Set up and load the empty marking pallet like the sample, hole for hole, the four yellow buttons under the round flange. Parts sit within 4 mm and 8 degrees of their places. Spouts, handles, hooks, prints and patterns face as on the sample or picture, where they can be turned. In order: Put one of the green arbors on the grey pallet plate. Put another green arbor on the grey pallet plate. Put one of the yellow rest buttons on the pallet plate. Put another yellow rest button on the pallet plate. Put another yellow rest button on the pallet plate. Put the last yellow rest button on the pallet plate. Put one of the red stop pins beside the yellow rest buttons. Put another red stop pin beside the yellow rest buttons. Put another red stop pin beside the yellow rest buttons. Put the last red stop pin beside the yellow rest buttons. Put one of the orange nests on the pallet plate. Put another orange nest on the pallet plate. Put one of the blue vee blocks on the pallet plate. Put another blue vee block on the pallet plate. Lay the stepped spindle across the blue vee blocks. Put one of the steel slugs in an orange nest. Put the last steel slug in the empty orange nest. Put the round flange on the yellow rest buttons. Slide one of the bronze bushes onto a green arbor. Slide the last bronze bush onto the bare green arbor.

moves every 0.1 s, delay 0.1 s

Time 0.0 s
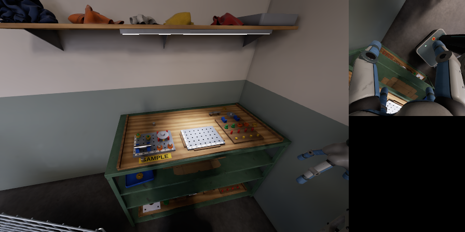C533 R635608315500600500400500492160t500407658i593500658m500593658r407500658e586551267

hold
R500497500e500497500
R500491500e500491500
R500482500e499483501
R500475500e496478502
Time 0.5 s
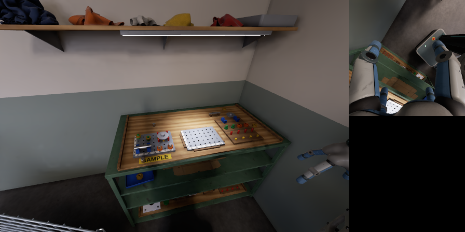C533 R635608315500600500400500492160t500407658i593500658m500593658r407500658e586552267

R500471500e494475503
R500472500e496476502
R500474500e500477501
R500479500e505478498
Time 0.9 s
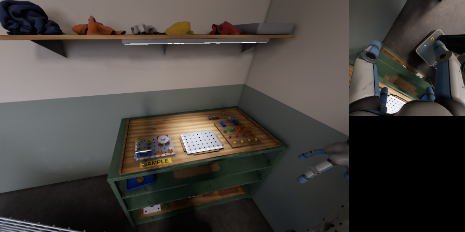C533 R635606315500600500400500492160t500407658i593500658m500593658r407500658e584552268

R500487500e508484496
hold
hold
hold
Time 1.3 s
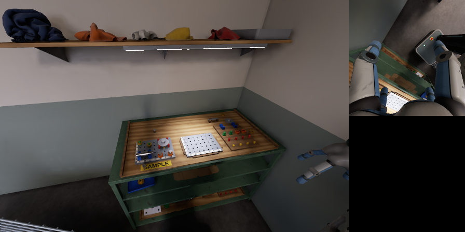C533 R635608315500600500400500492160t500407658i593500658m500593658r407500658e586551267

hold
hold
R498501502500501500500
R492503510500504501500
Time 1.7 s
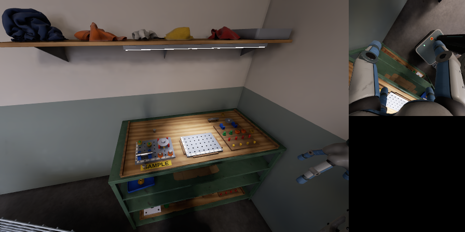C533 R635608315500600500400500492160t500407658i593500658m500593658r407500658e586551267

R481506522501509501500
R466510536501515502500
R452515544501520502500e491499509
R441519545500525502500e490500508
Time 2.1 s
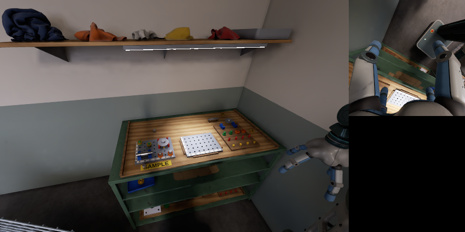C533 R625611326498600501400498509160t500407658i593500658m500593658r407500658e584551269

R435521540499527502500e489499508
R434521533499527501500e488499508
R438520525499526499500e490499505
R447518515499523498500
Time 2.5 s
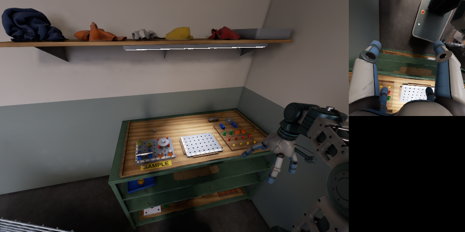C533 R599619342497600501411497546160t500407658i593500658m500593658r407500658e579551272

R460514508499517498500
R475509504500511499500
R489504501
R497501500500502500500
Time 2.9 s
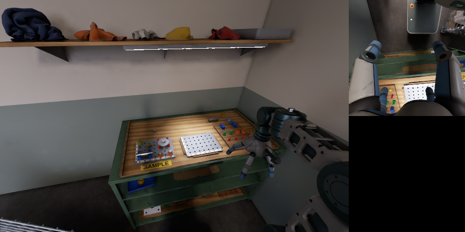C533 R584625345500600500424500565160t500407658i593500658m500593658r407500658e576550274

R500500500500500500500
hold
hold
hold
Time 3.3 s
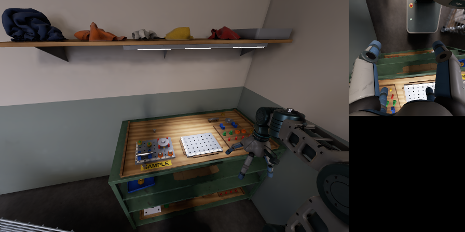C533 R584625345500600500424500565160t500407658i593500658m500593658r407500658e576550274

hold
B498500496
B494500484
B488500468
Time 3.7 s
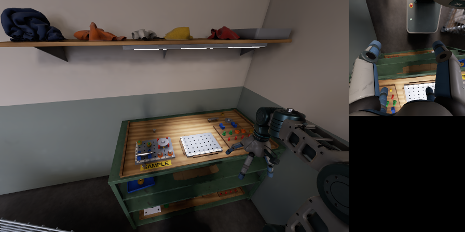C533 R584625345500600500424500565160t500407658i593500658m500593658r407500658e576550274

B483501453
R501499498 B478501441
B475502434
B473502430
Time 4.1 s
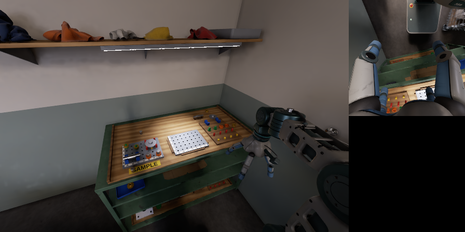C533 R584625345500600500424500565160t500407658i593500658m500593658r407500658e575550276

B473502429
B474502433
B477502439
B480501450
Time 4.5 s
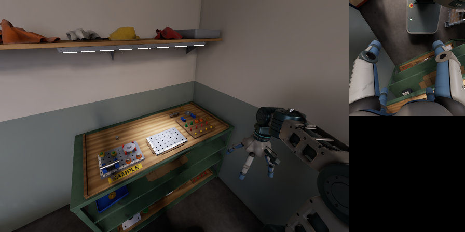C533 R584625345500600500424500565160t500407658i593500658m500593658r407500658e575550276

B485501463
B491501477
B498500489
R499501502 B507500491
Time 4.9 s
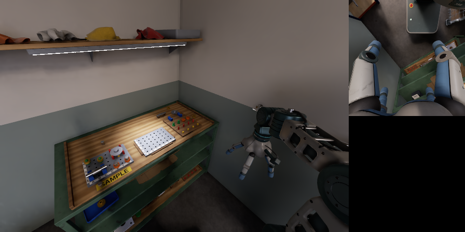C533 R584624345500600500424500565160t500407658i593500658m500593658r407500658e576550274

B519500482
B532499467
B544498454
R501500501 B553498446
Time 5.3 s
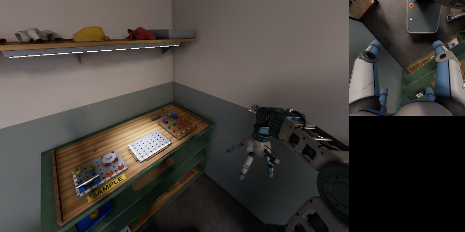C533 R584625345500600500424500565160t500407658i593500658m500593658r407500658e576550272

B559497442
B562496438
B563496437
B561496441
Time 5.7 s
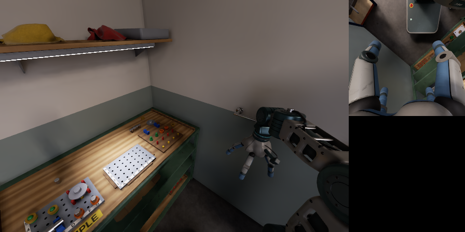C533 R584625345500600500424500565160t500407658i593500658m500593658r407500658e576550271

B557497446
B549498453
B539498463
B528499473
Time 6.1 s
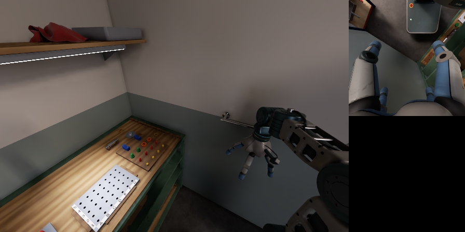C533 R584625345500600500424500565160t500407658i593500658m500593658r407500658e576550272

B515499487
R499500499 B505499499
B502499509
B505499518
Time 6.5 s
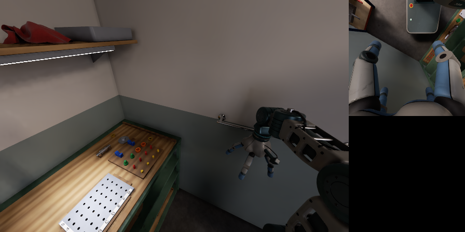C533 R584625345500600500424500565160t500407658i593500658m500593658r407500658e576550274

R499500502 B509500528
B512500537
B514500546
R499500500 B517500553
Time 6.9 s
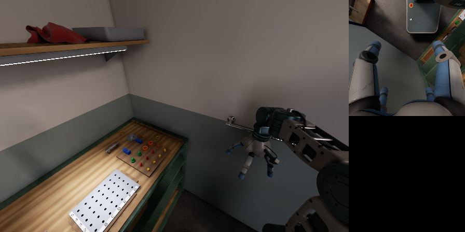C533 R583625345500600500424500565160t500407658i593500658m500593658r407500658e577550272

B519501560
B521501567
R499500501 B523501573
B525501577
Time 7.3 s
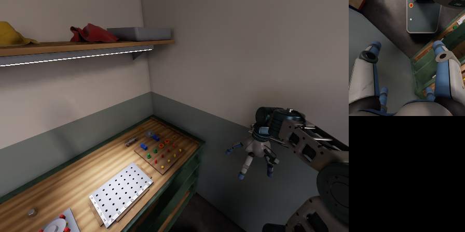C533 R583625345500600500424500565160t500407658i593500658m500593658r407500658e577550271

B526502582
B527502585
B527502585
B527502584
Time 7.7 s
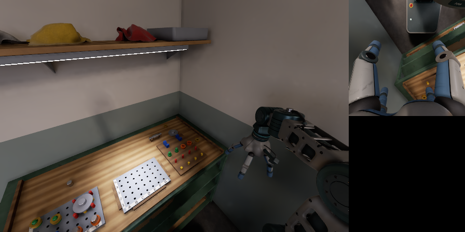C533 R583625345500600500424500565160t500407658i593500658m500593658r407500658e577550271

B527502584
B526502582
B525502579
B524502575
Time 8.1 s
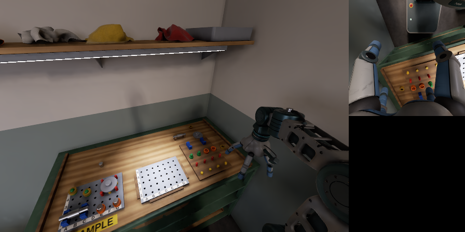C533 R583625345500600500424500565160t500407658i593500658m500593658r407500658e577550271

B523502569
B520502562
B518502554
B516501546
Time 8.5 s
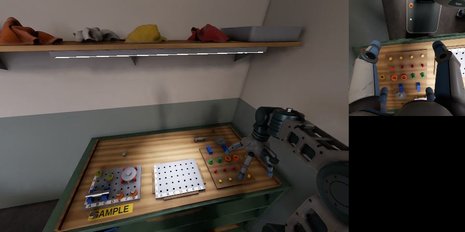C533 R583625345500600500424500565160t500407658i593500658m500593658r407500658e577550272

R501500499 B513501538
B510501530
B507501521
B504501511
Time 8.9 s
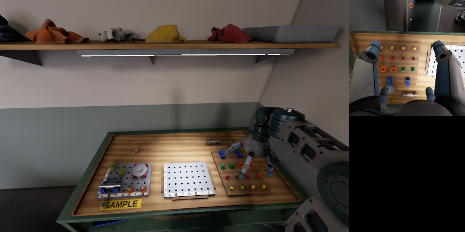C533 R583625345500600500424500565160t500407658i593500658m500593658r407500658e576550273

hold
hold
R497507506t500503500i497500500m500497500r503500500 B500500500
R494515514t500512500i488500500m500488500r512500500
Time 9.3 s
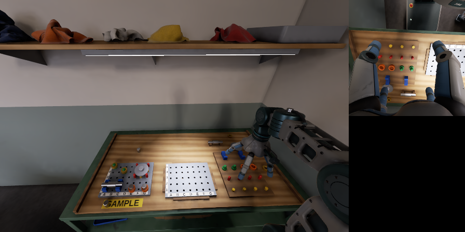C533 R583625345500600500424500565160t500407658i593500658m500593658r407500658e576550274

R490526525t500512500
R487534532500501500500t500511499i489500499m500489499r511500499
R484539535t500511499i490500499m500490499r510500499
R484541535501502500500t500512500i489500500m500489500r511500500
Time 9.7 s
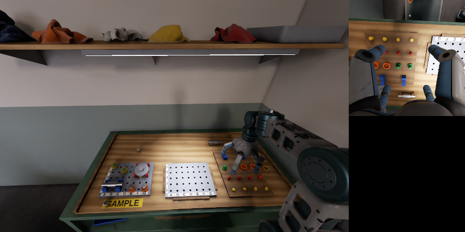C533 R579637356500600499424500565140t500421657i580500658m500580658r420500658e576551285

R486543532501502500500t500513500i488500500m500488500r512500500
R488543528t500513500i488500500m500488500r512500500
R492536519t500512500i488500500m500488500r512500500
R496526510t500512500i488500500m500488500r512500500
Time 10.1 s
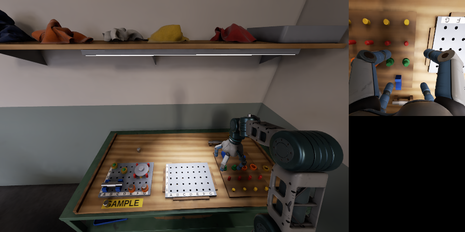C533 R573654368500600499426501567110t500438657i566500657m500566657r434500657e574556302

R499513503t500512500i488500500m500488500r512500500
R500505501t500512500i488500500m500488500r512500500
Rt500512500i488500500m500488500r512500500
Rt500512500i488500500m500488500r512500500
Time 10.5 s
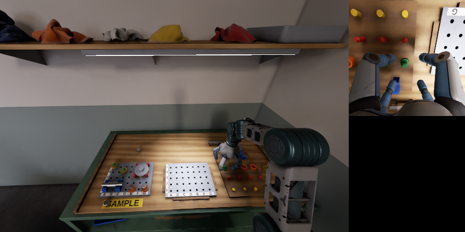C533 R573659370500600500426500567081t500452657i552500658m500552658r448500658e573558308

Rt500512500i488500500m500488500r512500500
Rt500512500i488500500m500488500r512500500
Rt500512500i488500500m500488500r512500500
Rt500510500i488500500m500488500r512500500
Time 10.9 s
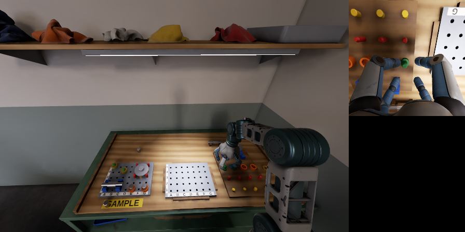C533 R573659370500600500426500567051t500468657i538500658m500538658r462500658e573558307

Rt500505500i488500500m500488500r512500500
Rt500503499i495500498m500495498r505500498
Rt500513495i482500492m500482492r518500492
R501497499t500505498i492500497m500492497r508500497
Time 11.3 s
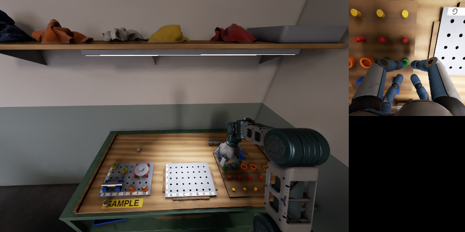C533 R573659370500600500426500567032t500476657i526500657m500526657r474500657e573558307

R502492498t500512494i480500491m500480491r520500491
R504497497500501500500t500493503i506500504m500506504r494500504
R504510496t500501500i498500500m500498500r502500500
R503521497500501500500t500491504i511500506m500511506r489500506
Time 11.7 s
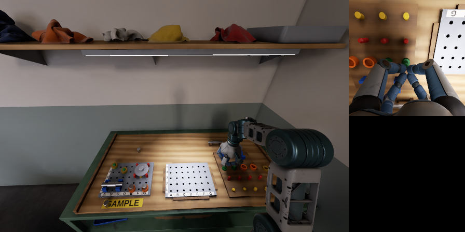C533 R574658369500600500426500567014t500482655i515500653m500515653r485500653e573557306

R501522499500501500500
R501515500
R500507500t500498501
hold
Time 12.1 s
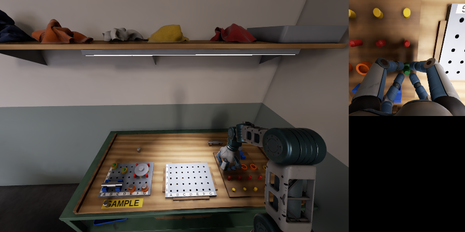C533 R574666368500600500427500568028t500476657i523500657m500523657r477500657e574559309

hold
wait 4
Rt500505500i495500500m500495500r505500500
hold
Rt500505500i495500500m500495500r505500500
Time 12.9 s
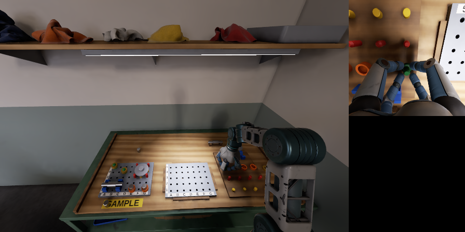C533 R574666368500600500427500568024t500478658i521500657m500522658r479500657e574559309

Rt500505500i495500500m500495500r505500500
Rt500504499i495500498m500495498r505500498
Rt500513494i481500490m500481490r519500490
Rt500520488i470500480m500470480r530500480
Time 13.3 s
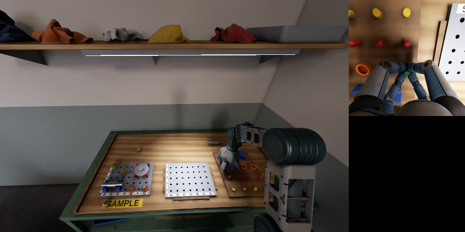C533 R574666368500600500427500568014t500483657i517500657m500517657r483500657e574559309

Rt500520487i469500479m500469479r531500479
R500495500t500519488m500470480
R500487500t500520487i469500478m500469478r531500478
R498477500t500521487i467500476m500467476r533500476
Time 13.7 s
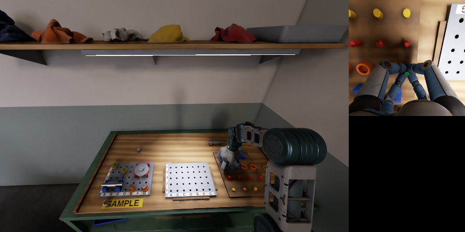C533 R574665368500600500427500568010t500485656i515500656m500515656r485500656e574559309

R494469500t500522486i466500475m500466475r534500475
R484472500i465500474m500465474r535500474
R472483501
R460494502e488500501
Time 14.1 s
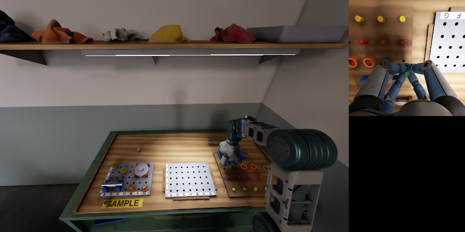C533 R570654368500600500427500568010t500485656i515500656m500515656r485500656e572556304

R451499502e485502505
R447500501
R444500501
R444500501
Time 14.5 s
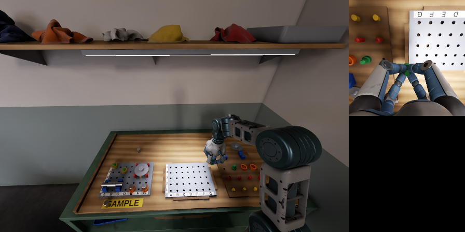C533 R550653369500600500427500568010t500485656i515500656m500515656r485500656e566556306

R445500501
R445500502
R445500502
R445500501
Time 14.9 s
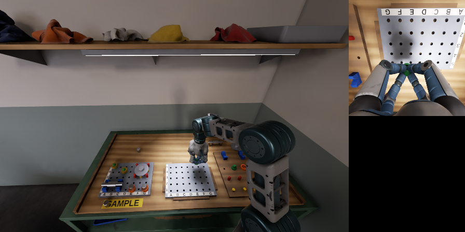C533 R526653369500600500427500568010t500485656i515500656m500515656r485500656e556556310

R445500501
R446500501
R448500502
R455504501e475510512
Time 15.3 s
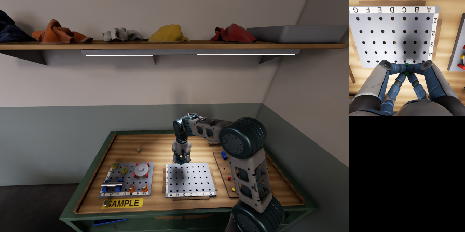C533 R504653370500600500427500568010t500485656i515500656m500515656r485500656e545558317

R466512501
R479519500
R490522501
R497518500
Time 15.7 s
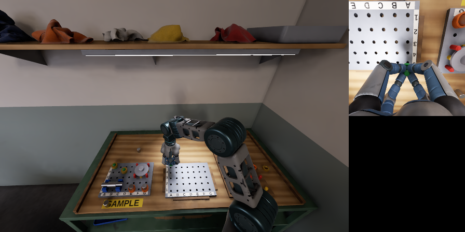C533 R491659370500600500427501568010t500485656i515500656m500515656r485500656e535562322

R501509500
hold
hold
hold
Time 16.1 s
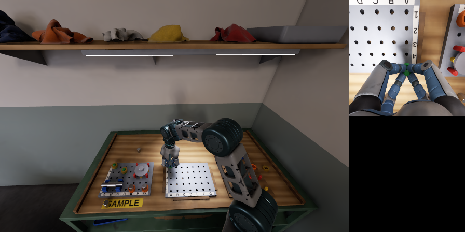C533 R491662370500600500427500568010t500485656i515500656m500515656r485500656e534564323

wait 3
R500500500
hold
R499502500
R500504500
R500506500
R500506500
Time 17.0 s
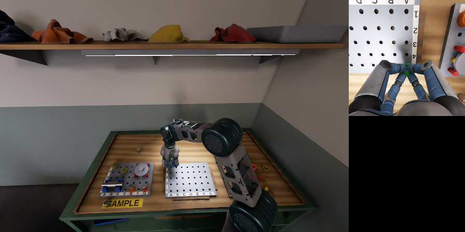C533 R490663370500600500427500568010t500485656i515500656m500515656r485500656e533564323

R500506500
R500505500
R500504500
hold
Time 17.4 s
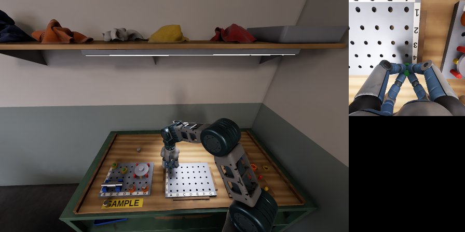C533 R491666370500600500427500568010t500485656i515500656m500515656r485500656e533565324

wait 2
R500500500t500511494i481500489m500481489r519500489
R500501500t500500499i499500500m500499500r500500499
Rt500498500i502500500m500502500r498500500
Rt500496500i504500500m500504500r496500500
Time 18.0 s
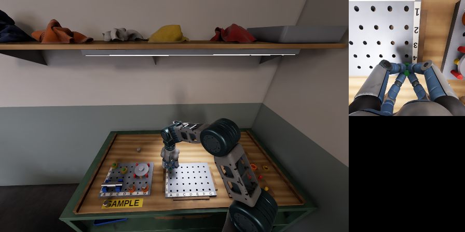C533 R490666370500600500427500568012t500484656i515500656m500515656r484500656e532565324

Rt500495500i506500500m500506500r495500500
R500499500t500493501i507500501m500507501r494500501
R501490500t500496501
R503481500t500498501
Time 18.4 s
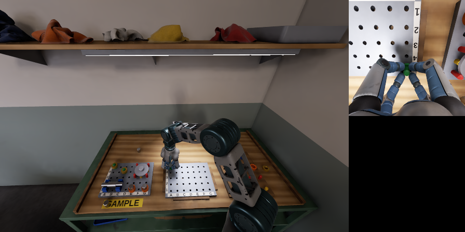C533 R490666370500600500427500568024t500478656i521500657m500521657r479500657e532565324

R510475500i501500500m500501500
R519476500
R532484499
R542492499
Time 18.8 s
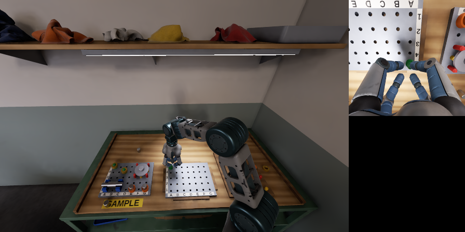C533 R495658370500600500427500568028t500476657i524500657m500524657r477500657e537561321

R549498499r499500500
R553499500
R555500499
R556500499
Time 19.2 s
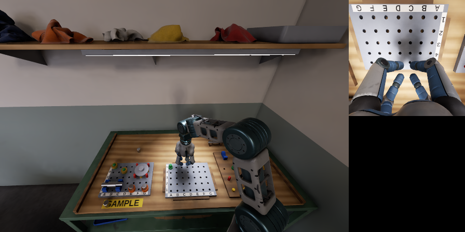C533 R514656370500600500427500568028t500476657i524500657m500524657r476500657e549558315

R556500499
R556500499
R556500500e525502488
R555500500
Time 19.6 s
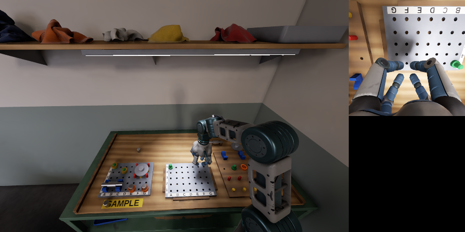C533 R537656370500600500427500568028t500476657i524500657m500524657r476500657e560556310

R555500499
R555500499
R555500499
R555500499
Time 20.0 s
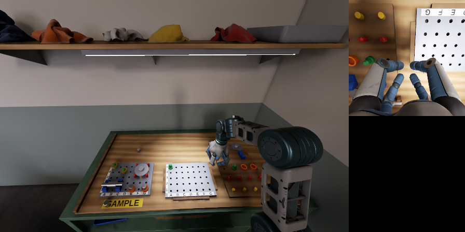C533 R561656369500600500427500568028t500476657i524500657m500524657r476500657e569557306

R552501500
R548504500
R537512500
R525520499
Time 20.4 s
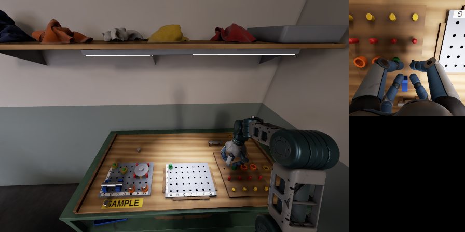C533 R582656369499600500427500568028t500476657i524500657m500524657r476500657e577558306

R513523500
R505521500
R501513500
hold
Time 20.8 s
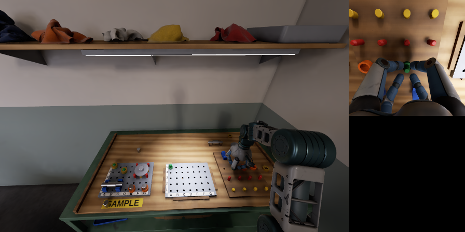C533 R589665369500600500427500568028t500476657i524500657m500524657r476500657e580561309

hold
hold
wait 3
Rt500504500i495500500m500495500r505500500
R499500499
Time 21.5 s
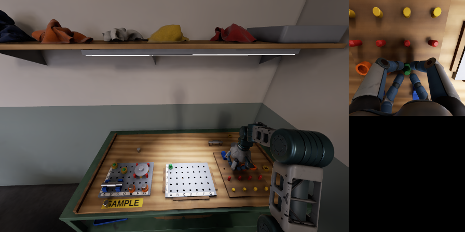C533 R589666369500600500427500568028t500476657i524500657m500524657r476500657e580561310

Rt500505500
Rt500505500i495500500m500495500r505500500
Rt500503500i498500500m500498500r502500500
Rt500507497i489500495m500489495r511500495
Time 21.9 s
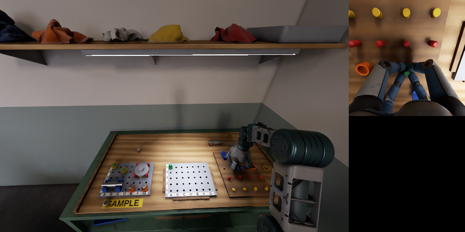C533 R589666369500600500427500568016t500483657i518500657m500518657r482500657e580561309

Rt500516491i475500485m500474485r526500485
Rt500517490i473500483m500472483r528500483
R500495500i476500485m500475484r525500484
R500486500m500476485r524500485
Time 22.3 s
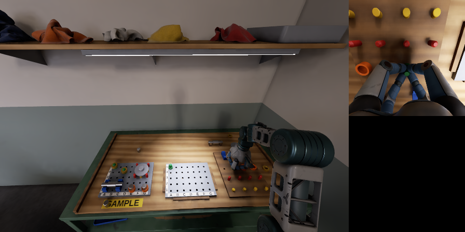C533 R589666369500600500427500568011t500485656i514500656m500515656r485500656e580561309

R497475500
R491468499
R479472498
R465485497t500517489i473500482m500472481r528500481
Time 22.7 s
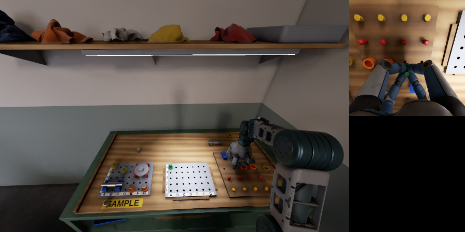C533 R587655369500600501427500568011t500485656i514500656m500515656r485500656e578558305

R453496497t500520488i470500479m500469478r531500478
R445500496t500522486i467500476m500466475r535500475e484498497
R442500495t500523485i465500473m500464472r536500472
R442500494r537500472
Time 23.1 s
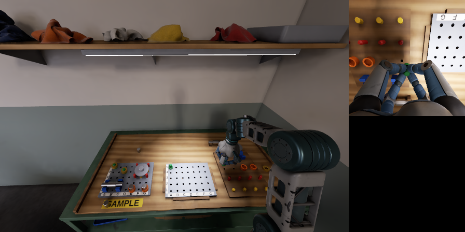C533 R567653367500600500427500568010t500486656i514500656m500515656r485500656e572556303

R441500496i465500473
R440500496m500463472
R441500495
R441500495
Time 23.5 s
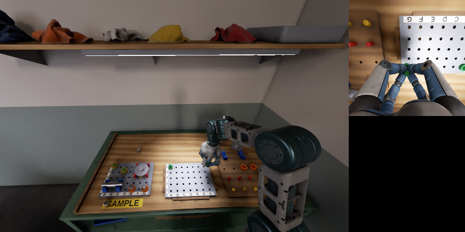C533 R542653365500600500427500568010t500486655i514500656m500515656r485500656e564555304

R441500495
R442499495
R449504496
R460511497
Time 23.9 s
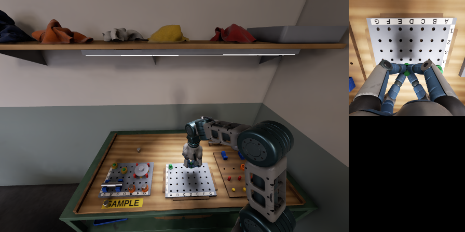C533 R518653363500600500427500568010t500486655i514500656m500515656r485500656e554555308

R474518498t500521486i467500475m500466474r535500474
R488522499t500516491i474500483m500472482r528500482
R497520499t500517490i473500481m500471480r529500480e495507506
R500510500t500520488i468500478m500467476r533500476e499507503
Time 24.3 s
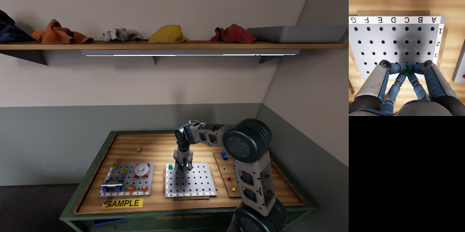C533 R508661362500600500427501568010t500485656i514500656m500515656r485500656e546557313

Ri469500478m500468477r532500477
Rt500516491i474500483m500472482r528500482
hold
hold
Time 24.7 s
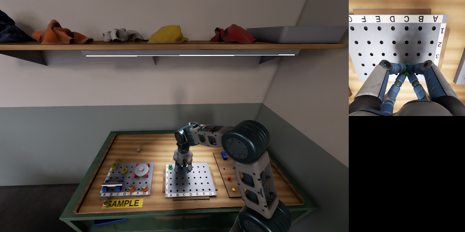C533 R508663362500600500427500568010t500485656i514500656m500515656r485500656e546559314

hold
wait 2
R500501500
hold
R500503499
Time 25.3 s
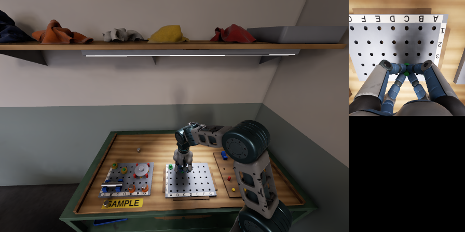C533 R508663362500600500427500568010t500485656i514500656m500515656r485500656e546559314

R500505499
R500506500
R500505500
R500505500
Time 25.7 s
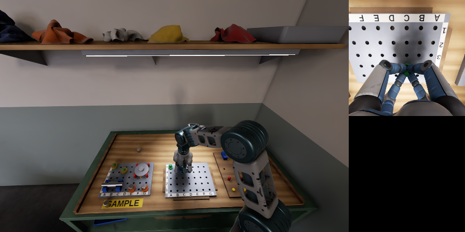C533 R508665362500600500427500568010t500485656i514500656m500515656r485500656e545560314

R500505500
hold
hold
hold
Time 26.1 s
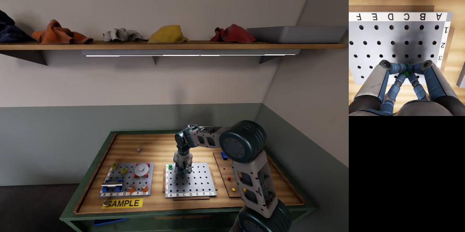C533 R508667362500600500427500568010t500485656i514500656m500515656r485500656e545560315

R500501500t500512494i480500488m499479487r521500487
Rt500504498i493500496m500493496r508500496
Rt500499500i501500500m500501500r499500500
Rt500497500i503500500m500503500r497500500
Rt500495500i504500500m500505500r495500500
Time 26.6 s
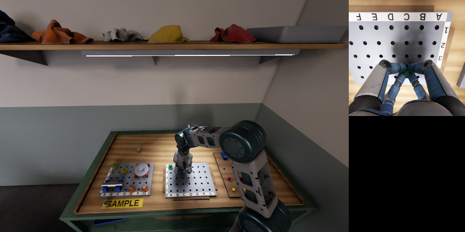C533 R508667362500600500427500568013t500484656i516500656m500516656r484500657e545560315

R500499500
R500491500i503500500
R502482499t500498501i504500501m500503501r497500501
R509476496t500498501i504500501m500503501
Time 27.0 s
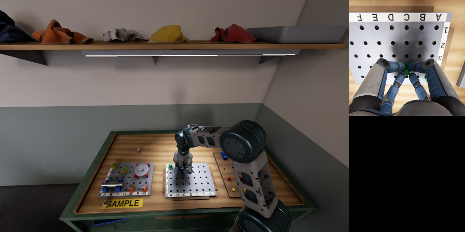C533 R508665362500600500427500568022t500479656i519500656m500521657r479500657e545560315

R518477493t500498501
R530485488t500498500r498500500
R541495484m500501500
R548500482t500499500i501500500r499500500
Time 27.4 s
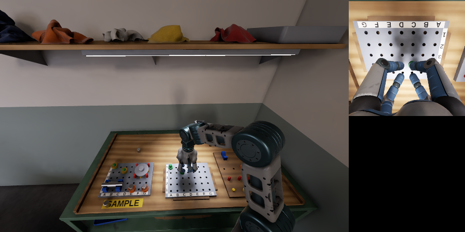C533 R515657359500600500427500568027t500477657i523500657m500523657r477500657e552556308

R551500481
R551500480
R551500480
R551500480
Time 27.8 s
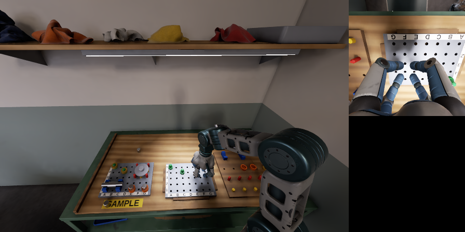C533 R536657351500600500427499568028t500476657i524500657m500524657r476500657e563553297

R551500480
R551500480
R550500481
R545501483
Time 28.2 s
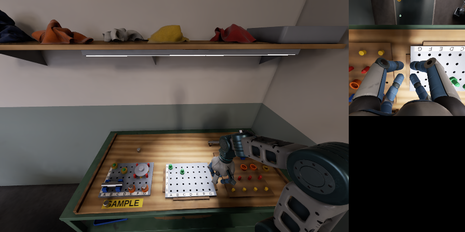C533 R557657343499600500427499568028t500476657i524500657m500524657r476500657e572551285

R538504485
R527515489
R517526493
R508528498
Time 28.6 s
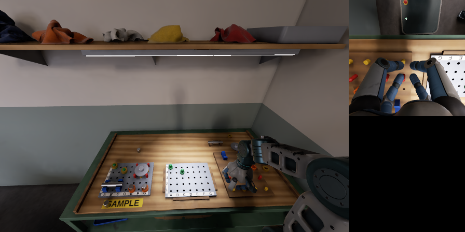C533 R574660337499600500427499568028t500476657i524500657m500524657r476500657e575551279

R503523499
R500512500
R500504500
hold
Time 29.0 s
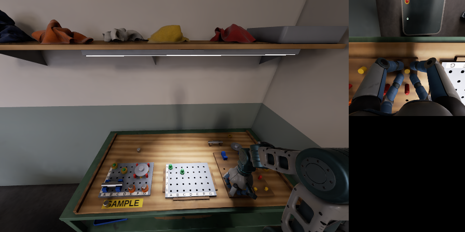C533 R576669336500600500427500568028t500476657i524500657m500524657r476500657e576552285

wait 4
Rt500510500i491500500m500495500r510500500
R499500499
Rt500505500i496500500r505500500
Rt500502500i496500500m500495500r504500500
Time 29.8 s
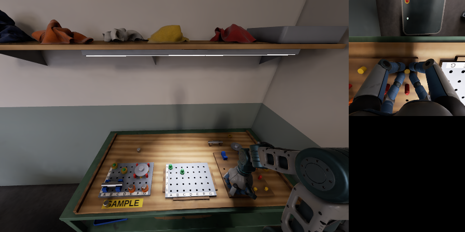C533 R576669336500600500427500568018t500483657i518500657m500521657r482500658e576552285

Rt500501500m500495500r502500500
Rt500504498i494500497m500494497r506500497
Rt500511494i483500491m500484491r518500490
Rt500516490i475500484m500476484r526500483
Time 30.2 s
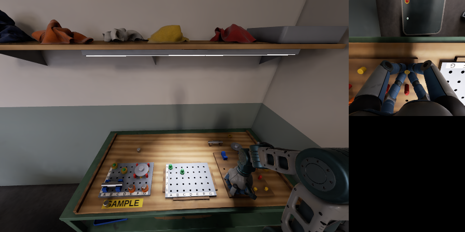C533 R576669336500600500427500568012t500485657i516500657m500517658r484500658e576552285

R500495500t500514492i478500486m500478486r523500485
R500485500t500514492i477500485m500477486r524500485
R497476502t500516490i473500482m500474483r527500482
R492469504t500517489i472500480m500472481r529500480
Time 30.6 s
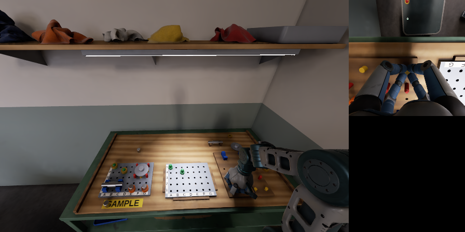C533 R576666336500600500427500568009t500487656i514500656m500515656r486500656e576552283

R481473510t500519488i470500478m500470479r531500478
R469485518i469500478m500469478r532500477
R458496524t500520487i468500476m500468476r533500475
R451500527e487505530
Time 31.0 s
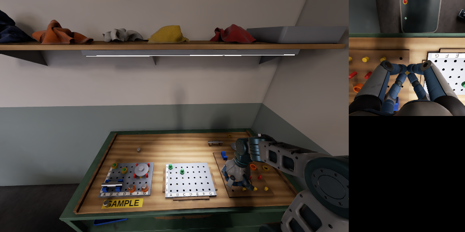C533 R568656340500600500427500568008t500488655i514500656m500515656r486500656e574551280

R448500528
R448500527i467500476m500467476r534500475
R448500529i467500475
R449500528
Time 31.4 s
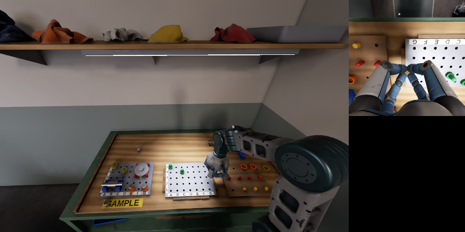C533 R547656351500600500427500568008t500488655i514500656m500515656r487500656e567552294

R456504524
R465511519
R478518512
R489523506
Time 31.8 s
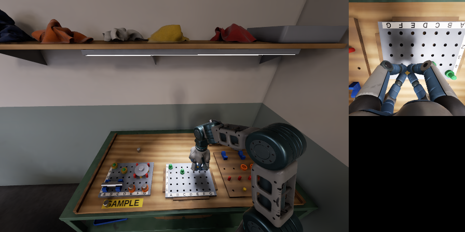C533 R529658361500600499427501568008t500488655i514500656m500515656r487500656e557555307

R497520502
R500510500
hold
hold
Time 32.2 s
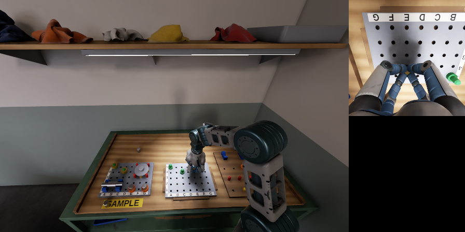C533 R526665363500600500427500568008t500488655i514500656m500515656r487500656e554557312

hold
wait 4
R500501500
R500502500
R500504500
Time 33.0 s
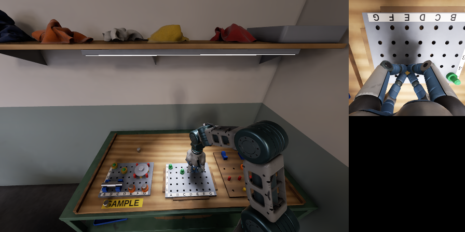C533 R526665363500600500427500568008t500488655i514500656m500515656r487500656e554557312

R500505500
R500506500
R500506500
R500505500
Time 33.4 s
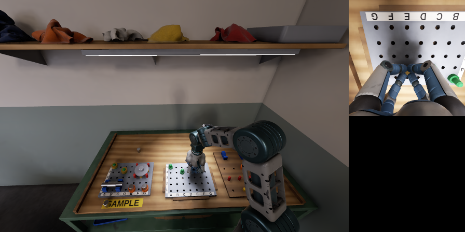C533 R526667363500600500427500568008t500488655i514500656m500515656r487500656e553558313

R500504500
hold
hold
Rt500519488i467501475m500467475r534501475
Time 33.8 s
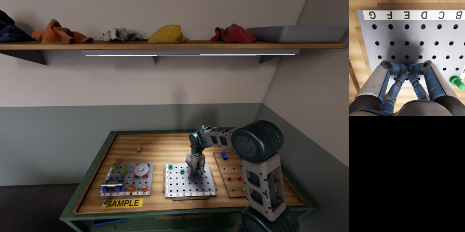C533 R526669363500600500427500568008t500488655i514500656m500515656r487500656e553558313

Ri467501475r534501474
Rt500515491i474501482m500474482r527501482
R500501500t500505497i491500495m500491495r510500495
Rt500499500i501500500m500501500r499500500
Rt500497500i503500500m500503500r497500500
Rt500495500i505500500m500505500r495500500
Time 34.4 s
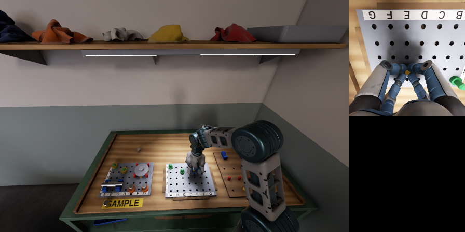C533 R526669363500600500427500568012t500486656i515500656m500517657r485500657e553558314

Rt500492501i507500500m500507500r492500500
R500499500t500492502i507500501m500506501
R501490499m500503501
R504481498r498500501
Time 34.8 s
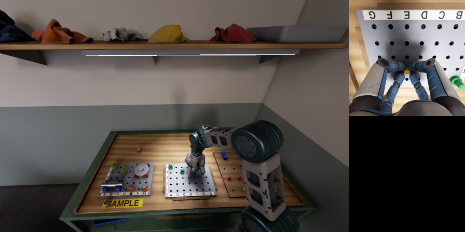C533 R526669363500600500427500568027t500478657i522500657m500523657r478500657e553558313

R512477495
R521478492500502500500
R533484487500504500500
R543491482500505500500
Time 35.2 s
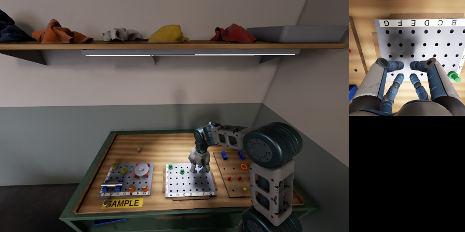C533 R532660360500600500428500569028t500476657i524500657m500524657r476500658e558555307

R550496479499506500500
R553499478499506500500
R554500478500507500500
R554500478500507499500
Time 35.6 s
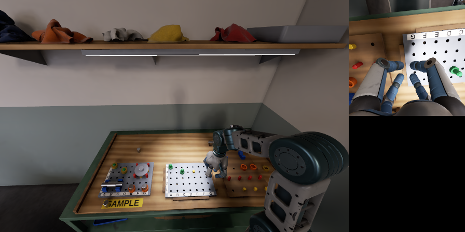C533 R553658352499600500434499575028t500476657i524500657m500524657r476500658e567552295

R553500478500507499500
R553501479499507499500
R552502479499507500500e515502480
R548505480500506500500
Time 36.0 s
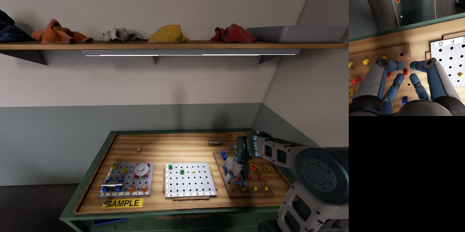C533 R575658343500600500442500582028t500476657i524500657m500524657r476500658e574551285

R538512484
R526519490500502499500
R514522495
R506520497
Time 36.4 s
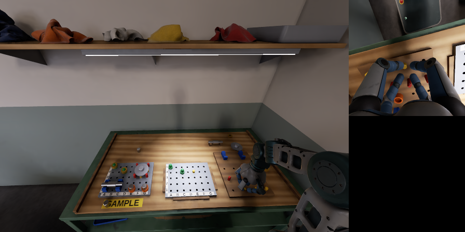C533 R590664337500600500446500584028t500476657i524500657m500524657r476500658e579552281

R501513499
R500505500
hold
hold
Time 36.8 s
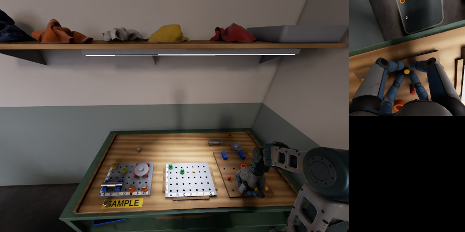C533 R591669336500600500446500584028t500476657i524500657m500524657r476500658e580554285

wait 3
Rt500505500i491500500m500495500r506500500
hold
Rt500505500i495500500m500495500r506500500
Rt500505500i496500500m500495500r506500500
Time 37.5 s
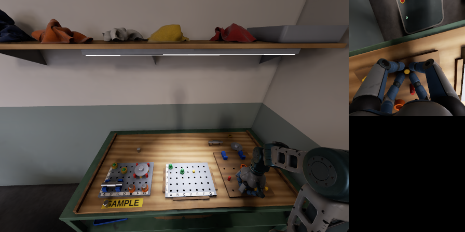C533 R591668336500600500446500584022t500480658i518500657m500521657r480500658e580554285

Rt500505500m500495500
Rt500507497i489500495m500490495r511500495
Rt500513492i478500487m500479488r522500487
Ri478500486m500480487r522500486
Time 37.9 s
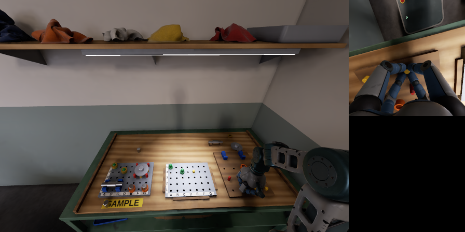C533 R591668336500600500446500584012t500485657i515500658m500516657r485500658e580554285

R500495500i480500488m500482489r520500488
R500487500t500515491i474500483m500476485r526500483
R498477501t500518489i469500479m500472481r530500479
R493469502t500519488i468500477m500470479r532500477
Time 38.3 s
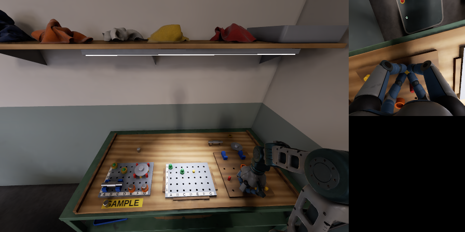C533 R591666336500600500446500584009t500486656i514500656m500514656r486500657e580553283

R486470505
R477478508i467500476m500470478r532500476
R466488511m500469478r533500476
R456496515t500519488
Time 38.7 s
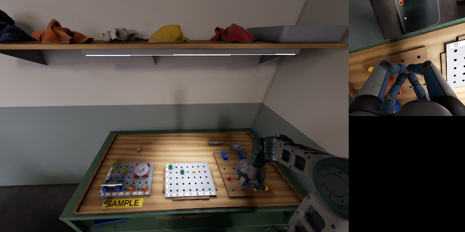C533 R585655338500600500446500584008t500487655i513500656m500514656r486500657e577551277

R449500517i466500475m500469477r533500475
R447500517
R446500517
R447500517
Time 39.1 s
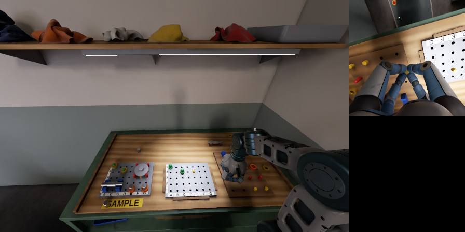C533 R565653345501600500446500584008t500487655i513500656m500514656r486500657e573551283

R449501517
R452502515
R460508513
R471517510
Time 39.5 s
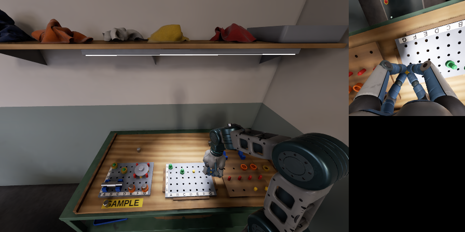C533 R544654351501600500446501584008t500487655i513500656m500514656r486500657e566552294

R483524506e489508519
R492525502
R498518500
R499509501
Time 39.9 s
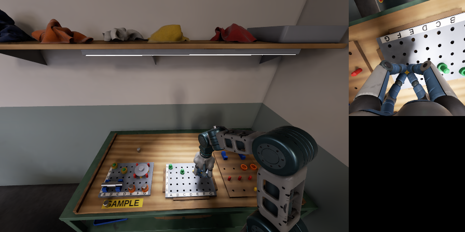C533 R535663354501600500446501584008t500487655i513500656m500514656r486500657e560555303

Ri465500474m500468477r534500474
R501500499
hold
hold
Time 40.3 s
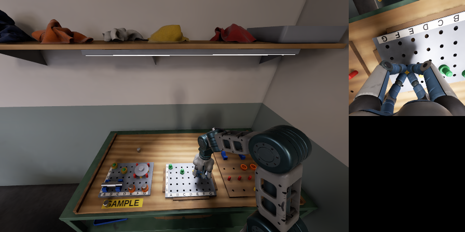C533 R535665355500600500446500584008t500487655i513500656m500514656r486500657e560555304

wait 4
R500502500
R500504500
R500505500
R500506500
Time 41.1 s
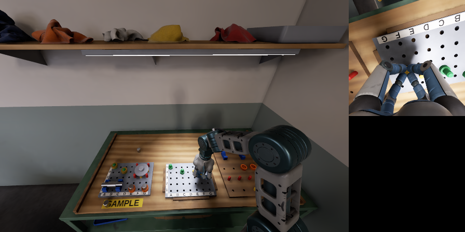C533 R535666354500600500446500584008t500487655i513500656m500514656r486500657e560555304

R500506500
R500506500
R500504500
hold
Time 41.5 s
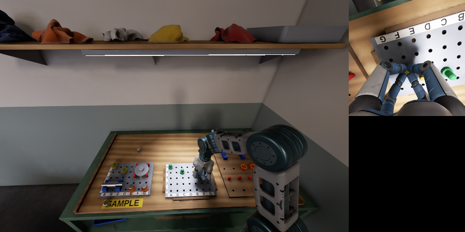C533 R535668354500600500446500584008t500487655i513500656m500514656r486500657e559556305

hold
hold
R500500500t500510495i481500489m500483490r519500489
R500501500t500499500i499500500m500499500r500500499
Rt500498500i502500500m500502500r498500500
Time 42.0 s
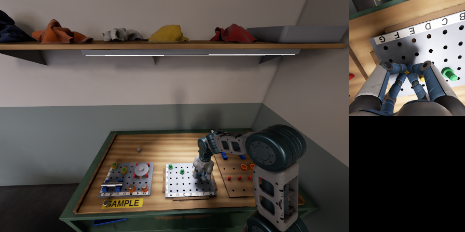C533 R535669354500600500446500584009t500486656i514500657m500514656r486500657e559556306

Rt500496500i504500500m500504500r496500500
Rt500493500i508500500m500507500r492500500
R500499500t500492501i509500500m500508500r492500500
R501491500t500495501i506500500m500506501
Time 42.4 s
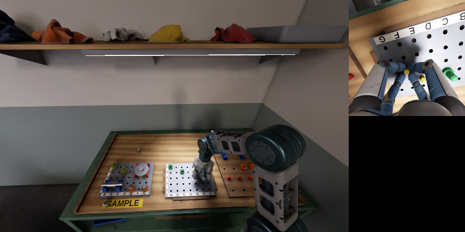C533 R535669354500600500446500584021t500480656i520500657m500520656r480500657e559556306

R504483499t500498501m500503501r498500500
R513479497
R524480494
R537484491
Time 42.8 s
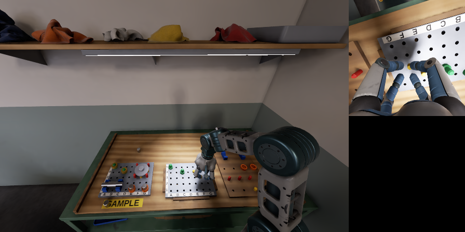C533 R539662353500600500446500584029t500476657i524500657m500524657r476500657e562554302

R547489488
R554494487
R557497486
R557499486
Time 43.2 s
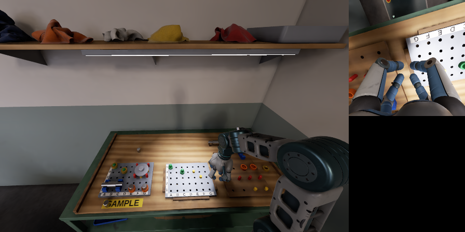C533 R558658349500600500446500584029t500476657i524500657m500524657r476500657e570552292

R557500485
R557501486
R557501486
R555504487
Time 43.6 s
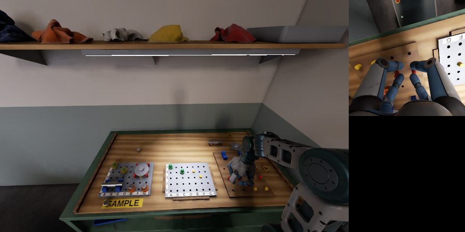C533 R582658343500600500446500584029t500476657i524500657m500524657r476500657e576552284

R552508487
R543513489e516507501
R532517493
R517520495
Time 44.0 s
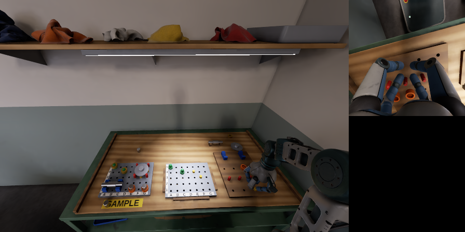C533 R602662338499600500446500584029t500476657i524500657m500524657r476500657e583553283

R507519499
R502512500
hold
hold
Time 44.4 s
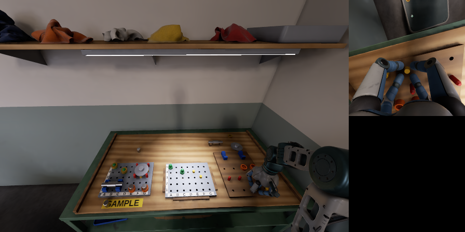C533 R606669337500600500446500584029t500476657i524500657m500524657r476500657e586556287

R499500500
hold
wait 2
Rt500509500i490500500m500495500r509500500
hold
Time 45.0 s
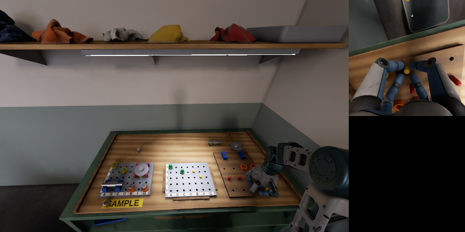C533 R606669337500600500446500584028t500477657i524500657m500524657r476500657e586556287

R499500500t500505500i496500500m500495500r504500500
Rt500503500i497500500m500495500r504500500
Rm500495500
Rt500505498i492500497m500493497r508500497
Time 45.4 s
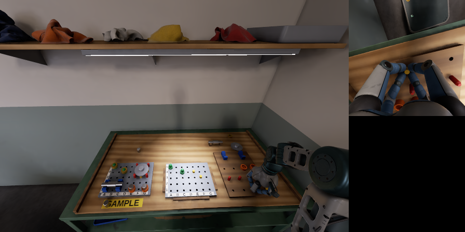C533 R605669337500600500446500584014t500484657i516500657m500518657r484500657e586556287

Rt500514492i478500487m500479487r522500487
Rt500519488i472500481m500473481r528500481
R500495500t500514492i479500487m500480488r521500487
R500487500t500511494i482500489m500484490r518500489
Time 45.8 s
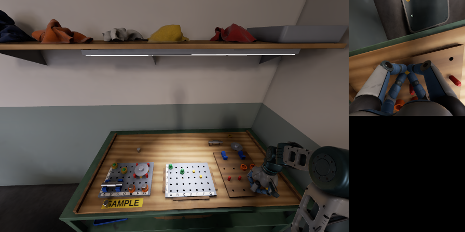C533 R605669337500600500446500584008t500487656i514500656m500514656r486500656e586556287

R498477501m500483490
R494469502i481500489r519500489
R487470506t500513493i479500487m500481488r521500487
R479478510t500515491i476500485m500478486r524500484
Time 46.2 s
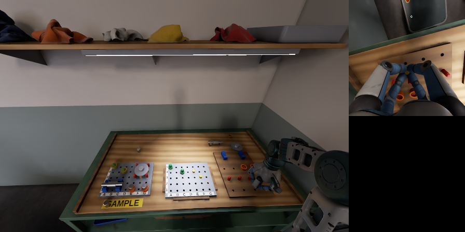C533 R604658338500600500446500584009t500487656i514500656m500515656r486500656e583553282

R470488516t500517490i474500482m500475484r527500482
R461495520t500515491i475500484m500477486r525500484
R454499523t500512493i480500488m500482489r520500488
R451500524t500513493i478500487m500480488r522500487
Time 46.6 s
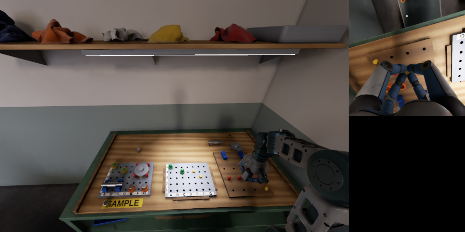C533 R590654344500600500446500584009t500487656i514500656m500515656r486500656e579552282

R451500524t500515491i475500484m500477486r525500484
R451500524t500518489i472500480m500474482r528500480
R451500524i471500479m500472481r529500479
R451500525
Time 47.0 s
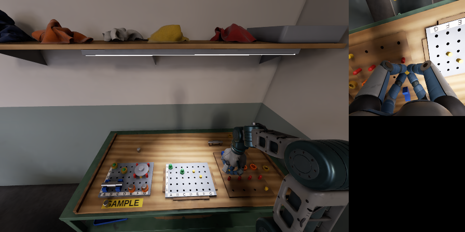C533 R570654354501600500446500584008t500487656i514500656m500514656r486500656e574552291

R451500525t500519488i470500479r530500479
R451500524t500514492i476500485m500479487r524500485
R453501523t500515491i475500484m500477486r525500484e482508525
R457502521t500513493i478500486m500480488r522500486
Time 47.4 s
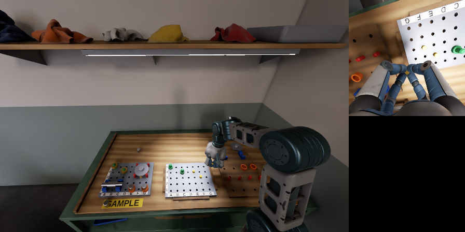C533 R549654365501600500446501584008t500487656i514500656m500515656r486500656e566554302

R465509517t500514492i476500485m500479487r524500485
R474518513t500513493i478500486m500480488r522500486
R484524508t500514492i476500485m500479487r524500485
R492524504
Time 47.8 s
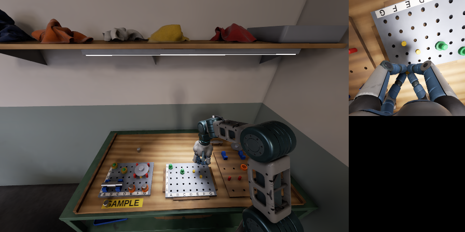C533 R536659371501600500446501584009t500487656i514500656m500515656r486500656e559557312

R497518501t500516490i473500482m500476484r527500482
R500509500t500518489i471500479m500473482r529500479
Rt500517490i472500481m500474483r528500481
Rt500513493i478500486m500480488r522500486
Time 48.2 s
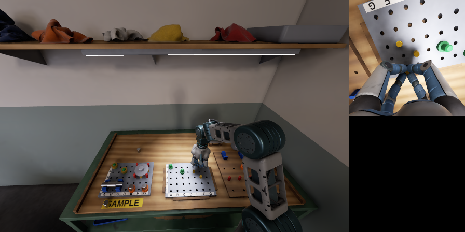C533 R534665372500600500446500584008t500487656i513500656m500514656r486500656e556559316

hold
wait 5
R499502500
R499504500
R500506500
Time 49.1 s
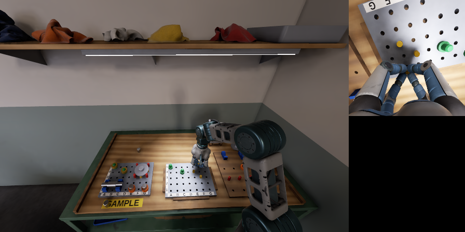C533 R534665372500600500446500584009t500487656i514500656m500515656r486500656e556559316

R500505500m500481489
R500505500
R500506500
R500505500
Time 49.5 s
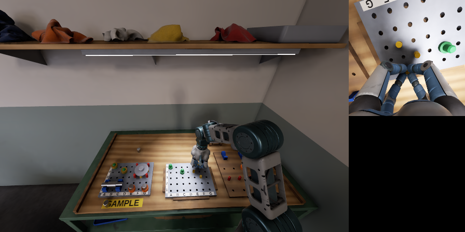C533 R534667372500600500446500584009t500487656i514500656m500515656r486500656e556560317

hold
hold
hold
R500500500t500507497i488500494m500490495r512500494
R500501500t500501500i501500500m500500499r501500500
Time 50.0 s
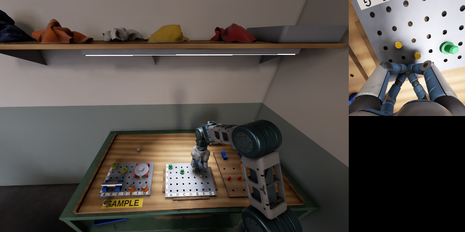C533 R534669372500600500446500584009t500487656i514500656m500515656r486500656e555561318

Rt500498500i502500500m500502500r498500500
Rt500496500i504500500m500504500r496500500
Rt500492500i507500500m500507500r493500500
R500499500t500492500i507500500m500507500r492500500
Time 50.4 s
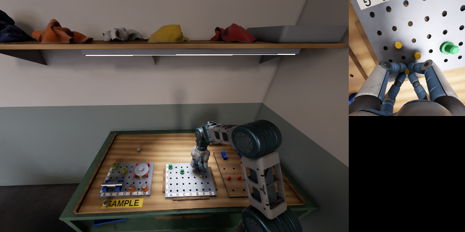C533 R534669372500600500446500584016t500483656i517500657m500518656r483500657e555561318

R501491500t500494501i505500501m500504501
R504483499i503500501m500502501r497500501
R512480495
R522480491
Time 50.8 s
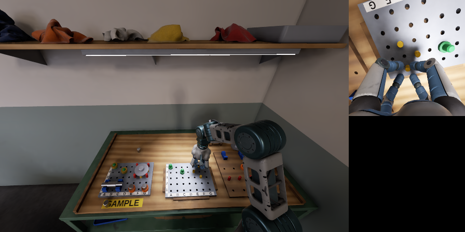C533 R535664371500600500446500584028t500476657i523500657m500524657r476500657e556559316

R533484487
R542488483
R548493481
R551497479
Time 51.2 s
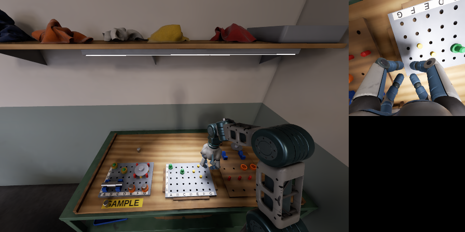C533 R550658366500600500446500584029t500476657i523500657m500524657r476500658e564556307

R553500479
R553500479
R553500479
R552500479
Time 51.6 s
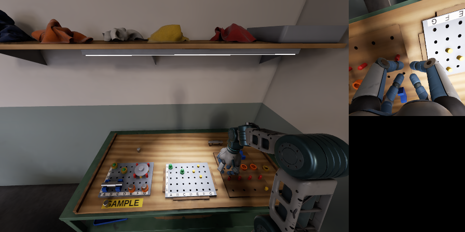C533 R572658357500600500446500584029t500476657i523500657m500524657r476500658e573554297

R553500479
R553500479e518502483
R553500479e518503485
R552501478e517503488
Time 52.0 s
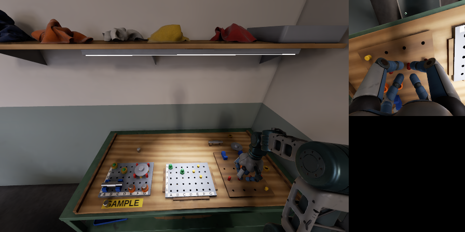C533 R594658348500600500446500584029t500476657i523500657m500524657r476500658e580554289

R550505480e517504492
R547509481
R539513485
R528517489
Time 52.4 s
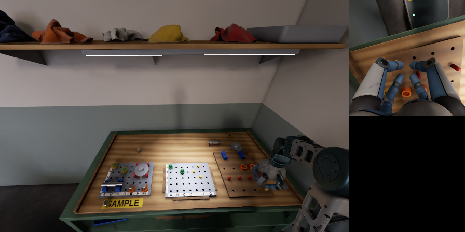C533 R615661340500600500446500584029t500476658i523500657m500524657r476500658e587556286

R515519495
R506518497
R501511499
R500504500
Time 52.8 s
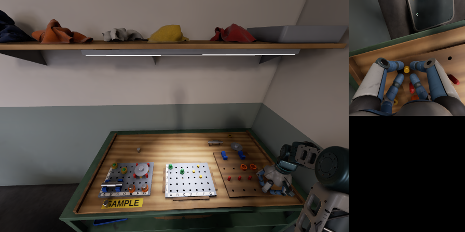C533 R620668337500600500446500584029t500476658i523500657m500524657r476500658e592558288

hold
hold
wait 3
Rt500505500i495500500m500490500r506500500
hold
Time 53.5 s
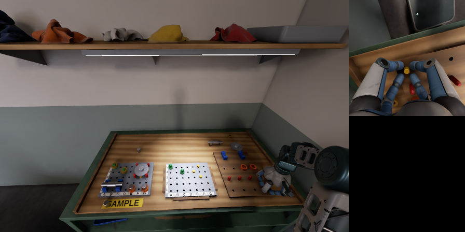C533 R620669337500600500446500584028t500476658i523500657m500524657r476500658e592558288

Rt500505500i495500500m500495500r506500500
Rt500505500i495500500m500497500r506500500
Rt500501500i499500500r502500500
Rt500508496i488500494m500487494r512500494
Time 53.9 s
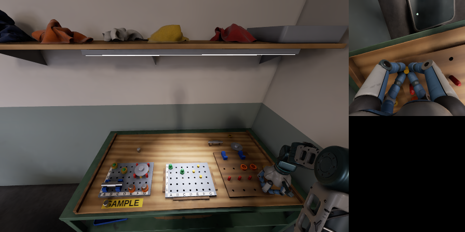C533 R620669337500600500446500584014t500483658i517500658m500516657r483500658e592558288

Rt500516491i476500486m500474485r525500485
Rt500516491i476500486m500475485r525500485
R500495500t500516491i477500486m500475484r524500485
R500487500m500475484
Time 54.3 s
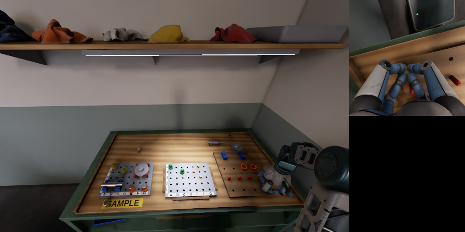C533 R620668337500600500446500584009t500485656i514500656m500513657r486500657e592558288

R498477501
R494469503i477500485r524500484
R486470505
R477478508t500518489i473500482m500471480r528500481
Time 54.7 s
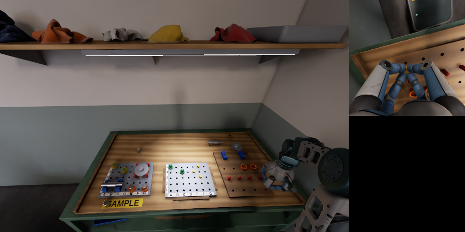C533 R619658338500600500446500584008t500485656i514500656m500513656r486500656e589556285

R466488511t500521488i470500479m500468477r531500478
R456496515t500520488i471500480m500469478r530500479
R450499517t500516491i476500485m500473483r525500484
R448500518t500517490i474500483m500472481r527500482
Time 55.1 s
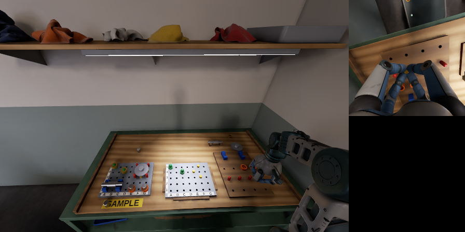C533 R604654343501600500446500584008t500485656i514500656m500512656r487500656e583553283

R447500518t500520488i471500480m500468477r530500479
R447500517t500522487i468500477m500465474r533500476
R447500518t500523486i466500475m500464472r535500474
R447500518
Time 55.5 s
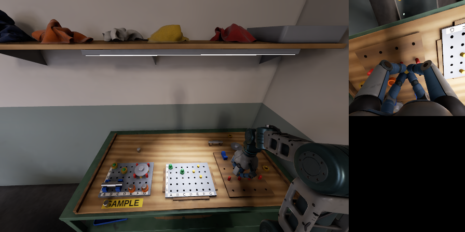C533 R582654351501600500446500584008t500485656i514500656m500512656r487500656e577552288

R447500518i467500475r534500474e487503517
R447500518t500522486
R450501516
R453502516
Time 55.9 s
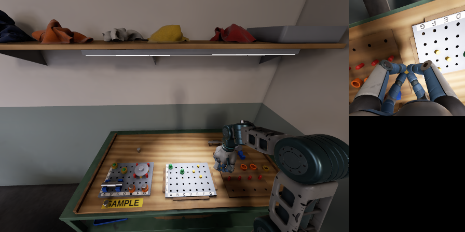C533 R559654358501600500446500584008t500485656i514500656m500512656r487500656e571553295

R461508513
R472517510t500520487i469500478m500467475r531500477
R483524506t500517491i475500484m500472481r526500483
R492525503i474500483
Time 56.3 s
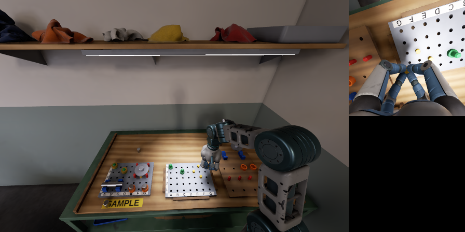C533 R545659363501600500446501584008t500485656i514500656m500512656r487500656e564555304

R497519500t500520488i470500479m500467476r530500478
R500509500t500522486i468500476m500465473r533500475
Rt500521487i469500478m500466475r532500477
Rt500515491i477500485m500473482r524500484
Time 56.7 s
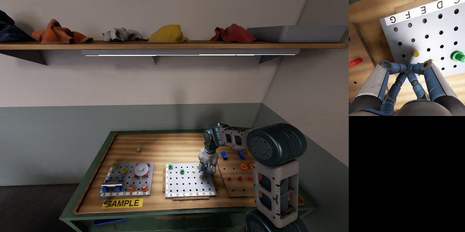C533 R543665363500600500446500584008t500485656i514500656m500512656r487500656e562557309

Rt500515492r524500485
hold
Ri476500485
hold
hold
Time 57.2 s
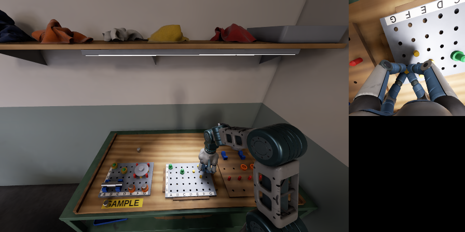C533 R543665363500600500446500584008t500485656i514500656m500512656r486500656e562557309

Ri477500486m500474483
R499501500
R499502500
R499504500
R500505500t500515492r523499486
R500506500
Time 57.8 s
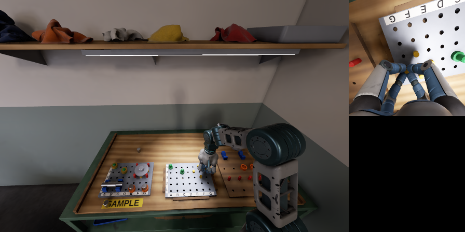C533 R543666363500600500446500584008t500485656i514500656m500512657r486500656e561557309

R500506500
R500505500
R500504500
hold
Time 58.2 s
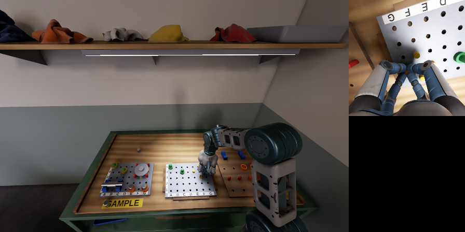C533 R543668364500600500446500584008t500485656i514500656m500512657r486500656e561557310

hold
hold
Rt500507497i488500494m500486493r512500494
R500501500t500499500i501500500m500499500r501500500
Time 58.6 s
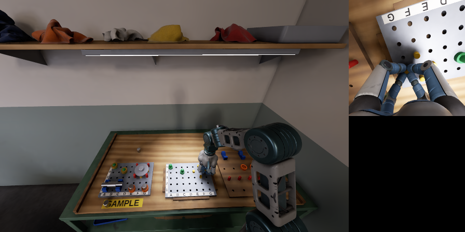C533 R543669364500600500446500584008t500485656i514500656m500512657r486500657e561558311

Rt500498500i502500500m500502500r498500500
Rt500496500i504500500m500504500r496500500
Rt500493500i507500500m500509499r492500499
R500499500t500493501i507500501m500510500r492500500
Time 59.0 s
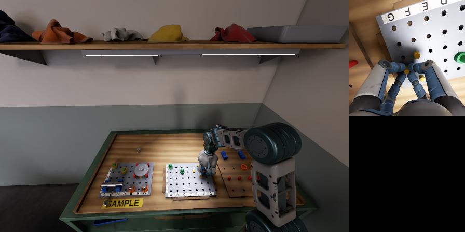C533 R543669364500600500446500584015t500481656i517500656m500516657r483500657e561558311

R501489500t500496501m500507500
R502478499
R506468497500498500500
R512465495500496500500
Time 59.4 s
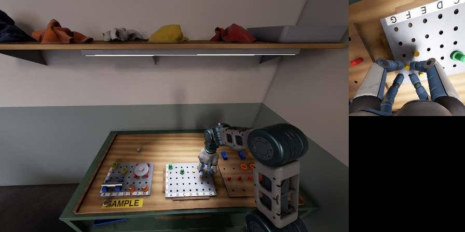C533 R544663363500600500446500584029t500476657i523500657m500524657r476500657e562556308

R522473492500494500500
R531485488500493500500
R542494483499491500500
R549499480499490500500
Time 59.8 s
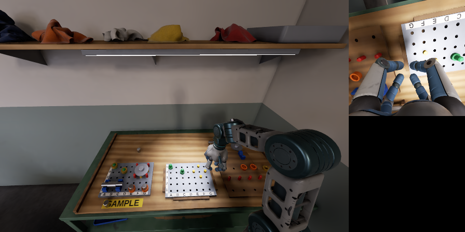C533 R554653359500600501439499579029t500476657i523500657m500524657r476500657e567553299

R546504481500491500500
R537510485500492500500
R526521490500494499500
R517530494500495499500
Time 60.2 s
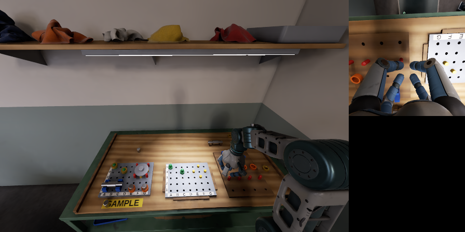C533 R572656352499600500429499570029t500476657i523500657m500524657r476500657e573552291

R509531496e504508513
R503525498e503509511
R500515499e501506507
Re499501505
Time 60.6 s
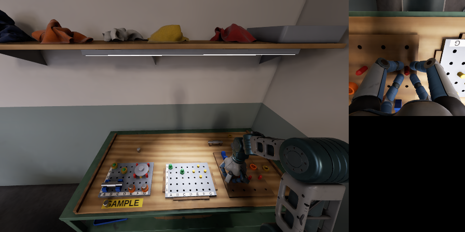C533 R575668351500600500427500568029t500476657i523500657m500524657r476500657e575555296

hold
hold
hold
hold
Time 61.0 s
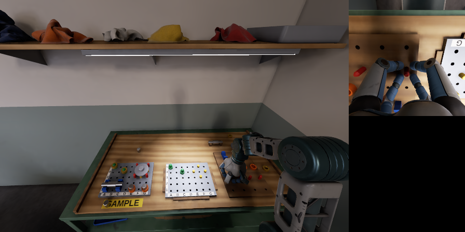C533 R575668351500600500427500568029t500476657i523500657m500524657r476500657e575555297

hold
Rt500505500i495500500m500490500r510500500
R501500500
Rt500505500i495500500m500496500r505500500
Rt500505500i495500500m500496500r504500500
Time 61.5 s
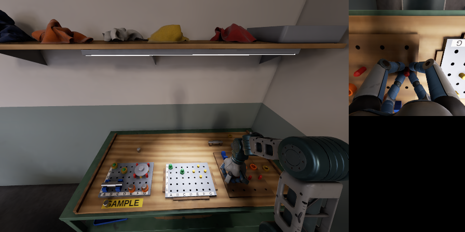C533 R575668351500600500427500568017t500480658i520500657m500517657r483500657e575555297

Rt500505500i495500500
Rt500507497i490500495m500489495r511500495
Rt500514491i478500486m500476486r524500486
Rt500517489i474500483m500472482r528500482
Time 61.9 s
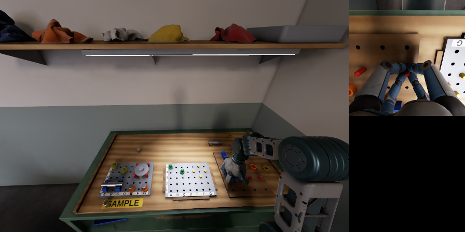C533 R575668351500600500427500568010t500485657i515500657m500514657r486500657e575555297

R500495500t500515491i476500485m500475484r526500484
R500486499t500519488i470500479m500469478r531500478
R496478500t500520487i468500477m500468476r533500476
R489474500m500467476
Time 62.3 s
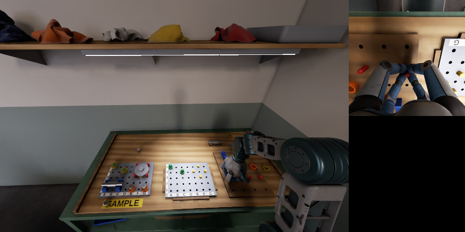C533 R575665351500600500427500568007t500486656i514500656m500513656r488500656e575555295

R477478502t500520487r533500475
R463488503t500521487i467500476m500467475
R451497504m500466475r534500475
R446500504
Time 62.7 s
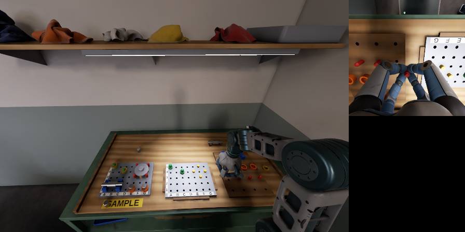C533 R563657352500600500427500568007t500486656i514500656m500513656r488500656e572552291

R444500504
R444500504
R445501504
R449503503
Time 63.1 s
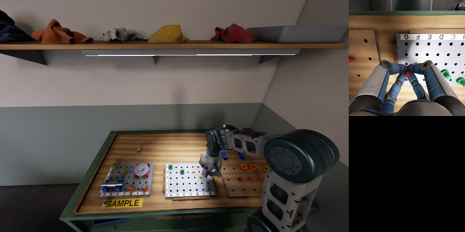C533 R540657353501600500427500568007t500486656i514500656m500513656r488500656e565552297

R461508502
R478514502e488507513
R491514501
R499508499t500520487m500467475r533500475
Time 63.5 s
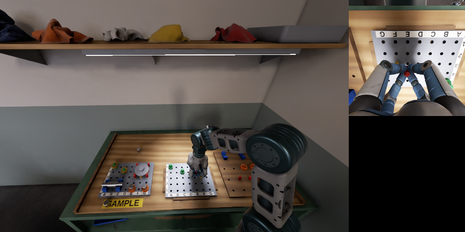C533 R527662354501600500427501568007t500486656i514500656m500513656r488500656e557554303

R500502500
hold
hold
Ri467500475m500466474r534500474
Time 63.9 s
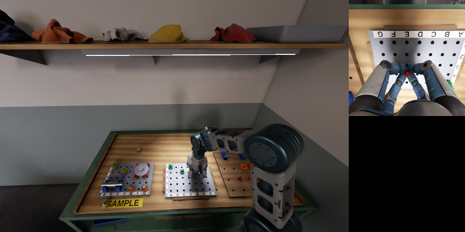C533 R526663354500600500427500568007t500486656i514500656m500513656r488500656e557555304

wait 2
R500500500
R500501501
R500502501
R500504500
R500505500
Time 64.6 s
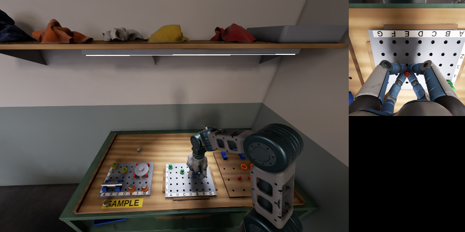C533 R526663354500600500427500568007t500486656i514500656m500512656r488500656e557555305

R499505500
R500505500
R500505500
R500505500
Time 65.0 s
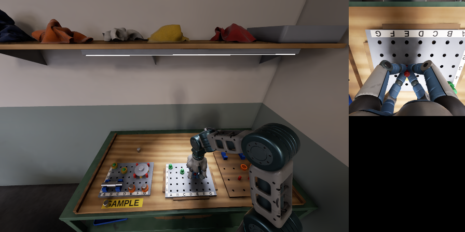C533 R526665354500600500427500568007t500486656i514500656m500512656r488500656e556555306

R500505500
R500505500
R500505500
hold
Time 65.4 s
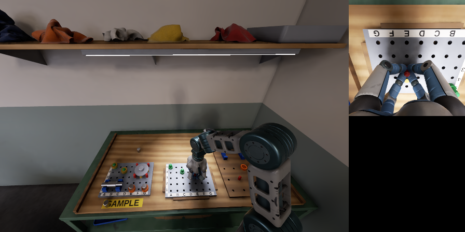C533 R526668354500600500427500568007t500486656i514500656m500512656r488500656e555556307

R500502500
Rt500520488i466499475m501465473r535499473
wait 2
Rt500510494i482500489m501481488r519500488
Rt500500499i500500499m500501500r499500500
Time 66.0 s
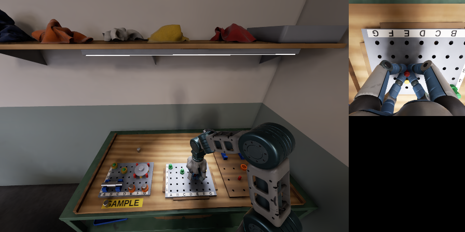C533 R526668354500600500427500568007t500486656i514500656m500512656r488500656e555556307

R500501500t500498500i502500500m500502500r498500500
Rt500496500i504500500m500504500r496500500
Rt500493500i507500500m500508500r491500500
R500498500t500492501i508500500m500509500r490500500
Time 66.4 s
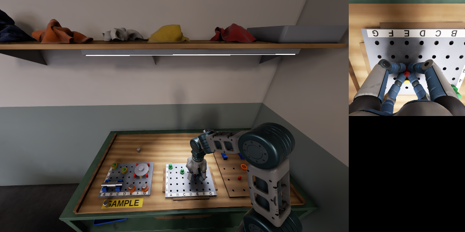C533 R526669354500600500427500568014t500483656i517500656m500516656r484500657e555556308

R501489500t500495502i505500501m500507501r493500501
R502478500
R508470499
R515469499
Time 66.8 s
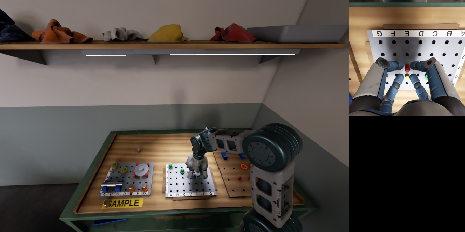C533 R527663354500600500427500568029t500476658i524500657m500524657r476500657e556555305

R528480499
R540492498
R550499498
R556500497
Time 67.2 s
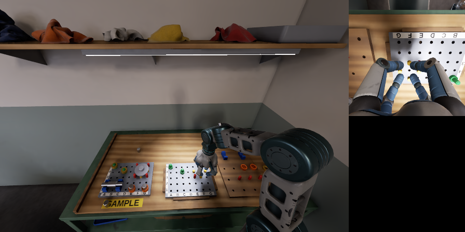C533 R540655353500600500427500568029t500476658i524500657m500524657r476500658e563553298

R559500498
R559500497
R559500497
R558500497
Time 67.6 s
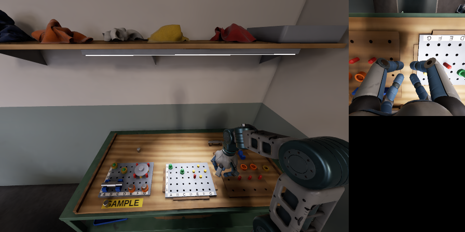C533 R564655352500600500427499568029t500476658i524500657m500524657r476500658e571552292

R555501498
R548503498
R535515498e513507506
R522526499e511509512
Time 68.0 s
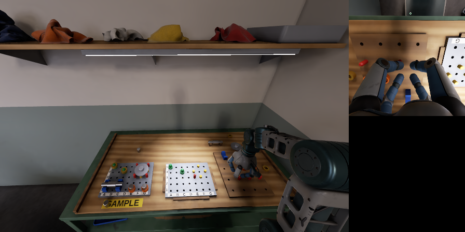C533 R586657351499600500427500568029t500476658i524500657m500524657r476500658e577553291

R510529499
R503524501
R500514500
R500505499
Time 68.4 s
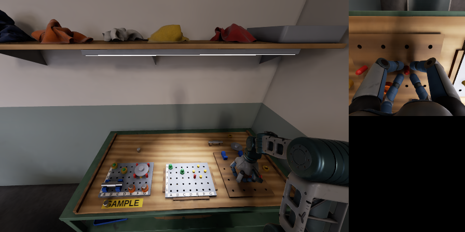C533 R590668351500600500427500568029t500476658i524500657m500524657r476500658e581556296

hold
R500500500
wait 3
Rt500506500i490500500m500490500r505500500
hold
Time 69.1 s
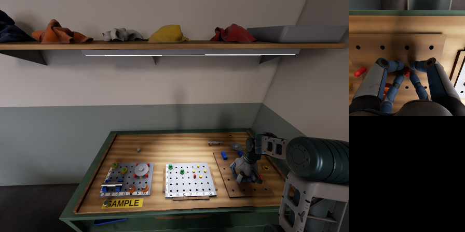C533 R590668351500600500427500568029t500476658i524500657m500524657r476500658e581557297

Rt500506500i495500500m500495500r505500500
Rt500506500i497500500m500496500r505500500
Rt500504500r505500500
Rt500503498i495500498m500495498r505500498
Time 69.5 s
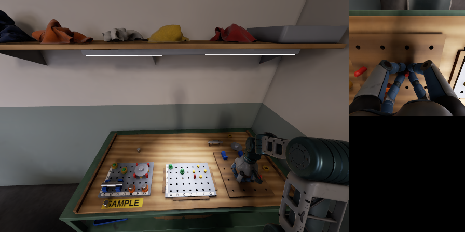C533 R590668351500600500427500568014t500483658i516500657m500516658r481500658e581557297

R500495500t500508495i486500493m500486492r512500493
R500487500t500511493i482500490m500481489r516500490
R497478501
R491472503t500514492i479500487m500477486r520500488
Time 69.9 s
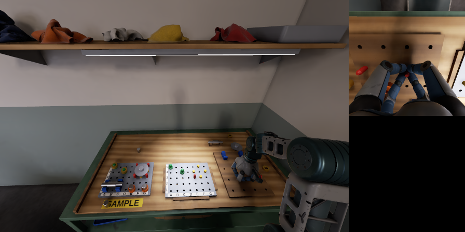C533 R590666351500600500427500568009t500486656i513500657m500514657r485500656e580556295

R481474506t500517490i474500483m500473482r525500484
R469483510t500518489i472500480m500470479r527500482
R459492513t500519489i471500480r528500482
R451498516m500470479r528500481
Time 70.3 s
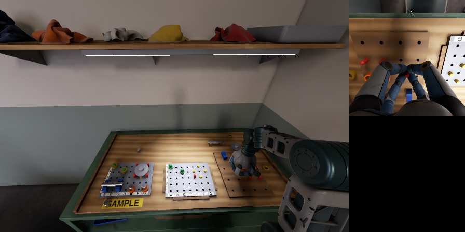C533 R583656354500600501427500568007t500487656i512500656m500513657r485500656e577554292

R448500516t500519488i471500479m500469478r529500480
R446500517
R446500517
R446500517i470500479m500468477
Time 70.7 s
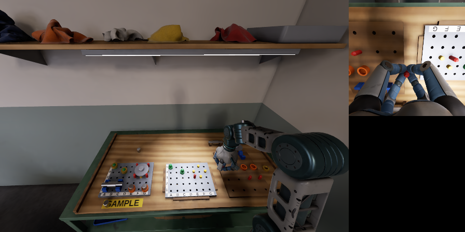C533 R562655360500600500427500568007t500487656i512500656m500513656r486500656e570554299

R446500517t500520488i470500478r530500479
R447500517e479508521
R451503515
R459508512
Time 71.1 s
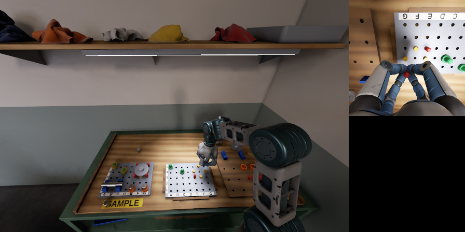C533 R539655367501600500427500568007t500487656i512500656m500513656r486500656e561556308

R470514510
R484518506
R494515502
R499508500
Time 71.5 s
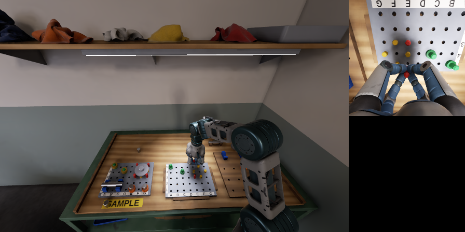C533 R526661371501600500427501568007t500487656i512500656m500513656r486500656e553559315

hold
hold
Rt500519489i470500479r529500480
hold
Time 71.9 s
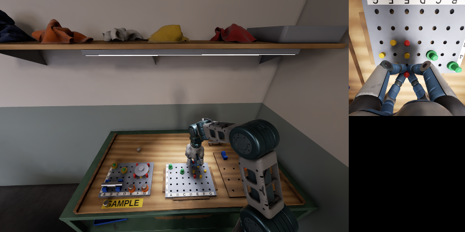C533 R526663371500600500427500568007t500487656i512500656m500513656r486500656e553559316

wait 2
R500500500
R499501500
R499502500
R500504500
R500505500t500518489i471500479m499468477r528500481
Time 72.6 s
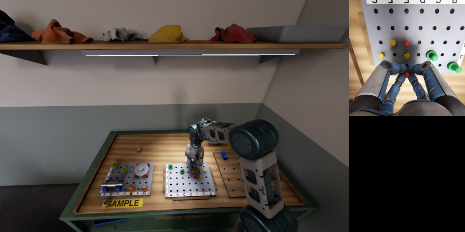C533 R525663371500600500427500568007t500487656i512500656m500513656r486500656e553560317

R500505500
R500505500
R500505500
R500505500
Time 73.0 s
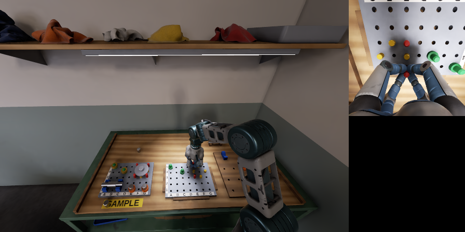C533 R525666372500600500427500568007t500487656i512500656m500513656r485500656e552560317

R500505500
R500505500i470500479m499468476r529500480
R500505500
R500503500
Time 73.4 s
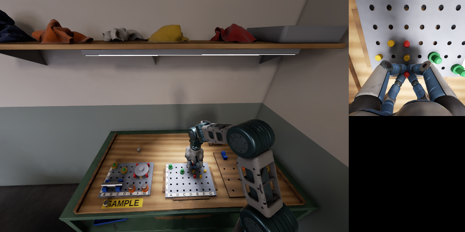C533 R525668371500600500427500568007t500487656i512500656m500513656r486500656e552561318

hold
hold
R500501500t500514492i477500485m499475483r523500486
Rt500505498i492500496m500491495r508500496
R500501500t500499500i501500500m500501500r499500500
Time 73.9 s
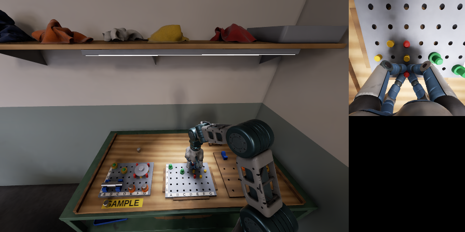C533 R525669371500600500427500568008t500486656i512500656m500513656r485500656e551561319

Rt500497500i503500500m500503500r497500500
Rt500495500i505500500m500505500r495500500
R500499500t500492500i510500500m500509500r492500500
R501490500t500493501r493500501
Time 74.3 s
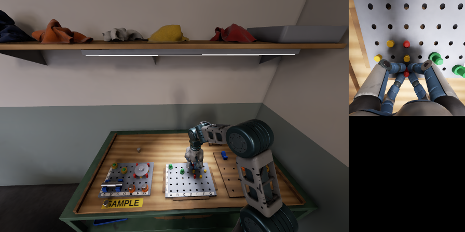C533 R525669371500600500427500568016t500482656i516500656m500517657r481500656e551561319

R502480499i506500501r496500501
R506471498
R512469497
R524478495
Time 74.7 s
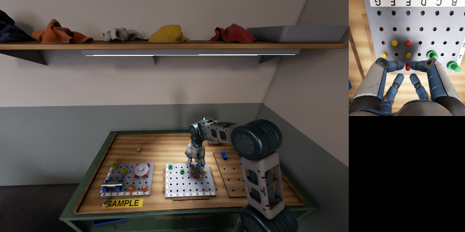C533 R527660371500600501427500568029t500476657i524500657m500524657r476500657e553559315

R534491492
R545499489
R551500487
R555500486
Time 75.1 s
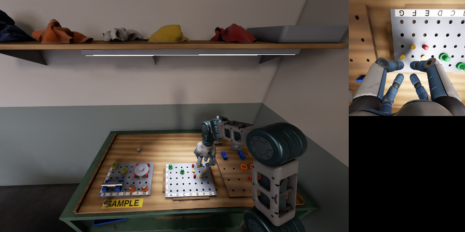C533 R542656367500600500427500568029t500476657i524500657m500524657r476500657e561556308

R555500486
R555500487
R554500487
R554500486
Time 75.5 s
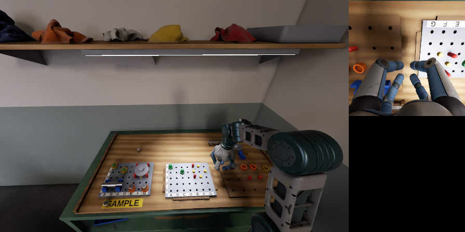C533 R565656362500600500427499568029t500476657i524500657m500524657r476500657e570554300

R554500486
R555500487
R554500487e519504490
R549501488e518505492
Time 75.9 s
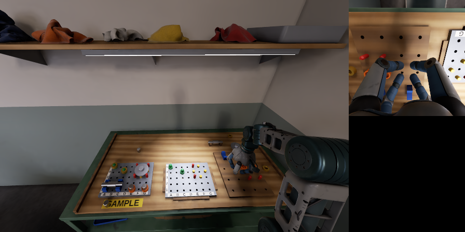C533 R588656356500600500427500568029t500476657i524500657m500524657r476500657e578554295

R542504489
R530516493
R518527496
R508528498
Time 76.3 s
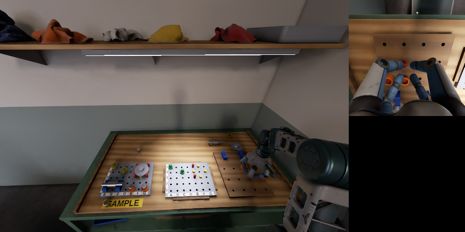C533 R604660352500600500427500568029t500476657i524500657m500524657r476500657e584556293

R502523499
R500513500
hold
R500500500
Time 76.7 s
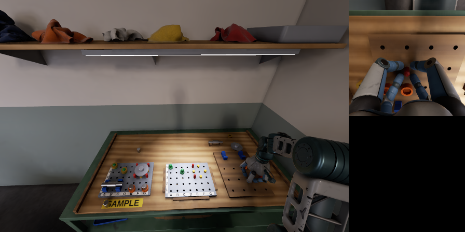C533 R605668352500600500427500568029t500476657i524500657m500524657r476500657e587559298

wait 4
Rt500510500i490500500m500490500r510500500
Rt500506498i489500496m500491497r510500496
Rt500503500i496500500m500497500r504500500
Rt500503501i496500501m500497501r504500501
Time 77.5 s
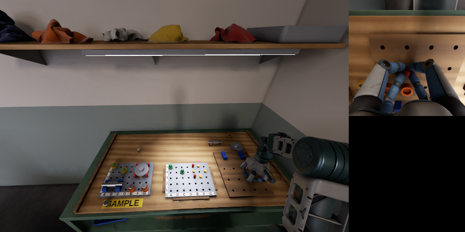C533 R605668352500600500427500568016t500483657i518500657m500518657r482500657e586559298

Rt500502502i499500502m500499502r501500502
Rt500504501i497500501m500497501r503500501
Rt500507496i489500494m500490495r511500494
Rt500509494i485500491m500487492r514500491
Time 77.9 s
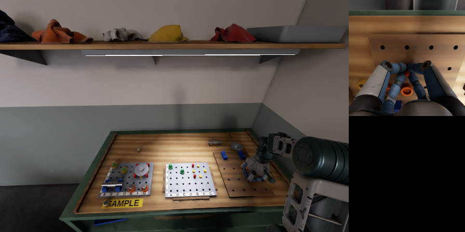C533 R605668352500600500427500568013t500485658i515500658m500516658r484500658e587559298

R500495500t500505496i490500494m500491495r510500494
R500487500m500492495
R497477501t500509495i483500490m500485491r516500491
R493470502t500516490i473500482m500475483r526500483
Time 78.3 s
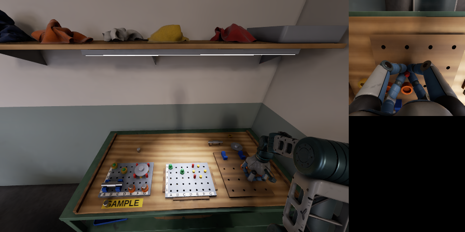C533 R605666352500600500427500568010t500486656i514500657m500515656r486500656e586558296

R484472505t500520488i469500478m500470479r531500478
R473484509t500521487i467500476m500469477r533500476
R461495513t500522486i465500473m500466475r535500474
R453499516m500466474r535500473
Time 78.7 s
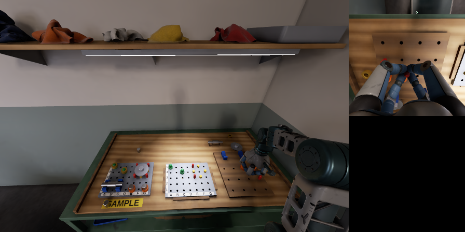C533 R599656354500600501427500568007t500487655i513500656m500514656r487500656e582555293

R448500517
R447500518
R447500518
R447500518e483504518
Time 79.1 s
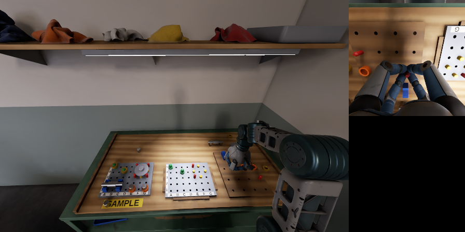C533 R578655361500600500427500568007t500487655i513500656m500514656r487500656e575554298

R447500517e483505518
R447500517
R451502516
R459507514
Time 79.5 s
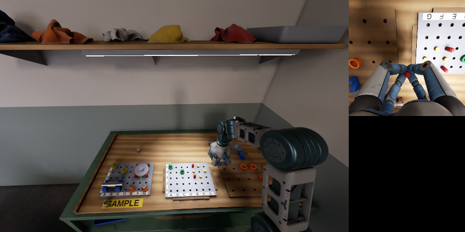C533 R556656368501600500427500568007t500487655i513500656m500514656r487500656e567556306

R473513509
R486518504
R495517501
hold
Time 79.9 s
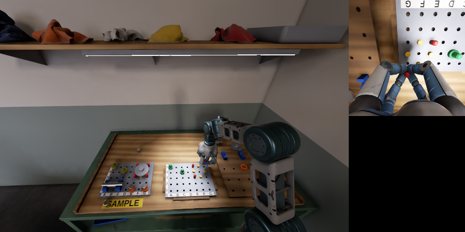C533 R543661372501600500427500568007t500487655i513500656m500514656r487500656e561558313

R501502500
hold
hold
R500500500
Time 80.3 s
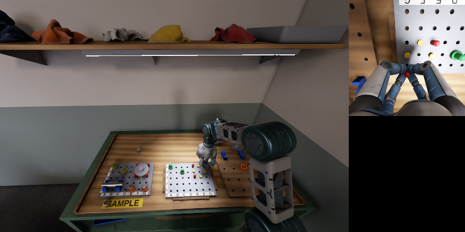C533 R543663372500600500427500568007t500487655i513500656m500514656r487500656e561559314

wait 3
Rt500521487
R500502500
R500504500
R500505500
R500505500
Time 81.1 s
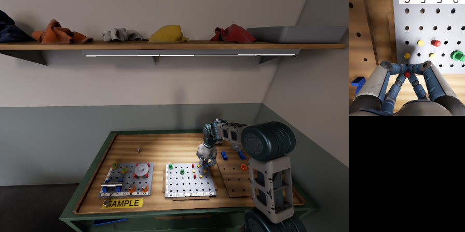C533 R543664372500600500427500568007t500487655i513500656m500514656r487500656e561559314

R500505500
R500505500
R500505500
R500505500
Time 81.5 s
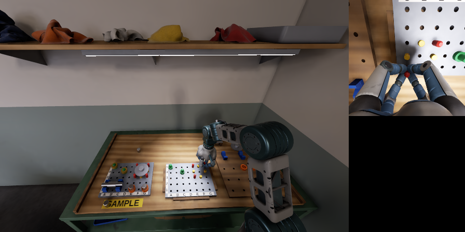C533 R543666372500600500427500568007t500487655i513500656m500514656r487500656e560559315

R500505500
R500505500
R500504500
hold
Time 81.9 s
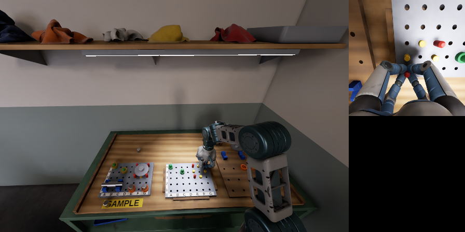C533 R543668372500600500427500568007t500487655i513500656m500514656r487500656e560560316

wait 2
Rt500510494i481500488m500482489r519500488
R500501500t500501500i501500500m500501500r501500500
Rt500498500i502500500m500502500r498500500
Rt500496500i504500500m500504500r496500500
Rt500493500i507500500m500507500r493500500
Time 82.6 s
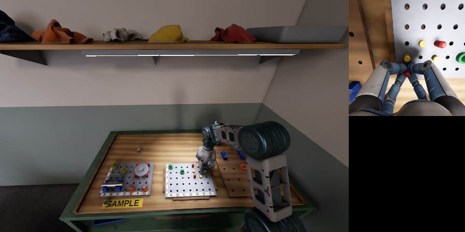C533 R543669372500600500427500568011t500486656i515500657m500516656r485500657e560560317

R500499500t500492501i509500501m500508501r492500501
R500490499i506500501m500505501r494500501
R501481499t500497501
R506472498i501500500
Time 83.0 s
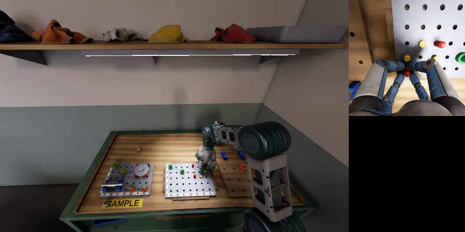C533 R543667372500600500427500568026t500478657i523500657m500523657r477500657e560560316

R512469497
R523477495t500499500
R533490492
R543498489
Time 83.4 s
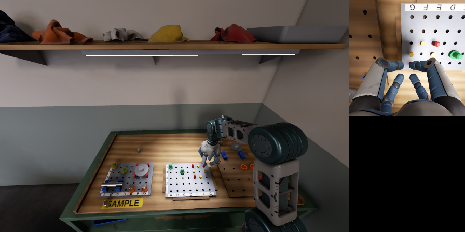C533 R548656371500600501427500568028t500476657i524500657m500523657r476500657e564556309

R550500487
R553500486
R553500486
R553500486e520503486
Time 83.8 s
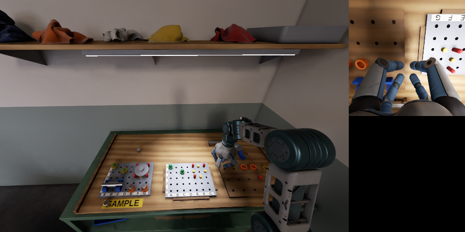C533 R568656366500600500427500568029t500476657i524500657m500523657r476500657e571555303

R553500486
R554500486
R553500487
R553500487
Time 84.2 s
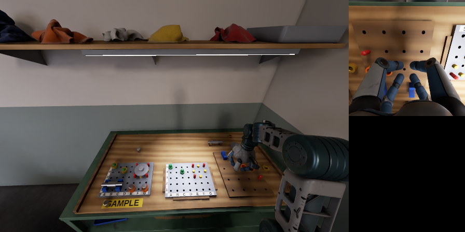C533 R590656360500600500427500568029t500476657i524500657m500523657r476500657e580556297

R552500486
R547502488
R539505490
R528516493
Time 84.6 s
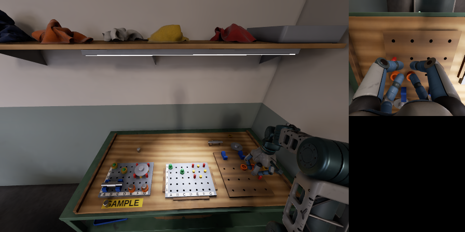C533 R611656355500600500427499568029t500476657i524500657m500523657r476500657e587557295

R517527496
R508529498
R502523499
R500512500
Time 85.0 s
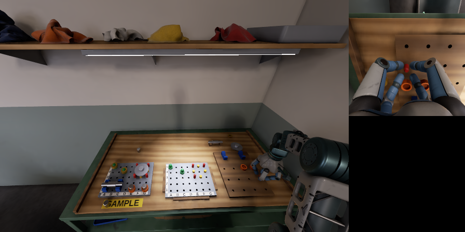C533 R620665352500600500427500568029t500476657i524500657m500523657r476500657e592561298

hold
hold
hold
hold
hold
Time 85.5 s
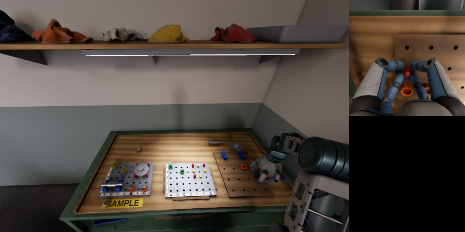C533 R620668352500600500427500568029t500476657i524500657m500523657r476500657e593561300

hold
Rt500510500i490500500m500491500r510500500
Rt500506498i490500496m500491497r510500496
Rt500503500i497500500m500497500r504500500
Rt500504501i497500501m500497501r503500501
Rt500502502i499500502m500499502r497500502
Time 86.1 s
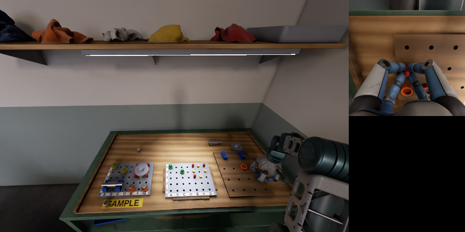C533 R620668352500600500427500568016t500482657i517500656m500517656r484500656e593561300

Rt500504501i497500501m500497501
Rt500508495i487500493m500487493r514500493
Rt500513492i480500488m500480488r523500488
R500496500t500508495i488500493m500487493r515500493
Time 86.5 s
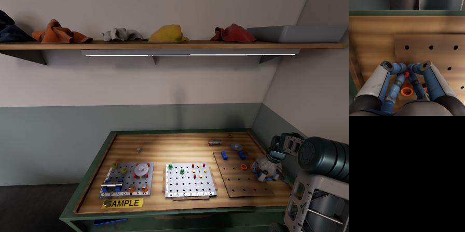C533 R620668352500600500427500568009t500486657i513500657m500514657r485500657e593561300

R500487500t500509495i486500492m500486492r515500492
R497477500t500511494i484500490m500483490r518500490
R492469500i483500490r519500490
R483473501m500482489r519500489
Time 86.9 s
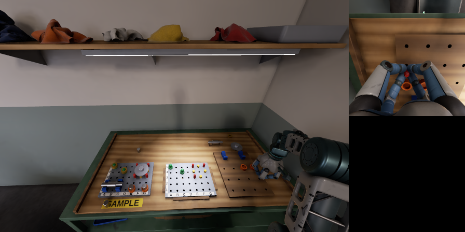C533 R619661352500600500427500568008t500486656i513500656m500514656r486500657e591560298

R472484501t500513493i480500488m500479487r523500487e487494490
R460494501t500515491i477500485m500476484r525500484e485495492
R451498501t500511494i483500490m500482489r520500489e483494494
R445500502
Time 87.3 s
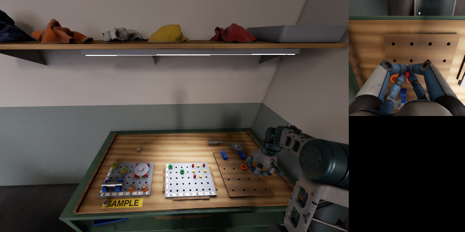C533 R606655353500600500427500568008t500486656i513500656m500513656r486500656e586556293

R444501502t500514492i479500487m500479486r523500486
R444500502t500516491i476500484m500475484r526500483
R445499502t500517489i474500482m500473481r529500480
R445500502
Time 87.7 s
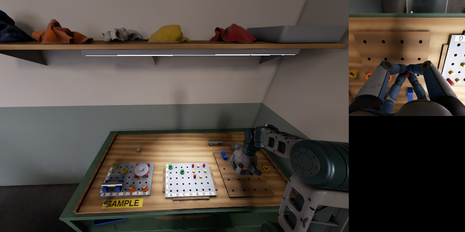C533 R583655354501600501427500568008t500487656i513500656m500513656r486500656e578554291

R445500502i473500482
R445500501t500519489i471500480m501470479r531500478
R444500501t500520487i469500477m501468476r534500475
R449503502t500521487
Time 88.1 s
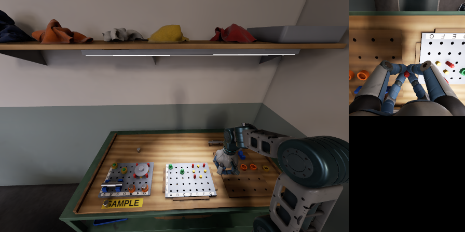C533 R560656354501600500427500568007t500487656i512500656m500513656r486500656e571552293

R458507502m501468476
R471513501m501468476
R485518500m501468476
R495517500t500518489i472500480m501471479r531500478
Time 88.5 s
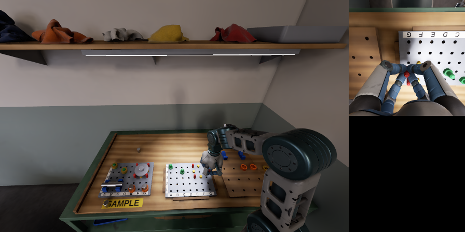C533 R544659355501600500427500568007t500487656i512500656m500513656r486500656e565553298

Rt500516491i475500483m501474482r528500481
Rt500515492i476500485m501476484r527500483
Rt500514493i478500486m501477485r525500484
Rm501477486
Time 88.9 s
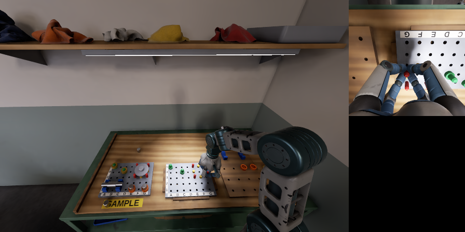C533 R544663355500600500427500568008t500487656i513500656m500513656r486500656e564554301

R500500500t500513493m501478486
Ri479500487m501479486r524500485
Rt500512493i480500488m501479487
Ri481500488m501480487r523500485
Rt500512494m501480488r523500486
Rm501480488
Rm501479487
R500501500m501480487
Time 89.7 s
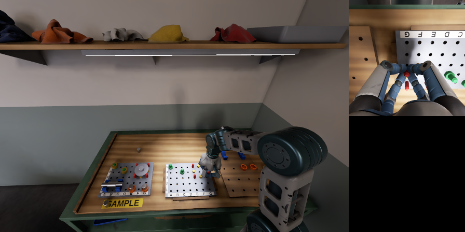C533 R544663355500600500427500568008t500486656i513500656m500513656r486500656e564554301

Rm502480488
R500503500t500511494i482499489m502481488
R500504500m502481488r522499486
R500505500m502481488
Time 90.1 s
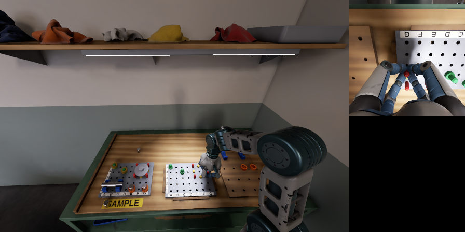C533 R544663355500600500427500568008t500486656i513500656m500513656r486500656e564554301

R500505500i482499489m502481488
R500505500i482499489m502481488
R500505500i482499489m502481488r522499486
R500505500i482499489m502481488r522499486
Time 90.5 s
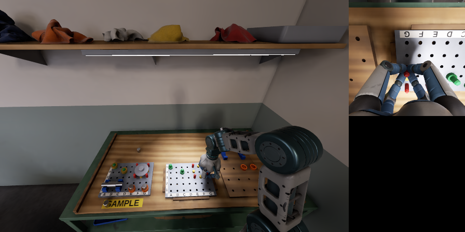C533 R544665355500600500427500568008t500486656i513500656m500513656r486500656e563554302

R500505500i482499489m502481488r522499486
R500505500i482499489m502481488r522499486e500504502
R500505500i482499489m502481488r523499486e501504500
Ri482499489m502481488r523499486
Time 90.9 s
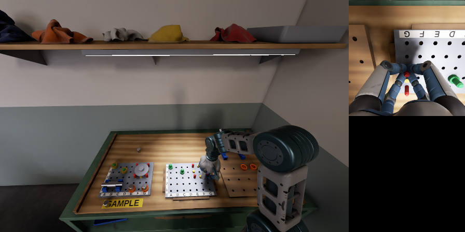C533 R544668355500600500427500568008t500486656i513500656m500513656r486500656e563555303

Ri482499489m502481488r523499486
Ri482499489m502481489r523499486
Rt501511494i482499489m502481489r523499486
Rm503481489r523499486
Rt500505497i491500495m501490495r512500494
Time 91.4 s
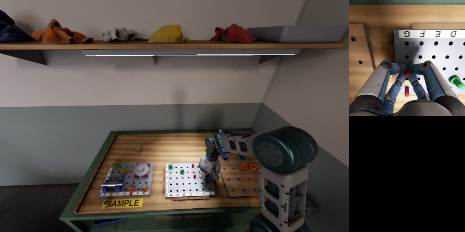C533 R544668355500600500427500568008t500486656i513500656m500513656r486500656e563556304

R500501500t500500501i499500500m500500499r500500499
Rt500498500i502500500m500502500r498500500
Rt500496500i504500500m500504500r496500500
Rt500489500i511500500m500511500r490500500
Rt500481500i519500500m500519500r481500500
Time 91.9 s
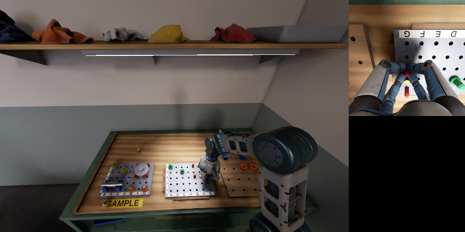C533 R544669355500600500427500568015t500483657i516500656m500517656r483500657e563556304

R500495500t500485501i516500501m500515501r485500501
R501486500
R505479501
R513476503
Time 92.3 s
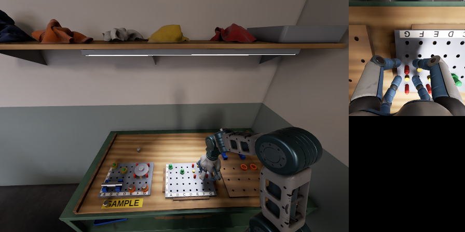C533 R544665355500600500427500568048t500466658i533500657m500533657r467500657e563555302

R524480506m500501500
R535488509
R544496510
R550499512
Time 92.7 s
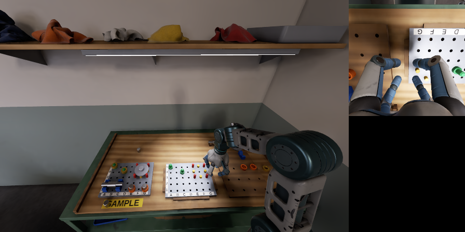C533 R555658357500600500427500568049t500466658i534500657m500534657r466500658e568554298

R553500512
R554500513
R553500513
R553500513
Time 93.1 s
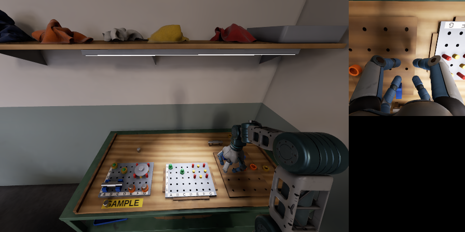C533 R577658363500600500427500568049t500466658i534500657m500534657r466500658e574555300

R551501512
R548502512
R539508510
R528517507e515514512
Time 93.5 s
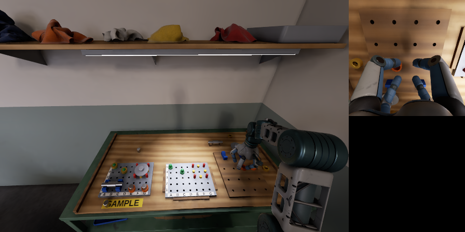C533 R598659368499600500427500568049t500466658i534500657m500534657r466500658e582559305

R517523504
R508523502
R502517501
hold
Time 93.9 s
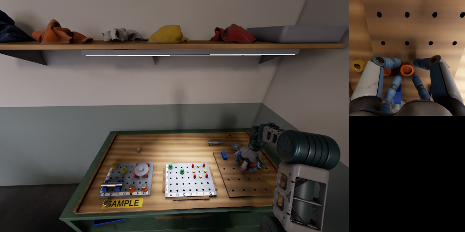C533 R604667369500600500427500568049t500466658i534500657m500534657r466500658e587564310

hold
hold
hold
hold
hold
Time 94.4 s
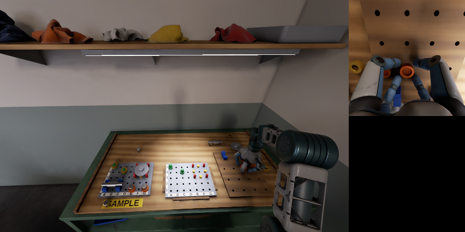C533 R604668369500600500427500568049t500466658i534500657m500534657r466500658e587564311

hold
Rt500506500i495500500m500490500r505500500
hold
Rt500506500i495500500m500495500r505500500
Rt500506500i495500500m500496500r505500500
Ri495500500m500498500r505500500
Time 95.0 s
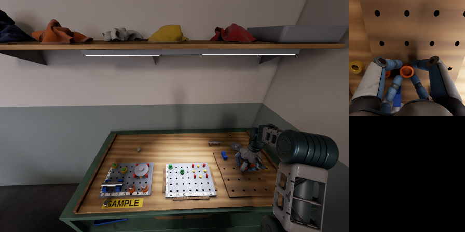C533 R604668369500600500427500568035t500472658i529500657m500526657r471500658e587564311

Rt500506498i492500497m500491497r508500497
Rt500515492i478500489m500475487r523500488
Rt500521488i470500482m500467480r531500482
R500496500t500517491i476500487m500472484r525500486
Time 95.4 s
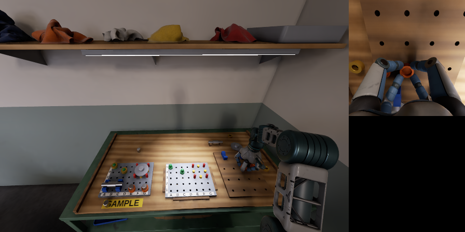C533 R604668369500600500427500568029t500476657i524500656m500524657r475500657e587564311

R500488500
R498477499t500518491i474500485m500469482r527500484
R493469497t500519490i472500484m500468481r529500483
R485472494m500468480
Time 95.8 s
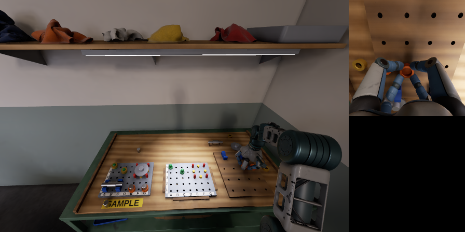C533 R604664369500600500427500568028t500476656i524500656m500524657r476500656e586562309

R474483490
R463493485
R455498481t500520490i471500483m500467480r530500483
R451500479t500520489m500467479r530500482
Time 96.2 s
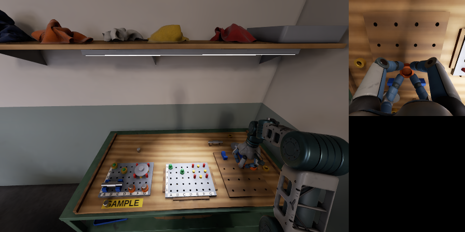C533 R594656365500600501427500568028t500476656i524500656m500524657r476500656e581557302

R449500479
R449500479
R449500478i470500482m500466478
R449500478t500521489i469500481m500465477r532500481
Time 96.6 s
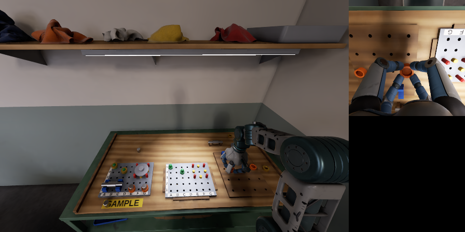C533 R573655356501600501427500568028t500477656i523500656m500524657r476500656e574553294

R449500479t500522488i468500480m500464476r533500480
R449500479
R450500479
R450500479
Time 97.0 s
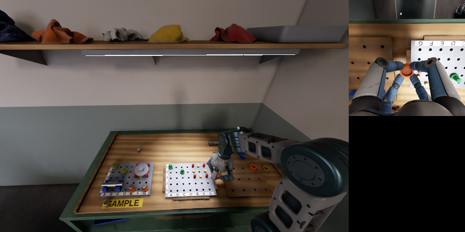C533 R552656347501600501427500568028t500477656i523500656m500524657r476500656e569551289

R451500479
R458504482
R468512487
R480519492
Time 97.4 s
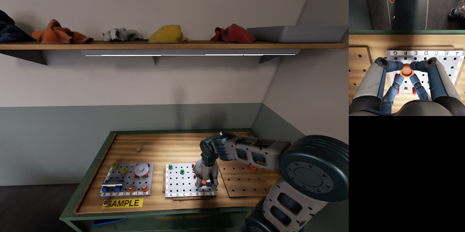C533 R532656339501600501427500568028t500477656i523500656m500524657r476500656e566551289

R490522496
R498518498e492505508
R500509500
hold
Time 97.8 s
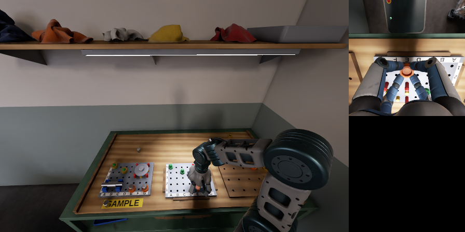C533 R527664336501600500427500568028t500477656i523500656m500524657r476500656e561552294

hold
R500500500
hold
hold
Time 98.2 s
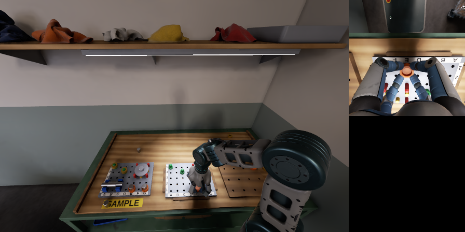C533 R527665336500600500427500568028t500477656i523500656m500524657r476500656e561552294

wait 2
R500501501
R500502501
R500504500
R500505499
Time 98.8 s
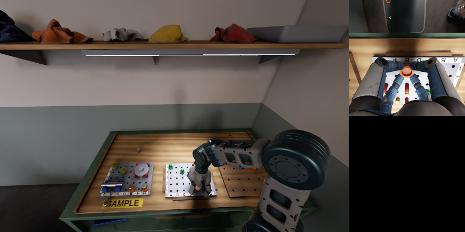C533 R527665337500600500427500568028t500477656i523500656m500524657r476500656e561552294

R500506500t500521489i469501481m500463475r532501480
R500505500
R500505500
R500504500
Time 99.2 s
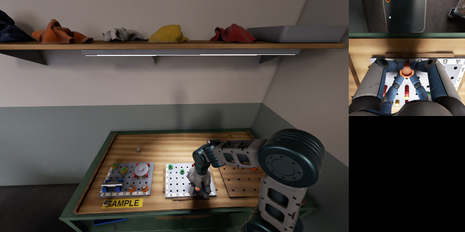C533 R527668336500600500427500568028t500477656i523500656m500523657r476500656e560552296

Ri469501481r532501480
Ri469501481r532501480
Ri469501481r532501480
Ri469501481r532501480
Rt500516492i475501487m500471483r525501486
R500501500t500506497i491500496m500489495r509500496
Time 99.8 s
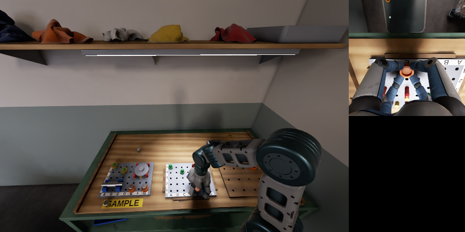C533 R527669337500600500427500568028t500477656i523500656m500523657r476500656e559553296

Rt500499500i501500500m500501500r499500500
Rt500497500i503500500m500503500r497500500
Rt500496500i505500500m500505500r495500500
Rt500492500i508500500m500509500r492500500
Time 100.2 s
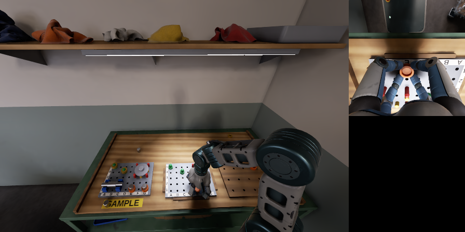C533 R527669337500600500427500568034t500474656i526500656m500526657r473500656e559553296

R500499500t500493501i507500501r493500501
R501492500m500505500r496500501
R503485501
R510481504
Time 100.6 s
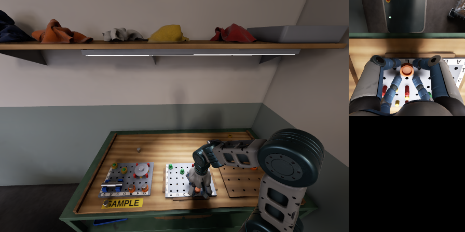C533 R527667336500600500427500568049t500466657i533500657m500534657r467500657e560552296

R519481507
R530484511
R539488514
R546492516
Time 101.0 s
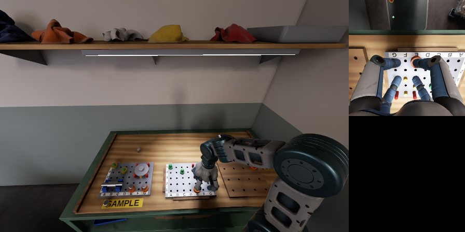C533 R537660340500600500427500568049t500466657i533500657m500534657r466500657e565551291

R549496518
R551499518
R551500519
R551500519
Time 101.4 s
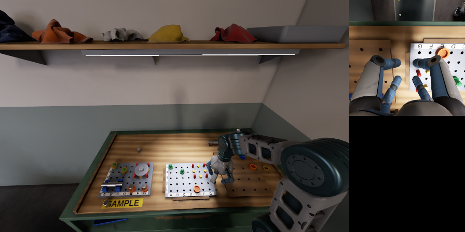C533 R557658347500600500427500568049t500466657i533500657m500534657r466500657e570551289

R551500518
R551500518
R551500519
R551500519e518510515
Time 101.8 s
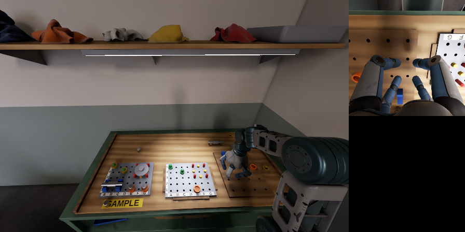C533 R578658355499600500427500568049t500466657i533500657m500534657r466500657e575553294

R551500518e519512515
R551501517
R550502519
R548505518
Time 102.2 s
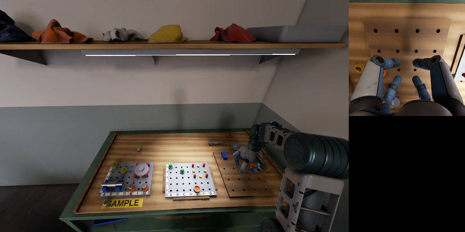C533 R600658363499600500427500568049t500466657i533500657m500534657r466500657e582558301

R545509516
R536514513
R525517510
R513519506
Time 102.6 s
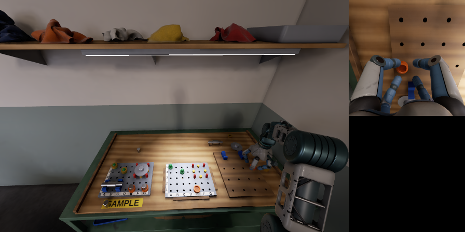C533 R617662369499600500427500568049t500466657i533500657m500534657r466500657e591564309

R505518502
R500511500
hold
hold
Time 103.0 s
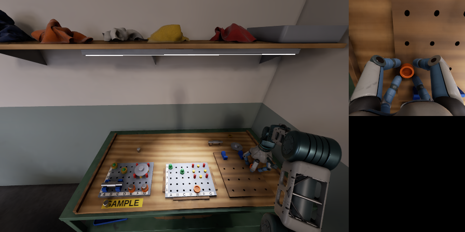C533 R619668370500600500427500568049t500466657i533500657m500534657r466500657e593567313

hold
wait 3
Rt500510500i491500500m500490500r505500500
R500500501
Rt500505500i496500500m500496500r505500500
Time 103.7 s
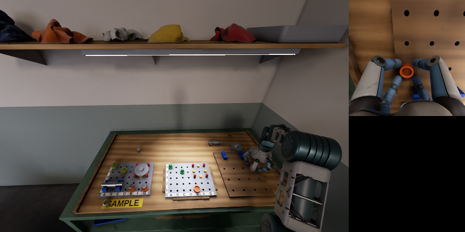C533 R619668370500600500427500568040t500471657i530500657m500530657r468500657e593567313

Rt500503500i496500500m500496500r505500500
Rt500501500m500501500r505500500
Rt500505498i492500497m500492497r507500497
Rt500514493i479500490m500478490r520500490
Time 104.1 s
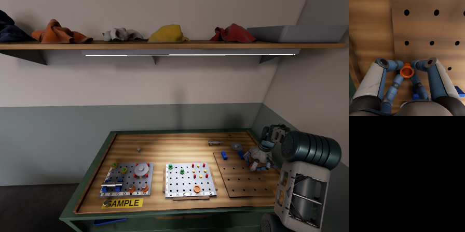C533 R619668370500600500427500568033t500475658i526500658m500527657r474500658e593567313

Rt500520489i470500483m500469483r529500483
R500495500t500514493i478500489m500478489r520500490
R500486500i479500489
R497478498t500514494i478500488m500477488r520500490
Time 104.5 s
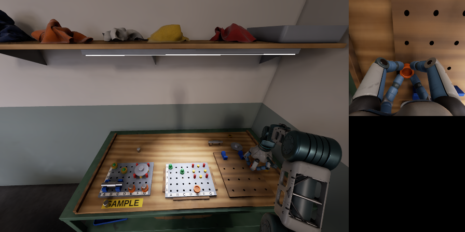C533 R619667370500600500427500568029t500477656i524500657m500524657r476500656e593567313

R490474495r521500489
R479478491
R466488485
R456496481
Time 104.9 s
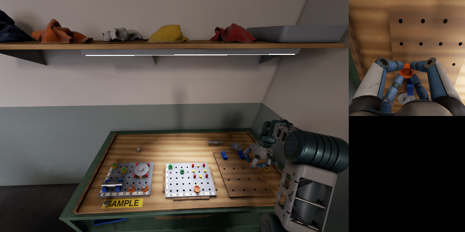C533 R613658367500600501427500568029t500477656i524500657m500524657r476500656e589562308

R450499478e481488477
R448500478t500516492i475500486m500474486r523500488e482489476
R448500477t500518490i472500483m500471483r526500485
R448500477t500520489i469500481m500468481r529500483
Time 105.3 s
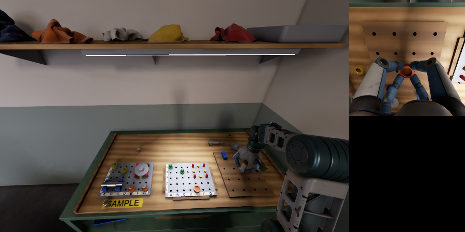C533 R593657359501600501427500568029t500477656i523500657m500524657r476500656e581556298

R447500477m500468480r530500482
R447500477t500522488i466500478m500465478r532500480
R448500478m500464477r533500479
R448500478i465500477
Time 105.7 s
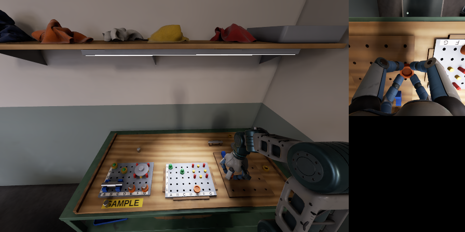C533 R571658349501600501427500568028t500477656i523500656m500524656r476500656e574552289

R448499478
R452502479
R459507482
R471513488
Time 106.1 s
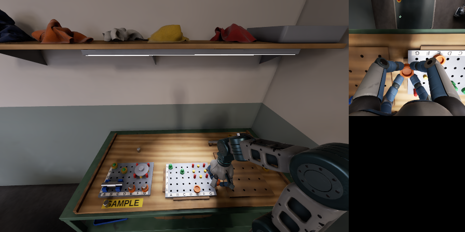C533 R551658340501600501427500568028t500477656i523500656m500524656r476500656e571551284

R485518494
R494517498
hold
Rt500520490i468500480m500467479r530500482
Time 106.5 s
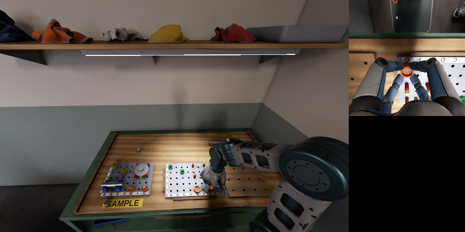C533 R544665337500600500427500568028t500477656i523500656m500524656r476500656e568551288

Rt500515493i475500486m500474485r523500488
hold
Rm500474486
Ri475500486r523500488
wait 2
R500501500
hold
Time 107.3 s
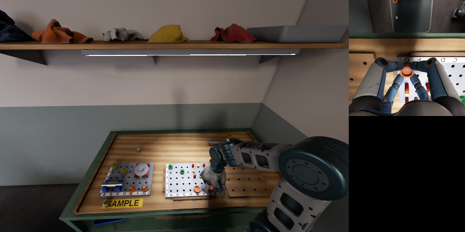C533 R544665337500600500427500568028t500477656i523500656m500524656r476500656e567551289

R500502500
R500504500
R500505500
R500506500
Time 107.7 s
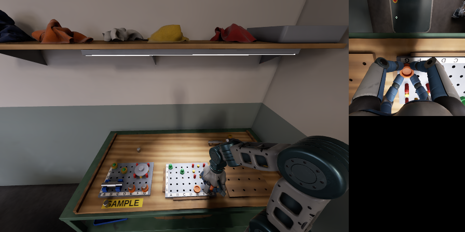C533 R544666337500600500427500568028t500477656i523500656m500524656r476500656e567551290

R500506500
R500506500
R500504500
hold
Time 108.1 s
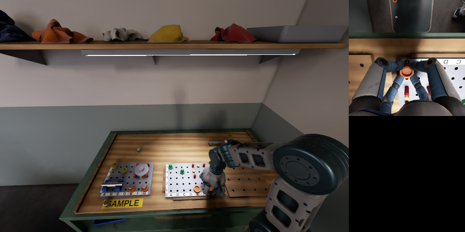C533 R544668337500600500427500568028t500477656i523500656m500524656r476500656e566552291

hold
hold
R500501500t500507497i487500494m500486494r511500495
Rt500499500i501500500m500499500r501500500
Rt500498500i502500500m500502500r498500500
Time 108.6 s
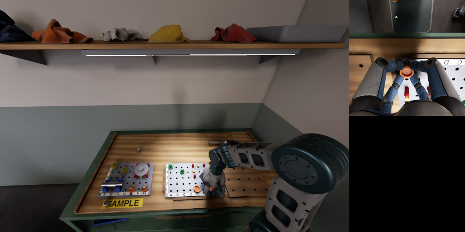C533 R544669337500600500427500568029t500476656i524500656m500524656r476500656e566552292

Rt500496500i504500500m500504500r496500500
R500501500t500493500i507500500m500507500r493500500
R500499500t500492500i508500500m500508500r492500500
R500490500t500495501m500505501r495500501
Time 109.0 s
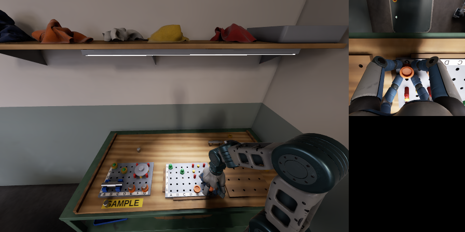C533 R544669337500600500427500568041t500470656i529500657m500530657r470500657e566552292

R501479502i503500501
R504472506
R509471513
R517481524
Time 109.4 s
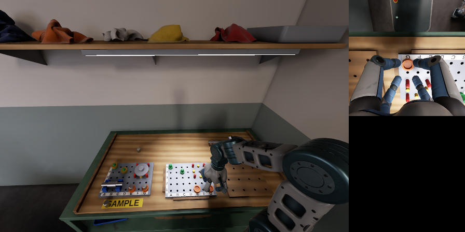C533 R545660339500600501427500568048t500466657i534500658m500534658r466500657e568551287

R524493534
R529500542
R531500547
R532500548e504512535
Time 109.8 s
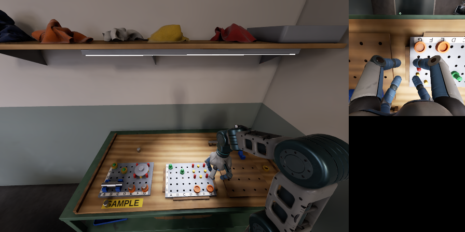C533 R556657354500600500427500568048t500466657i534500658m500534658r466500657e569552293

R533501548e507514535
R533501547
R532500548
R530500547
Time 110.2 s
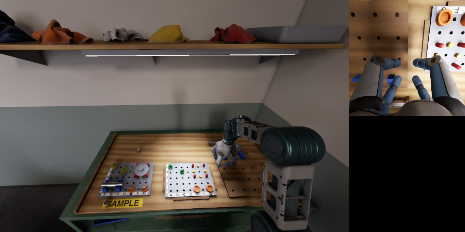C533 R569657373500600499427500568048t500466657i534500658m500534658r466500657e571557308

R529502543
R522511533
R514521522
R507525511
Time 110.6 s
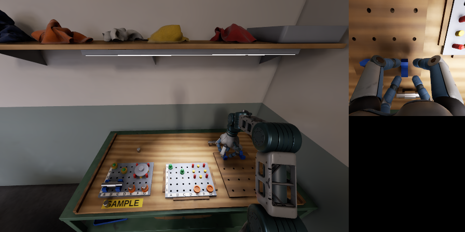C533 R580660389500600499427500568048t500466657i534500658m500534658r466500657e574564322

R502522504
R499514501
R499505500
hold
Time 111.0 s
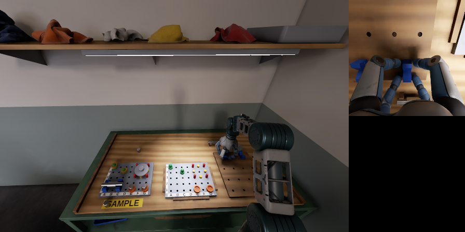C533 R581667391500600500427500568048t500466657i534500658m500534658r466500657e575568328

hold
hold
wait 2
Rt500511500i489500500m500494500r511500500
hold
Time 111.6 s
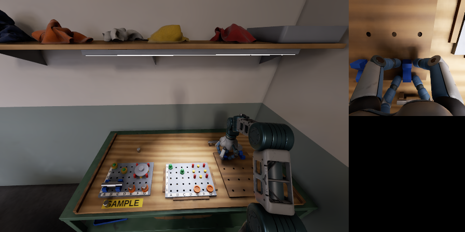C533 R581667391500600500427500568048t500467657i534500658m500533658r466500657e575568327

Rt500505500i494500500m500494500r505500500
Rt500499500i500500499m500494500r501500500
Rt500507497i489500495m500491496r509500496
Rt500518492i473500487m500477488r525500487
Rt500527485i461500476m500464477r538500476
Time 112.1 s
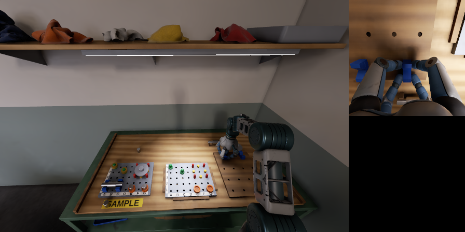C533 R581667391500600500427500568033t500475657i526500657m500527658r475500657e575568327

Rt500529483i458500472m500461474r541500472
R500495501r540500473
R500487500i458500471m500461474r540500472
R498477499m500461473
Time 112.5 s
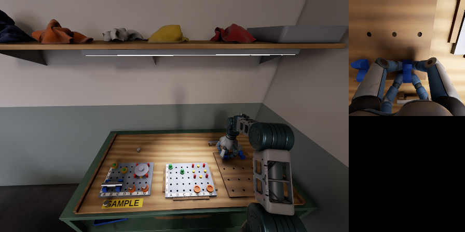C533 R581666391500600500427500568029t500477656i525500657m500525657r477500656e575568327

R494469497
R488469493
R480477488
R470487483
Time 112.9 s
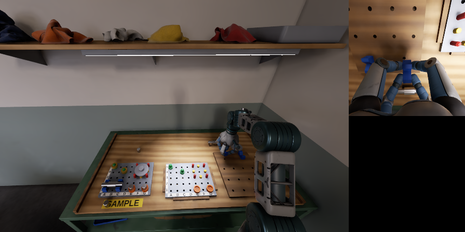C533 R578655389500600501427500568029t500477656i525500657m500525656r477500656e573564323

R461495478
R455499474e487491480
R452500473
R453499472
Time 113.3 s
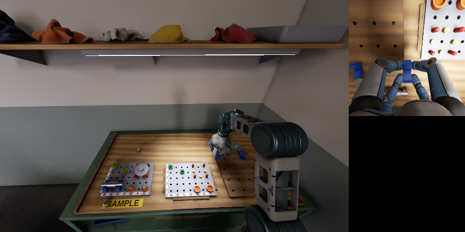C533 R561653380501600501427500568029t500477656i525500657m500525656r477500656e568558315

R452499473i458499471r540499472
R452500472i458499471r540499472
R452500472i458499471r540499472
R452500473i458499471r540499472
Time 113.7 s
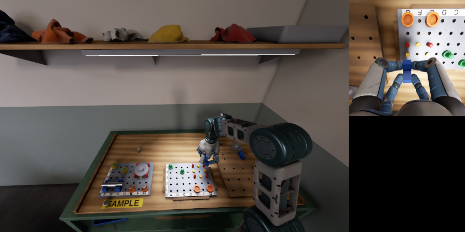C533 R541652368501600501427500568029t500477656i525500657m500525656r477500656e562555307

R452500473i458499471r540499472
R452500473i458498471r540498472
R452499473i458498471r540498472
R452499472i458498471r540498472
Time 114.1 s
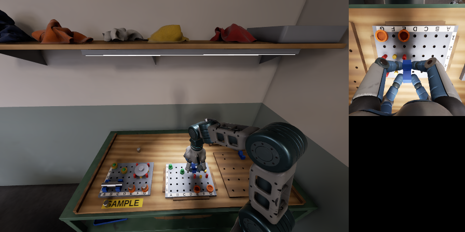C533 R521652357501600501427500568029t500477656i525500657m500525656r477500656e557553304

R453500472i458498471r540498472
R455501474i458498471r540498472
R458502476i458498471r540498472
R465508480i458498471r540498472
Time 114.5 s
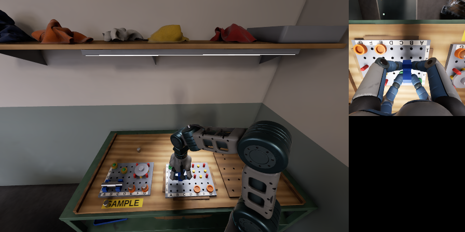C533 R502653345501600501427500568029t500477656i525500657m500525656r477500656e550552303

R474517485i458498471r540498472e481508506
R485524491i458498471r540498472
R493524496i458498471r540498472
R497518499i458498471r540498472
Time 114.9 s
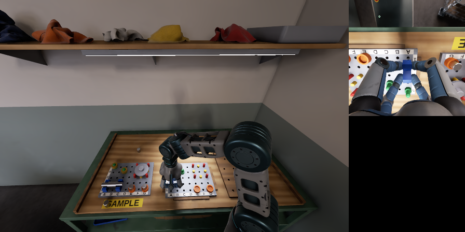C533 R492660340501600500427500568029t500477656i525500657m500525656r477500656e542555306

R499509500i458498471r540498472
Ri458498471r540498472
Ri458498471r540498472
Ri458497470r540497471
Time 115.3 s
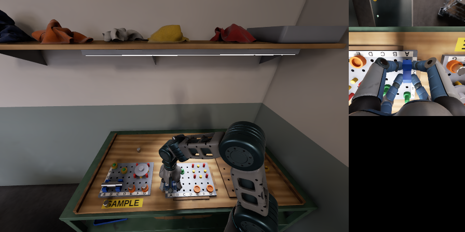C533 R492664340500600500427500568029t500477656i525500657m500525656r477500656e540556307

Ri458497470r540497471
Ri458497471r540497472
Ri458497471r540497472
Ri458497471r540497472
Ri458497471r540497472
Ri458497471r540497472
Ri458497471r540497472
R500500500i458497470r540497471
R500501500500501500500i458497470r540497471
R500503500i458497471r540497472
R500504500i458497471r540497472
R500505500i458497471m500461474r540497472
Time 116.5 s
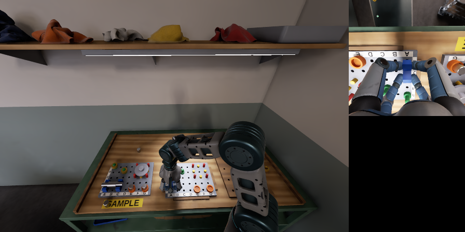C533 R492664340500600500427500569029t500477656i524500657m500525656r477500656e540556307

R500506500i458497470r540497471
R500506500i458497471r540497472
R500505500i458497471r540497472
Ri458497471r540497472
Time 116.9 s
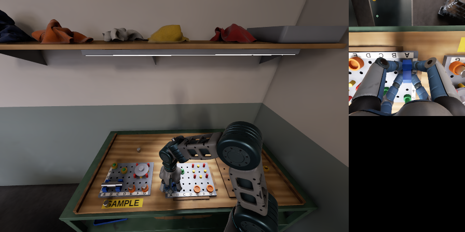C533 R492667339500600500427500569029t500477656i525500657m500525656r477500656e539557308

Ri458497471r540497472
Rt500528483i458497470r540497471
Ri458497470r540497471
Ri458497471r540497472
R500500500t500515493i476498488m500479489r522498488
R500501501t500500501i499500500m500499500r499500500
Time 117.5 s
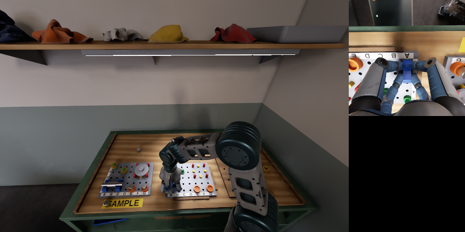C533 R492667339500600500427500569029t500477656i525500657m500525657r477500656e538557308

Rt500498500i502500500m500502500r498500500
Rt500496500i504500500m500504500r496500500
Rt500493500i507500500m500507500r493500500
Rt500492500i508500499m500508500r492500500
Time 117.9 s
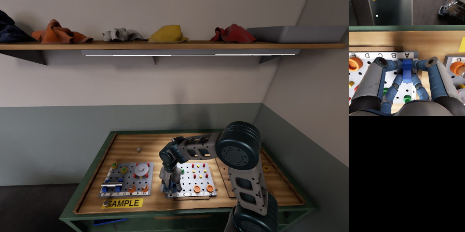C533 R492668340500600500427500569037t500473657i528500657m500529657r473500657e538557308

R500495499m500505500
R501485500i502500500m500502500
R503475501
R509469504t500500501r500500501
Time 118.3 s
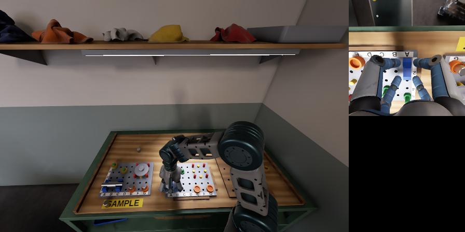C533 R492664340500600500427500569050t500466657i535500657m500535657r466500657e540556307

R518473508
R529485512
R539496517
R546500520
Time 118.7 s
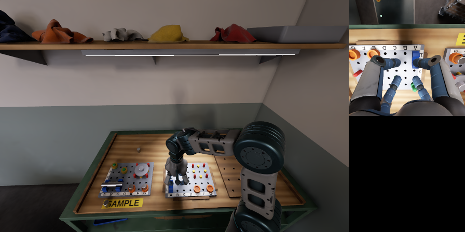C533 R501655344500600500427500569050t500466658i534500657m500535657r466500658e548553303

R550500522
R552500522
R552500523
R552500523
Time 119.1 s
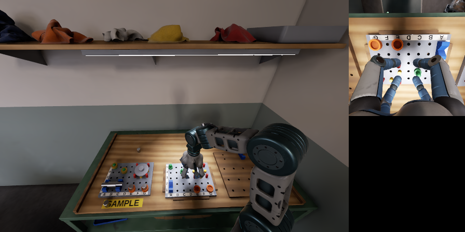C533 R522655353500600500427500569050t500466658i534500657m500535657r466500658e556553302

R552500523
R552500523
R551500523
R551500523
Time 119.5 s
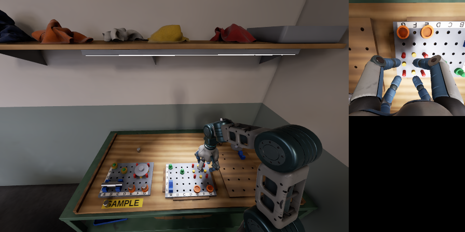C533 R544655362500600500427500569050t500466658i534500657m500535657r466500658e563553303

R551500523
R552500522e517509512
R552500522e518511514
R552500522
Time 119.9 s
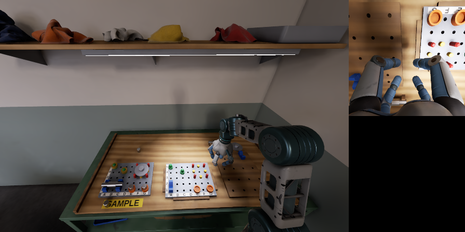C533 R565655372500600500427500569050t500466658i534500657m500535657r466500658e569556307

R551500523
R551500523500499500500
R551500523
R551500523
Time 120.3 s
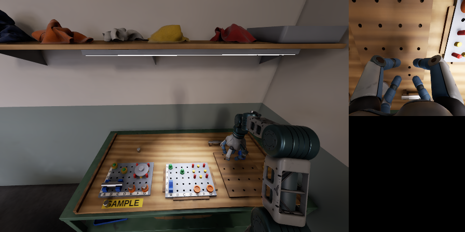C533 R587655381499600499427500568050t500466658i534500657m500535657r466500658e577561315

R548501522
R544502519
R534509515
R523522511
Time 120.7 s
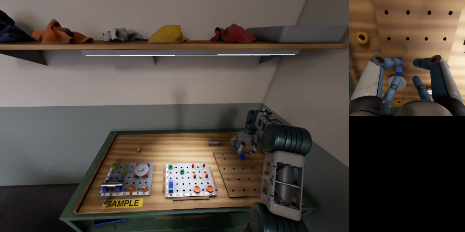C533 R607655390499600499427500568050t500466658i534500657m500535657r466500658e585568324

R512529506
R505528503
R501518500501500499500
R499508499
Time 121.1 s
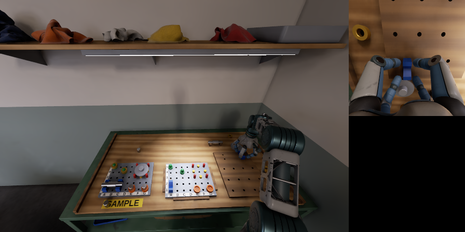C533 R611666392499600499427500568050t500466658i534500657m500535657r466500658e588574329

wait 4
R500500500
hold
hold
Rt500511499i489500500m500489500r511500499
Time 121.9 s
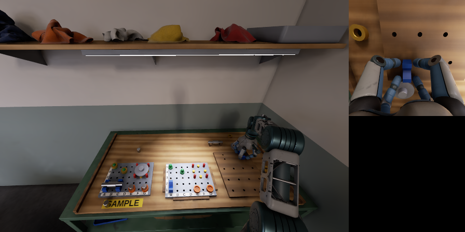C533 R611667392500600500427500568050t500466658i534500657m500535657r466500658e588574329

hold
Rt500506500i495500500m500490500r506500500
Ri499500500m500499500
Rt500511495i482500492m500484492r517500492
Rt500522488i467500481m500469482r533500481
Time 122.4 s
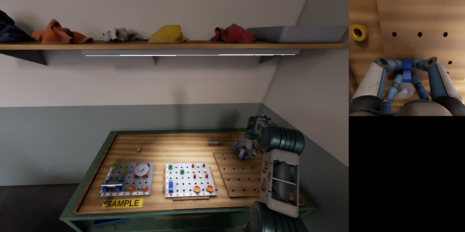C533 R611667392500600500427500568034t500473658i528500658m500527658r473500658e588574329

Rt500528483i459500472m500460473r540500472
Ri460500472m500461473r539500473
R500495500i460500472m500461473r539500473
R500486500e500498495
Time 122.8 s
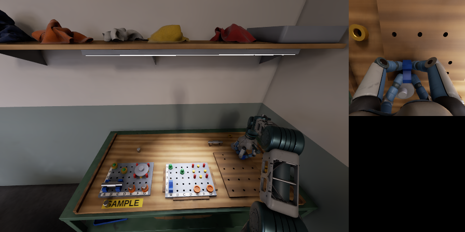C533 R611667392500600500427500568029t500477656i525500657m500525656r476500656e588574329

R497478499m500461473
R491474496
R482475491
R473479486
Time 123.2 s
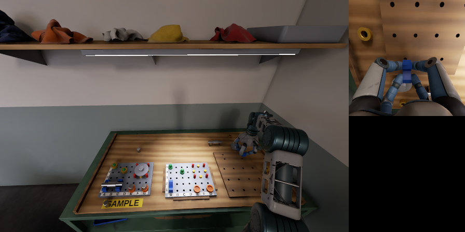C533 R609658391500600500427500568029t500477656i525500657m500525656r476500656e587572326

R464485481
R455490477
R450495475
R449497474
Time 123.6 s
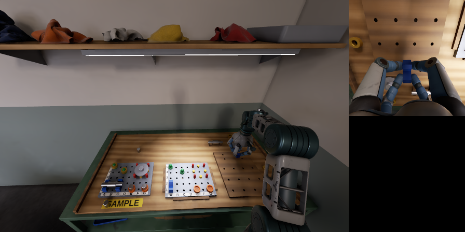C533 R593653383500600501427500568029t500477656i525500657m500525656r476500656e580563318

R448499474
R447500474
R447500473
R448500473
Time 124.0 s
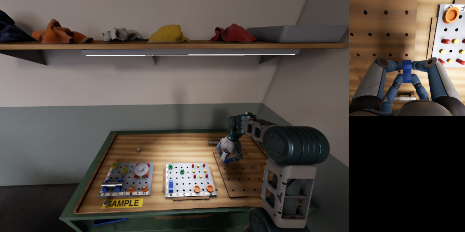C533 R571652372500600501427500568029t500477656i525500657m500525656r476500656e572556308

R448500474
R448499474
R448499474
R448500473
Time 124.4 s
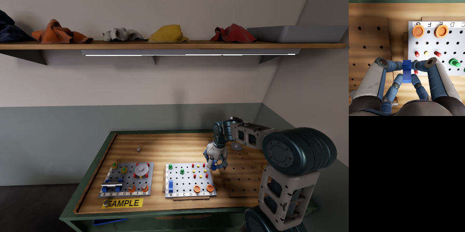C533 R549652361500600501427500568029t500477656i525500657m500525656r476500656e566553300

R447500474
R447500474
R449503475
R452506476
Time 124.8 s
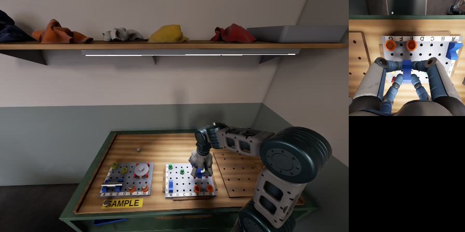C533 R528653349500600501427500568029t500477656i525500657m500524656r476500656e561551297

R459511479e486503507
R467516483e484504508
R478520488e485505509
R488521494
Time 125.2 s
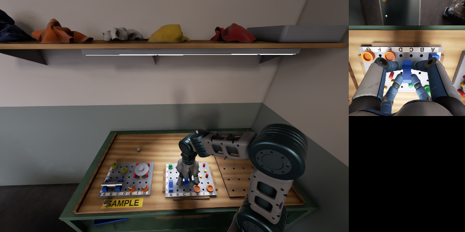C533 R511658341501600500427500568029t500477656i525500657m500525656r476500656e555552299

R495517498
hold
hold
hold
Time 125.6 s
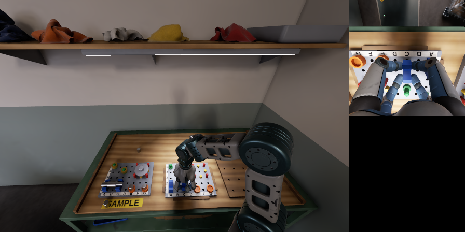C533 R509663340500600500427500568029t500477656i525500657m500524656r476500656e551553302

R500500500
hold
Rt500525486i460500472m501460472
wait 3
R500501500
R500502500500501500500
R500504500
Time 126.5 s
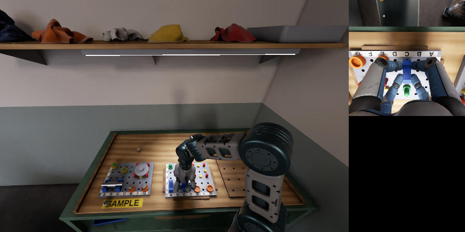C533 R509664340500600500427500568029t500477656i524500657m500524656r476500656e551553302

R500505500
R500505500
R500505500
R500505500
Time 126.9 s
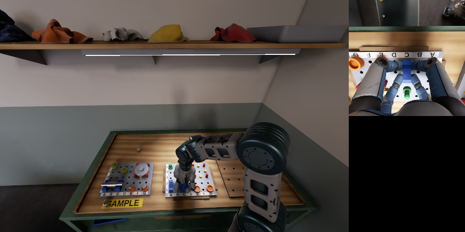C533 R509666340500600500427500568029t500477656i524500657m500524656r476500656e550554303

R500504500
hold
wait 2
R500500500t500513494i477500488m501478488r521500489
R500501500t500499500i501500500m500499500r501500500
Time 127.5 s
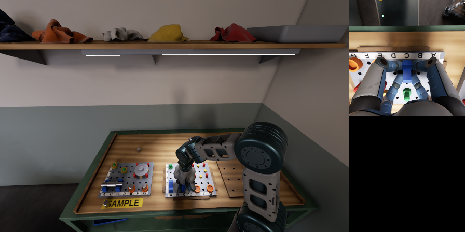C533 R509667340500600500427500568029t500477656i524500657m500524656r476500656e549554304

Rt500498500i502500500m500502500r498500500
Rt500496500i504500500m500504500r496500500
Rt500493500i507500500m500507500r492500500
R500499500t500491501i508500500m500508500r491500500
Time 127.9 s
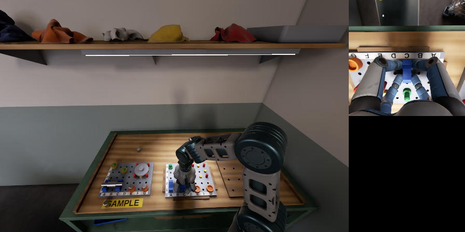C533 R509667340500600500427500568035t500473656i528500657m500528657r473500657e549554304

R500490500
R500480501t500497501r497500501
R502470503m500501501
R505466506i500500501
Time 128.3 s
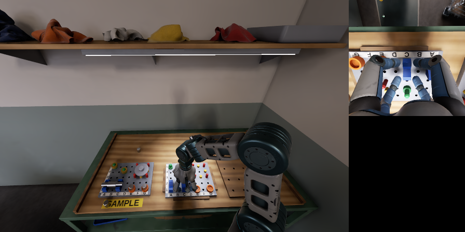C533 R509663340500600500427500568051t500465657i535500657m500535657r465500657e551553302

R510469512
R514477518
R516487521
R515494519
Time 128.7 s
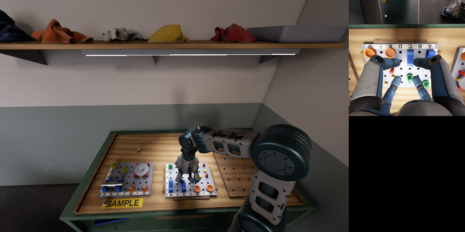C533 R513651345500600500427500568051t500465657i535500658m500535658r465500658e556552299

R509498511
R503500504
hold
hold
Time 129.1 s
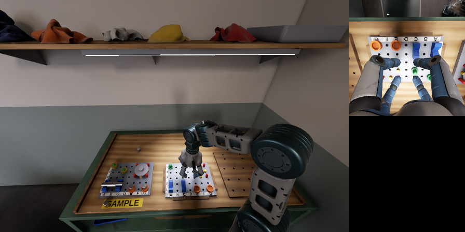C533 R517649350500600500427500568051t500465657i535500658m500535658r465500658e557552300

hold
Rt500497501i504500501m500503501r495500501
Rt500483504i520500503m500517504r479500504
Rt500464505i552500501m500538505r447500501
Rt500453500i578500484m500546500r423500484
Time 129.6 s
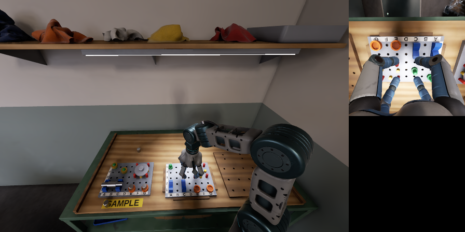C533 R517650350500600500427500568070t500455660i546500660m500544660r453500661e557552300

Rt500459496i560500483m500543496r440500483
Rt500476495i535500484r465500484
Ri514500490r485500490
Ri512500491m500505498r489500491
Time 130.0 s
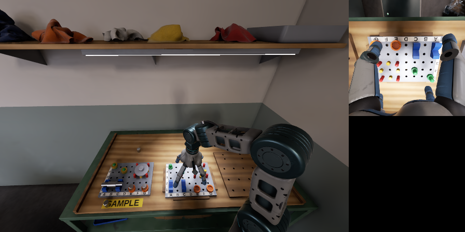C533 R517650350500600500427500568160t500408658i614500646m500591659r386500646e557552300

Rr492500493
R503500504t500512499m500489499
R509500511t500512500
R517501521500502500500t500511499i501500499m500489499r499500499
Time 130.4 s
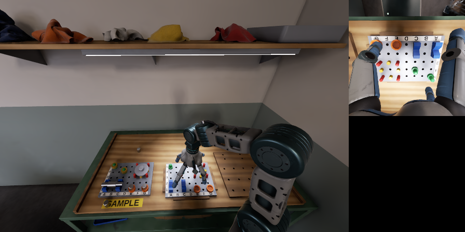C533 R518650351500600500427500568155t500414658i623500639m500588658r377500639e557552300

R526502532500506500500t500511500m500490500
R532503540500510500500t500511500m500488500
R534503543501512499500t500512500m500488500
R534502543501513499500t500511500m500489500
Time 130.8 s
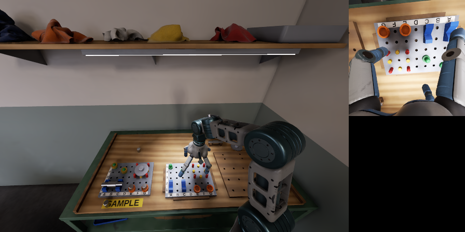C533 R529651365500600499434500575127t500428658i624500638m500574658r376500638e557553306

R533502543501515499500t500511500m500489500
R534502543501516499500t500512500m500488500
R534503543501517499500t500512500m500489500e506515529
R533502543501517499500t500512500m500488500e507517530
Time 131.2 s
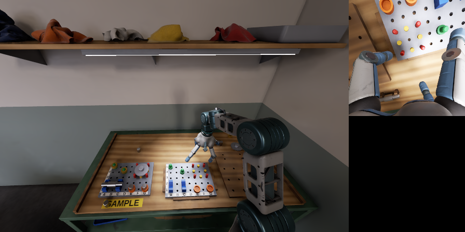C533 R543651383501600500452501588100t500442658i624500638m500561658r376500638e558557317

R534503542501517499500t500512500m500488500
R533503543501516499500t500512500m500488500
R533503543501516499500t500512500m500488500
R533503543501515499500t500513500m500487500
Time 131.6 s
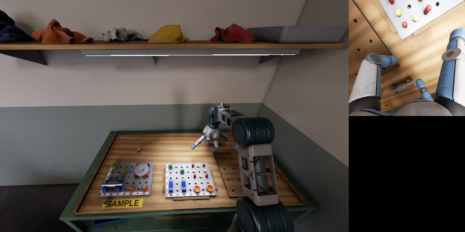C533 R557653401502600499474501597071t500457658i624500638m500547658r376500638e561565331

R533506542501513499500t500506500m500487500
R530509540501511499500t500506500m500493500
R527513535501509499500m500494500
R519516526502505499500t500505498m500494498r500500501
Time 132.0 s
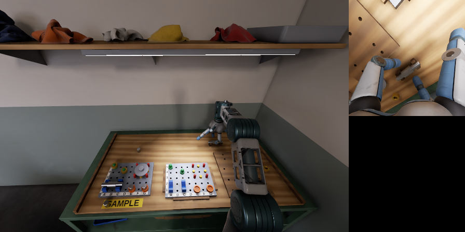C533 R570656418502600499492501600048t500468658i624500638m500535658r376500638e563576346

R511517515501502499500t500511496i498500502m500483494r503500503
R504513507t500499500i500500499m500498500r499500500
R501507503r499500499
Rt500494502
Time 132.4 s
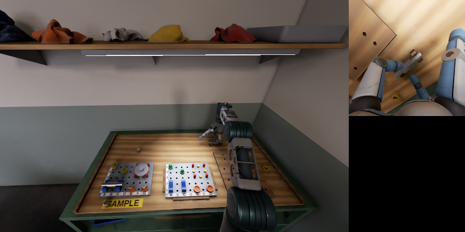C533 R575662423503600499496501600034t500473656i623500639m500526656r377500639e564585353

R500499500501500500500
hold
Rm500501500
hold
hold
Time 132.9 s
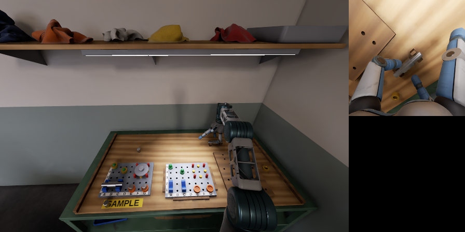C533 R575662424503600500496500600042t500469657i624500638m500530657r375500638e564585353

R500509500
R500517500
R500521500500501500500
R500518499
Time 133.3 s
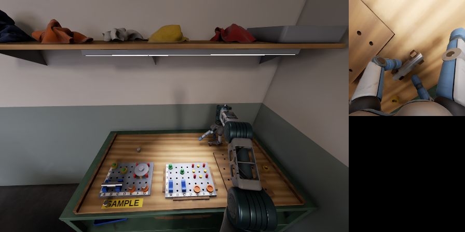C533 R575666424503600500496500600043t500469657i624500638m500531657r375500638e564586353

R500511499
hold
hold
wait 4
Rt500511500m500488500
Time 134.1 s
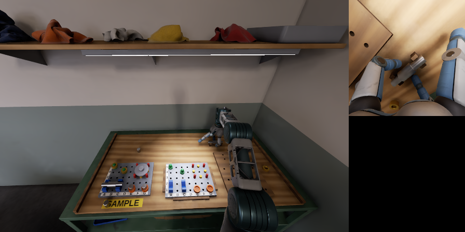C533 R575670423503600500497500600043t500469657i624500638m500531657r375500638e565587354

hold
Rm500492500
Rt500507497i499500501m500488495r502500502
Rt500516491i496500503m500473484r504500504
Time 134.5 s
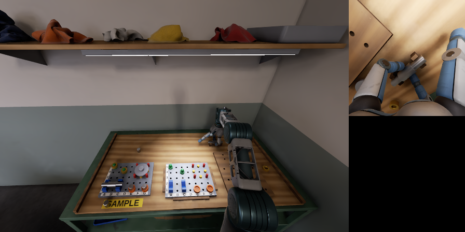C533 R575670424503600500497500600025t500479658i624500638m500522658r375500638e565587354

Rt500526483i493500506m500460471r507500506
R499494500t500526483i493500506m500460469r507500506
R499483500t500526484i493500505m500459469r507500505
R497471498i493500505r507500505
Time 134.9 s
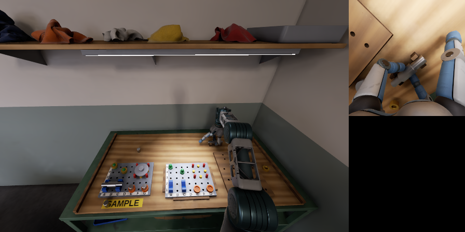C533 R575669423503600500497500600020t500481655i617500644m500521657r382500644e564587354

R495463494t500525485i493500505r507500505e498485490
R490464488i493500505r507500505e497481485
R485474481i493500505r507500505e497478481
R476485473i493500504r507500504
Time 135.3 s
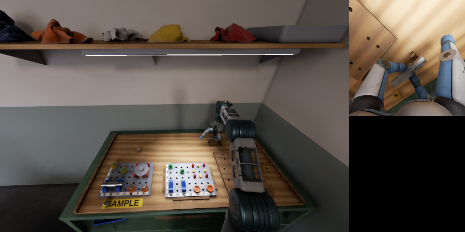C533 R572655420503600501497499600020t500481655i609500650m500521657r391500650e563581350

R469494465
R464497460
R462499457i496500502r505500502
R461499457i495500502r505500503
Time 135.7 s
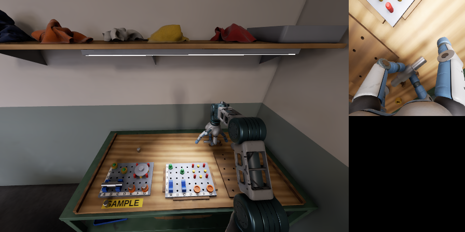C533 R559653405503600501497499600020t500481655i603500653m500521657r397500653e561569338

R461499457r505500503
R461498457
R462498456
R462498457i499500501m500458468r500500499
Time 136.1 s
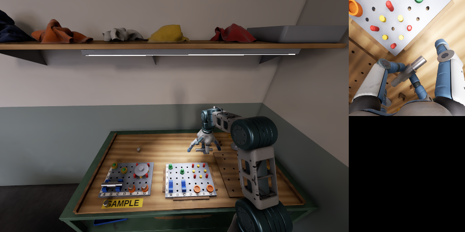C533 R543654387503600501497499600020t500481655i598500655m500521657r402500656e557561324

R462499457
R461499457
R461499457t500524485r501500500
R461498457
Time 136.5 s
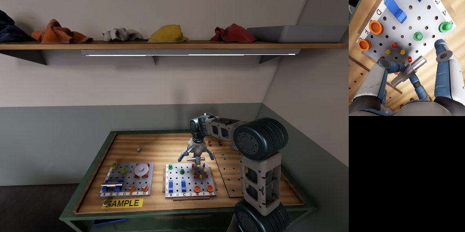C533 R527654369503600501497499600020t500481655i598500656m500521657r402500655e553555313

R461499457
R462499458
R463499459
R467503463
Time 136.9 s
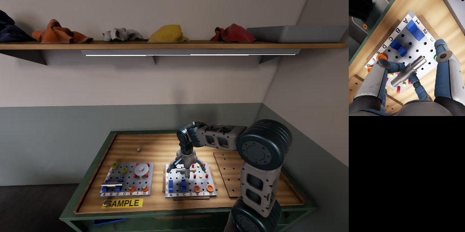C533 R511654351503600501497499600020t500481655i598500656m500521657r403500655e551552305

R473511470
R482518480
R491521490
R497517496e493505505
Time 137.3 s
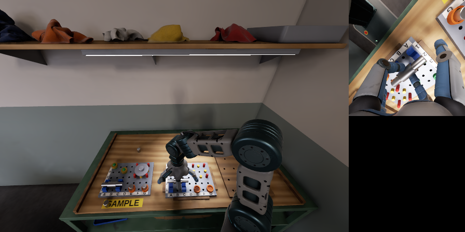C533 R501659340503600501497500600020t500481655i598500656m500521657r403500655e546552304

R500508499e498504503
Re500501500
hold
R500499500500501500500
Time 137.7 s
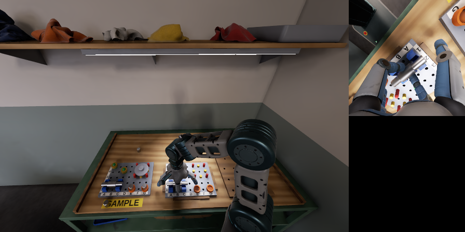C533 R500662340503600500497500600020t500481655i598500656m500521657r403500655e544553305

hold
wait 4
R501500500
R501502500
R500504500t500524486m500458467
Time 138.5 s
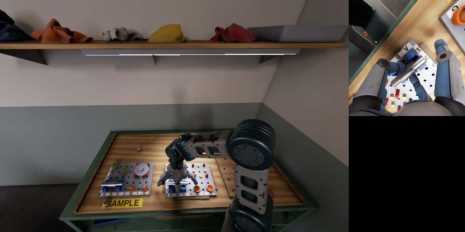C533 R501663340503600500497500600020t500481655i598500656m500521657r403500655e544553305

R500504500
R500503499
R500503499
R500502500
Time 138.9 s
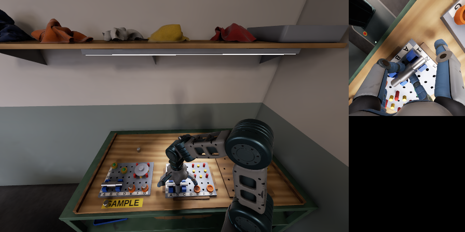C533 R501665340503600500498500600020t500481656i598500656m500521657r403500655e543553306

hold
R500499500
hold
hold
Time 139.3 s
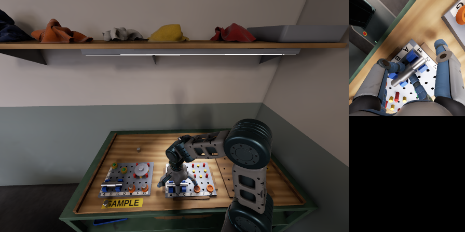C533 R501666340503600500498500600020t500481656i598500656m500521657r403500655e543554307

R500500500t500512494m500476486
R500501500t500499500m500499500
Rt500498500m500502500
Rt500496500m500504500
Rt500491500i508500496m500509499r492500496
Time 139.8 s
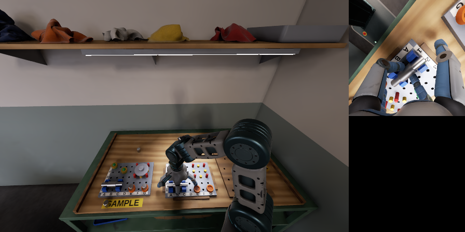C533 R501666340503600500498500600024t500479656i598500656m500522658r403500655e543554307

R500499500t500490501i515500491m500510500r483500491
R500491500t500493501i519500488m500507500r484500491
R500481500i517500488m500502500r483500489
R498472502i513500490r488500490
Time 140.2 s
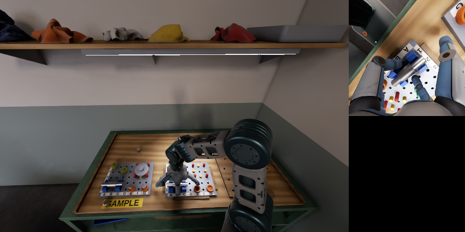C533 R501664340503600500497500600043t500469657i610500649m500532657r390500649e543553306

R495468505r491500492
R488472512i505500496
R483480517
R481489518r499500499
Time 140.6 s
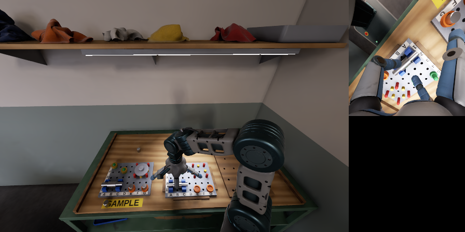C533 R498652342503600500497500600044t500469657i623500639m500532657r377500639e546552304

R483495516r499500499
R490499510t500500501
hold
hold
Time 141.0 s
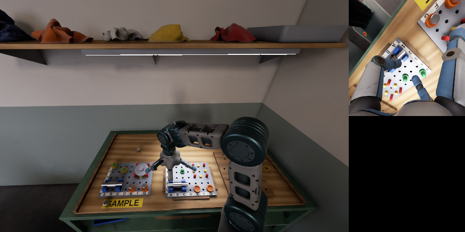C533 R492649348503600500498500600044t500469657i624500638m500532657r376500638e541553308

hold
hold
Rt500497501i499500501m500503501r501500501
Rt500482504i492500507m500518505r508500507
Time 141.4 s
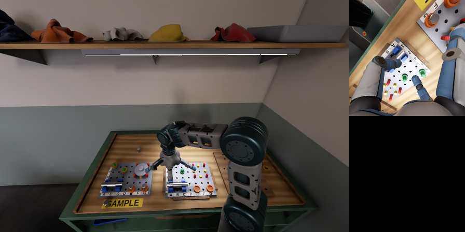C533 R492650348503600500498500600044t500469658i624500638m500532657r376500638e541553308

Rt500462505i481500514m500540506r519500514
Rt500450501i474500517m500552501r526500517
Rt500457495i477500513m500546495r523500513
Rt500474494m500528494r515500507
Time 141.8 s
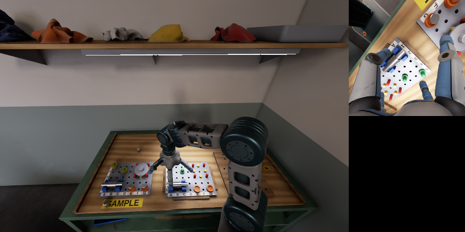C533 R492650348503600500498500600131t500424663i604500653m500574663r396500653e541553308

hold
Ri497500501
hold
R496500504500499500500t500512500i487500500m500489500r512500500
R489501510r512500500
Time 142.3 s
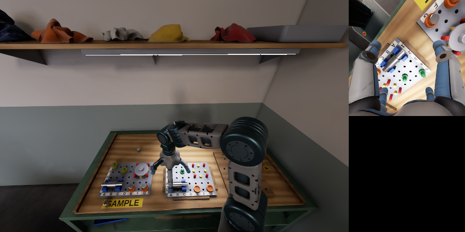C533 R492650348503600500498500600160t500407658i594500657m500593658r407500657e541553308

R478502520500496500500t500511500i489500500m500490500r512500500
R468503531500491501500t500510499i489500499m500491499r511500499e472513524
R461504537501487501500t500511500i489500500m500490499r512500500e466518528
R460505539501484501500t500511500i489500500m500490500r512500500
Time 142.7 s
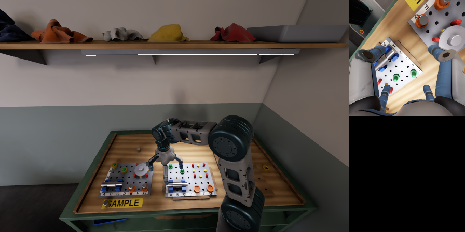C533 R483650356503600500491500600140t500421658i579500658m500580658r421500658e533556315

R460504538502482501500t500512500i488500500m500489500r512500500
R462504537502481501500t500511500i488500500m500489500r512500500
R464503535502481501500t500511500i489500500m500489500r512500500
R464503534501481501500t500512500i488500500m500489500r512500500
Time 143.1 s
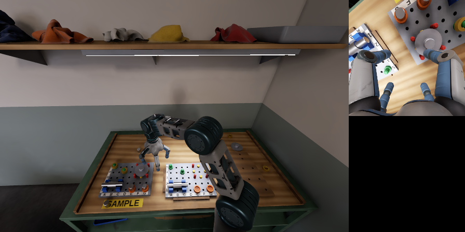C533 R467652372502600502467499594112t500437658i565500658m500567658r435500657e518565326

R464504535502481502500t500512500i488500500m500489500r512500500
R463504536502481502500t500512500i488500500m500489500r512500500
R463505536502481501500t500512500i488500500m500488500r512500500
R460507538502482501500t500513500i488500500m500488500r512500500
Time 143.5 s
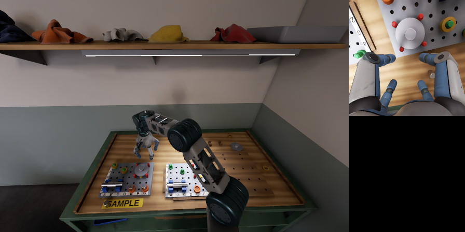C533 R452654387499600503442498582084t500451658i552500658m500555658r449500658e504574336

R461510537502484501500t500513500i487500500m500487500r512500500
R466514533501487501500t500513500i487500500m500487500r512500500
R474517524501492501500t500506500i487500500m500487500r512500500
R484518515t500505500i494500500m500488500r506500500
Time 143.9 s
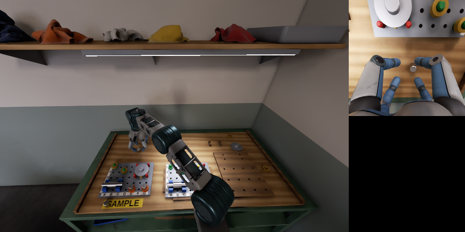C533 R437658401498600503425497566054t500467658i537500658m500540658r463500658e487590346

R493514507501499501500i495500500m500494500r505500500
R498507503t500503499i496500499m500497499r503500499
Rt500501500i498500500m500498500r502500500
R500500500501500500500m500498500
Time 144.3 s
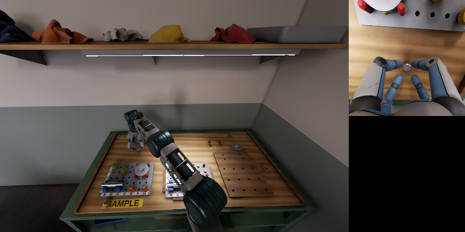C533 R432664405497600503423496564039t500472658i529500658m500530658r471500658e481597348

hold
hold
R500499500
hold
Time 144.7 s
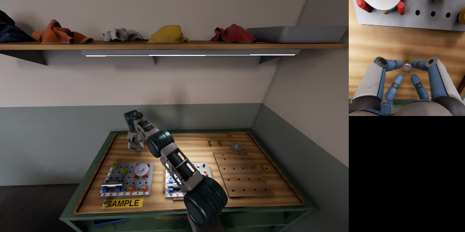C533 R432664405497600504423495564037t500472658i528500658m500528658r472500658e481597348

hold
R500500500
hold
R500501500
R500506500
R500512500
R500515501
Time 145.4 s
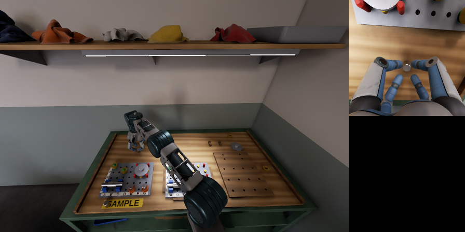C533 R432665405497600504423495564037t500472658i528500658m500528658r472500658e481597348

R500513501
R500508500
hold
hold
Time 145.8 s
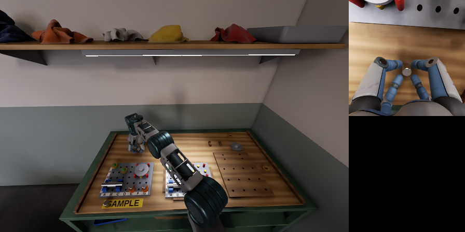C533 R432670406497600504423495564037t500472658i528500658m500528658r472500658e481599348

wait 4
Rt500506500i494500500m500494500r505500500
hold
Rt500506500i494500500m500494500r506500500
Rt500505500i494500500m500494500r506500500
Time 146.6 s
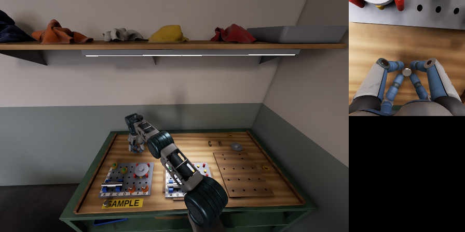C533 R432670406497600504423495564027t500477658i524500658m500523658r476500658e481599348

Ri495500500r506500500
Rt500507496i489500495m500489495r510500495
R501494500t500513493i481500489m500480489r518500490
R501484499t500513493i481500489
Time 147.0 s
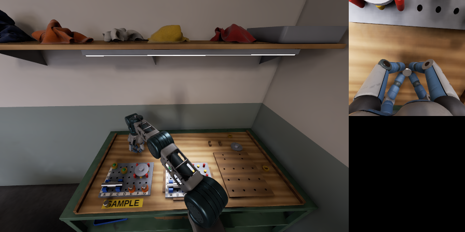C533 R432670405497600504423495564019t500481657i519500658m500519658r481500657e481599348

R504474497i481500489m500480489r518500490e505490498
R509470494t500516491i476500486m500475485r523500486
R518472490t500517491i475500485m500474484r524500485
R526477485i474500484m500473483r525500485
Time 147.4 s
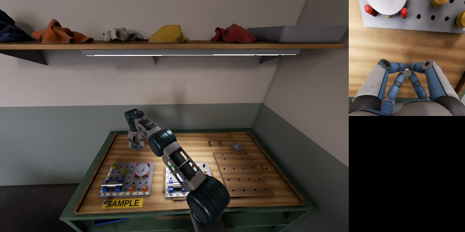C533 R435660404497600504423495564017t500482656i518500657m500519657r482500656e484594347

R534485480t500518490i472500483m500472482r526500484
R541493475499501500500i472500482m500471481r527500483
R546497471
R549499470499501500500t500519489
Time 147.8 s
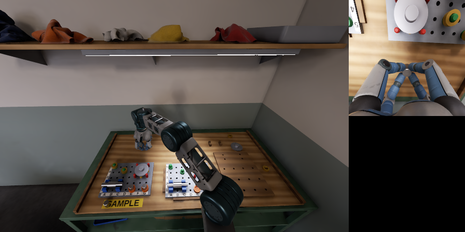C533 R450655395497600505424495564017t500482656i518500657m500518657r482500656e499580342

R550499469
R550500469i471500481m500470480r528500482
R550500469499501500500
R550500469i470500480m500469479
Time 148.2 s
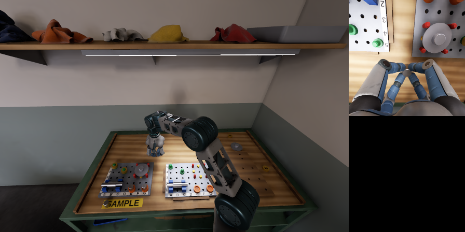C533 R470654382497600505424494565017t500482656i518500657m500518657r482500656e518568331

R550499469499501499500t500520489r529500481
R550499469499501499500
R550500470
R550500470499501500500
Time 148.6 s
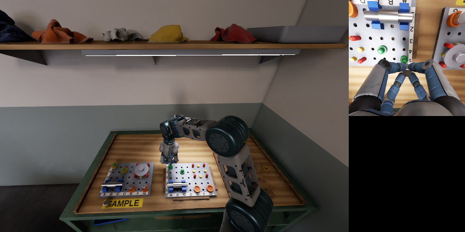C533 R491654369497600505425495566017t500482656i518500657m500518657r482500656e535559320

R550500469
R550499469
R550499470499501499500
R550500470
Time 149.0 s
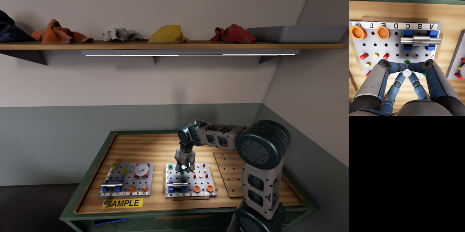C533 R512654357496600505426494567017t500482656i518500657m500518657r482500656e551554306

R550500470
R550500469500501500500
R547503471
R541508475
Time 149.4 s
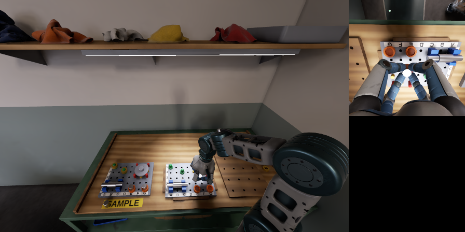C533 R533655344496600505427494568017t500482656i518500657m500518657r482500656e565551291

R530513482499500499500
R518517489
R508515495
Rt500519489r528500482
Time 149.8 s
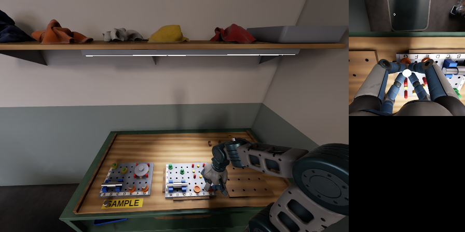C533 R544661337497600505427495568017t500482656i518500657m500518657r482500656e570550283

R501502500
R500500500
hold
hold
hold
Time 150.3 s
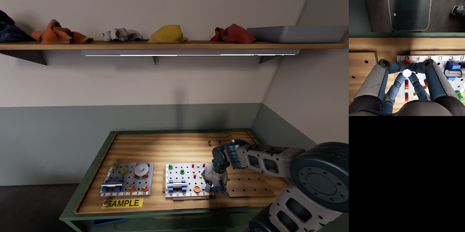C533 R544662337497600504427495568017t500482656i518500657m500518657r482500656e570550284

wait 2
R500500500
R500502500
R500503500
R500504500
R500504500
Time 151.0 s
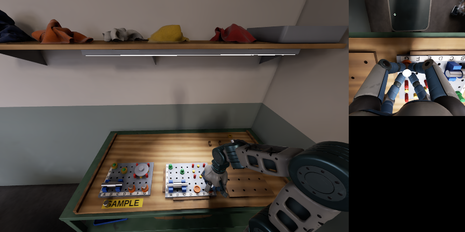C533 R544663337497600504427495568017t500482656i518500657m500518657r482500656e570550284

R500504500e499502502
R500504500e500503501
R500503500e500503501
Re499501501
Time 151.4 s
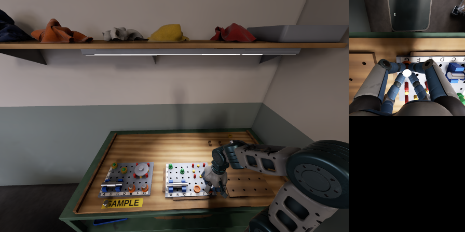C533 R544664337497600504427495568017t500482656i518500657m500518657r482500656e569551285

hold
hold
Rm500468478r529500481
R500500500t500515493i476500486m500475485r522500487
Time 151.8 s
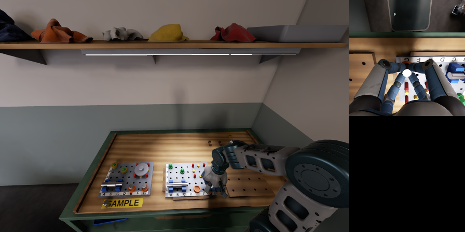C533 R544664337497600504427495568017t500482656i518500657m500518657r482500656e569551286

R500501500t500505498i492500496m500491496r508500496
Rt500499500i501500500m500501500r499500500
Rt500497500i503500500m500503500r497500500
Rt500495500i505500500m500505500r495500500
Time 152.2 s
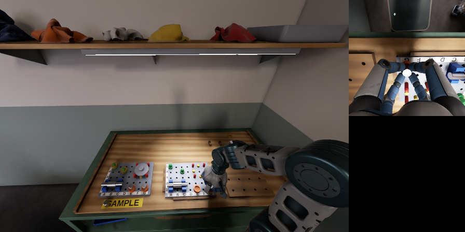C533 R544664337497600504427495568021t500480657i520500657m500520657r480500657e569551286

R500501500t500492500i508500500m500508500r492500500
R500499500
R499490500m500504500
R496481499
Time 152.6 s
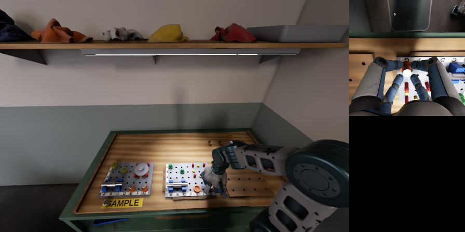C533 R544664337497600504427495568036t500473657i527500657m500527657r473500657e569551286

R487477498
R477478498
R463486496
R453495494499500500500
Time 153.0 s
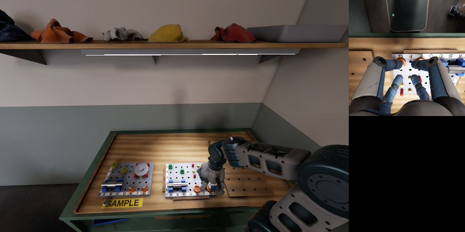C533 R538655336497600505427495568037t500472657i528500657m500528657r472500657e571550282

R446499493
R443500493499500500500e475503522
R442500493
R443500492499500500500
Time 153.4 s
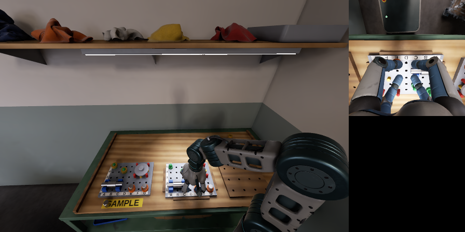C533 R515654333498600504427496568037t500472657i528500657m500528657r472500657e564550289

R442500493
R442501493
R444500492
R443500493499500500500
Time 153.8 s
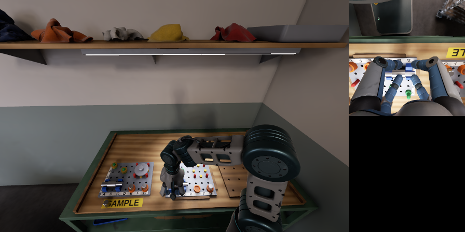C533 R491654330499600503427497568037t500472657i528500657m500528657r472500657e549552299

R443500493
R443500493
R443500493
R443500493499500500500
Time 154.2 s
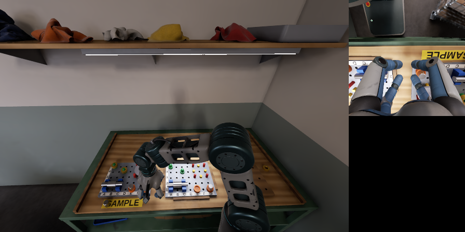C533 R467654327499600502427498568037t500472657i528500657m500528657r472500657e531556305

R443500492e456516507
R443500492e455520505
R444500492e455518504
R443500493
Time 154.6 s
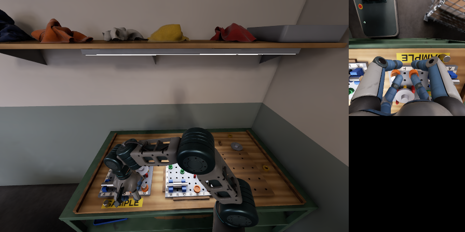C533 R443654324500600501427500568037t500472657i528500657m500528657r472500657e511563308

R443501493
R446502493500500500500
R455507494
R465514496
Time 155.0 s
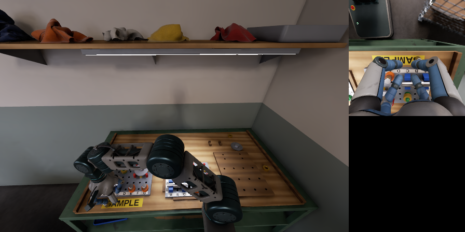C533 R420655321501600500427500568037t500472657i528500657m500528657r472500657e491570310

R480520498500500501500
R491521499
R498513500
R500505500
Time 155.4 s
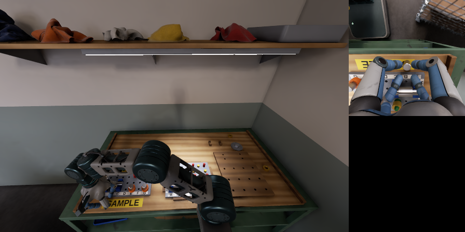C533 R413663320501600500427501568037t500472657i528500657m500528657r472500657e481576310

hold
hold
R500499500
hold
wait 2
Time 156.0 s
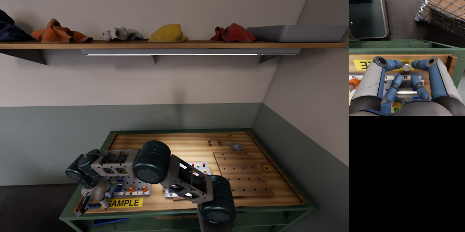C533 R413663320500600500427500568037t500472657i528500657m500528657r472500657e481576310

R500506500
R500512500
R500515501
R500513501
R500507501
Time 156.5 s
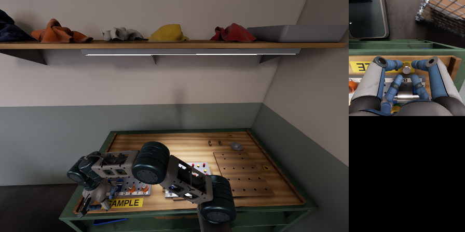C533 R413667320500600500427500568037t500472657i528500657m500528657r472500657e480578310

R501503500
hold
hold
hold
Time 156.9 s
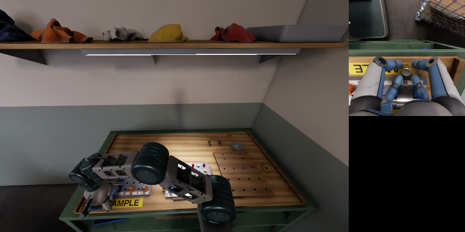C533 R413669320500600500427500568037t500472657i528500657m500528657r472500657e479579310

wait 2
Rt500510500i490500500m500490500r510500500
Rt500506498i490500496m500490496r509500497
Rt500502500i497500500m500497500r502500500
Rt500503501i497500501m500497501r503500501
Rt500502502i504500502m500504502r501500502
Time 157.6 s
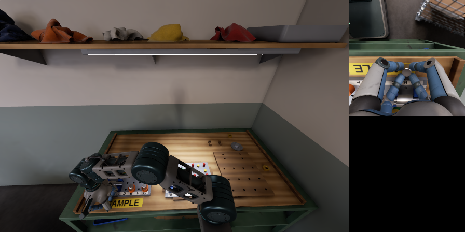C533 R413669320500600500427500568024t500477656i521500656m500521656r478500656e479579310

Rt500504501r503500501
Rt500505498i493500497m500493497r506500497
Rt500513492i478500489m500478489r519500489
Rt500512493
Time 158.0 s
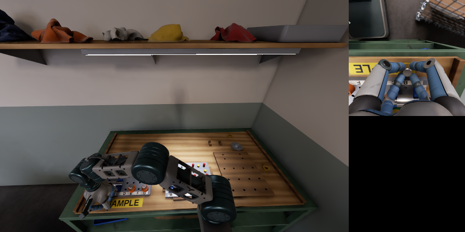C533 R413669320500600500427500568020t500482657i521500656m500521657r481500657e479579310

Rt500512493i480500490m500479489r518500490
R500494500t500515491i474500485m500473484r524500486
R501484500t500517490i472500483m500470482r526500484
R505475500e512492499
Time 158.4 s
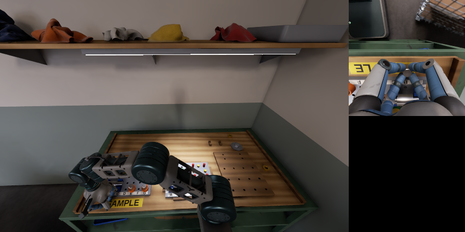C533 R413668320500600500427500568017t500483656i519500656m500519657r482500656e480578310

R511470501i472500483
R519472503t500520489i468500479m500467478r530500480
R527477504t500522486i464500475m500463474r533500476
R537486505t500525484i461500471m500460469r537500472
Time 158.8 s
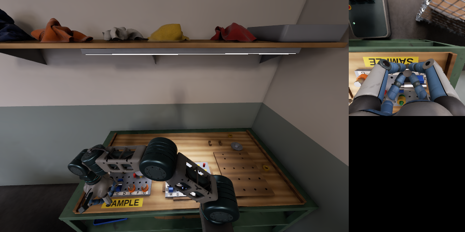C533 R418656321500600500427500568017t500483656i519500656m500519656r483500656e486573310

R546492506m500460470r536500473
R552497508t500524485
R555499508
R556500508
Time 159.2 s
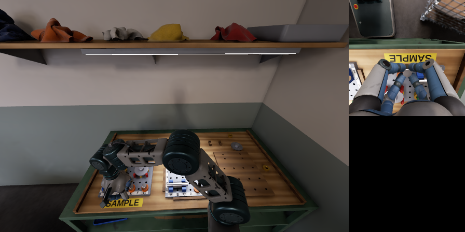C533 R438654323500600501427499568017t500483655i518500656m500519656r483500655e502565309

R556499508
R557499508
R557499508
R557500508
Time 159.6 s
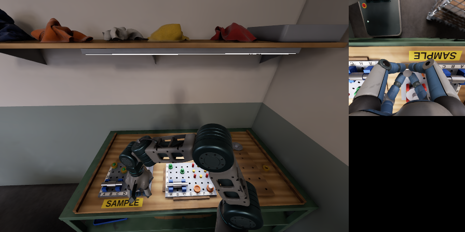C533 R461653327500600500427499568017t500483655i518500656m500519656r483500655e522559307

R556500508
R556500508
R556499508i461499470m499460469r536499473
R557499508
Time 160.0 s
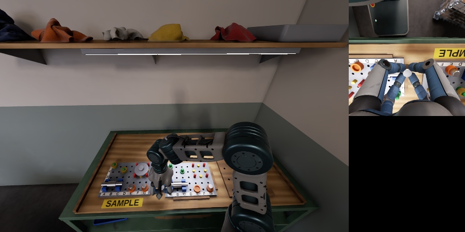C533 R485654330499600500427499568017t500483655i518500656m500519656r483500655e540554303

R557499509
R556500509
R556501508
R553503507
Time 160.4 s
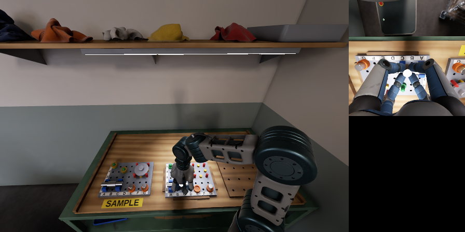C533 R508654334499600500427499568017t500483655i518500656m500519656r483500655e556551296

R546508506
R534513505t500523486i461499470m499460469r536499474
R520517504i461499470m499459469r536499474
R508515502i461499470m499459468r536499474
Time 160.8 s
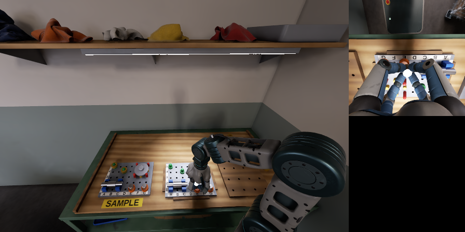C533 R526658336500600500427500568017t500483655i518500656m500519656r483500655e564551291

Ri461499470m499459468r536499474
R500501500i461499470m499459468r536499474
Ri461499470m499459468r536499474
Ri461499470m499459468r536499474
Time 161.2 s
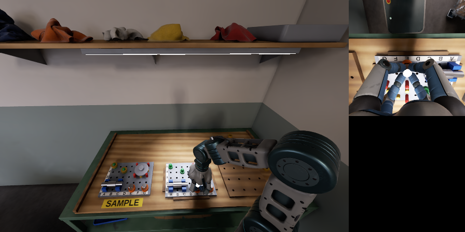C533 R527661336500600500427500568017t500483655i518500656m500519656r483500655e563551292

Ri461499470m499459468r535499474
Ri461499469m499459468r535498474
Ri461499469m499459468r535498474
Ri461498469m498459467r535498474
Ri461498469m498459467r535498474
Ri461498469m498459467r535498474
Ri461498469m498459467r535498474
R501501500i461498469m498459467r535498474
Ri461498469m498459467r535498474
R501502500i461498469m498459467r535498474
R500504500i461498469m498459467r535498474
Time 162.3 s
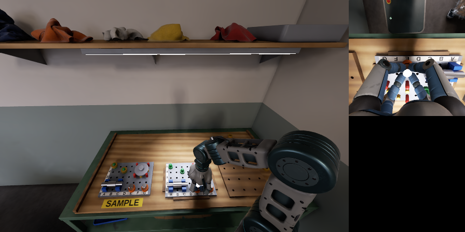C533 R527661336500600500427500568016t500483655i518500656m500519656r483500655e563551292

R500505500i461498469m498459467r535498474
R500505500i461498469m498459467r535498474
R500504500i461498469m498459467r535498474
R500504499t499522487i461498469m498459467r535498474
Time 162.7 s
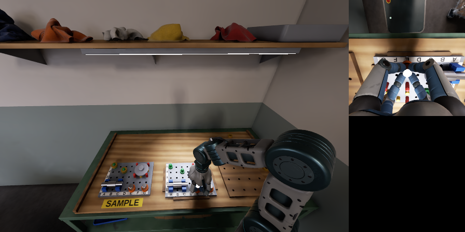C533 R527663336500600500427500568016t500483655i518500656m500519656r483500655e562551293

Ri461498469m498459467r535498474
R500501500i461498469m498459467r535498474
Ri461498469m498459467r535498474
Ri460498469m498459467r535498474
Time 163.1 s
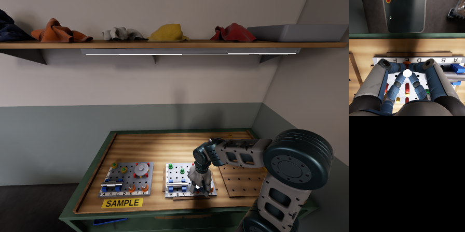C533 R527664336500600500427500568017t500483655i518500656m500519656r483500655e561551294

Ri460498469m498459467r535498474
Rt500512494i478499487m499477486r519499489
R500501500t500500499i500500499m500499500r501500500
Rt500498500i502500500m500502500r498500500
Rt500496500i504500500m500504500r496500500
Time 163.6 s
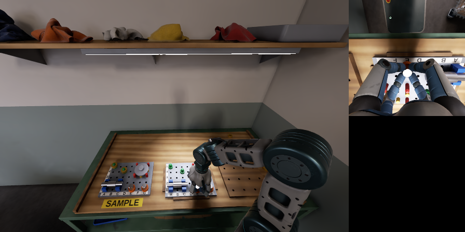C533 R527664336500600500427500568019t500481656i520500656m500520657r481500656e561551294

Rt500490501i509500501m500510500r490500500
Rt500488501i511500501m500511500r488500501
R500494500t500491501i508500501m500508500r491500501
R501484500m500504501
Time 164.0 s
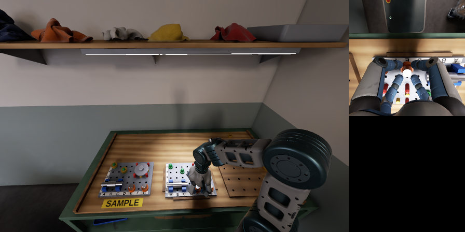C533 R527664336500600500427500568040t500470657i529500657m500529657r471500657e561551294

R505478504
R512477511
R521482520500501500500
R531491529500502500500
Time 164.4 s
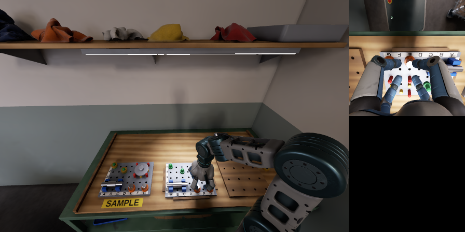C533 R530656339500600500427500568044t500468657i531500657m500532658r469500657e565551290

R539498535500503500500
R542501539500504500500
R543501539500504500500e506508521
R542500539500504499500
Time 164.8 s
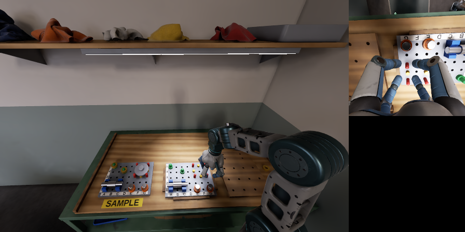C533 R546654354499600500430500572044t500468657i531500657m500532658r469500657e566552294

R543500538501504499500
R542500540501504499500
R542500540501504500500
R542500539501504500500
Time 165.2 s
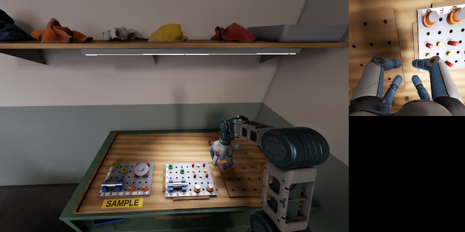C533 R564654370500600499434500575044t500468657i531500657m500532658r469500657e569556305

R542500539501505499500
R542500540501505499500
R542500540501504499500
R542501539501504500500
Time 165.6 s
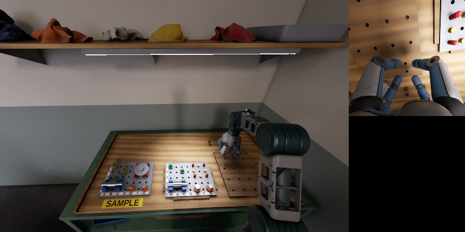C533 R582654387500600500439500580044t500468657i531500657m500532658r469500657e574562318

R541501539500504500500
R541500539500504499500
R541500539501503499500
R540500539501503499500
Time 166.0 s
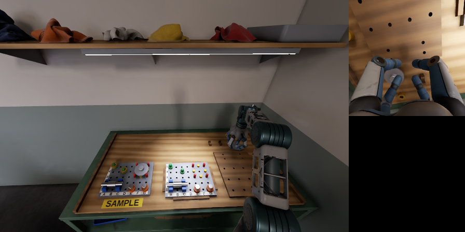C533 R600654403499600499444501583044t500468657i531500657m500532658r469500657e580572333

R535505533501503499500
R525513525
R515519515
R507523508
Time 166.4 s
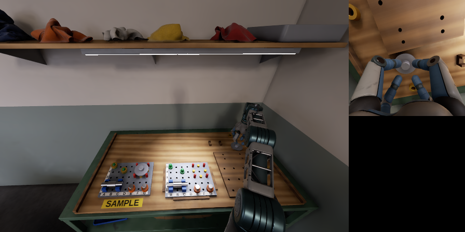C533 R613658415500600499446500584044t500468657i531500657m500532658r469500657e585589347

R502519504
R500510502
R500502501
R500500500500501500500
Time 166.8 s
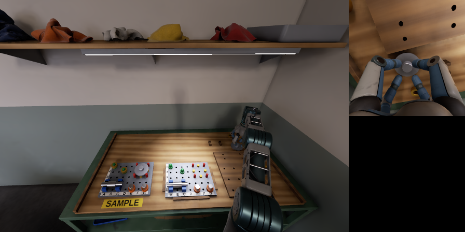C533 R614664416500600500446500584044t500468657i531500657m500532658r469500657e586594350

hold
hold
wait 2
R500505500
R500511500e503506498
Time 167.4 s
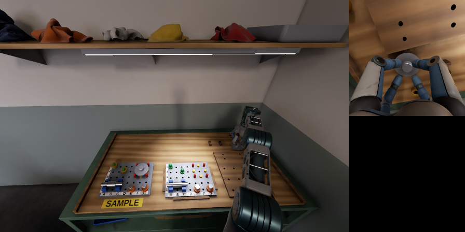C533 R614664416500600500447500585044t500468657i531500657m500532658r469500657e586594350

R499514500
R500512499
R499507500
hold
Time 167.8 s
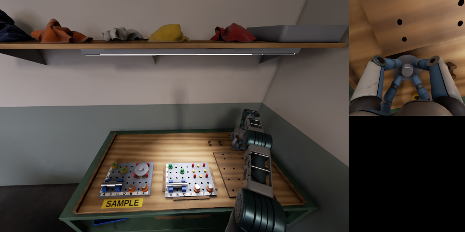C533 R614670416500600500447500585044t500468657i531500657m500532658r469500657e587597350

hold
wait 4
Rt500511501i490500501m500489500r510500501
Rt500506498i490500497m500488496r509500497
R500500501t500503500i497500500m500495499r503500500
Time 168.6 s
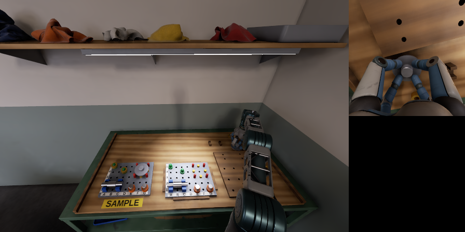C533 R614670416500600500447500585035t500473658i527500658m500527658r473500658e587597350

Rt500502500i497500500m500497500r503500500
Rt500512496i483500493m500483493r517500493
Rt500522489i469500482m500470482r531500482
Rt500524486i465500476m500465477r535500477
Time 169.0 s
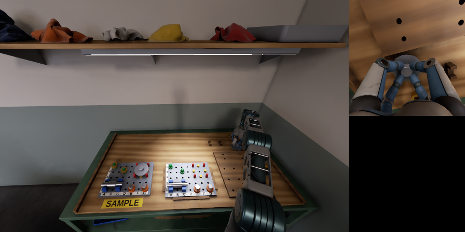C533 R614670416500600500447500585025t500477657i522500657m500521656r478500656e587597350

Rt500524486i465500476m500466477
R500494500i465500476m500466476r535500477
R500484499t500524486i464500475m500465475r535500476
R497473498m500464475r536500475
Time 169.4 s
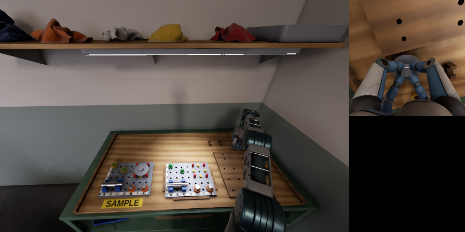C533 R614669416500600500447500585023t500478656i521500656m500520656r479500656e587597350

R494464496t500525485i463500474m500464474
R487467491t500526484i462500472m500462472r538500473
R478479485
R468491478
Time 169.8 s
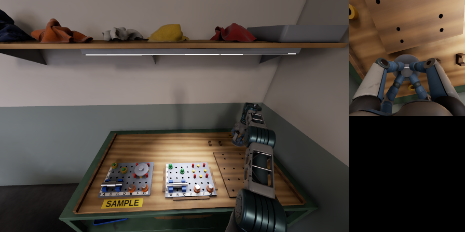C533 R610656414500600500447500585023t500478656i521500656m500520656r479500656e585589347

R459497473
R454499469
R453500467e485472467
R453500467
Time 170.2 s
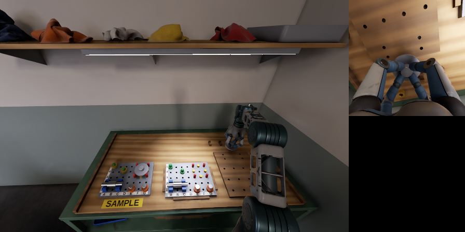C533 R593655403501600500447500585023t500478656i521500656m500520656r479500656e579574335

R453499467
R452499468
R452500468
R453500468
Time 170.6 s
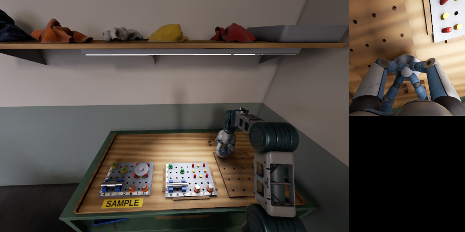C533 R573655389501600501447500585023t500478656i521500656m500520656r479500656e572564323

R452499468
R452499468
R453499469
R454500469
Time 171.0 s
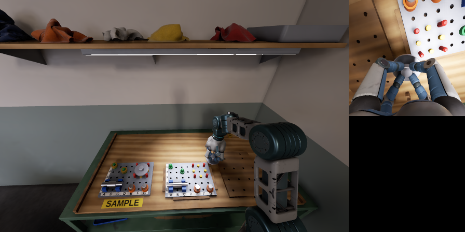C533 R553655375501600501447500585023t500478656i521500656m500520656r479500656e565558313

R454500469
R462503475
R476508484
R489510493
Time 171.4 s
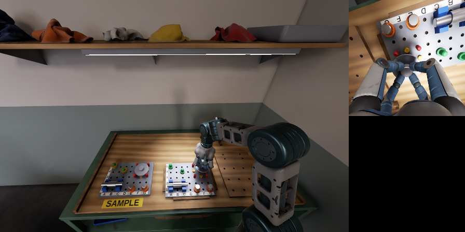C533 R537656364501600500447500585023t500478656i521500656m500520656r479500656e560554306

hold
R499501499
hold
hold
hold
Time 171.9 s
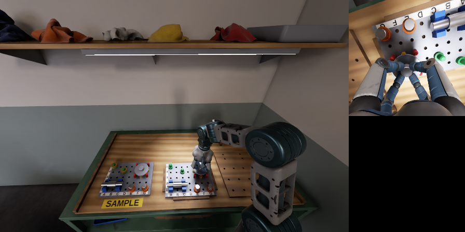C533 R535658363500600500447500585023t500478656i521500656m500520656r479500656e559555307

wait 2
R500500501
hold
R500502501
R500503500
R500505500
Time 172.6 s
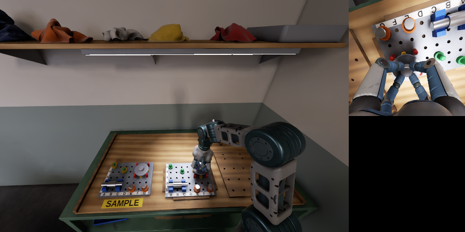C533 R535659363500600500447500585023t500478656i521500656m500520656r479500656e559555307

R500505500e501504501
R500505500
R500504499
R500505500
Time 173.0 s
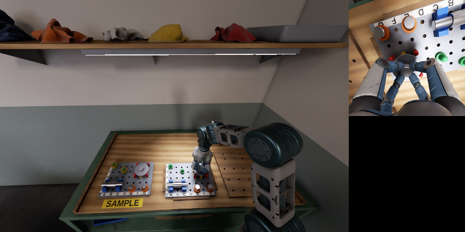C533 R535661363500600500447500585023t500478656i521500656m500520656r479500656e559556308

R500505500
R501504500
R500501500
hold
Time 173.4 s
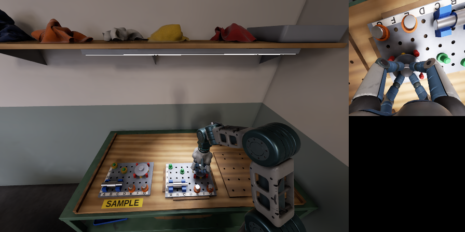C533 R535663363500600500447500585023t500478656i521500656m500520656r479500656e558557309

hold
R500501500t500519490i470500481m500470481r530500481
Rt500507497i489500495m500489495r511500495
Rt500499500i501500500m500501500r499500500
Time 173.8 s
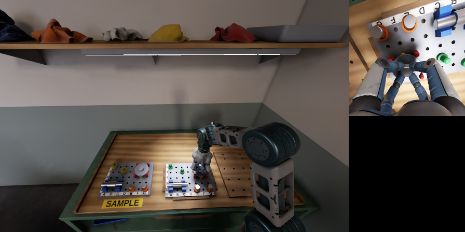C533 R535663363500600500447500585023t500478656i521500656m500520656r479500656e558557309

Rt500497500i503500500m500503500r497500500
Rt500496500i505500500m500505500r495500500
R500500500t500490500i510500500m500511500r490500500
R501491500t500491501i510500501m500511501r490500501
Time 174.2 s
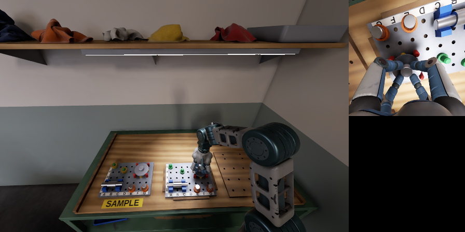C533 R535663363500600500447500585032t500474656i525500656m500525656r474500656e558557309

R503482500t500494501i507500501m500508501r493500501
R511477500500499500500m500503501
R520479501
R534486502500498500500
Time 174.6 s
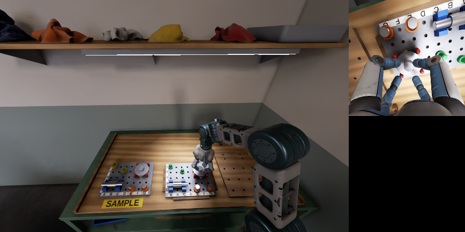C533 R538656363500600500446500584049t500466657i534500657m500534657r466500657e561555306

R544493503500498500500
R551498503500497500500
R553500504500496500500
R555500504500496500500
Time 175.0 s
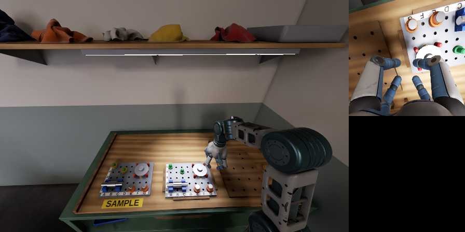C533 R556653365500600500443500582049t500466657i534500657m500534657r466500657e567554302

R555500504500496499500
R555500503500496499500
R554500503500496499500
R555500503500496500500
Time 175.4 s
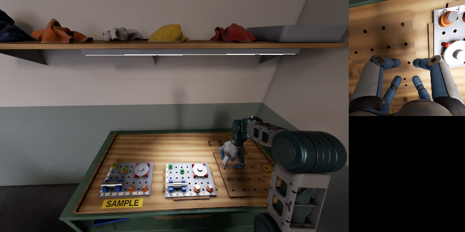C533 R579653366500600500438500579049t500466657i534500657m500534657r466500657e574555302

R555500504500496500500e521509503
R554501504500496499500e521511504
R554500503501496499500
R554500503501496499500
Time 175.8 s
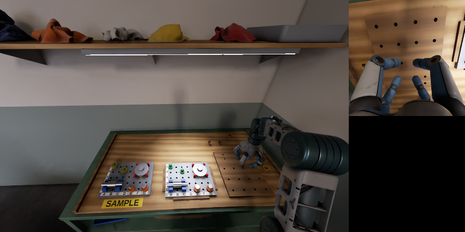C533 R602653368500600500433500575049t500466657i534500657m500534657r466500657e583559304

R555500504500496499500
R554500504500496500500
R553501504500497500500
R546504503501497499500
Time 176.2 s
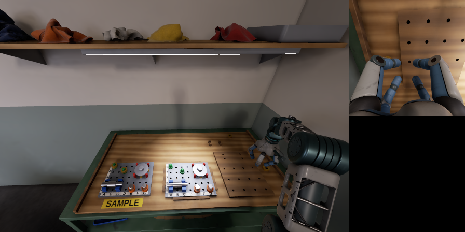C533 R625653369499600500429500571049t500466657i534500657m500534657r466500657e593564308

R537508502
R526517502500498499500
R518526502
R509529502
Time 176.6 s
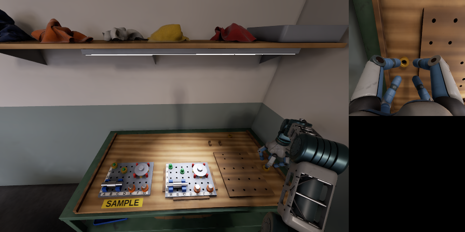C533 R639658370499600500427500568049t500466657i534500657m500534657r466500657e601570312

R504524500
R501513499
R500505500
hold
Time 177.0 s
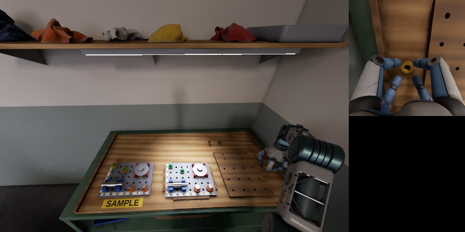C533 R641667370500600500427500568049t500466657i534500657m500534657r466500657e603574315

hold
hold
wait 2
R500505500
R499510499
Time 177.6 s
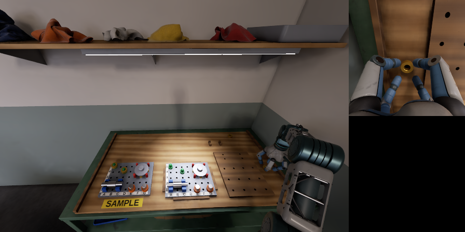C533 R641667370500600500427500568049t500466657i534500657m500534657r466500657e603574315

R499512499
R500511500
R500507500
hold
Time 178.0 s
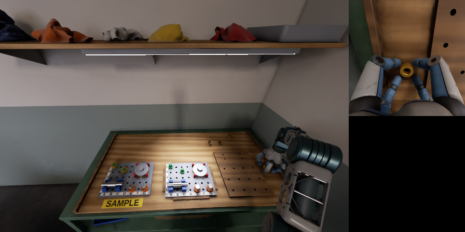C533 R641672370500600500427500568049t500466657i534500657m500534657r466500657e604576316

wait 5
Rt500510500i490500500m500495500r510500500
hold
Rt500505500i495500500m500495500r504500500
Rt500503500i497500500m500495500r504500500
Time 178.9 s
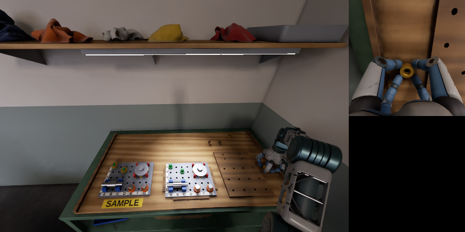C533 R641672370500600500427500568038t500473657i527500657m500531657r472500657e604576316

Rt500499500i500500499m500495500r499500500
Rt500504499i493500498m500494498r506500498
Rt500512495i481500492m500484492r518500492
Rt500518491i472500486m500475486r527500486
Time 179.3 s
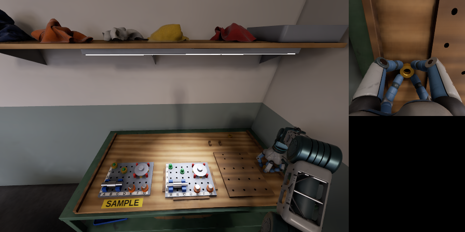C533 R641672370500600500427500568033t500474657i526500657m500526657r474500657e604576316

R500494500i475500486m500477487e500500496
R500484500t500515493i477500488m500479489r523500488
R497472499t500514493
R491463499
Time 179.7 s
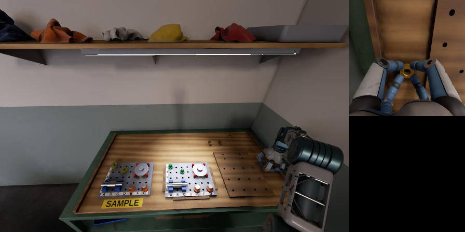C533 R641669370500600500427500568029t500477656i524500657m500525656r476500657e604576315

R483464499t500516492i474500486m500476487r526500486
R476474499t500518490i471500483m500473485r529500483
R466487498
R454495497
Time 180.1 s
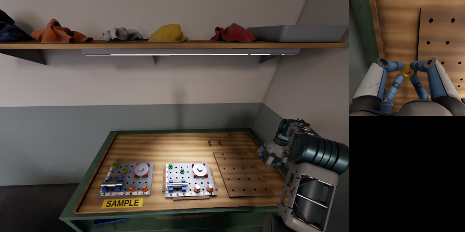C533 R635656370500600500427500568029t500477656i524500657m500524656r476500657e599568311

R445498497t500520490i468500481m500470483r531500481
R442499497t500522488i466500478m500468480r534500478
R441500497i465500477m500467479e477489488
R441500496
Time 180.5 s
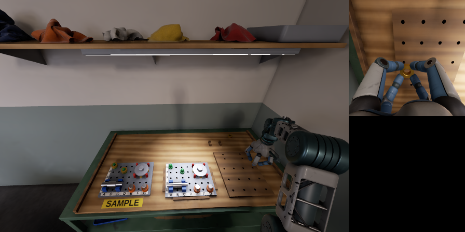C533 R614655368501600500427500568028t500477656i524500657m500524656r476500656e588561307

R441499496
R441499497r535500478
R441500497
R441500497
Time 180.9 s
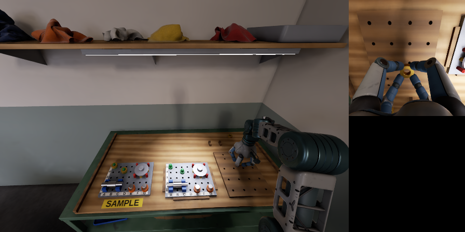C533 R589655367501600500427500568028t500477656i523500657m500524656r476500656e579557303

R441500497
R441500497
R442499497
R442499497
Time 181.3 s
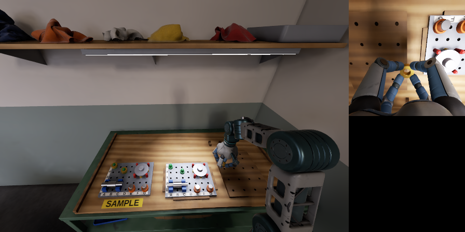C533 R564655365501600500427500568028t500477656i523500657m500524656r476500656e570555302

R441500496
R441500496
R441499496e480504508
R442499497
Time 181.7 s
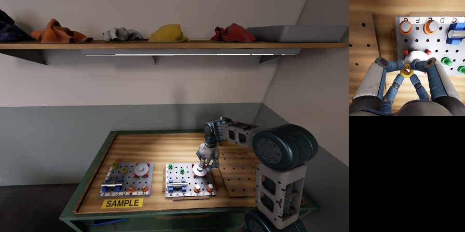C533 R540655364501600500427500568028t500477656i523500657m500524656r476500656e561554305

R444501497
R445504497
R456508498
R474513498
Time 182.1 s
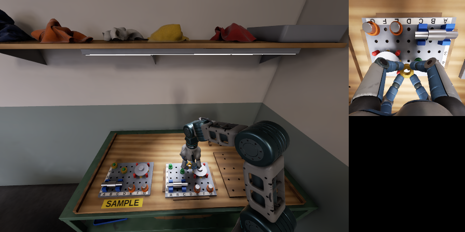C533 R516655362501600500427501568028t500477656i523500657m500524656r476500656e551556310

R489513499
R497508500
hold
hold
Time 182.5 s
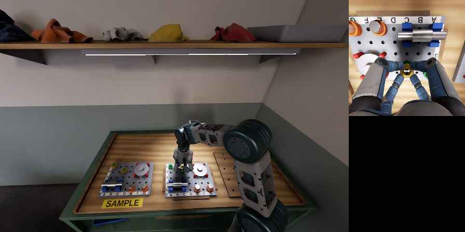C533 R508660362500600500427500568028t500477656i523500657m500524656r476500656e546558313

hold
R500499500
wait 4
R500501499
R500502499
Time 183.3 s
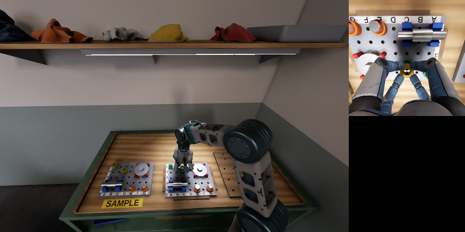C533 R508660362500600500427500568028t500477656i523500657m500524656r476500656e547558313

R500504500
R501505500
R501506500
R500505500
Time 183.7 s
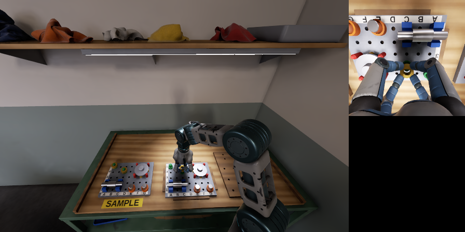C533 R508661362500600500427500568028t500477656i523500657m500524656r476500656e546558314

R500505500
R500505500t500521489i465499477r535499477
R500505500
R500505500
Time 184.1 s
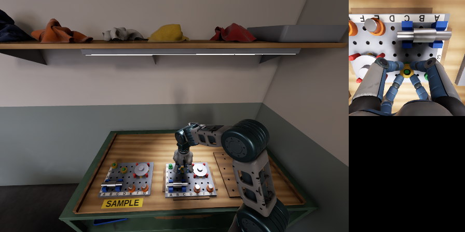C533 R509664362500600500427500568028t500477656i523500657m500524656r476500656e545559315

R500506500
R500504500
R500502500
hold
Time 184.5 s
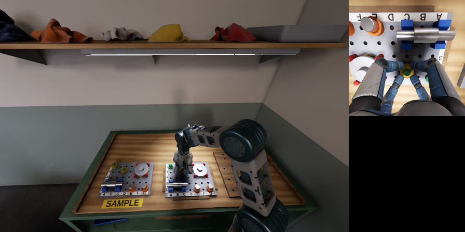C533 R509666362500600500427500568028t500477656i523500657m500524656r476500656e545559315

hold
R500500500t500516492i472499484m500475486r528499484
R500501500t500506498i490500496m500491496r510500496
Rt500499500i501500500m500501500r499500500
Rt500497500i503500500m500503500r497500500
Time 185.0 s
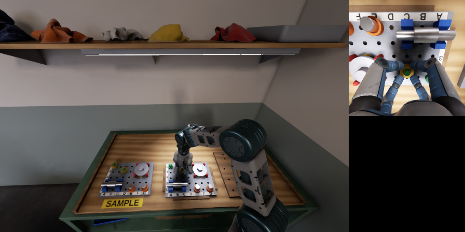C533 R508666362500600500427500568030t500476656i524500657m500525656r475500657e545559316

Rt500495500i505500500m500505500r495500500
R500499500t500490500i510500500m500509500r491500500
R500490500t500491501m500508501
R500480500
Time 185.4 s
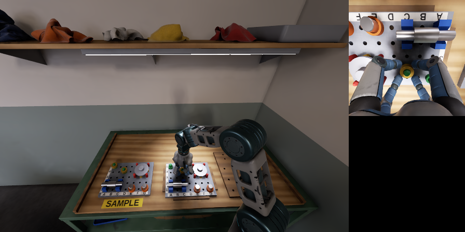C533 R509666362500600500427500568045t500468656i531500657m500532657r469500657e545559315

R503472502
R506467505
R513471510
R518478515
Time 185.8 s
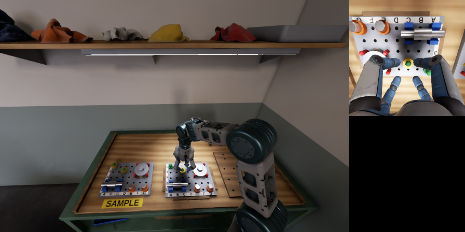C533 R510654363500600500427500568052t500464657i536500657m500535657r465500657e548557312

R520488516
R518495515
R511499509
hold
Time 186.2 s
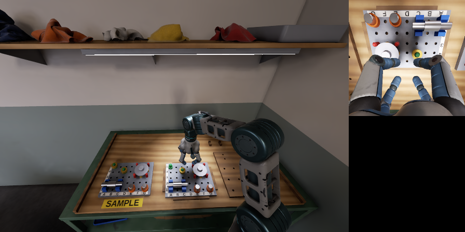C533 R518649370500600500427500568052t500464657i536500657m500535657r465500657e551556312

R500500500
R500500499
hold
B497500503
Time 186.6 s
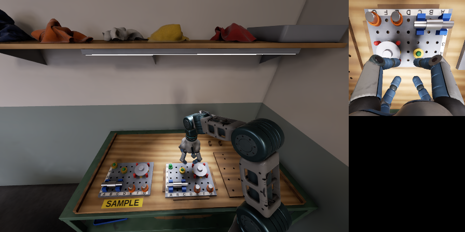C533 R518649370500600500427500568052t500464657i536500657m500535657r465500657e552556312

B490500512
B478500526
R499499498 B467499540
B457498551
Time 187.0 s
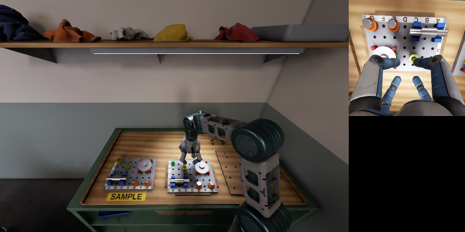C533 R518649370500600500427500568052t500464657i536500657m500535657r465500657e553556313

R498499499501499500500 B449497560
B442496566
B437496571
B435496573
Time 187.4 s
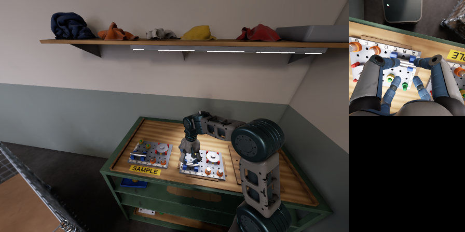C533 R518649370500600500426500568052t500464657i536500657m500535657r465500657e553556315

B435495574
B437495573
B440496566
B446497558
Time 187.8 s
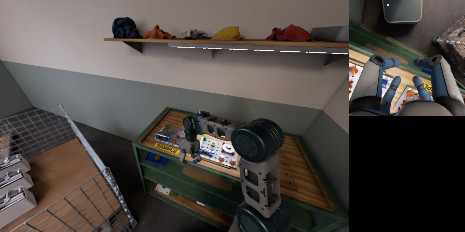C533 R518649370500600500426500568052t500464657i536500657m500535657r465500657e553556315

B455497551
B464498541
B474499527
R502501501 B486499514
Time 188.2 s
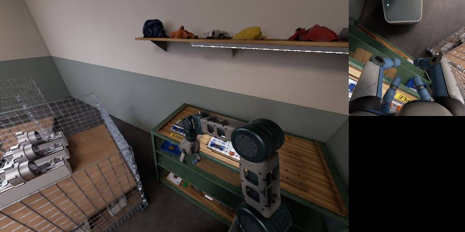C533 R518649370500600501426500568052t500464657i536500657m500535657r465500657e552556314

B496499504
R501501502 B500499494
B501499485
B500499477
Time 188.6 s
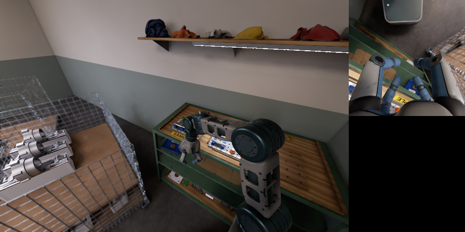C533 R518649370500600500426500568052t500464657i536500657m500535657r465500657e551556312

R501500501 B500499469
B500499460
R501500500500501500500 B500499452
B500499446
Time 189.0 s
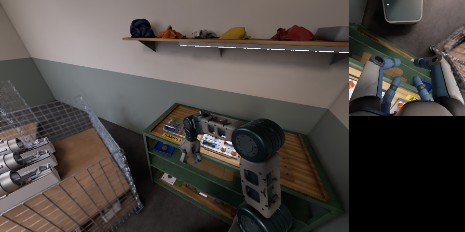C533 R518649370500600500426500568052t500464657i536500657m500535657r465500657e551556312

B500499440
B500499435
R501500500 B500499430
B500499425
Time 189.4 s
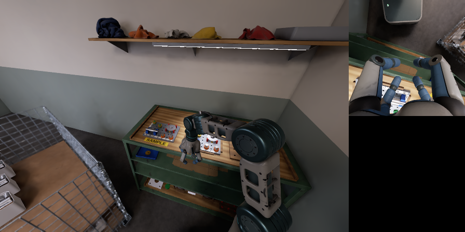C533 R519649370500600500427500568052t500464657i536500657m500535657r465500657e550556312

B499499421
B499499419
B499499418
B500499417
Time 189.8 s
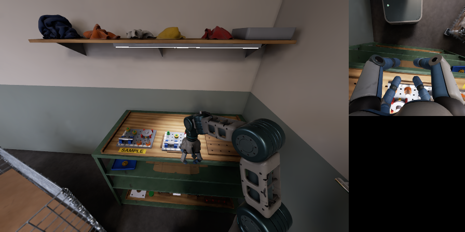C533 R519649370500600500427500568052t500464657i536500657m500535657r465500657e550556313

B499499417
B499499419
B499499421
B499499423
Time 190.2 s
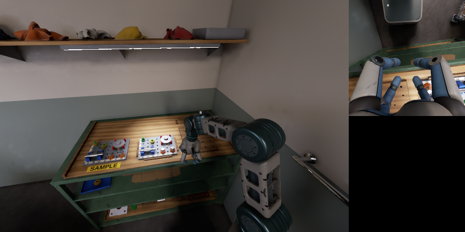C533 R519649370500600500427500568052t500464657i536500657m500535657r465500657e550556313

B499499427
B499499432
B499499438
B499499444
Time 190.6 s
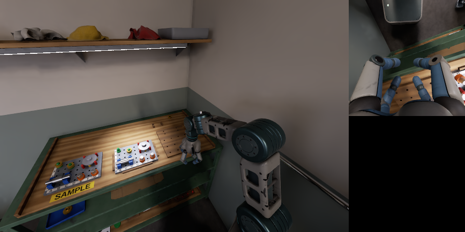C533 R519649370500600500427500568052t500464657i536500657m500535657r465500657e550556312

B499499450
R499500500 B499499457
B499499465
B500499473
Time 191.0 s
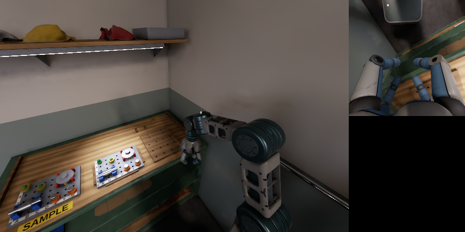C533 R519649370500600500427500568052t500464657i536500657m500535657r465500657e551556312

B500499481
B499499490
R499500499 B501499500
B509499510
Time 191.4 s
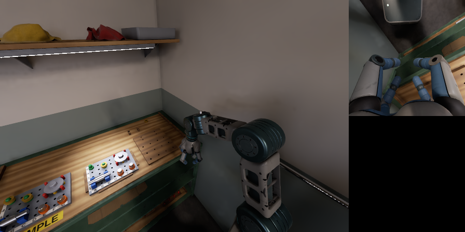C533 R518649370500600500427500568052t500464657i536500657m500535657r465500657e552556312

B521499523
R499501503 B534500541
R498500502499499500500 B544502558
B552503567
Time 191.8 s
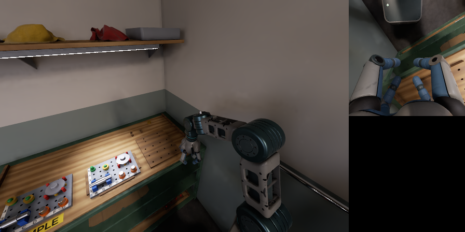C533 R518649370500600501427499568052t500464657i536500657m500535657r465500657e553556310

R499500500 B559504571
B564505574
B565506575
B565506572
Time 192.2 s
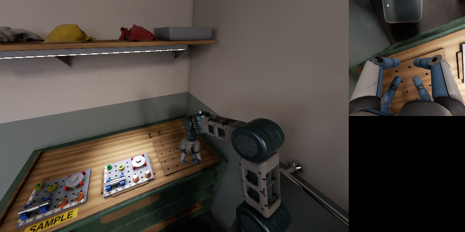C533 R518649370500600500426500568052t500464657i536500657m500535657r465500657e553556308

B562506566
B557505559
B550505550
B541504540
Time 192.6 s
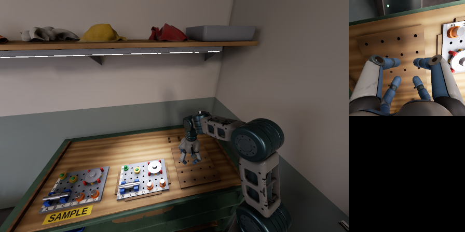C533 R518649370500600500426500568052t500464657i536500657m500535657r465500657e553556309

B529503527
R501500499 B517503513
R502499499
R502499499
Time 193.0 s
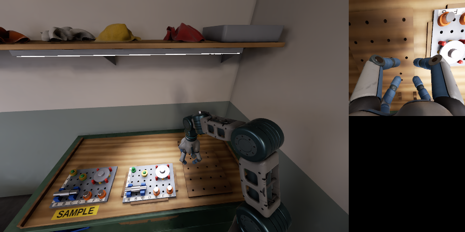C533 R518649370500600500426500568052t500464657i536500657m500535657r465500657e552556312

hold
hold
hold
hold
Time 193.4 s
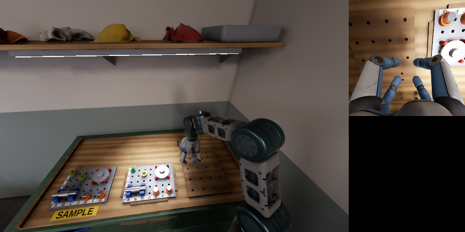C533 R518649370500600500426500568052t500464657i536500657m500535657r465500657e552556312

R504501509t500497500i503500500m500503500r496500500 B500500500
R509503520500498500500t500485500i515500500m500515500r484500500
R516506534500494500500t500474500i526500500m500527500r473500500
R521507544500490500500t500466500i535500500m500535500r465500500
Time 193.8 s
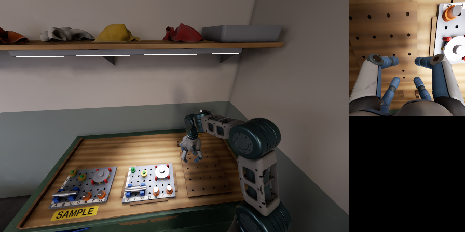C533 R521650375500600500425500566069t500455657i543500657m500543658r456500657e551557315

R523507550500487500500t500470500i531500500m500532500r469500500
R523508552501484500500
R523508551501482500500
R522507550501482500500
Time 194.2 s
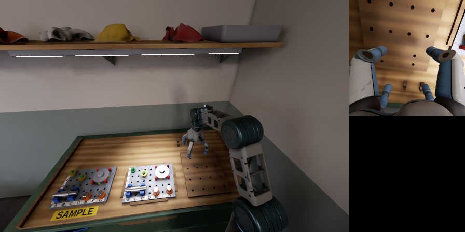C533 R530653396500600499413500550137t500422658i577500658m500577658r423500658e551564329

R522507550501482500500i502500500
R522508550501482500500
R523510550501482500500
R522512550501483499500
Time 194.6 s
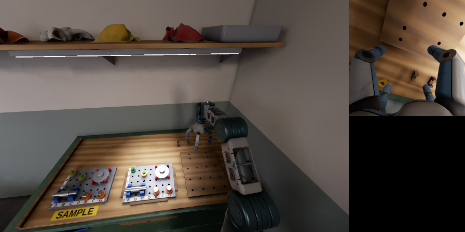C533 R540656416499600499403500526140t500421658i579500658m500579658r421500657e551575345

R520515546502487499500
R515518538502491500500
R511519525501495500500
R506518514
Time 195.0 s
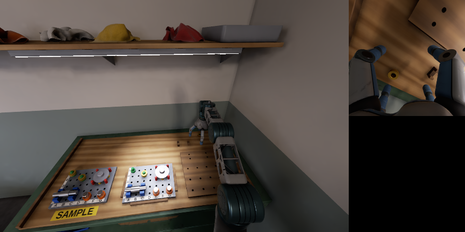C533 R547663433499600499400499509140t500421658i580500658m500579658r421500657e549592361

R501511506
R500504502
hold
hold
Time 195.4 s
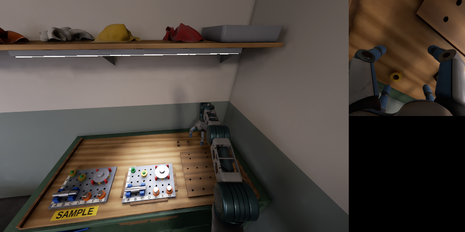C533 R548667436500600500400500508140t500421658i580500658m500579658r421500657e548599364

hold
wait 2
R500505500
R500510500
R500513500
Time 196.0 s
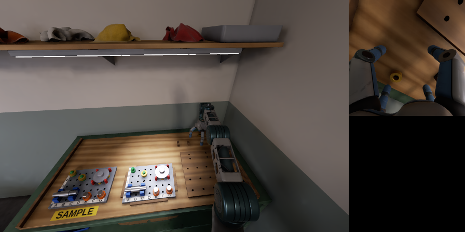C533 R548668436500600500400500508140t500421658i580500658m500579658r421500657e548599364

R500511500
R500506500
R500502500
hold
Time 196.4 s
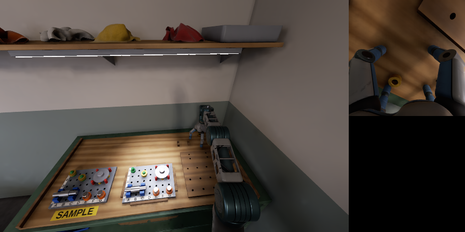C533 R548672436500600500400500508140t500421658i580500658m500579658r421500657e548600364

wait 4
Rt500512500i488500500m500489500r512500500
hold
Rt500511500i489500500m500489500r512500500
Rt500511500i489500500m500489500r498500500
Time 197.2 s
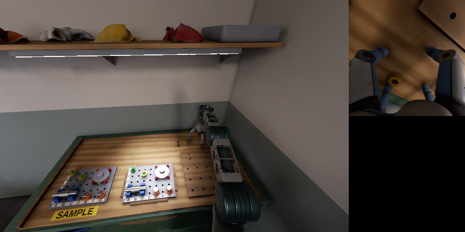C533 R548672436500600500400500508124t500430658i572500658m500572658r428500657e548600364

Rt500512500i489500500m500489500
Rt500511500i489500500m500489500
Rt500512500i488500500m500489500
Rt500512500i488500500m500489500
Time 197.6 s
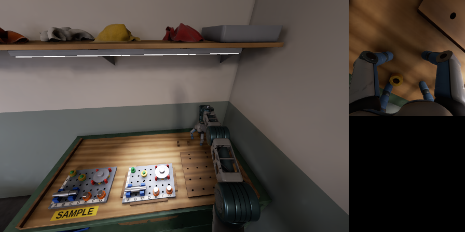C533 R548672436500600500400500508098t500443658i560500658m500560658r427500658e548600364

Rt500512500i488500500m500488500
Rt500513500i488500500m500488500
Rt500513500i487500500m500487500
Rt500513500i487500500m500487500
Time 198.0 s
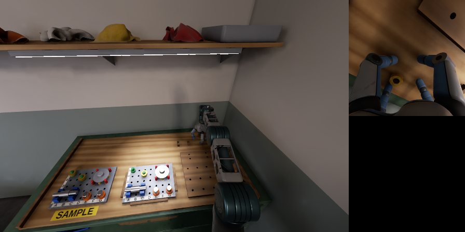C533 R548672436500600500400500508070t500458658i546500658m500547658r427500657e548600364

Rt500506500i487500500m500487500
Rt500505500i494500500m500493500
Ri495500500m500494500
Rt500509497i489500496m500489496r514500501
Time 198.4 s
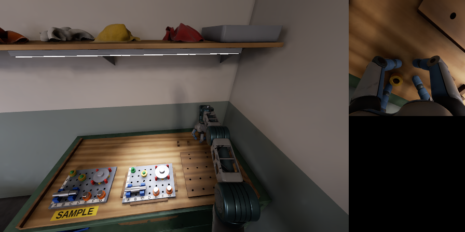C533 R548672436500600500400500508044t500469658i532500658m500533658r427500657e548600364

Rt500501500i498500500m500497500r505500500
Rt500498500r511500500
Rt500504499i493500498m500492498r509500500
Rt500518492i474500487m500474487r529500497
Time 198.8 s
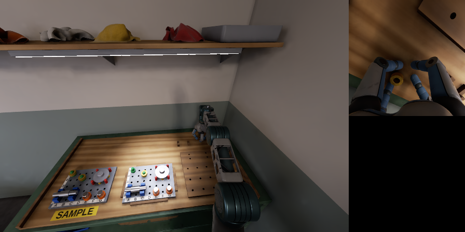C533 R548672436500600500400500508035t500473657i527500657m500527657r434500658e548600364

Rt500528485i461500475m500461475r544500490
Rt500523486i467500476m500468476r542500488
Rt500482507i519500508m500520508r500500502
Ri521500509m500521508r520500501
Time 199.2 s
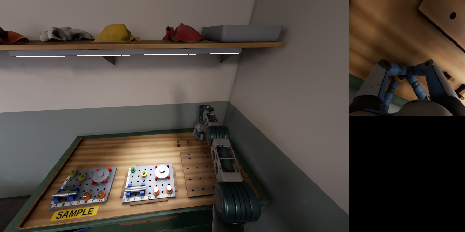C533 R548672436500600500400500508000t500490649i509500649m500509649r455500656e548600364

Rr524500500
Rt500492502m500513504r525500498
Rt500498501m500505502
Ri501500500m500501500
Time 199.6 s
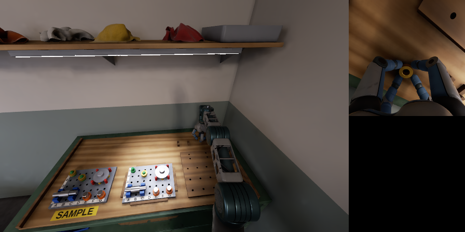C533 R548672436500600500400500508039t500471657i528500657m500529657r475500658e548600364

Rt500501500i499500500m500499500r503500499
Rm500498500r500500499
Rt500501500m500499500r501500499
Rt500505500i499500499m500495500r501500500
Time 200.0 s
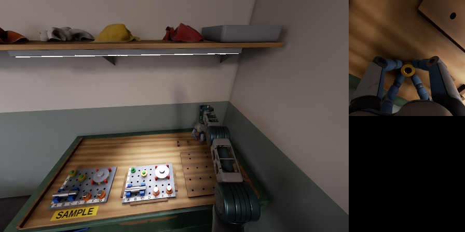C533 R548672436500600500400500508040t500471657i531500658m500530657r479500657e548600364

Rm500495500r499500500
Rt500503499i492500498m500494498r505500498
Rt500512493i475500489m500479489r522500488
Rt500521487i463500479m500467479r535500477
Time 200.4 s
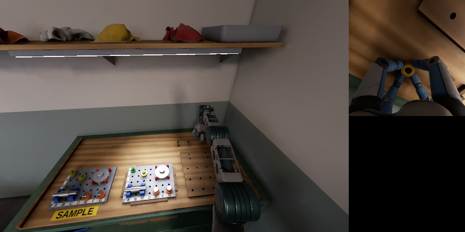C533 R548672436500600500400500508032t500474658i530500657m500526658r478500657e548600364

Rr533500478
R500493500t500521488i462500476m500467478r535500475
R500484500t500523487i459500473m500464475r538500472
R498471499i458500472m500463475r539500472e499492498
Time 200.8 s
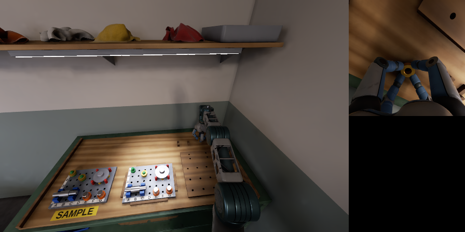C533 R548671436500600500400500508028t500476655i527500657m500524656r480500656e548600364

R495460497500502500500e497487496
R489462493500503500500e496482493
R483475489500503500500
R474489483500503500500
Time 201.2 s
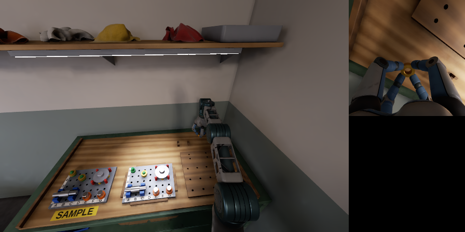C533 R546657435500600500401500510028t500476655i527500657m500523656r481500656e547594362

R463496476500505500500
R455499471499506500500
R453500470499506500500
R453500470500507500500
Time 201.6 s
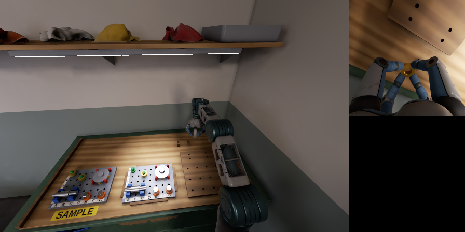C533 R532654426500600500401500517028t500476655i527500657m500523656r481500656e543583355

R452499470500507501500e485484481
R452499470500507501500e485489483
R453500470499508500500
R453500470499508500500
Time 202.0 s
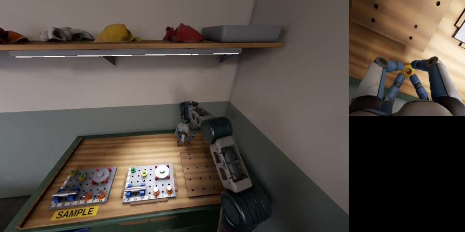C533 R512654413500600501404500527028t500476655i527500657m500523656r481500656e537576346

R452499470499508500500
R452499470500508501500i457500471m500463474r539500471
R452499470500508501500
R453499470500508500500
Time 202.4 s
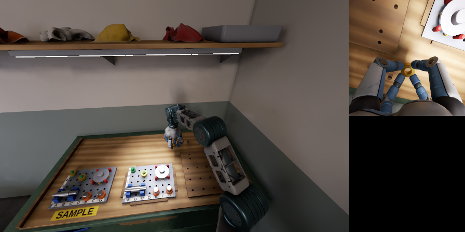C533 R492655400500600500408500538028t500476655i527500657m500523656r481500656e528573340

R453500470499508500500
R452500470499508500500
R452500470500507500500e476504490
R453500470500507500500e476504490
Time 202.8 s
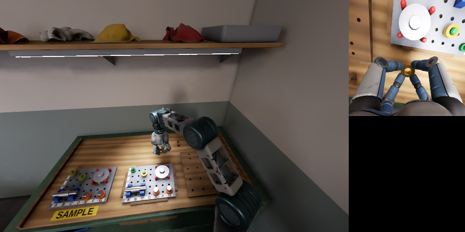C533 R472655388500600500413500549028t500476655i527500657m500523656r481500656e518571335

R453499470500507501500
R452499471499506501500
R452500471499505500500
R455501472500505500500
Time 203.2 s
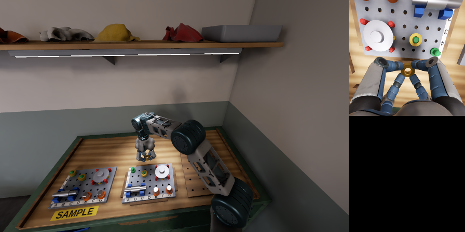C533 R452654375500600500418500557028t500476655i527500657m500523656r481500656e507572332

R459502474500504501500
R469508480500503501500
R483515489
R494514496500500500500
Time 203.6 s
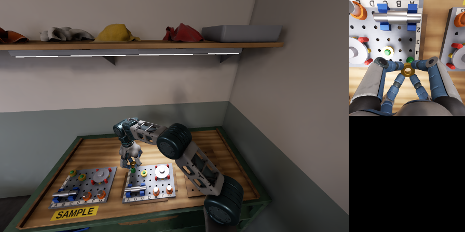C533 R436656365500600500422500562028t500476655i527500657m500523656r481500656e496574329

R499506499
Rt500522488i457500470m499463475
hold
hold
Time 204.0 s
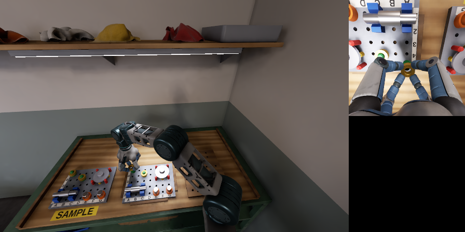C533 R434660364500600500422500562028t500476655i527500657m500523656r481500656e494576328

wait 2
R501500501
R502501502
R503502503
R502503503
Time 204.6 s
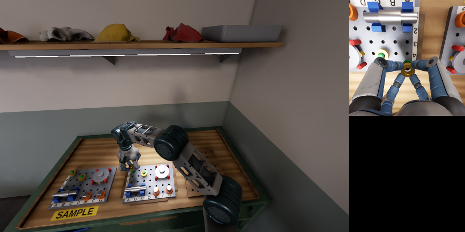C533 R434660364500600500422500562028t500476655i527500657m500523656r481500656e494576329

R501504501
R500505500
R500505500
R500505500
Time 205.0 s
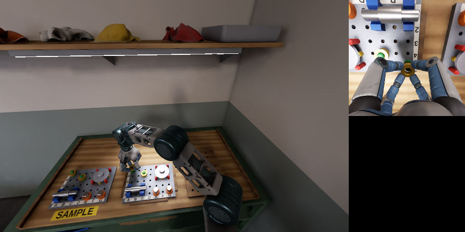C533 R435662365500600500422500562028t500476655i527500657m500523656r481500656e494576329

R500506500
R500506500
R500506500
R500505500
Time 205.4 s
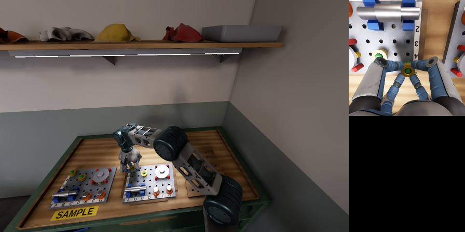C533 R434664365500600500422500562028t500476655i527500657m500523656r481500656e494577329

R500505500t500521489i457500469m499463475r540500470
Rm499463475
Rm499463475
Rm499463475
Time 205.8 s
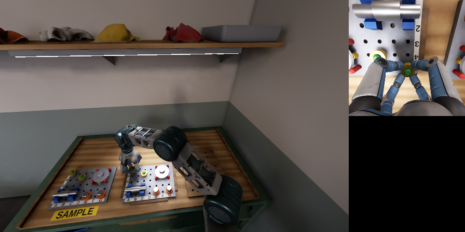C533 R434666365500600500422500562028t500476655i527500657m500523656r481500656e493578330

Rm499463475
Rt500520490i458500472m499465477r538500472
Rt500510496i478500489m499482491r520500489
R500501499t500499500i501500500m500501500r499500500
Rt500498500i502500500m500502500r498500500
Rt500496500i504500500m500504500r496500500
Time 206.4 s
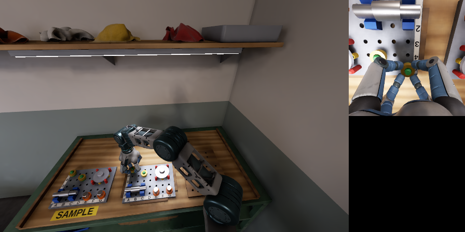C533 R434666365500600500422500562031t500475656i529500657m500525656r479500656e493578330

Rt500489500i510500500m500511500r485500500
Rt500487501i511500500m500513500r481500500
R501494500t500492501i506500500m500510501r487500501
R501484501t500497501e504497499
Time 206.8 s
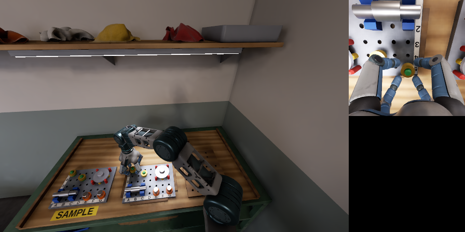C533 R434666364500600500422500562053t500463656i538500657m500536656r464500656e493578330

R501472501e506495498
R502463501
R505459503
R509461507
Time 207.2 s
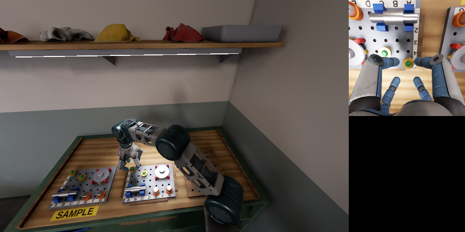C533 R435654365500600500422500562057t500462657i539500657m500538657r461500657e495575329

R515466511
R521470515
R527474519
R531479522
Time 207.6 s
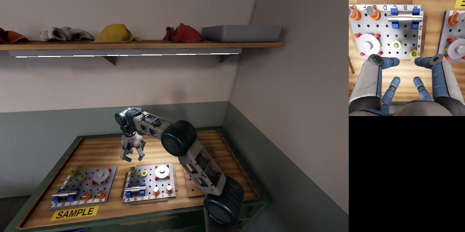C533 R442640370500600500422500562057t500462657i539500657m500538657r461500657e501570329

R536482525
R540484528
R536487526
R528491519
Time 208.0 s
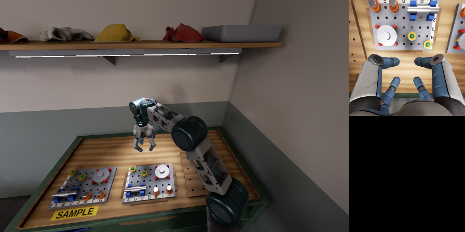C533 R457632381500600500422500562057t500462657i539500657m500538657r461500657e509567331

R515495511
R506497504
hold
hold
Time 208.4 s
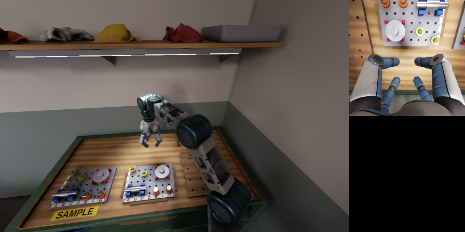C533 R463630385500600500422500562057t500462657i539500657m500538657r461500657e513567333

R500500500
hold
hold
hold
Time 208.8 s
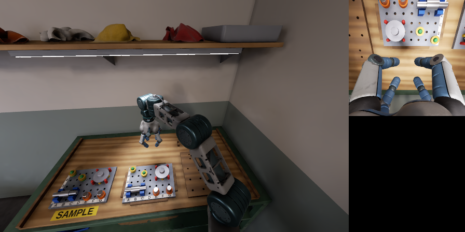C533 R463630385500600500422500562057t500462657i539500657m500538657r461500657e513567333

hold
hold
hold
hold
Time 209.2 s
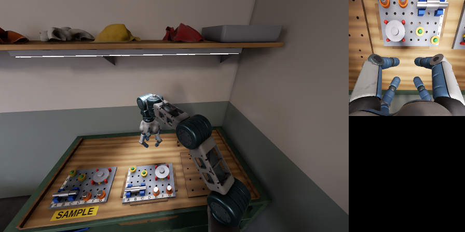C533 R463630385500600500422500562057t500462657i539500657m500538657r461500657e513567333

hold
hold
hold
hold
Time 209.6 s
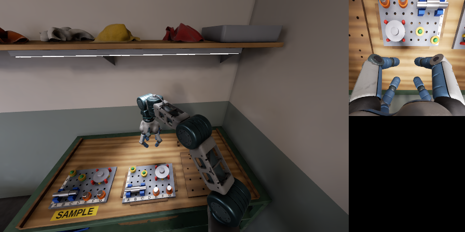C533 R463630385500600500422500562057t500462657i539500657m500538657r461500657e513567333

done
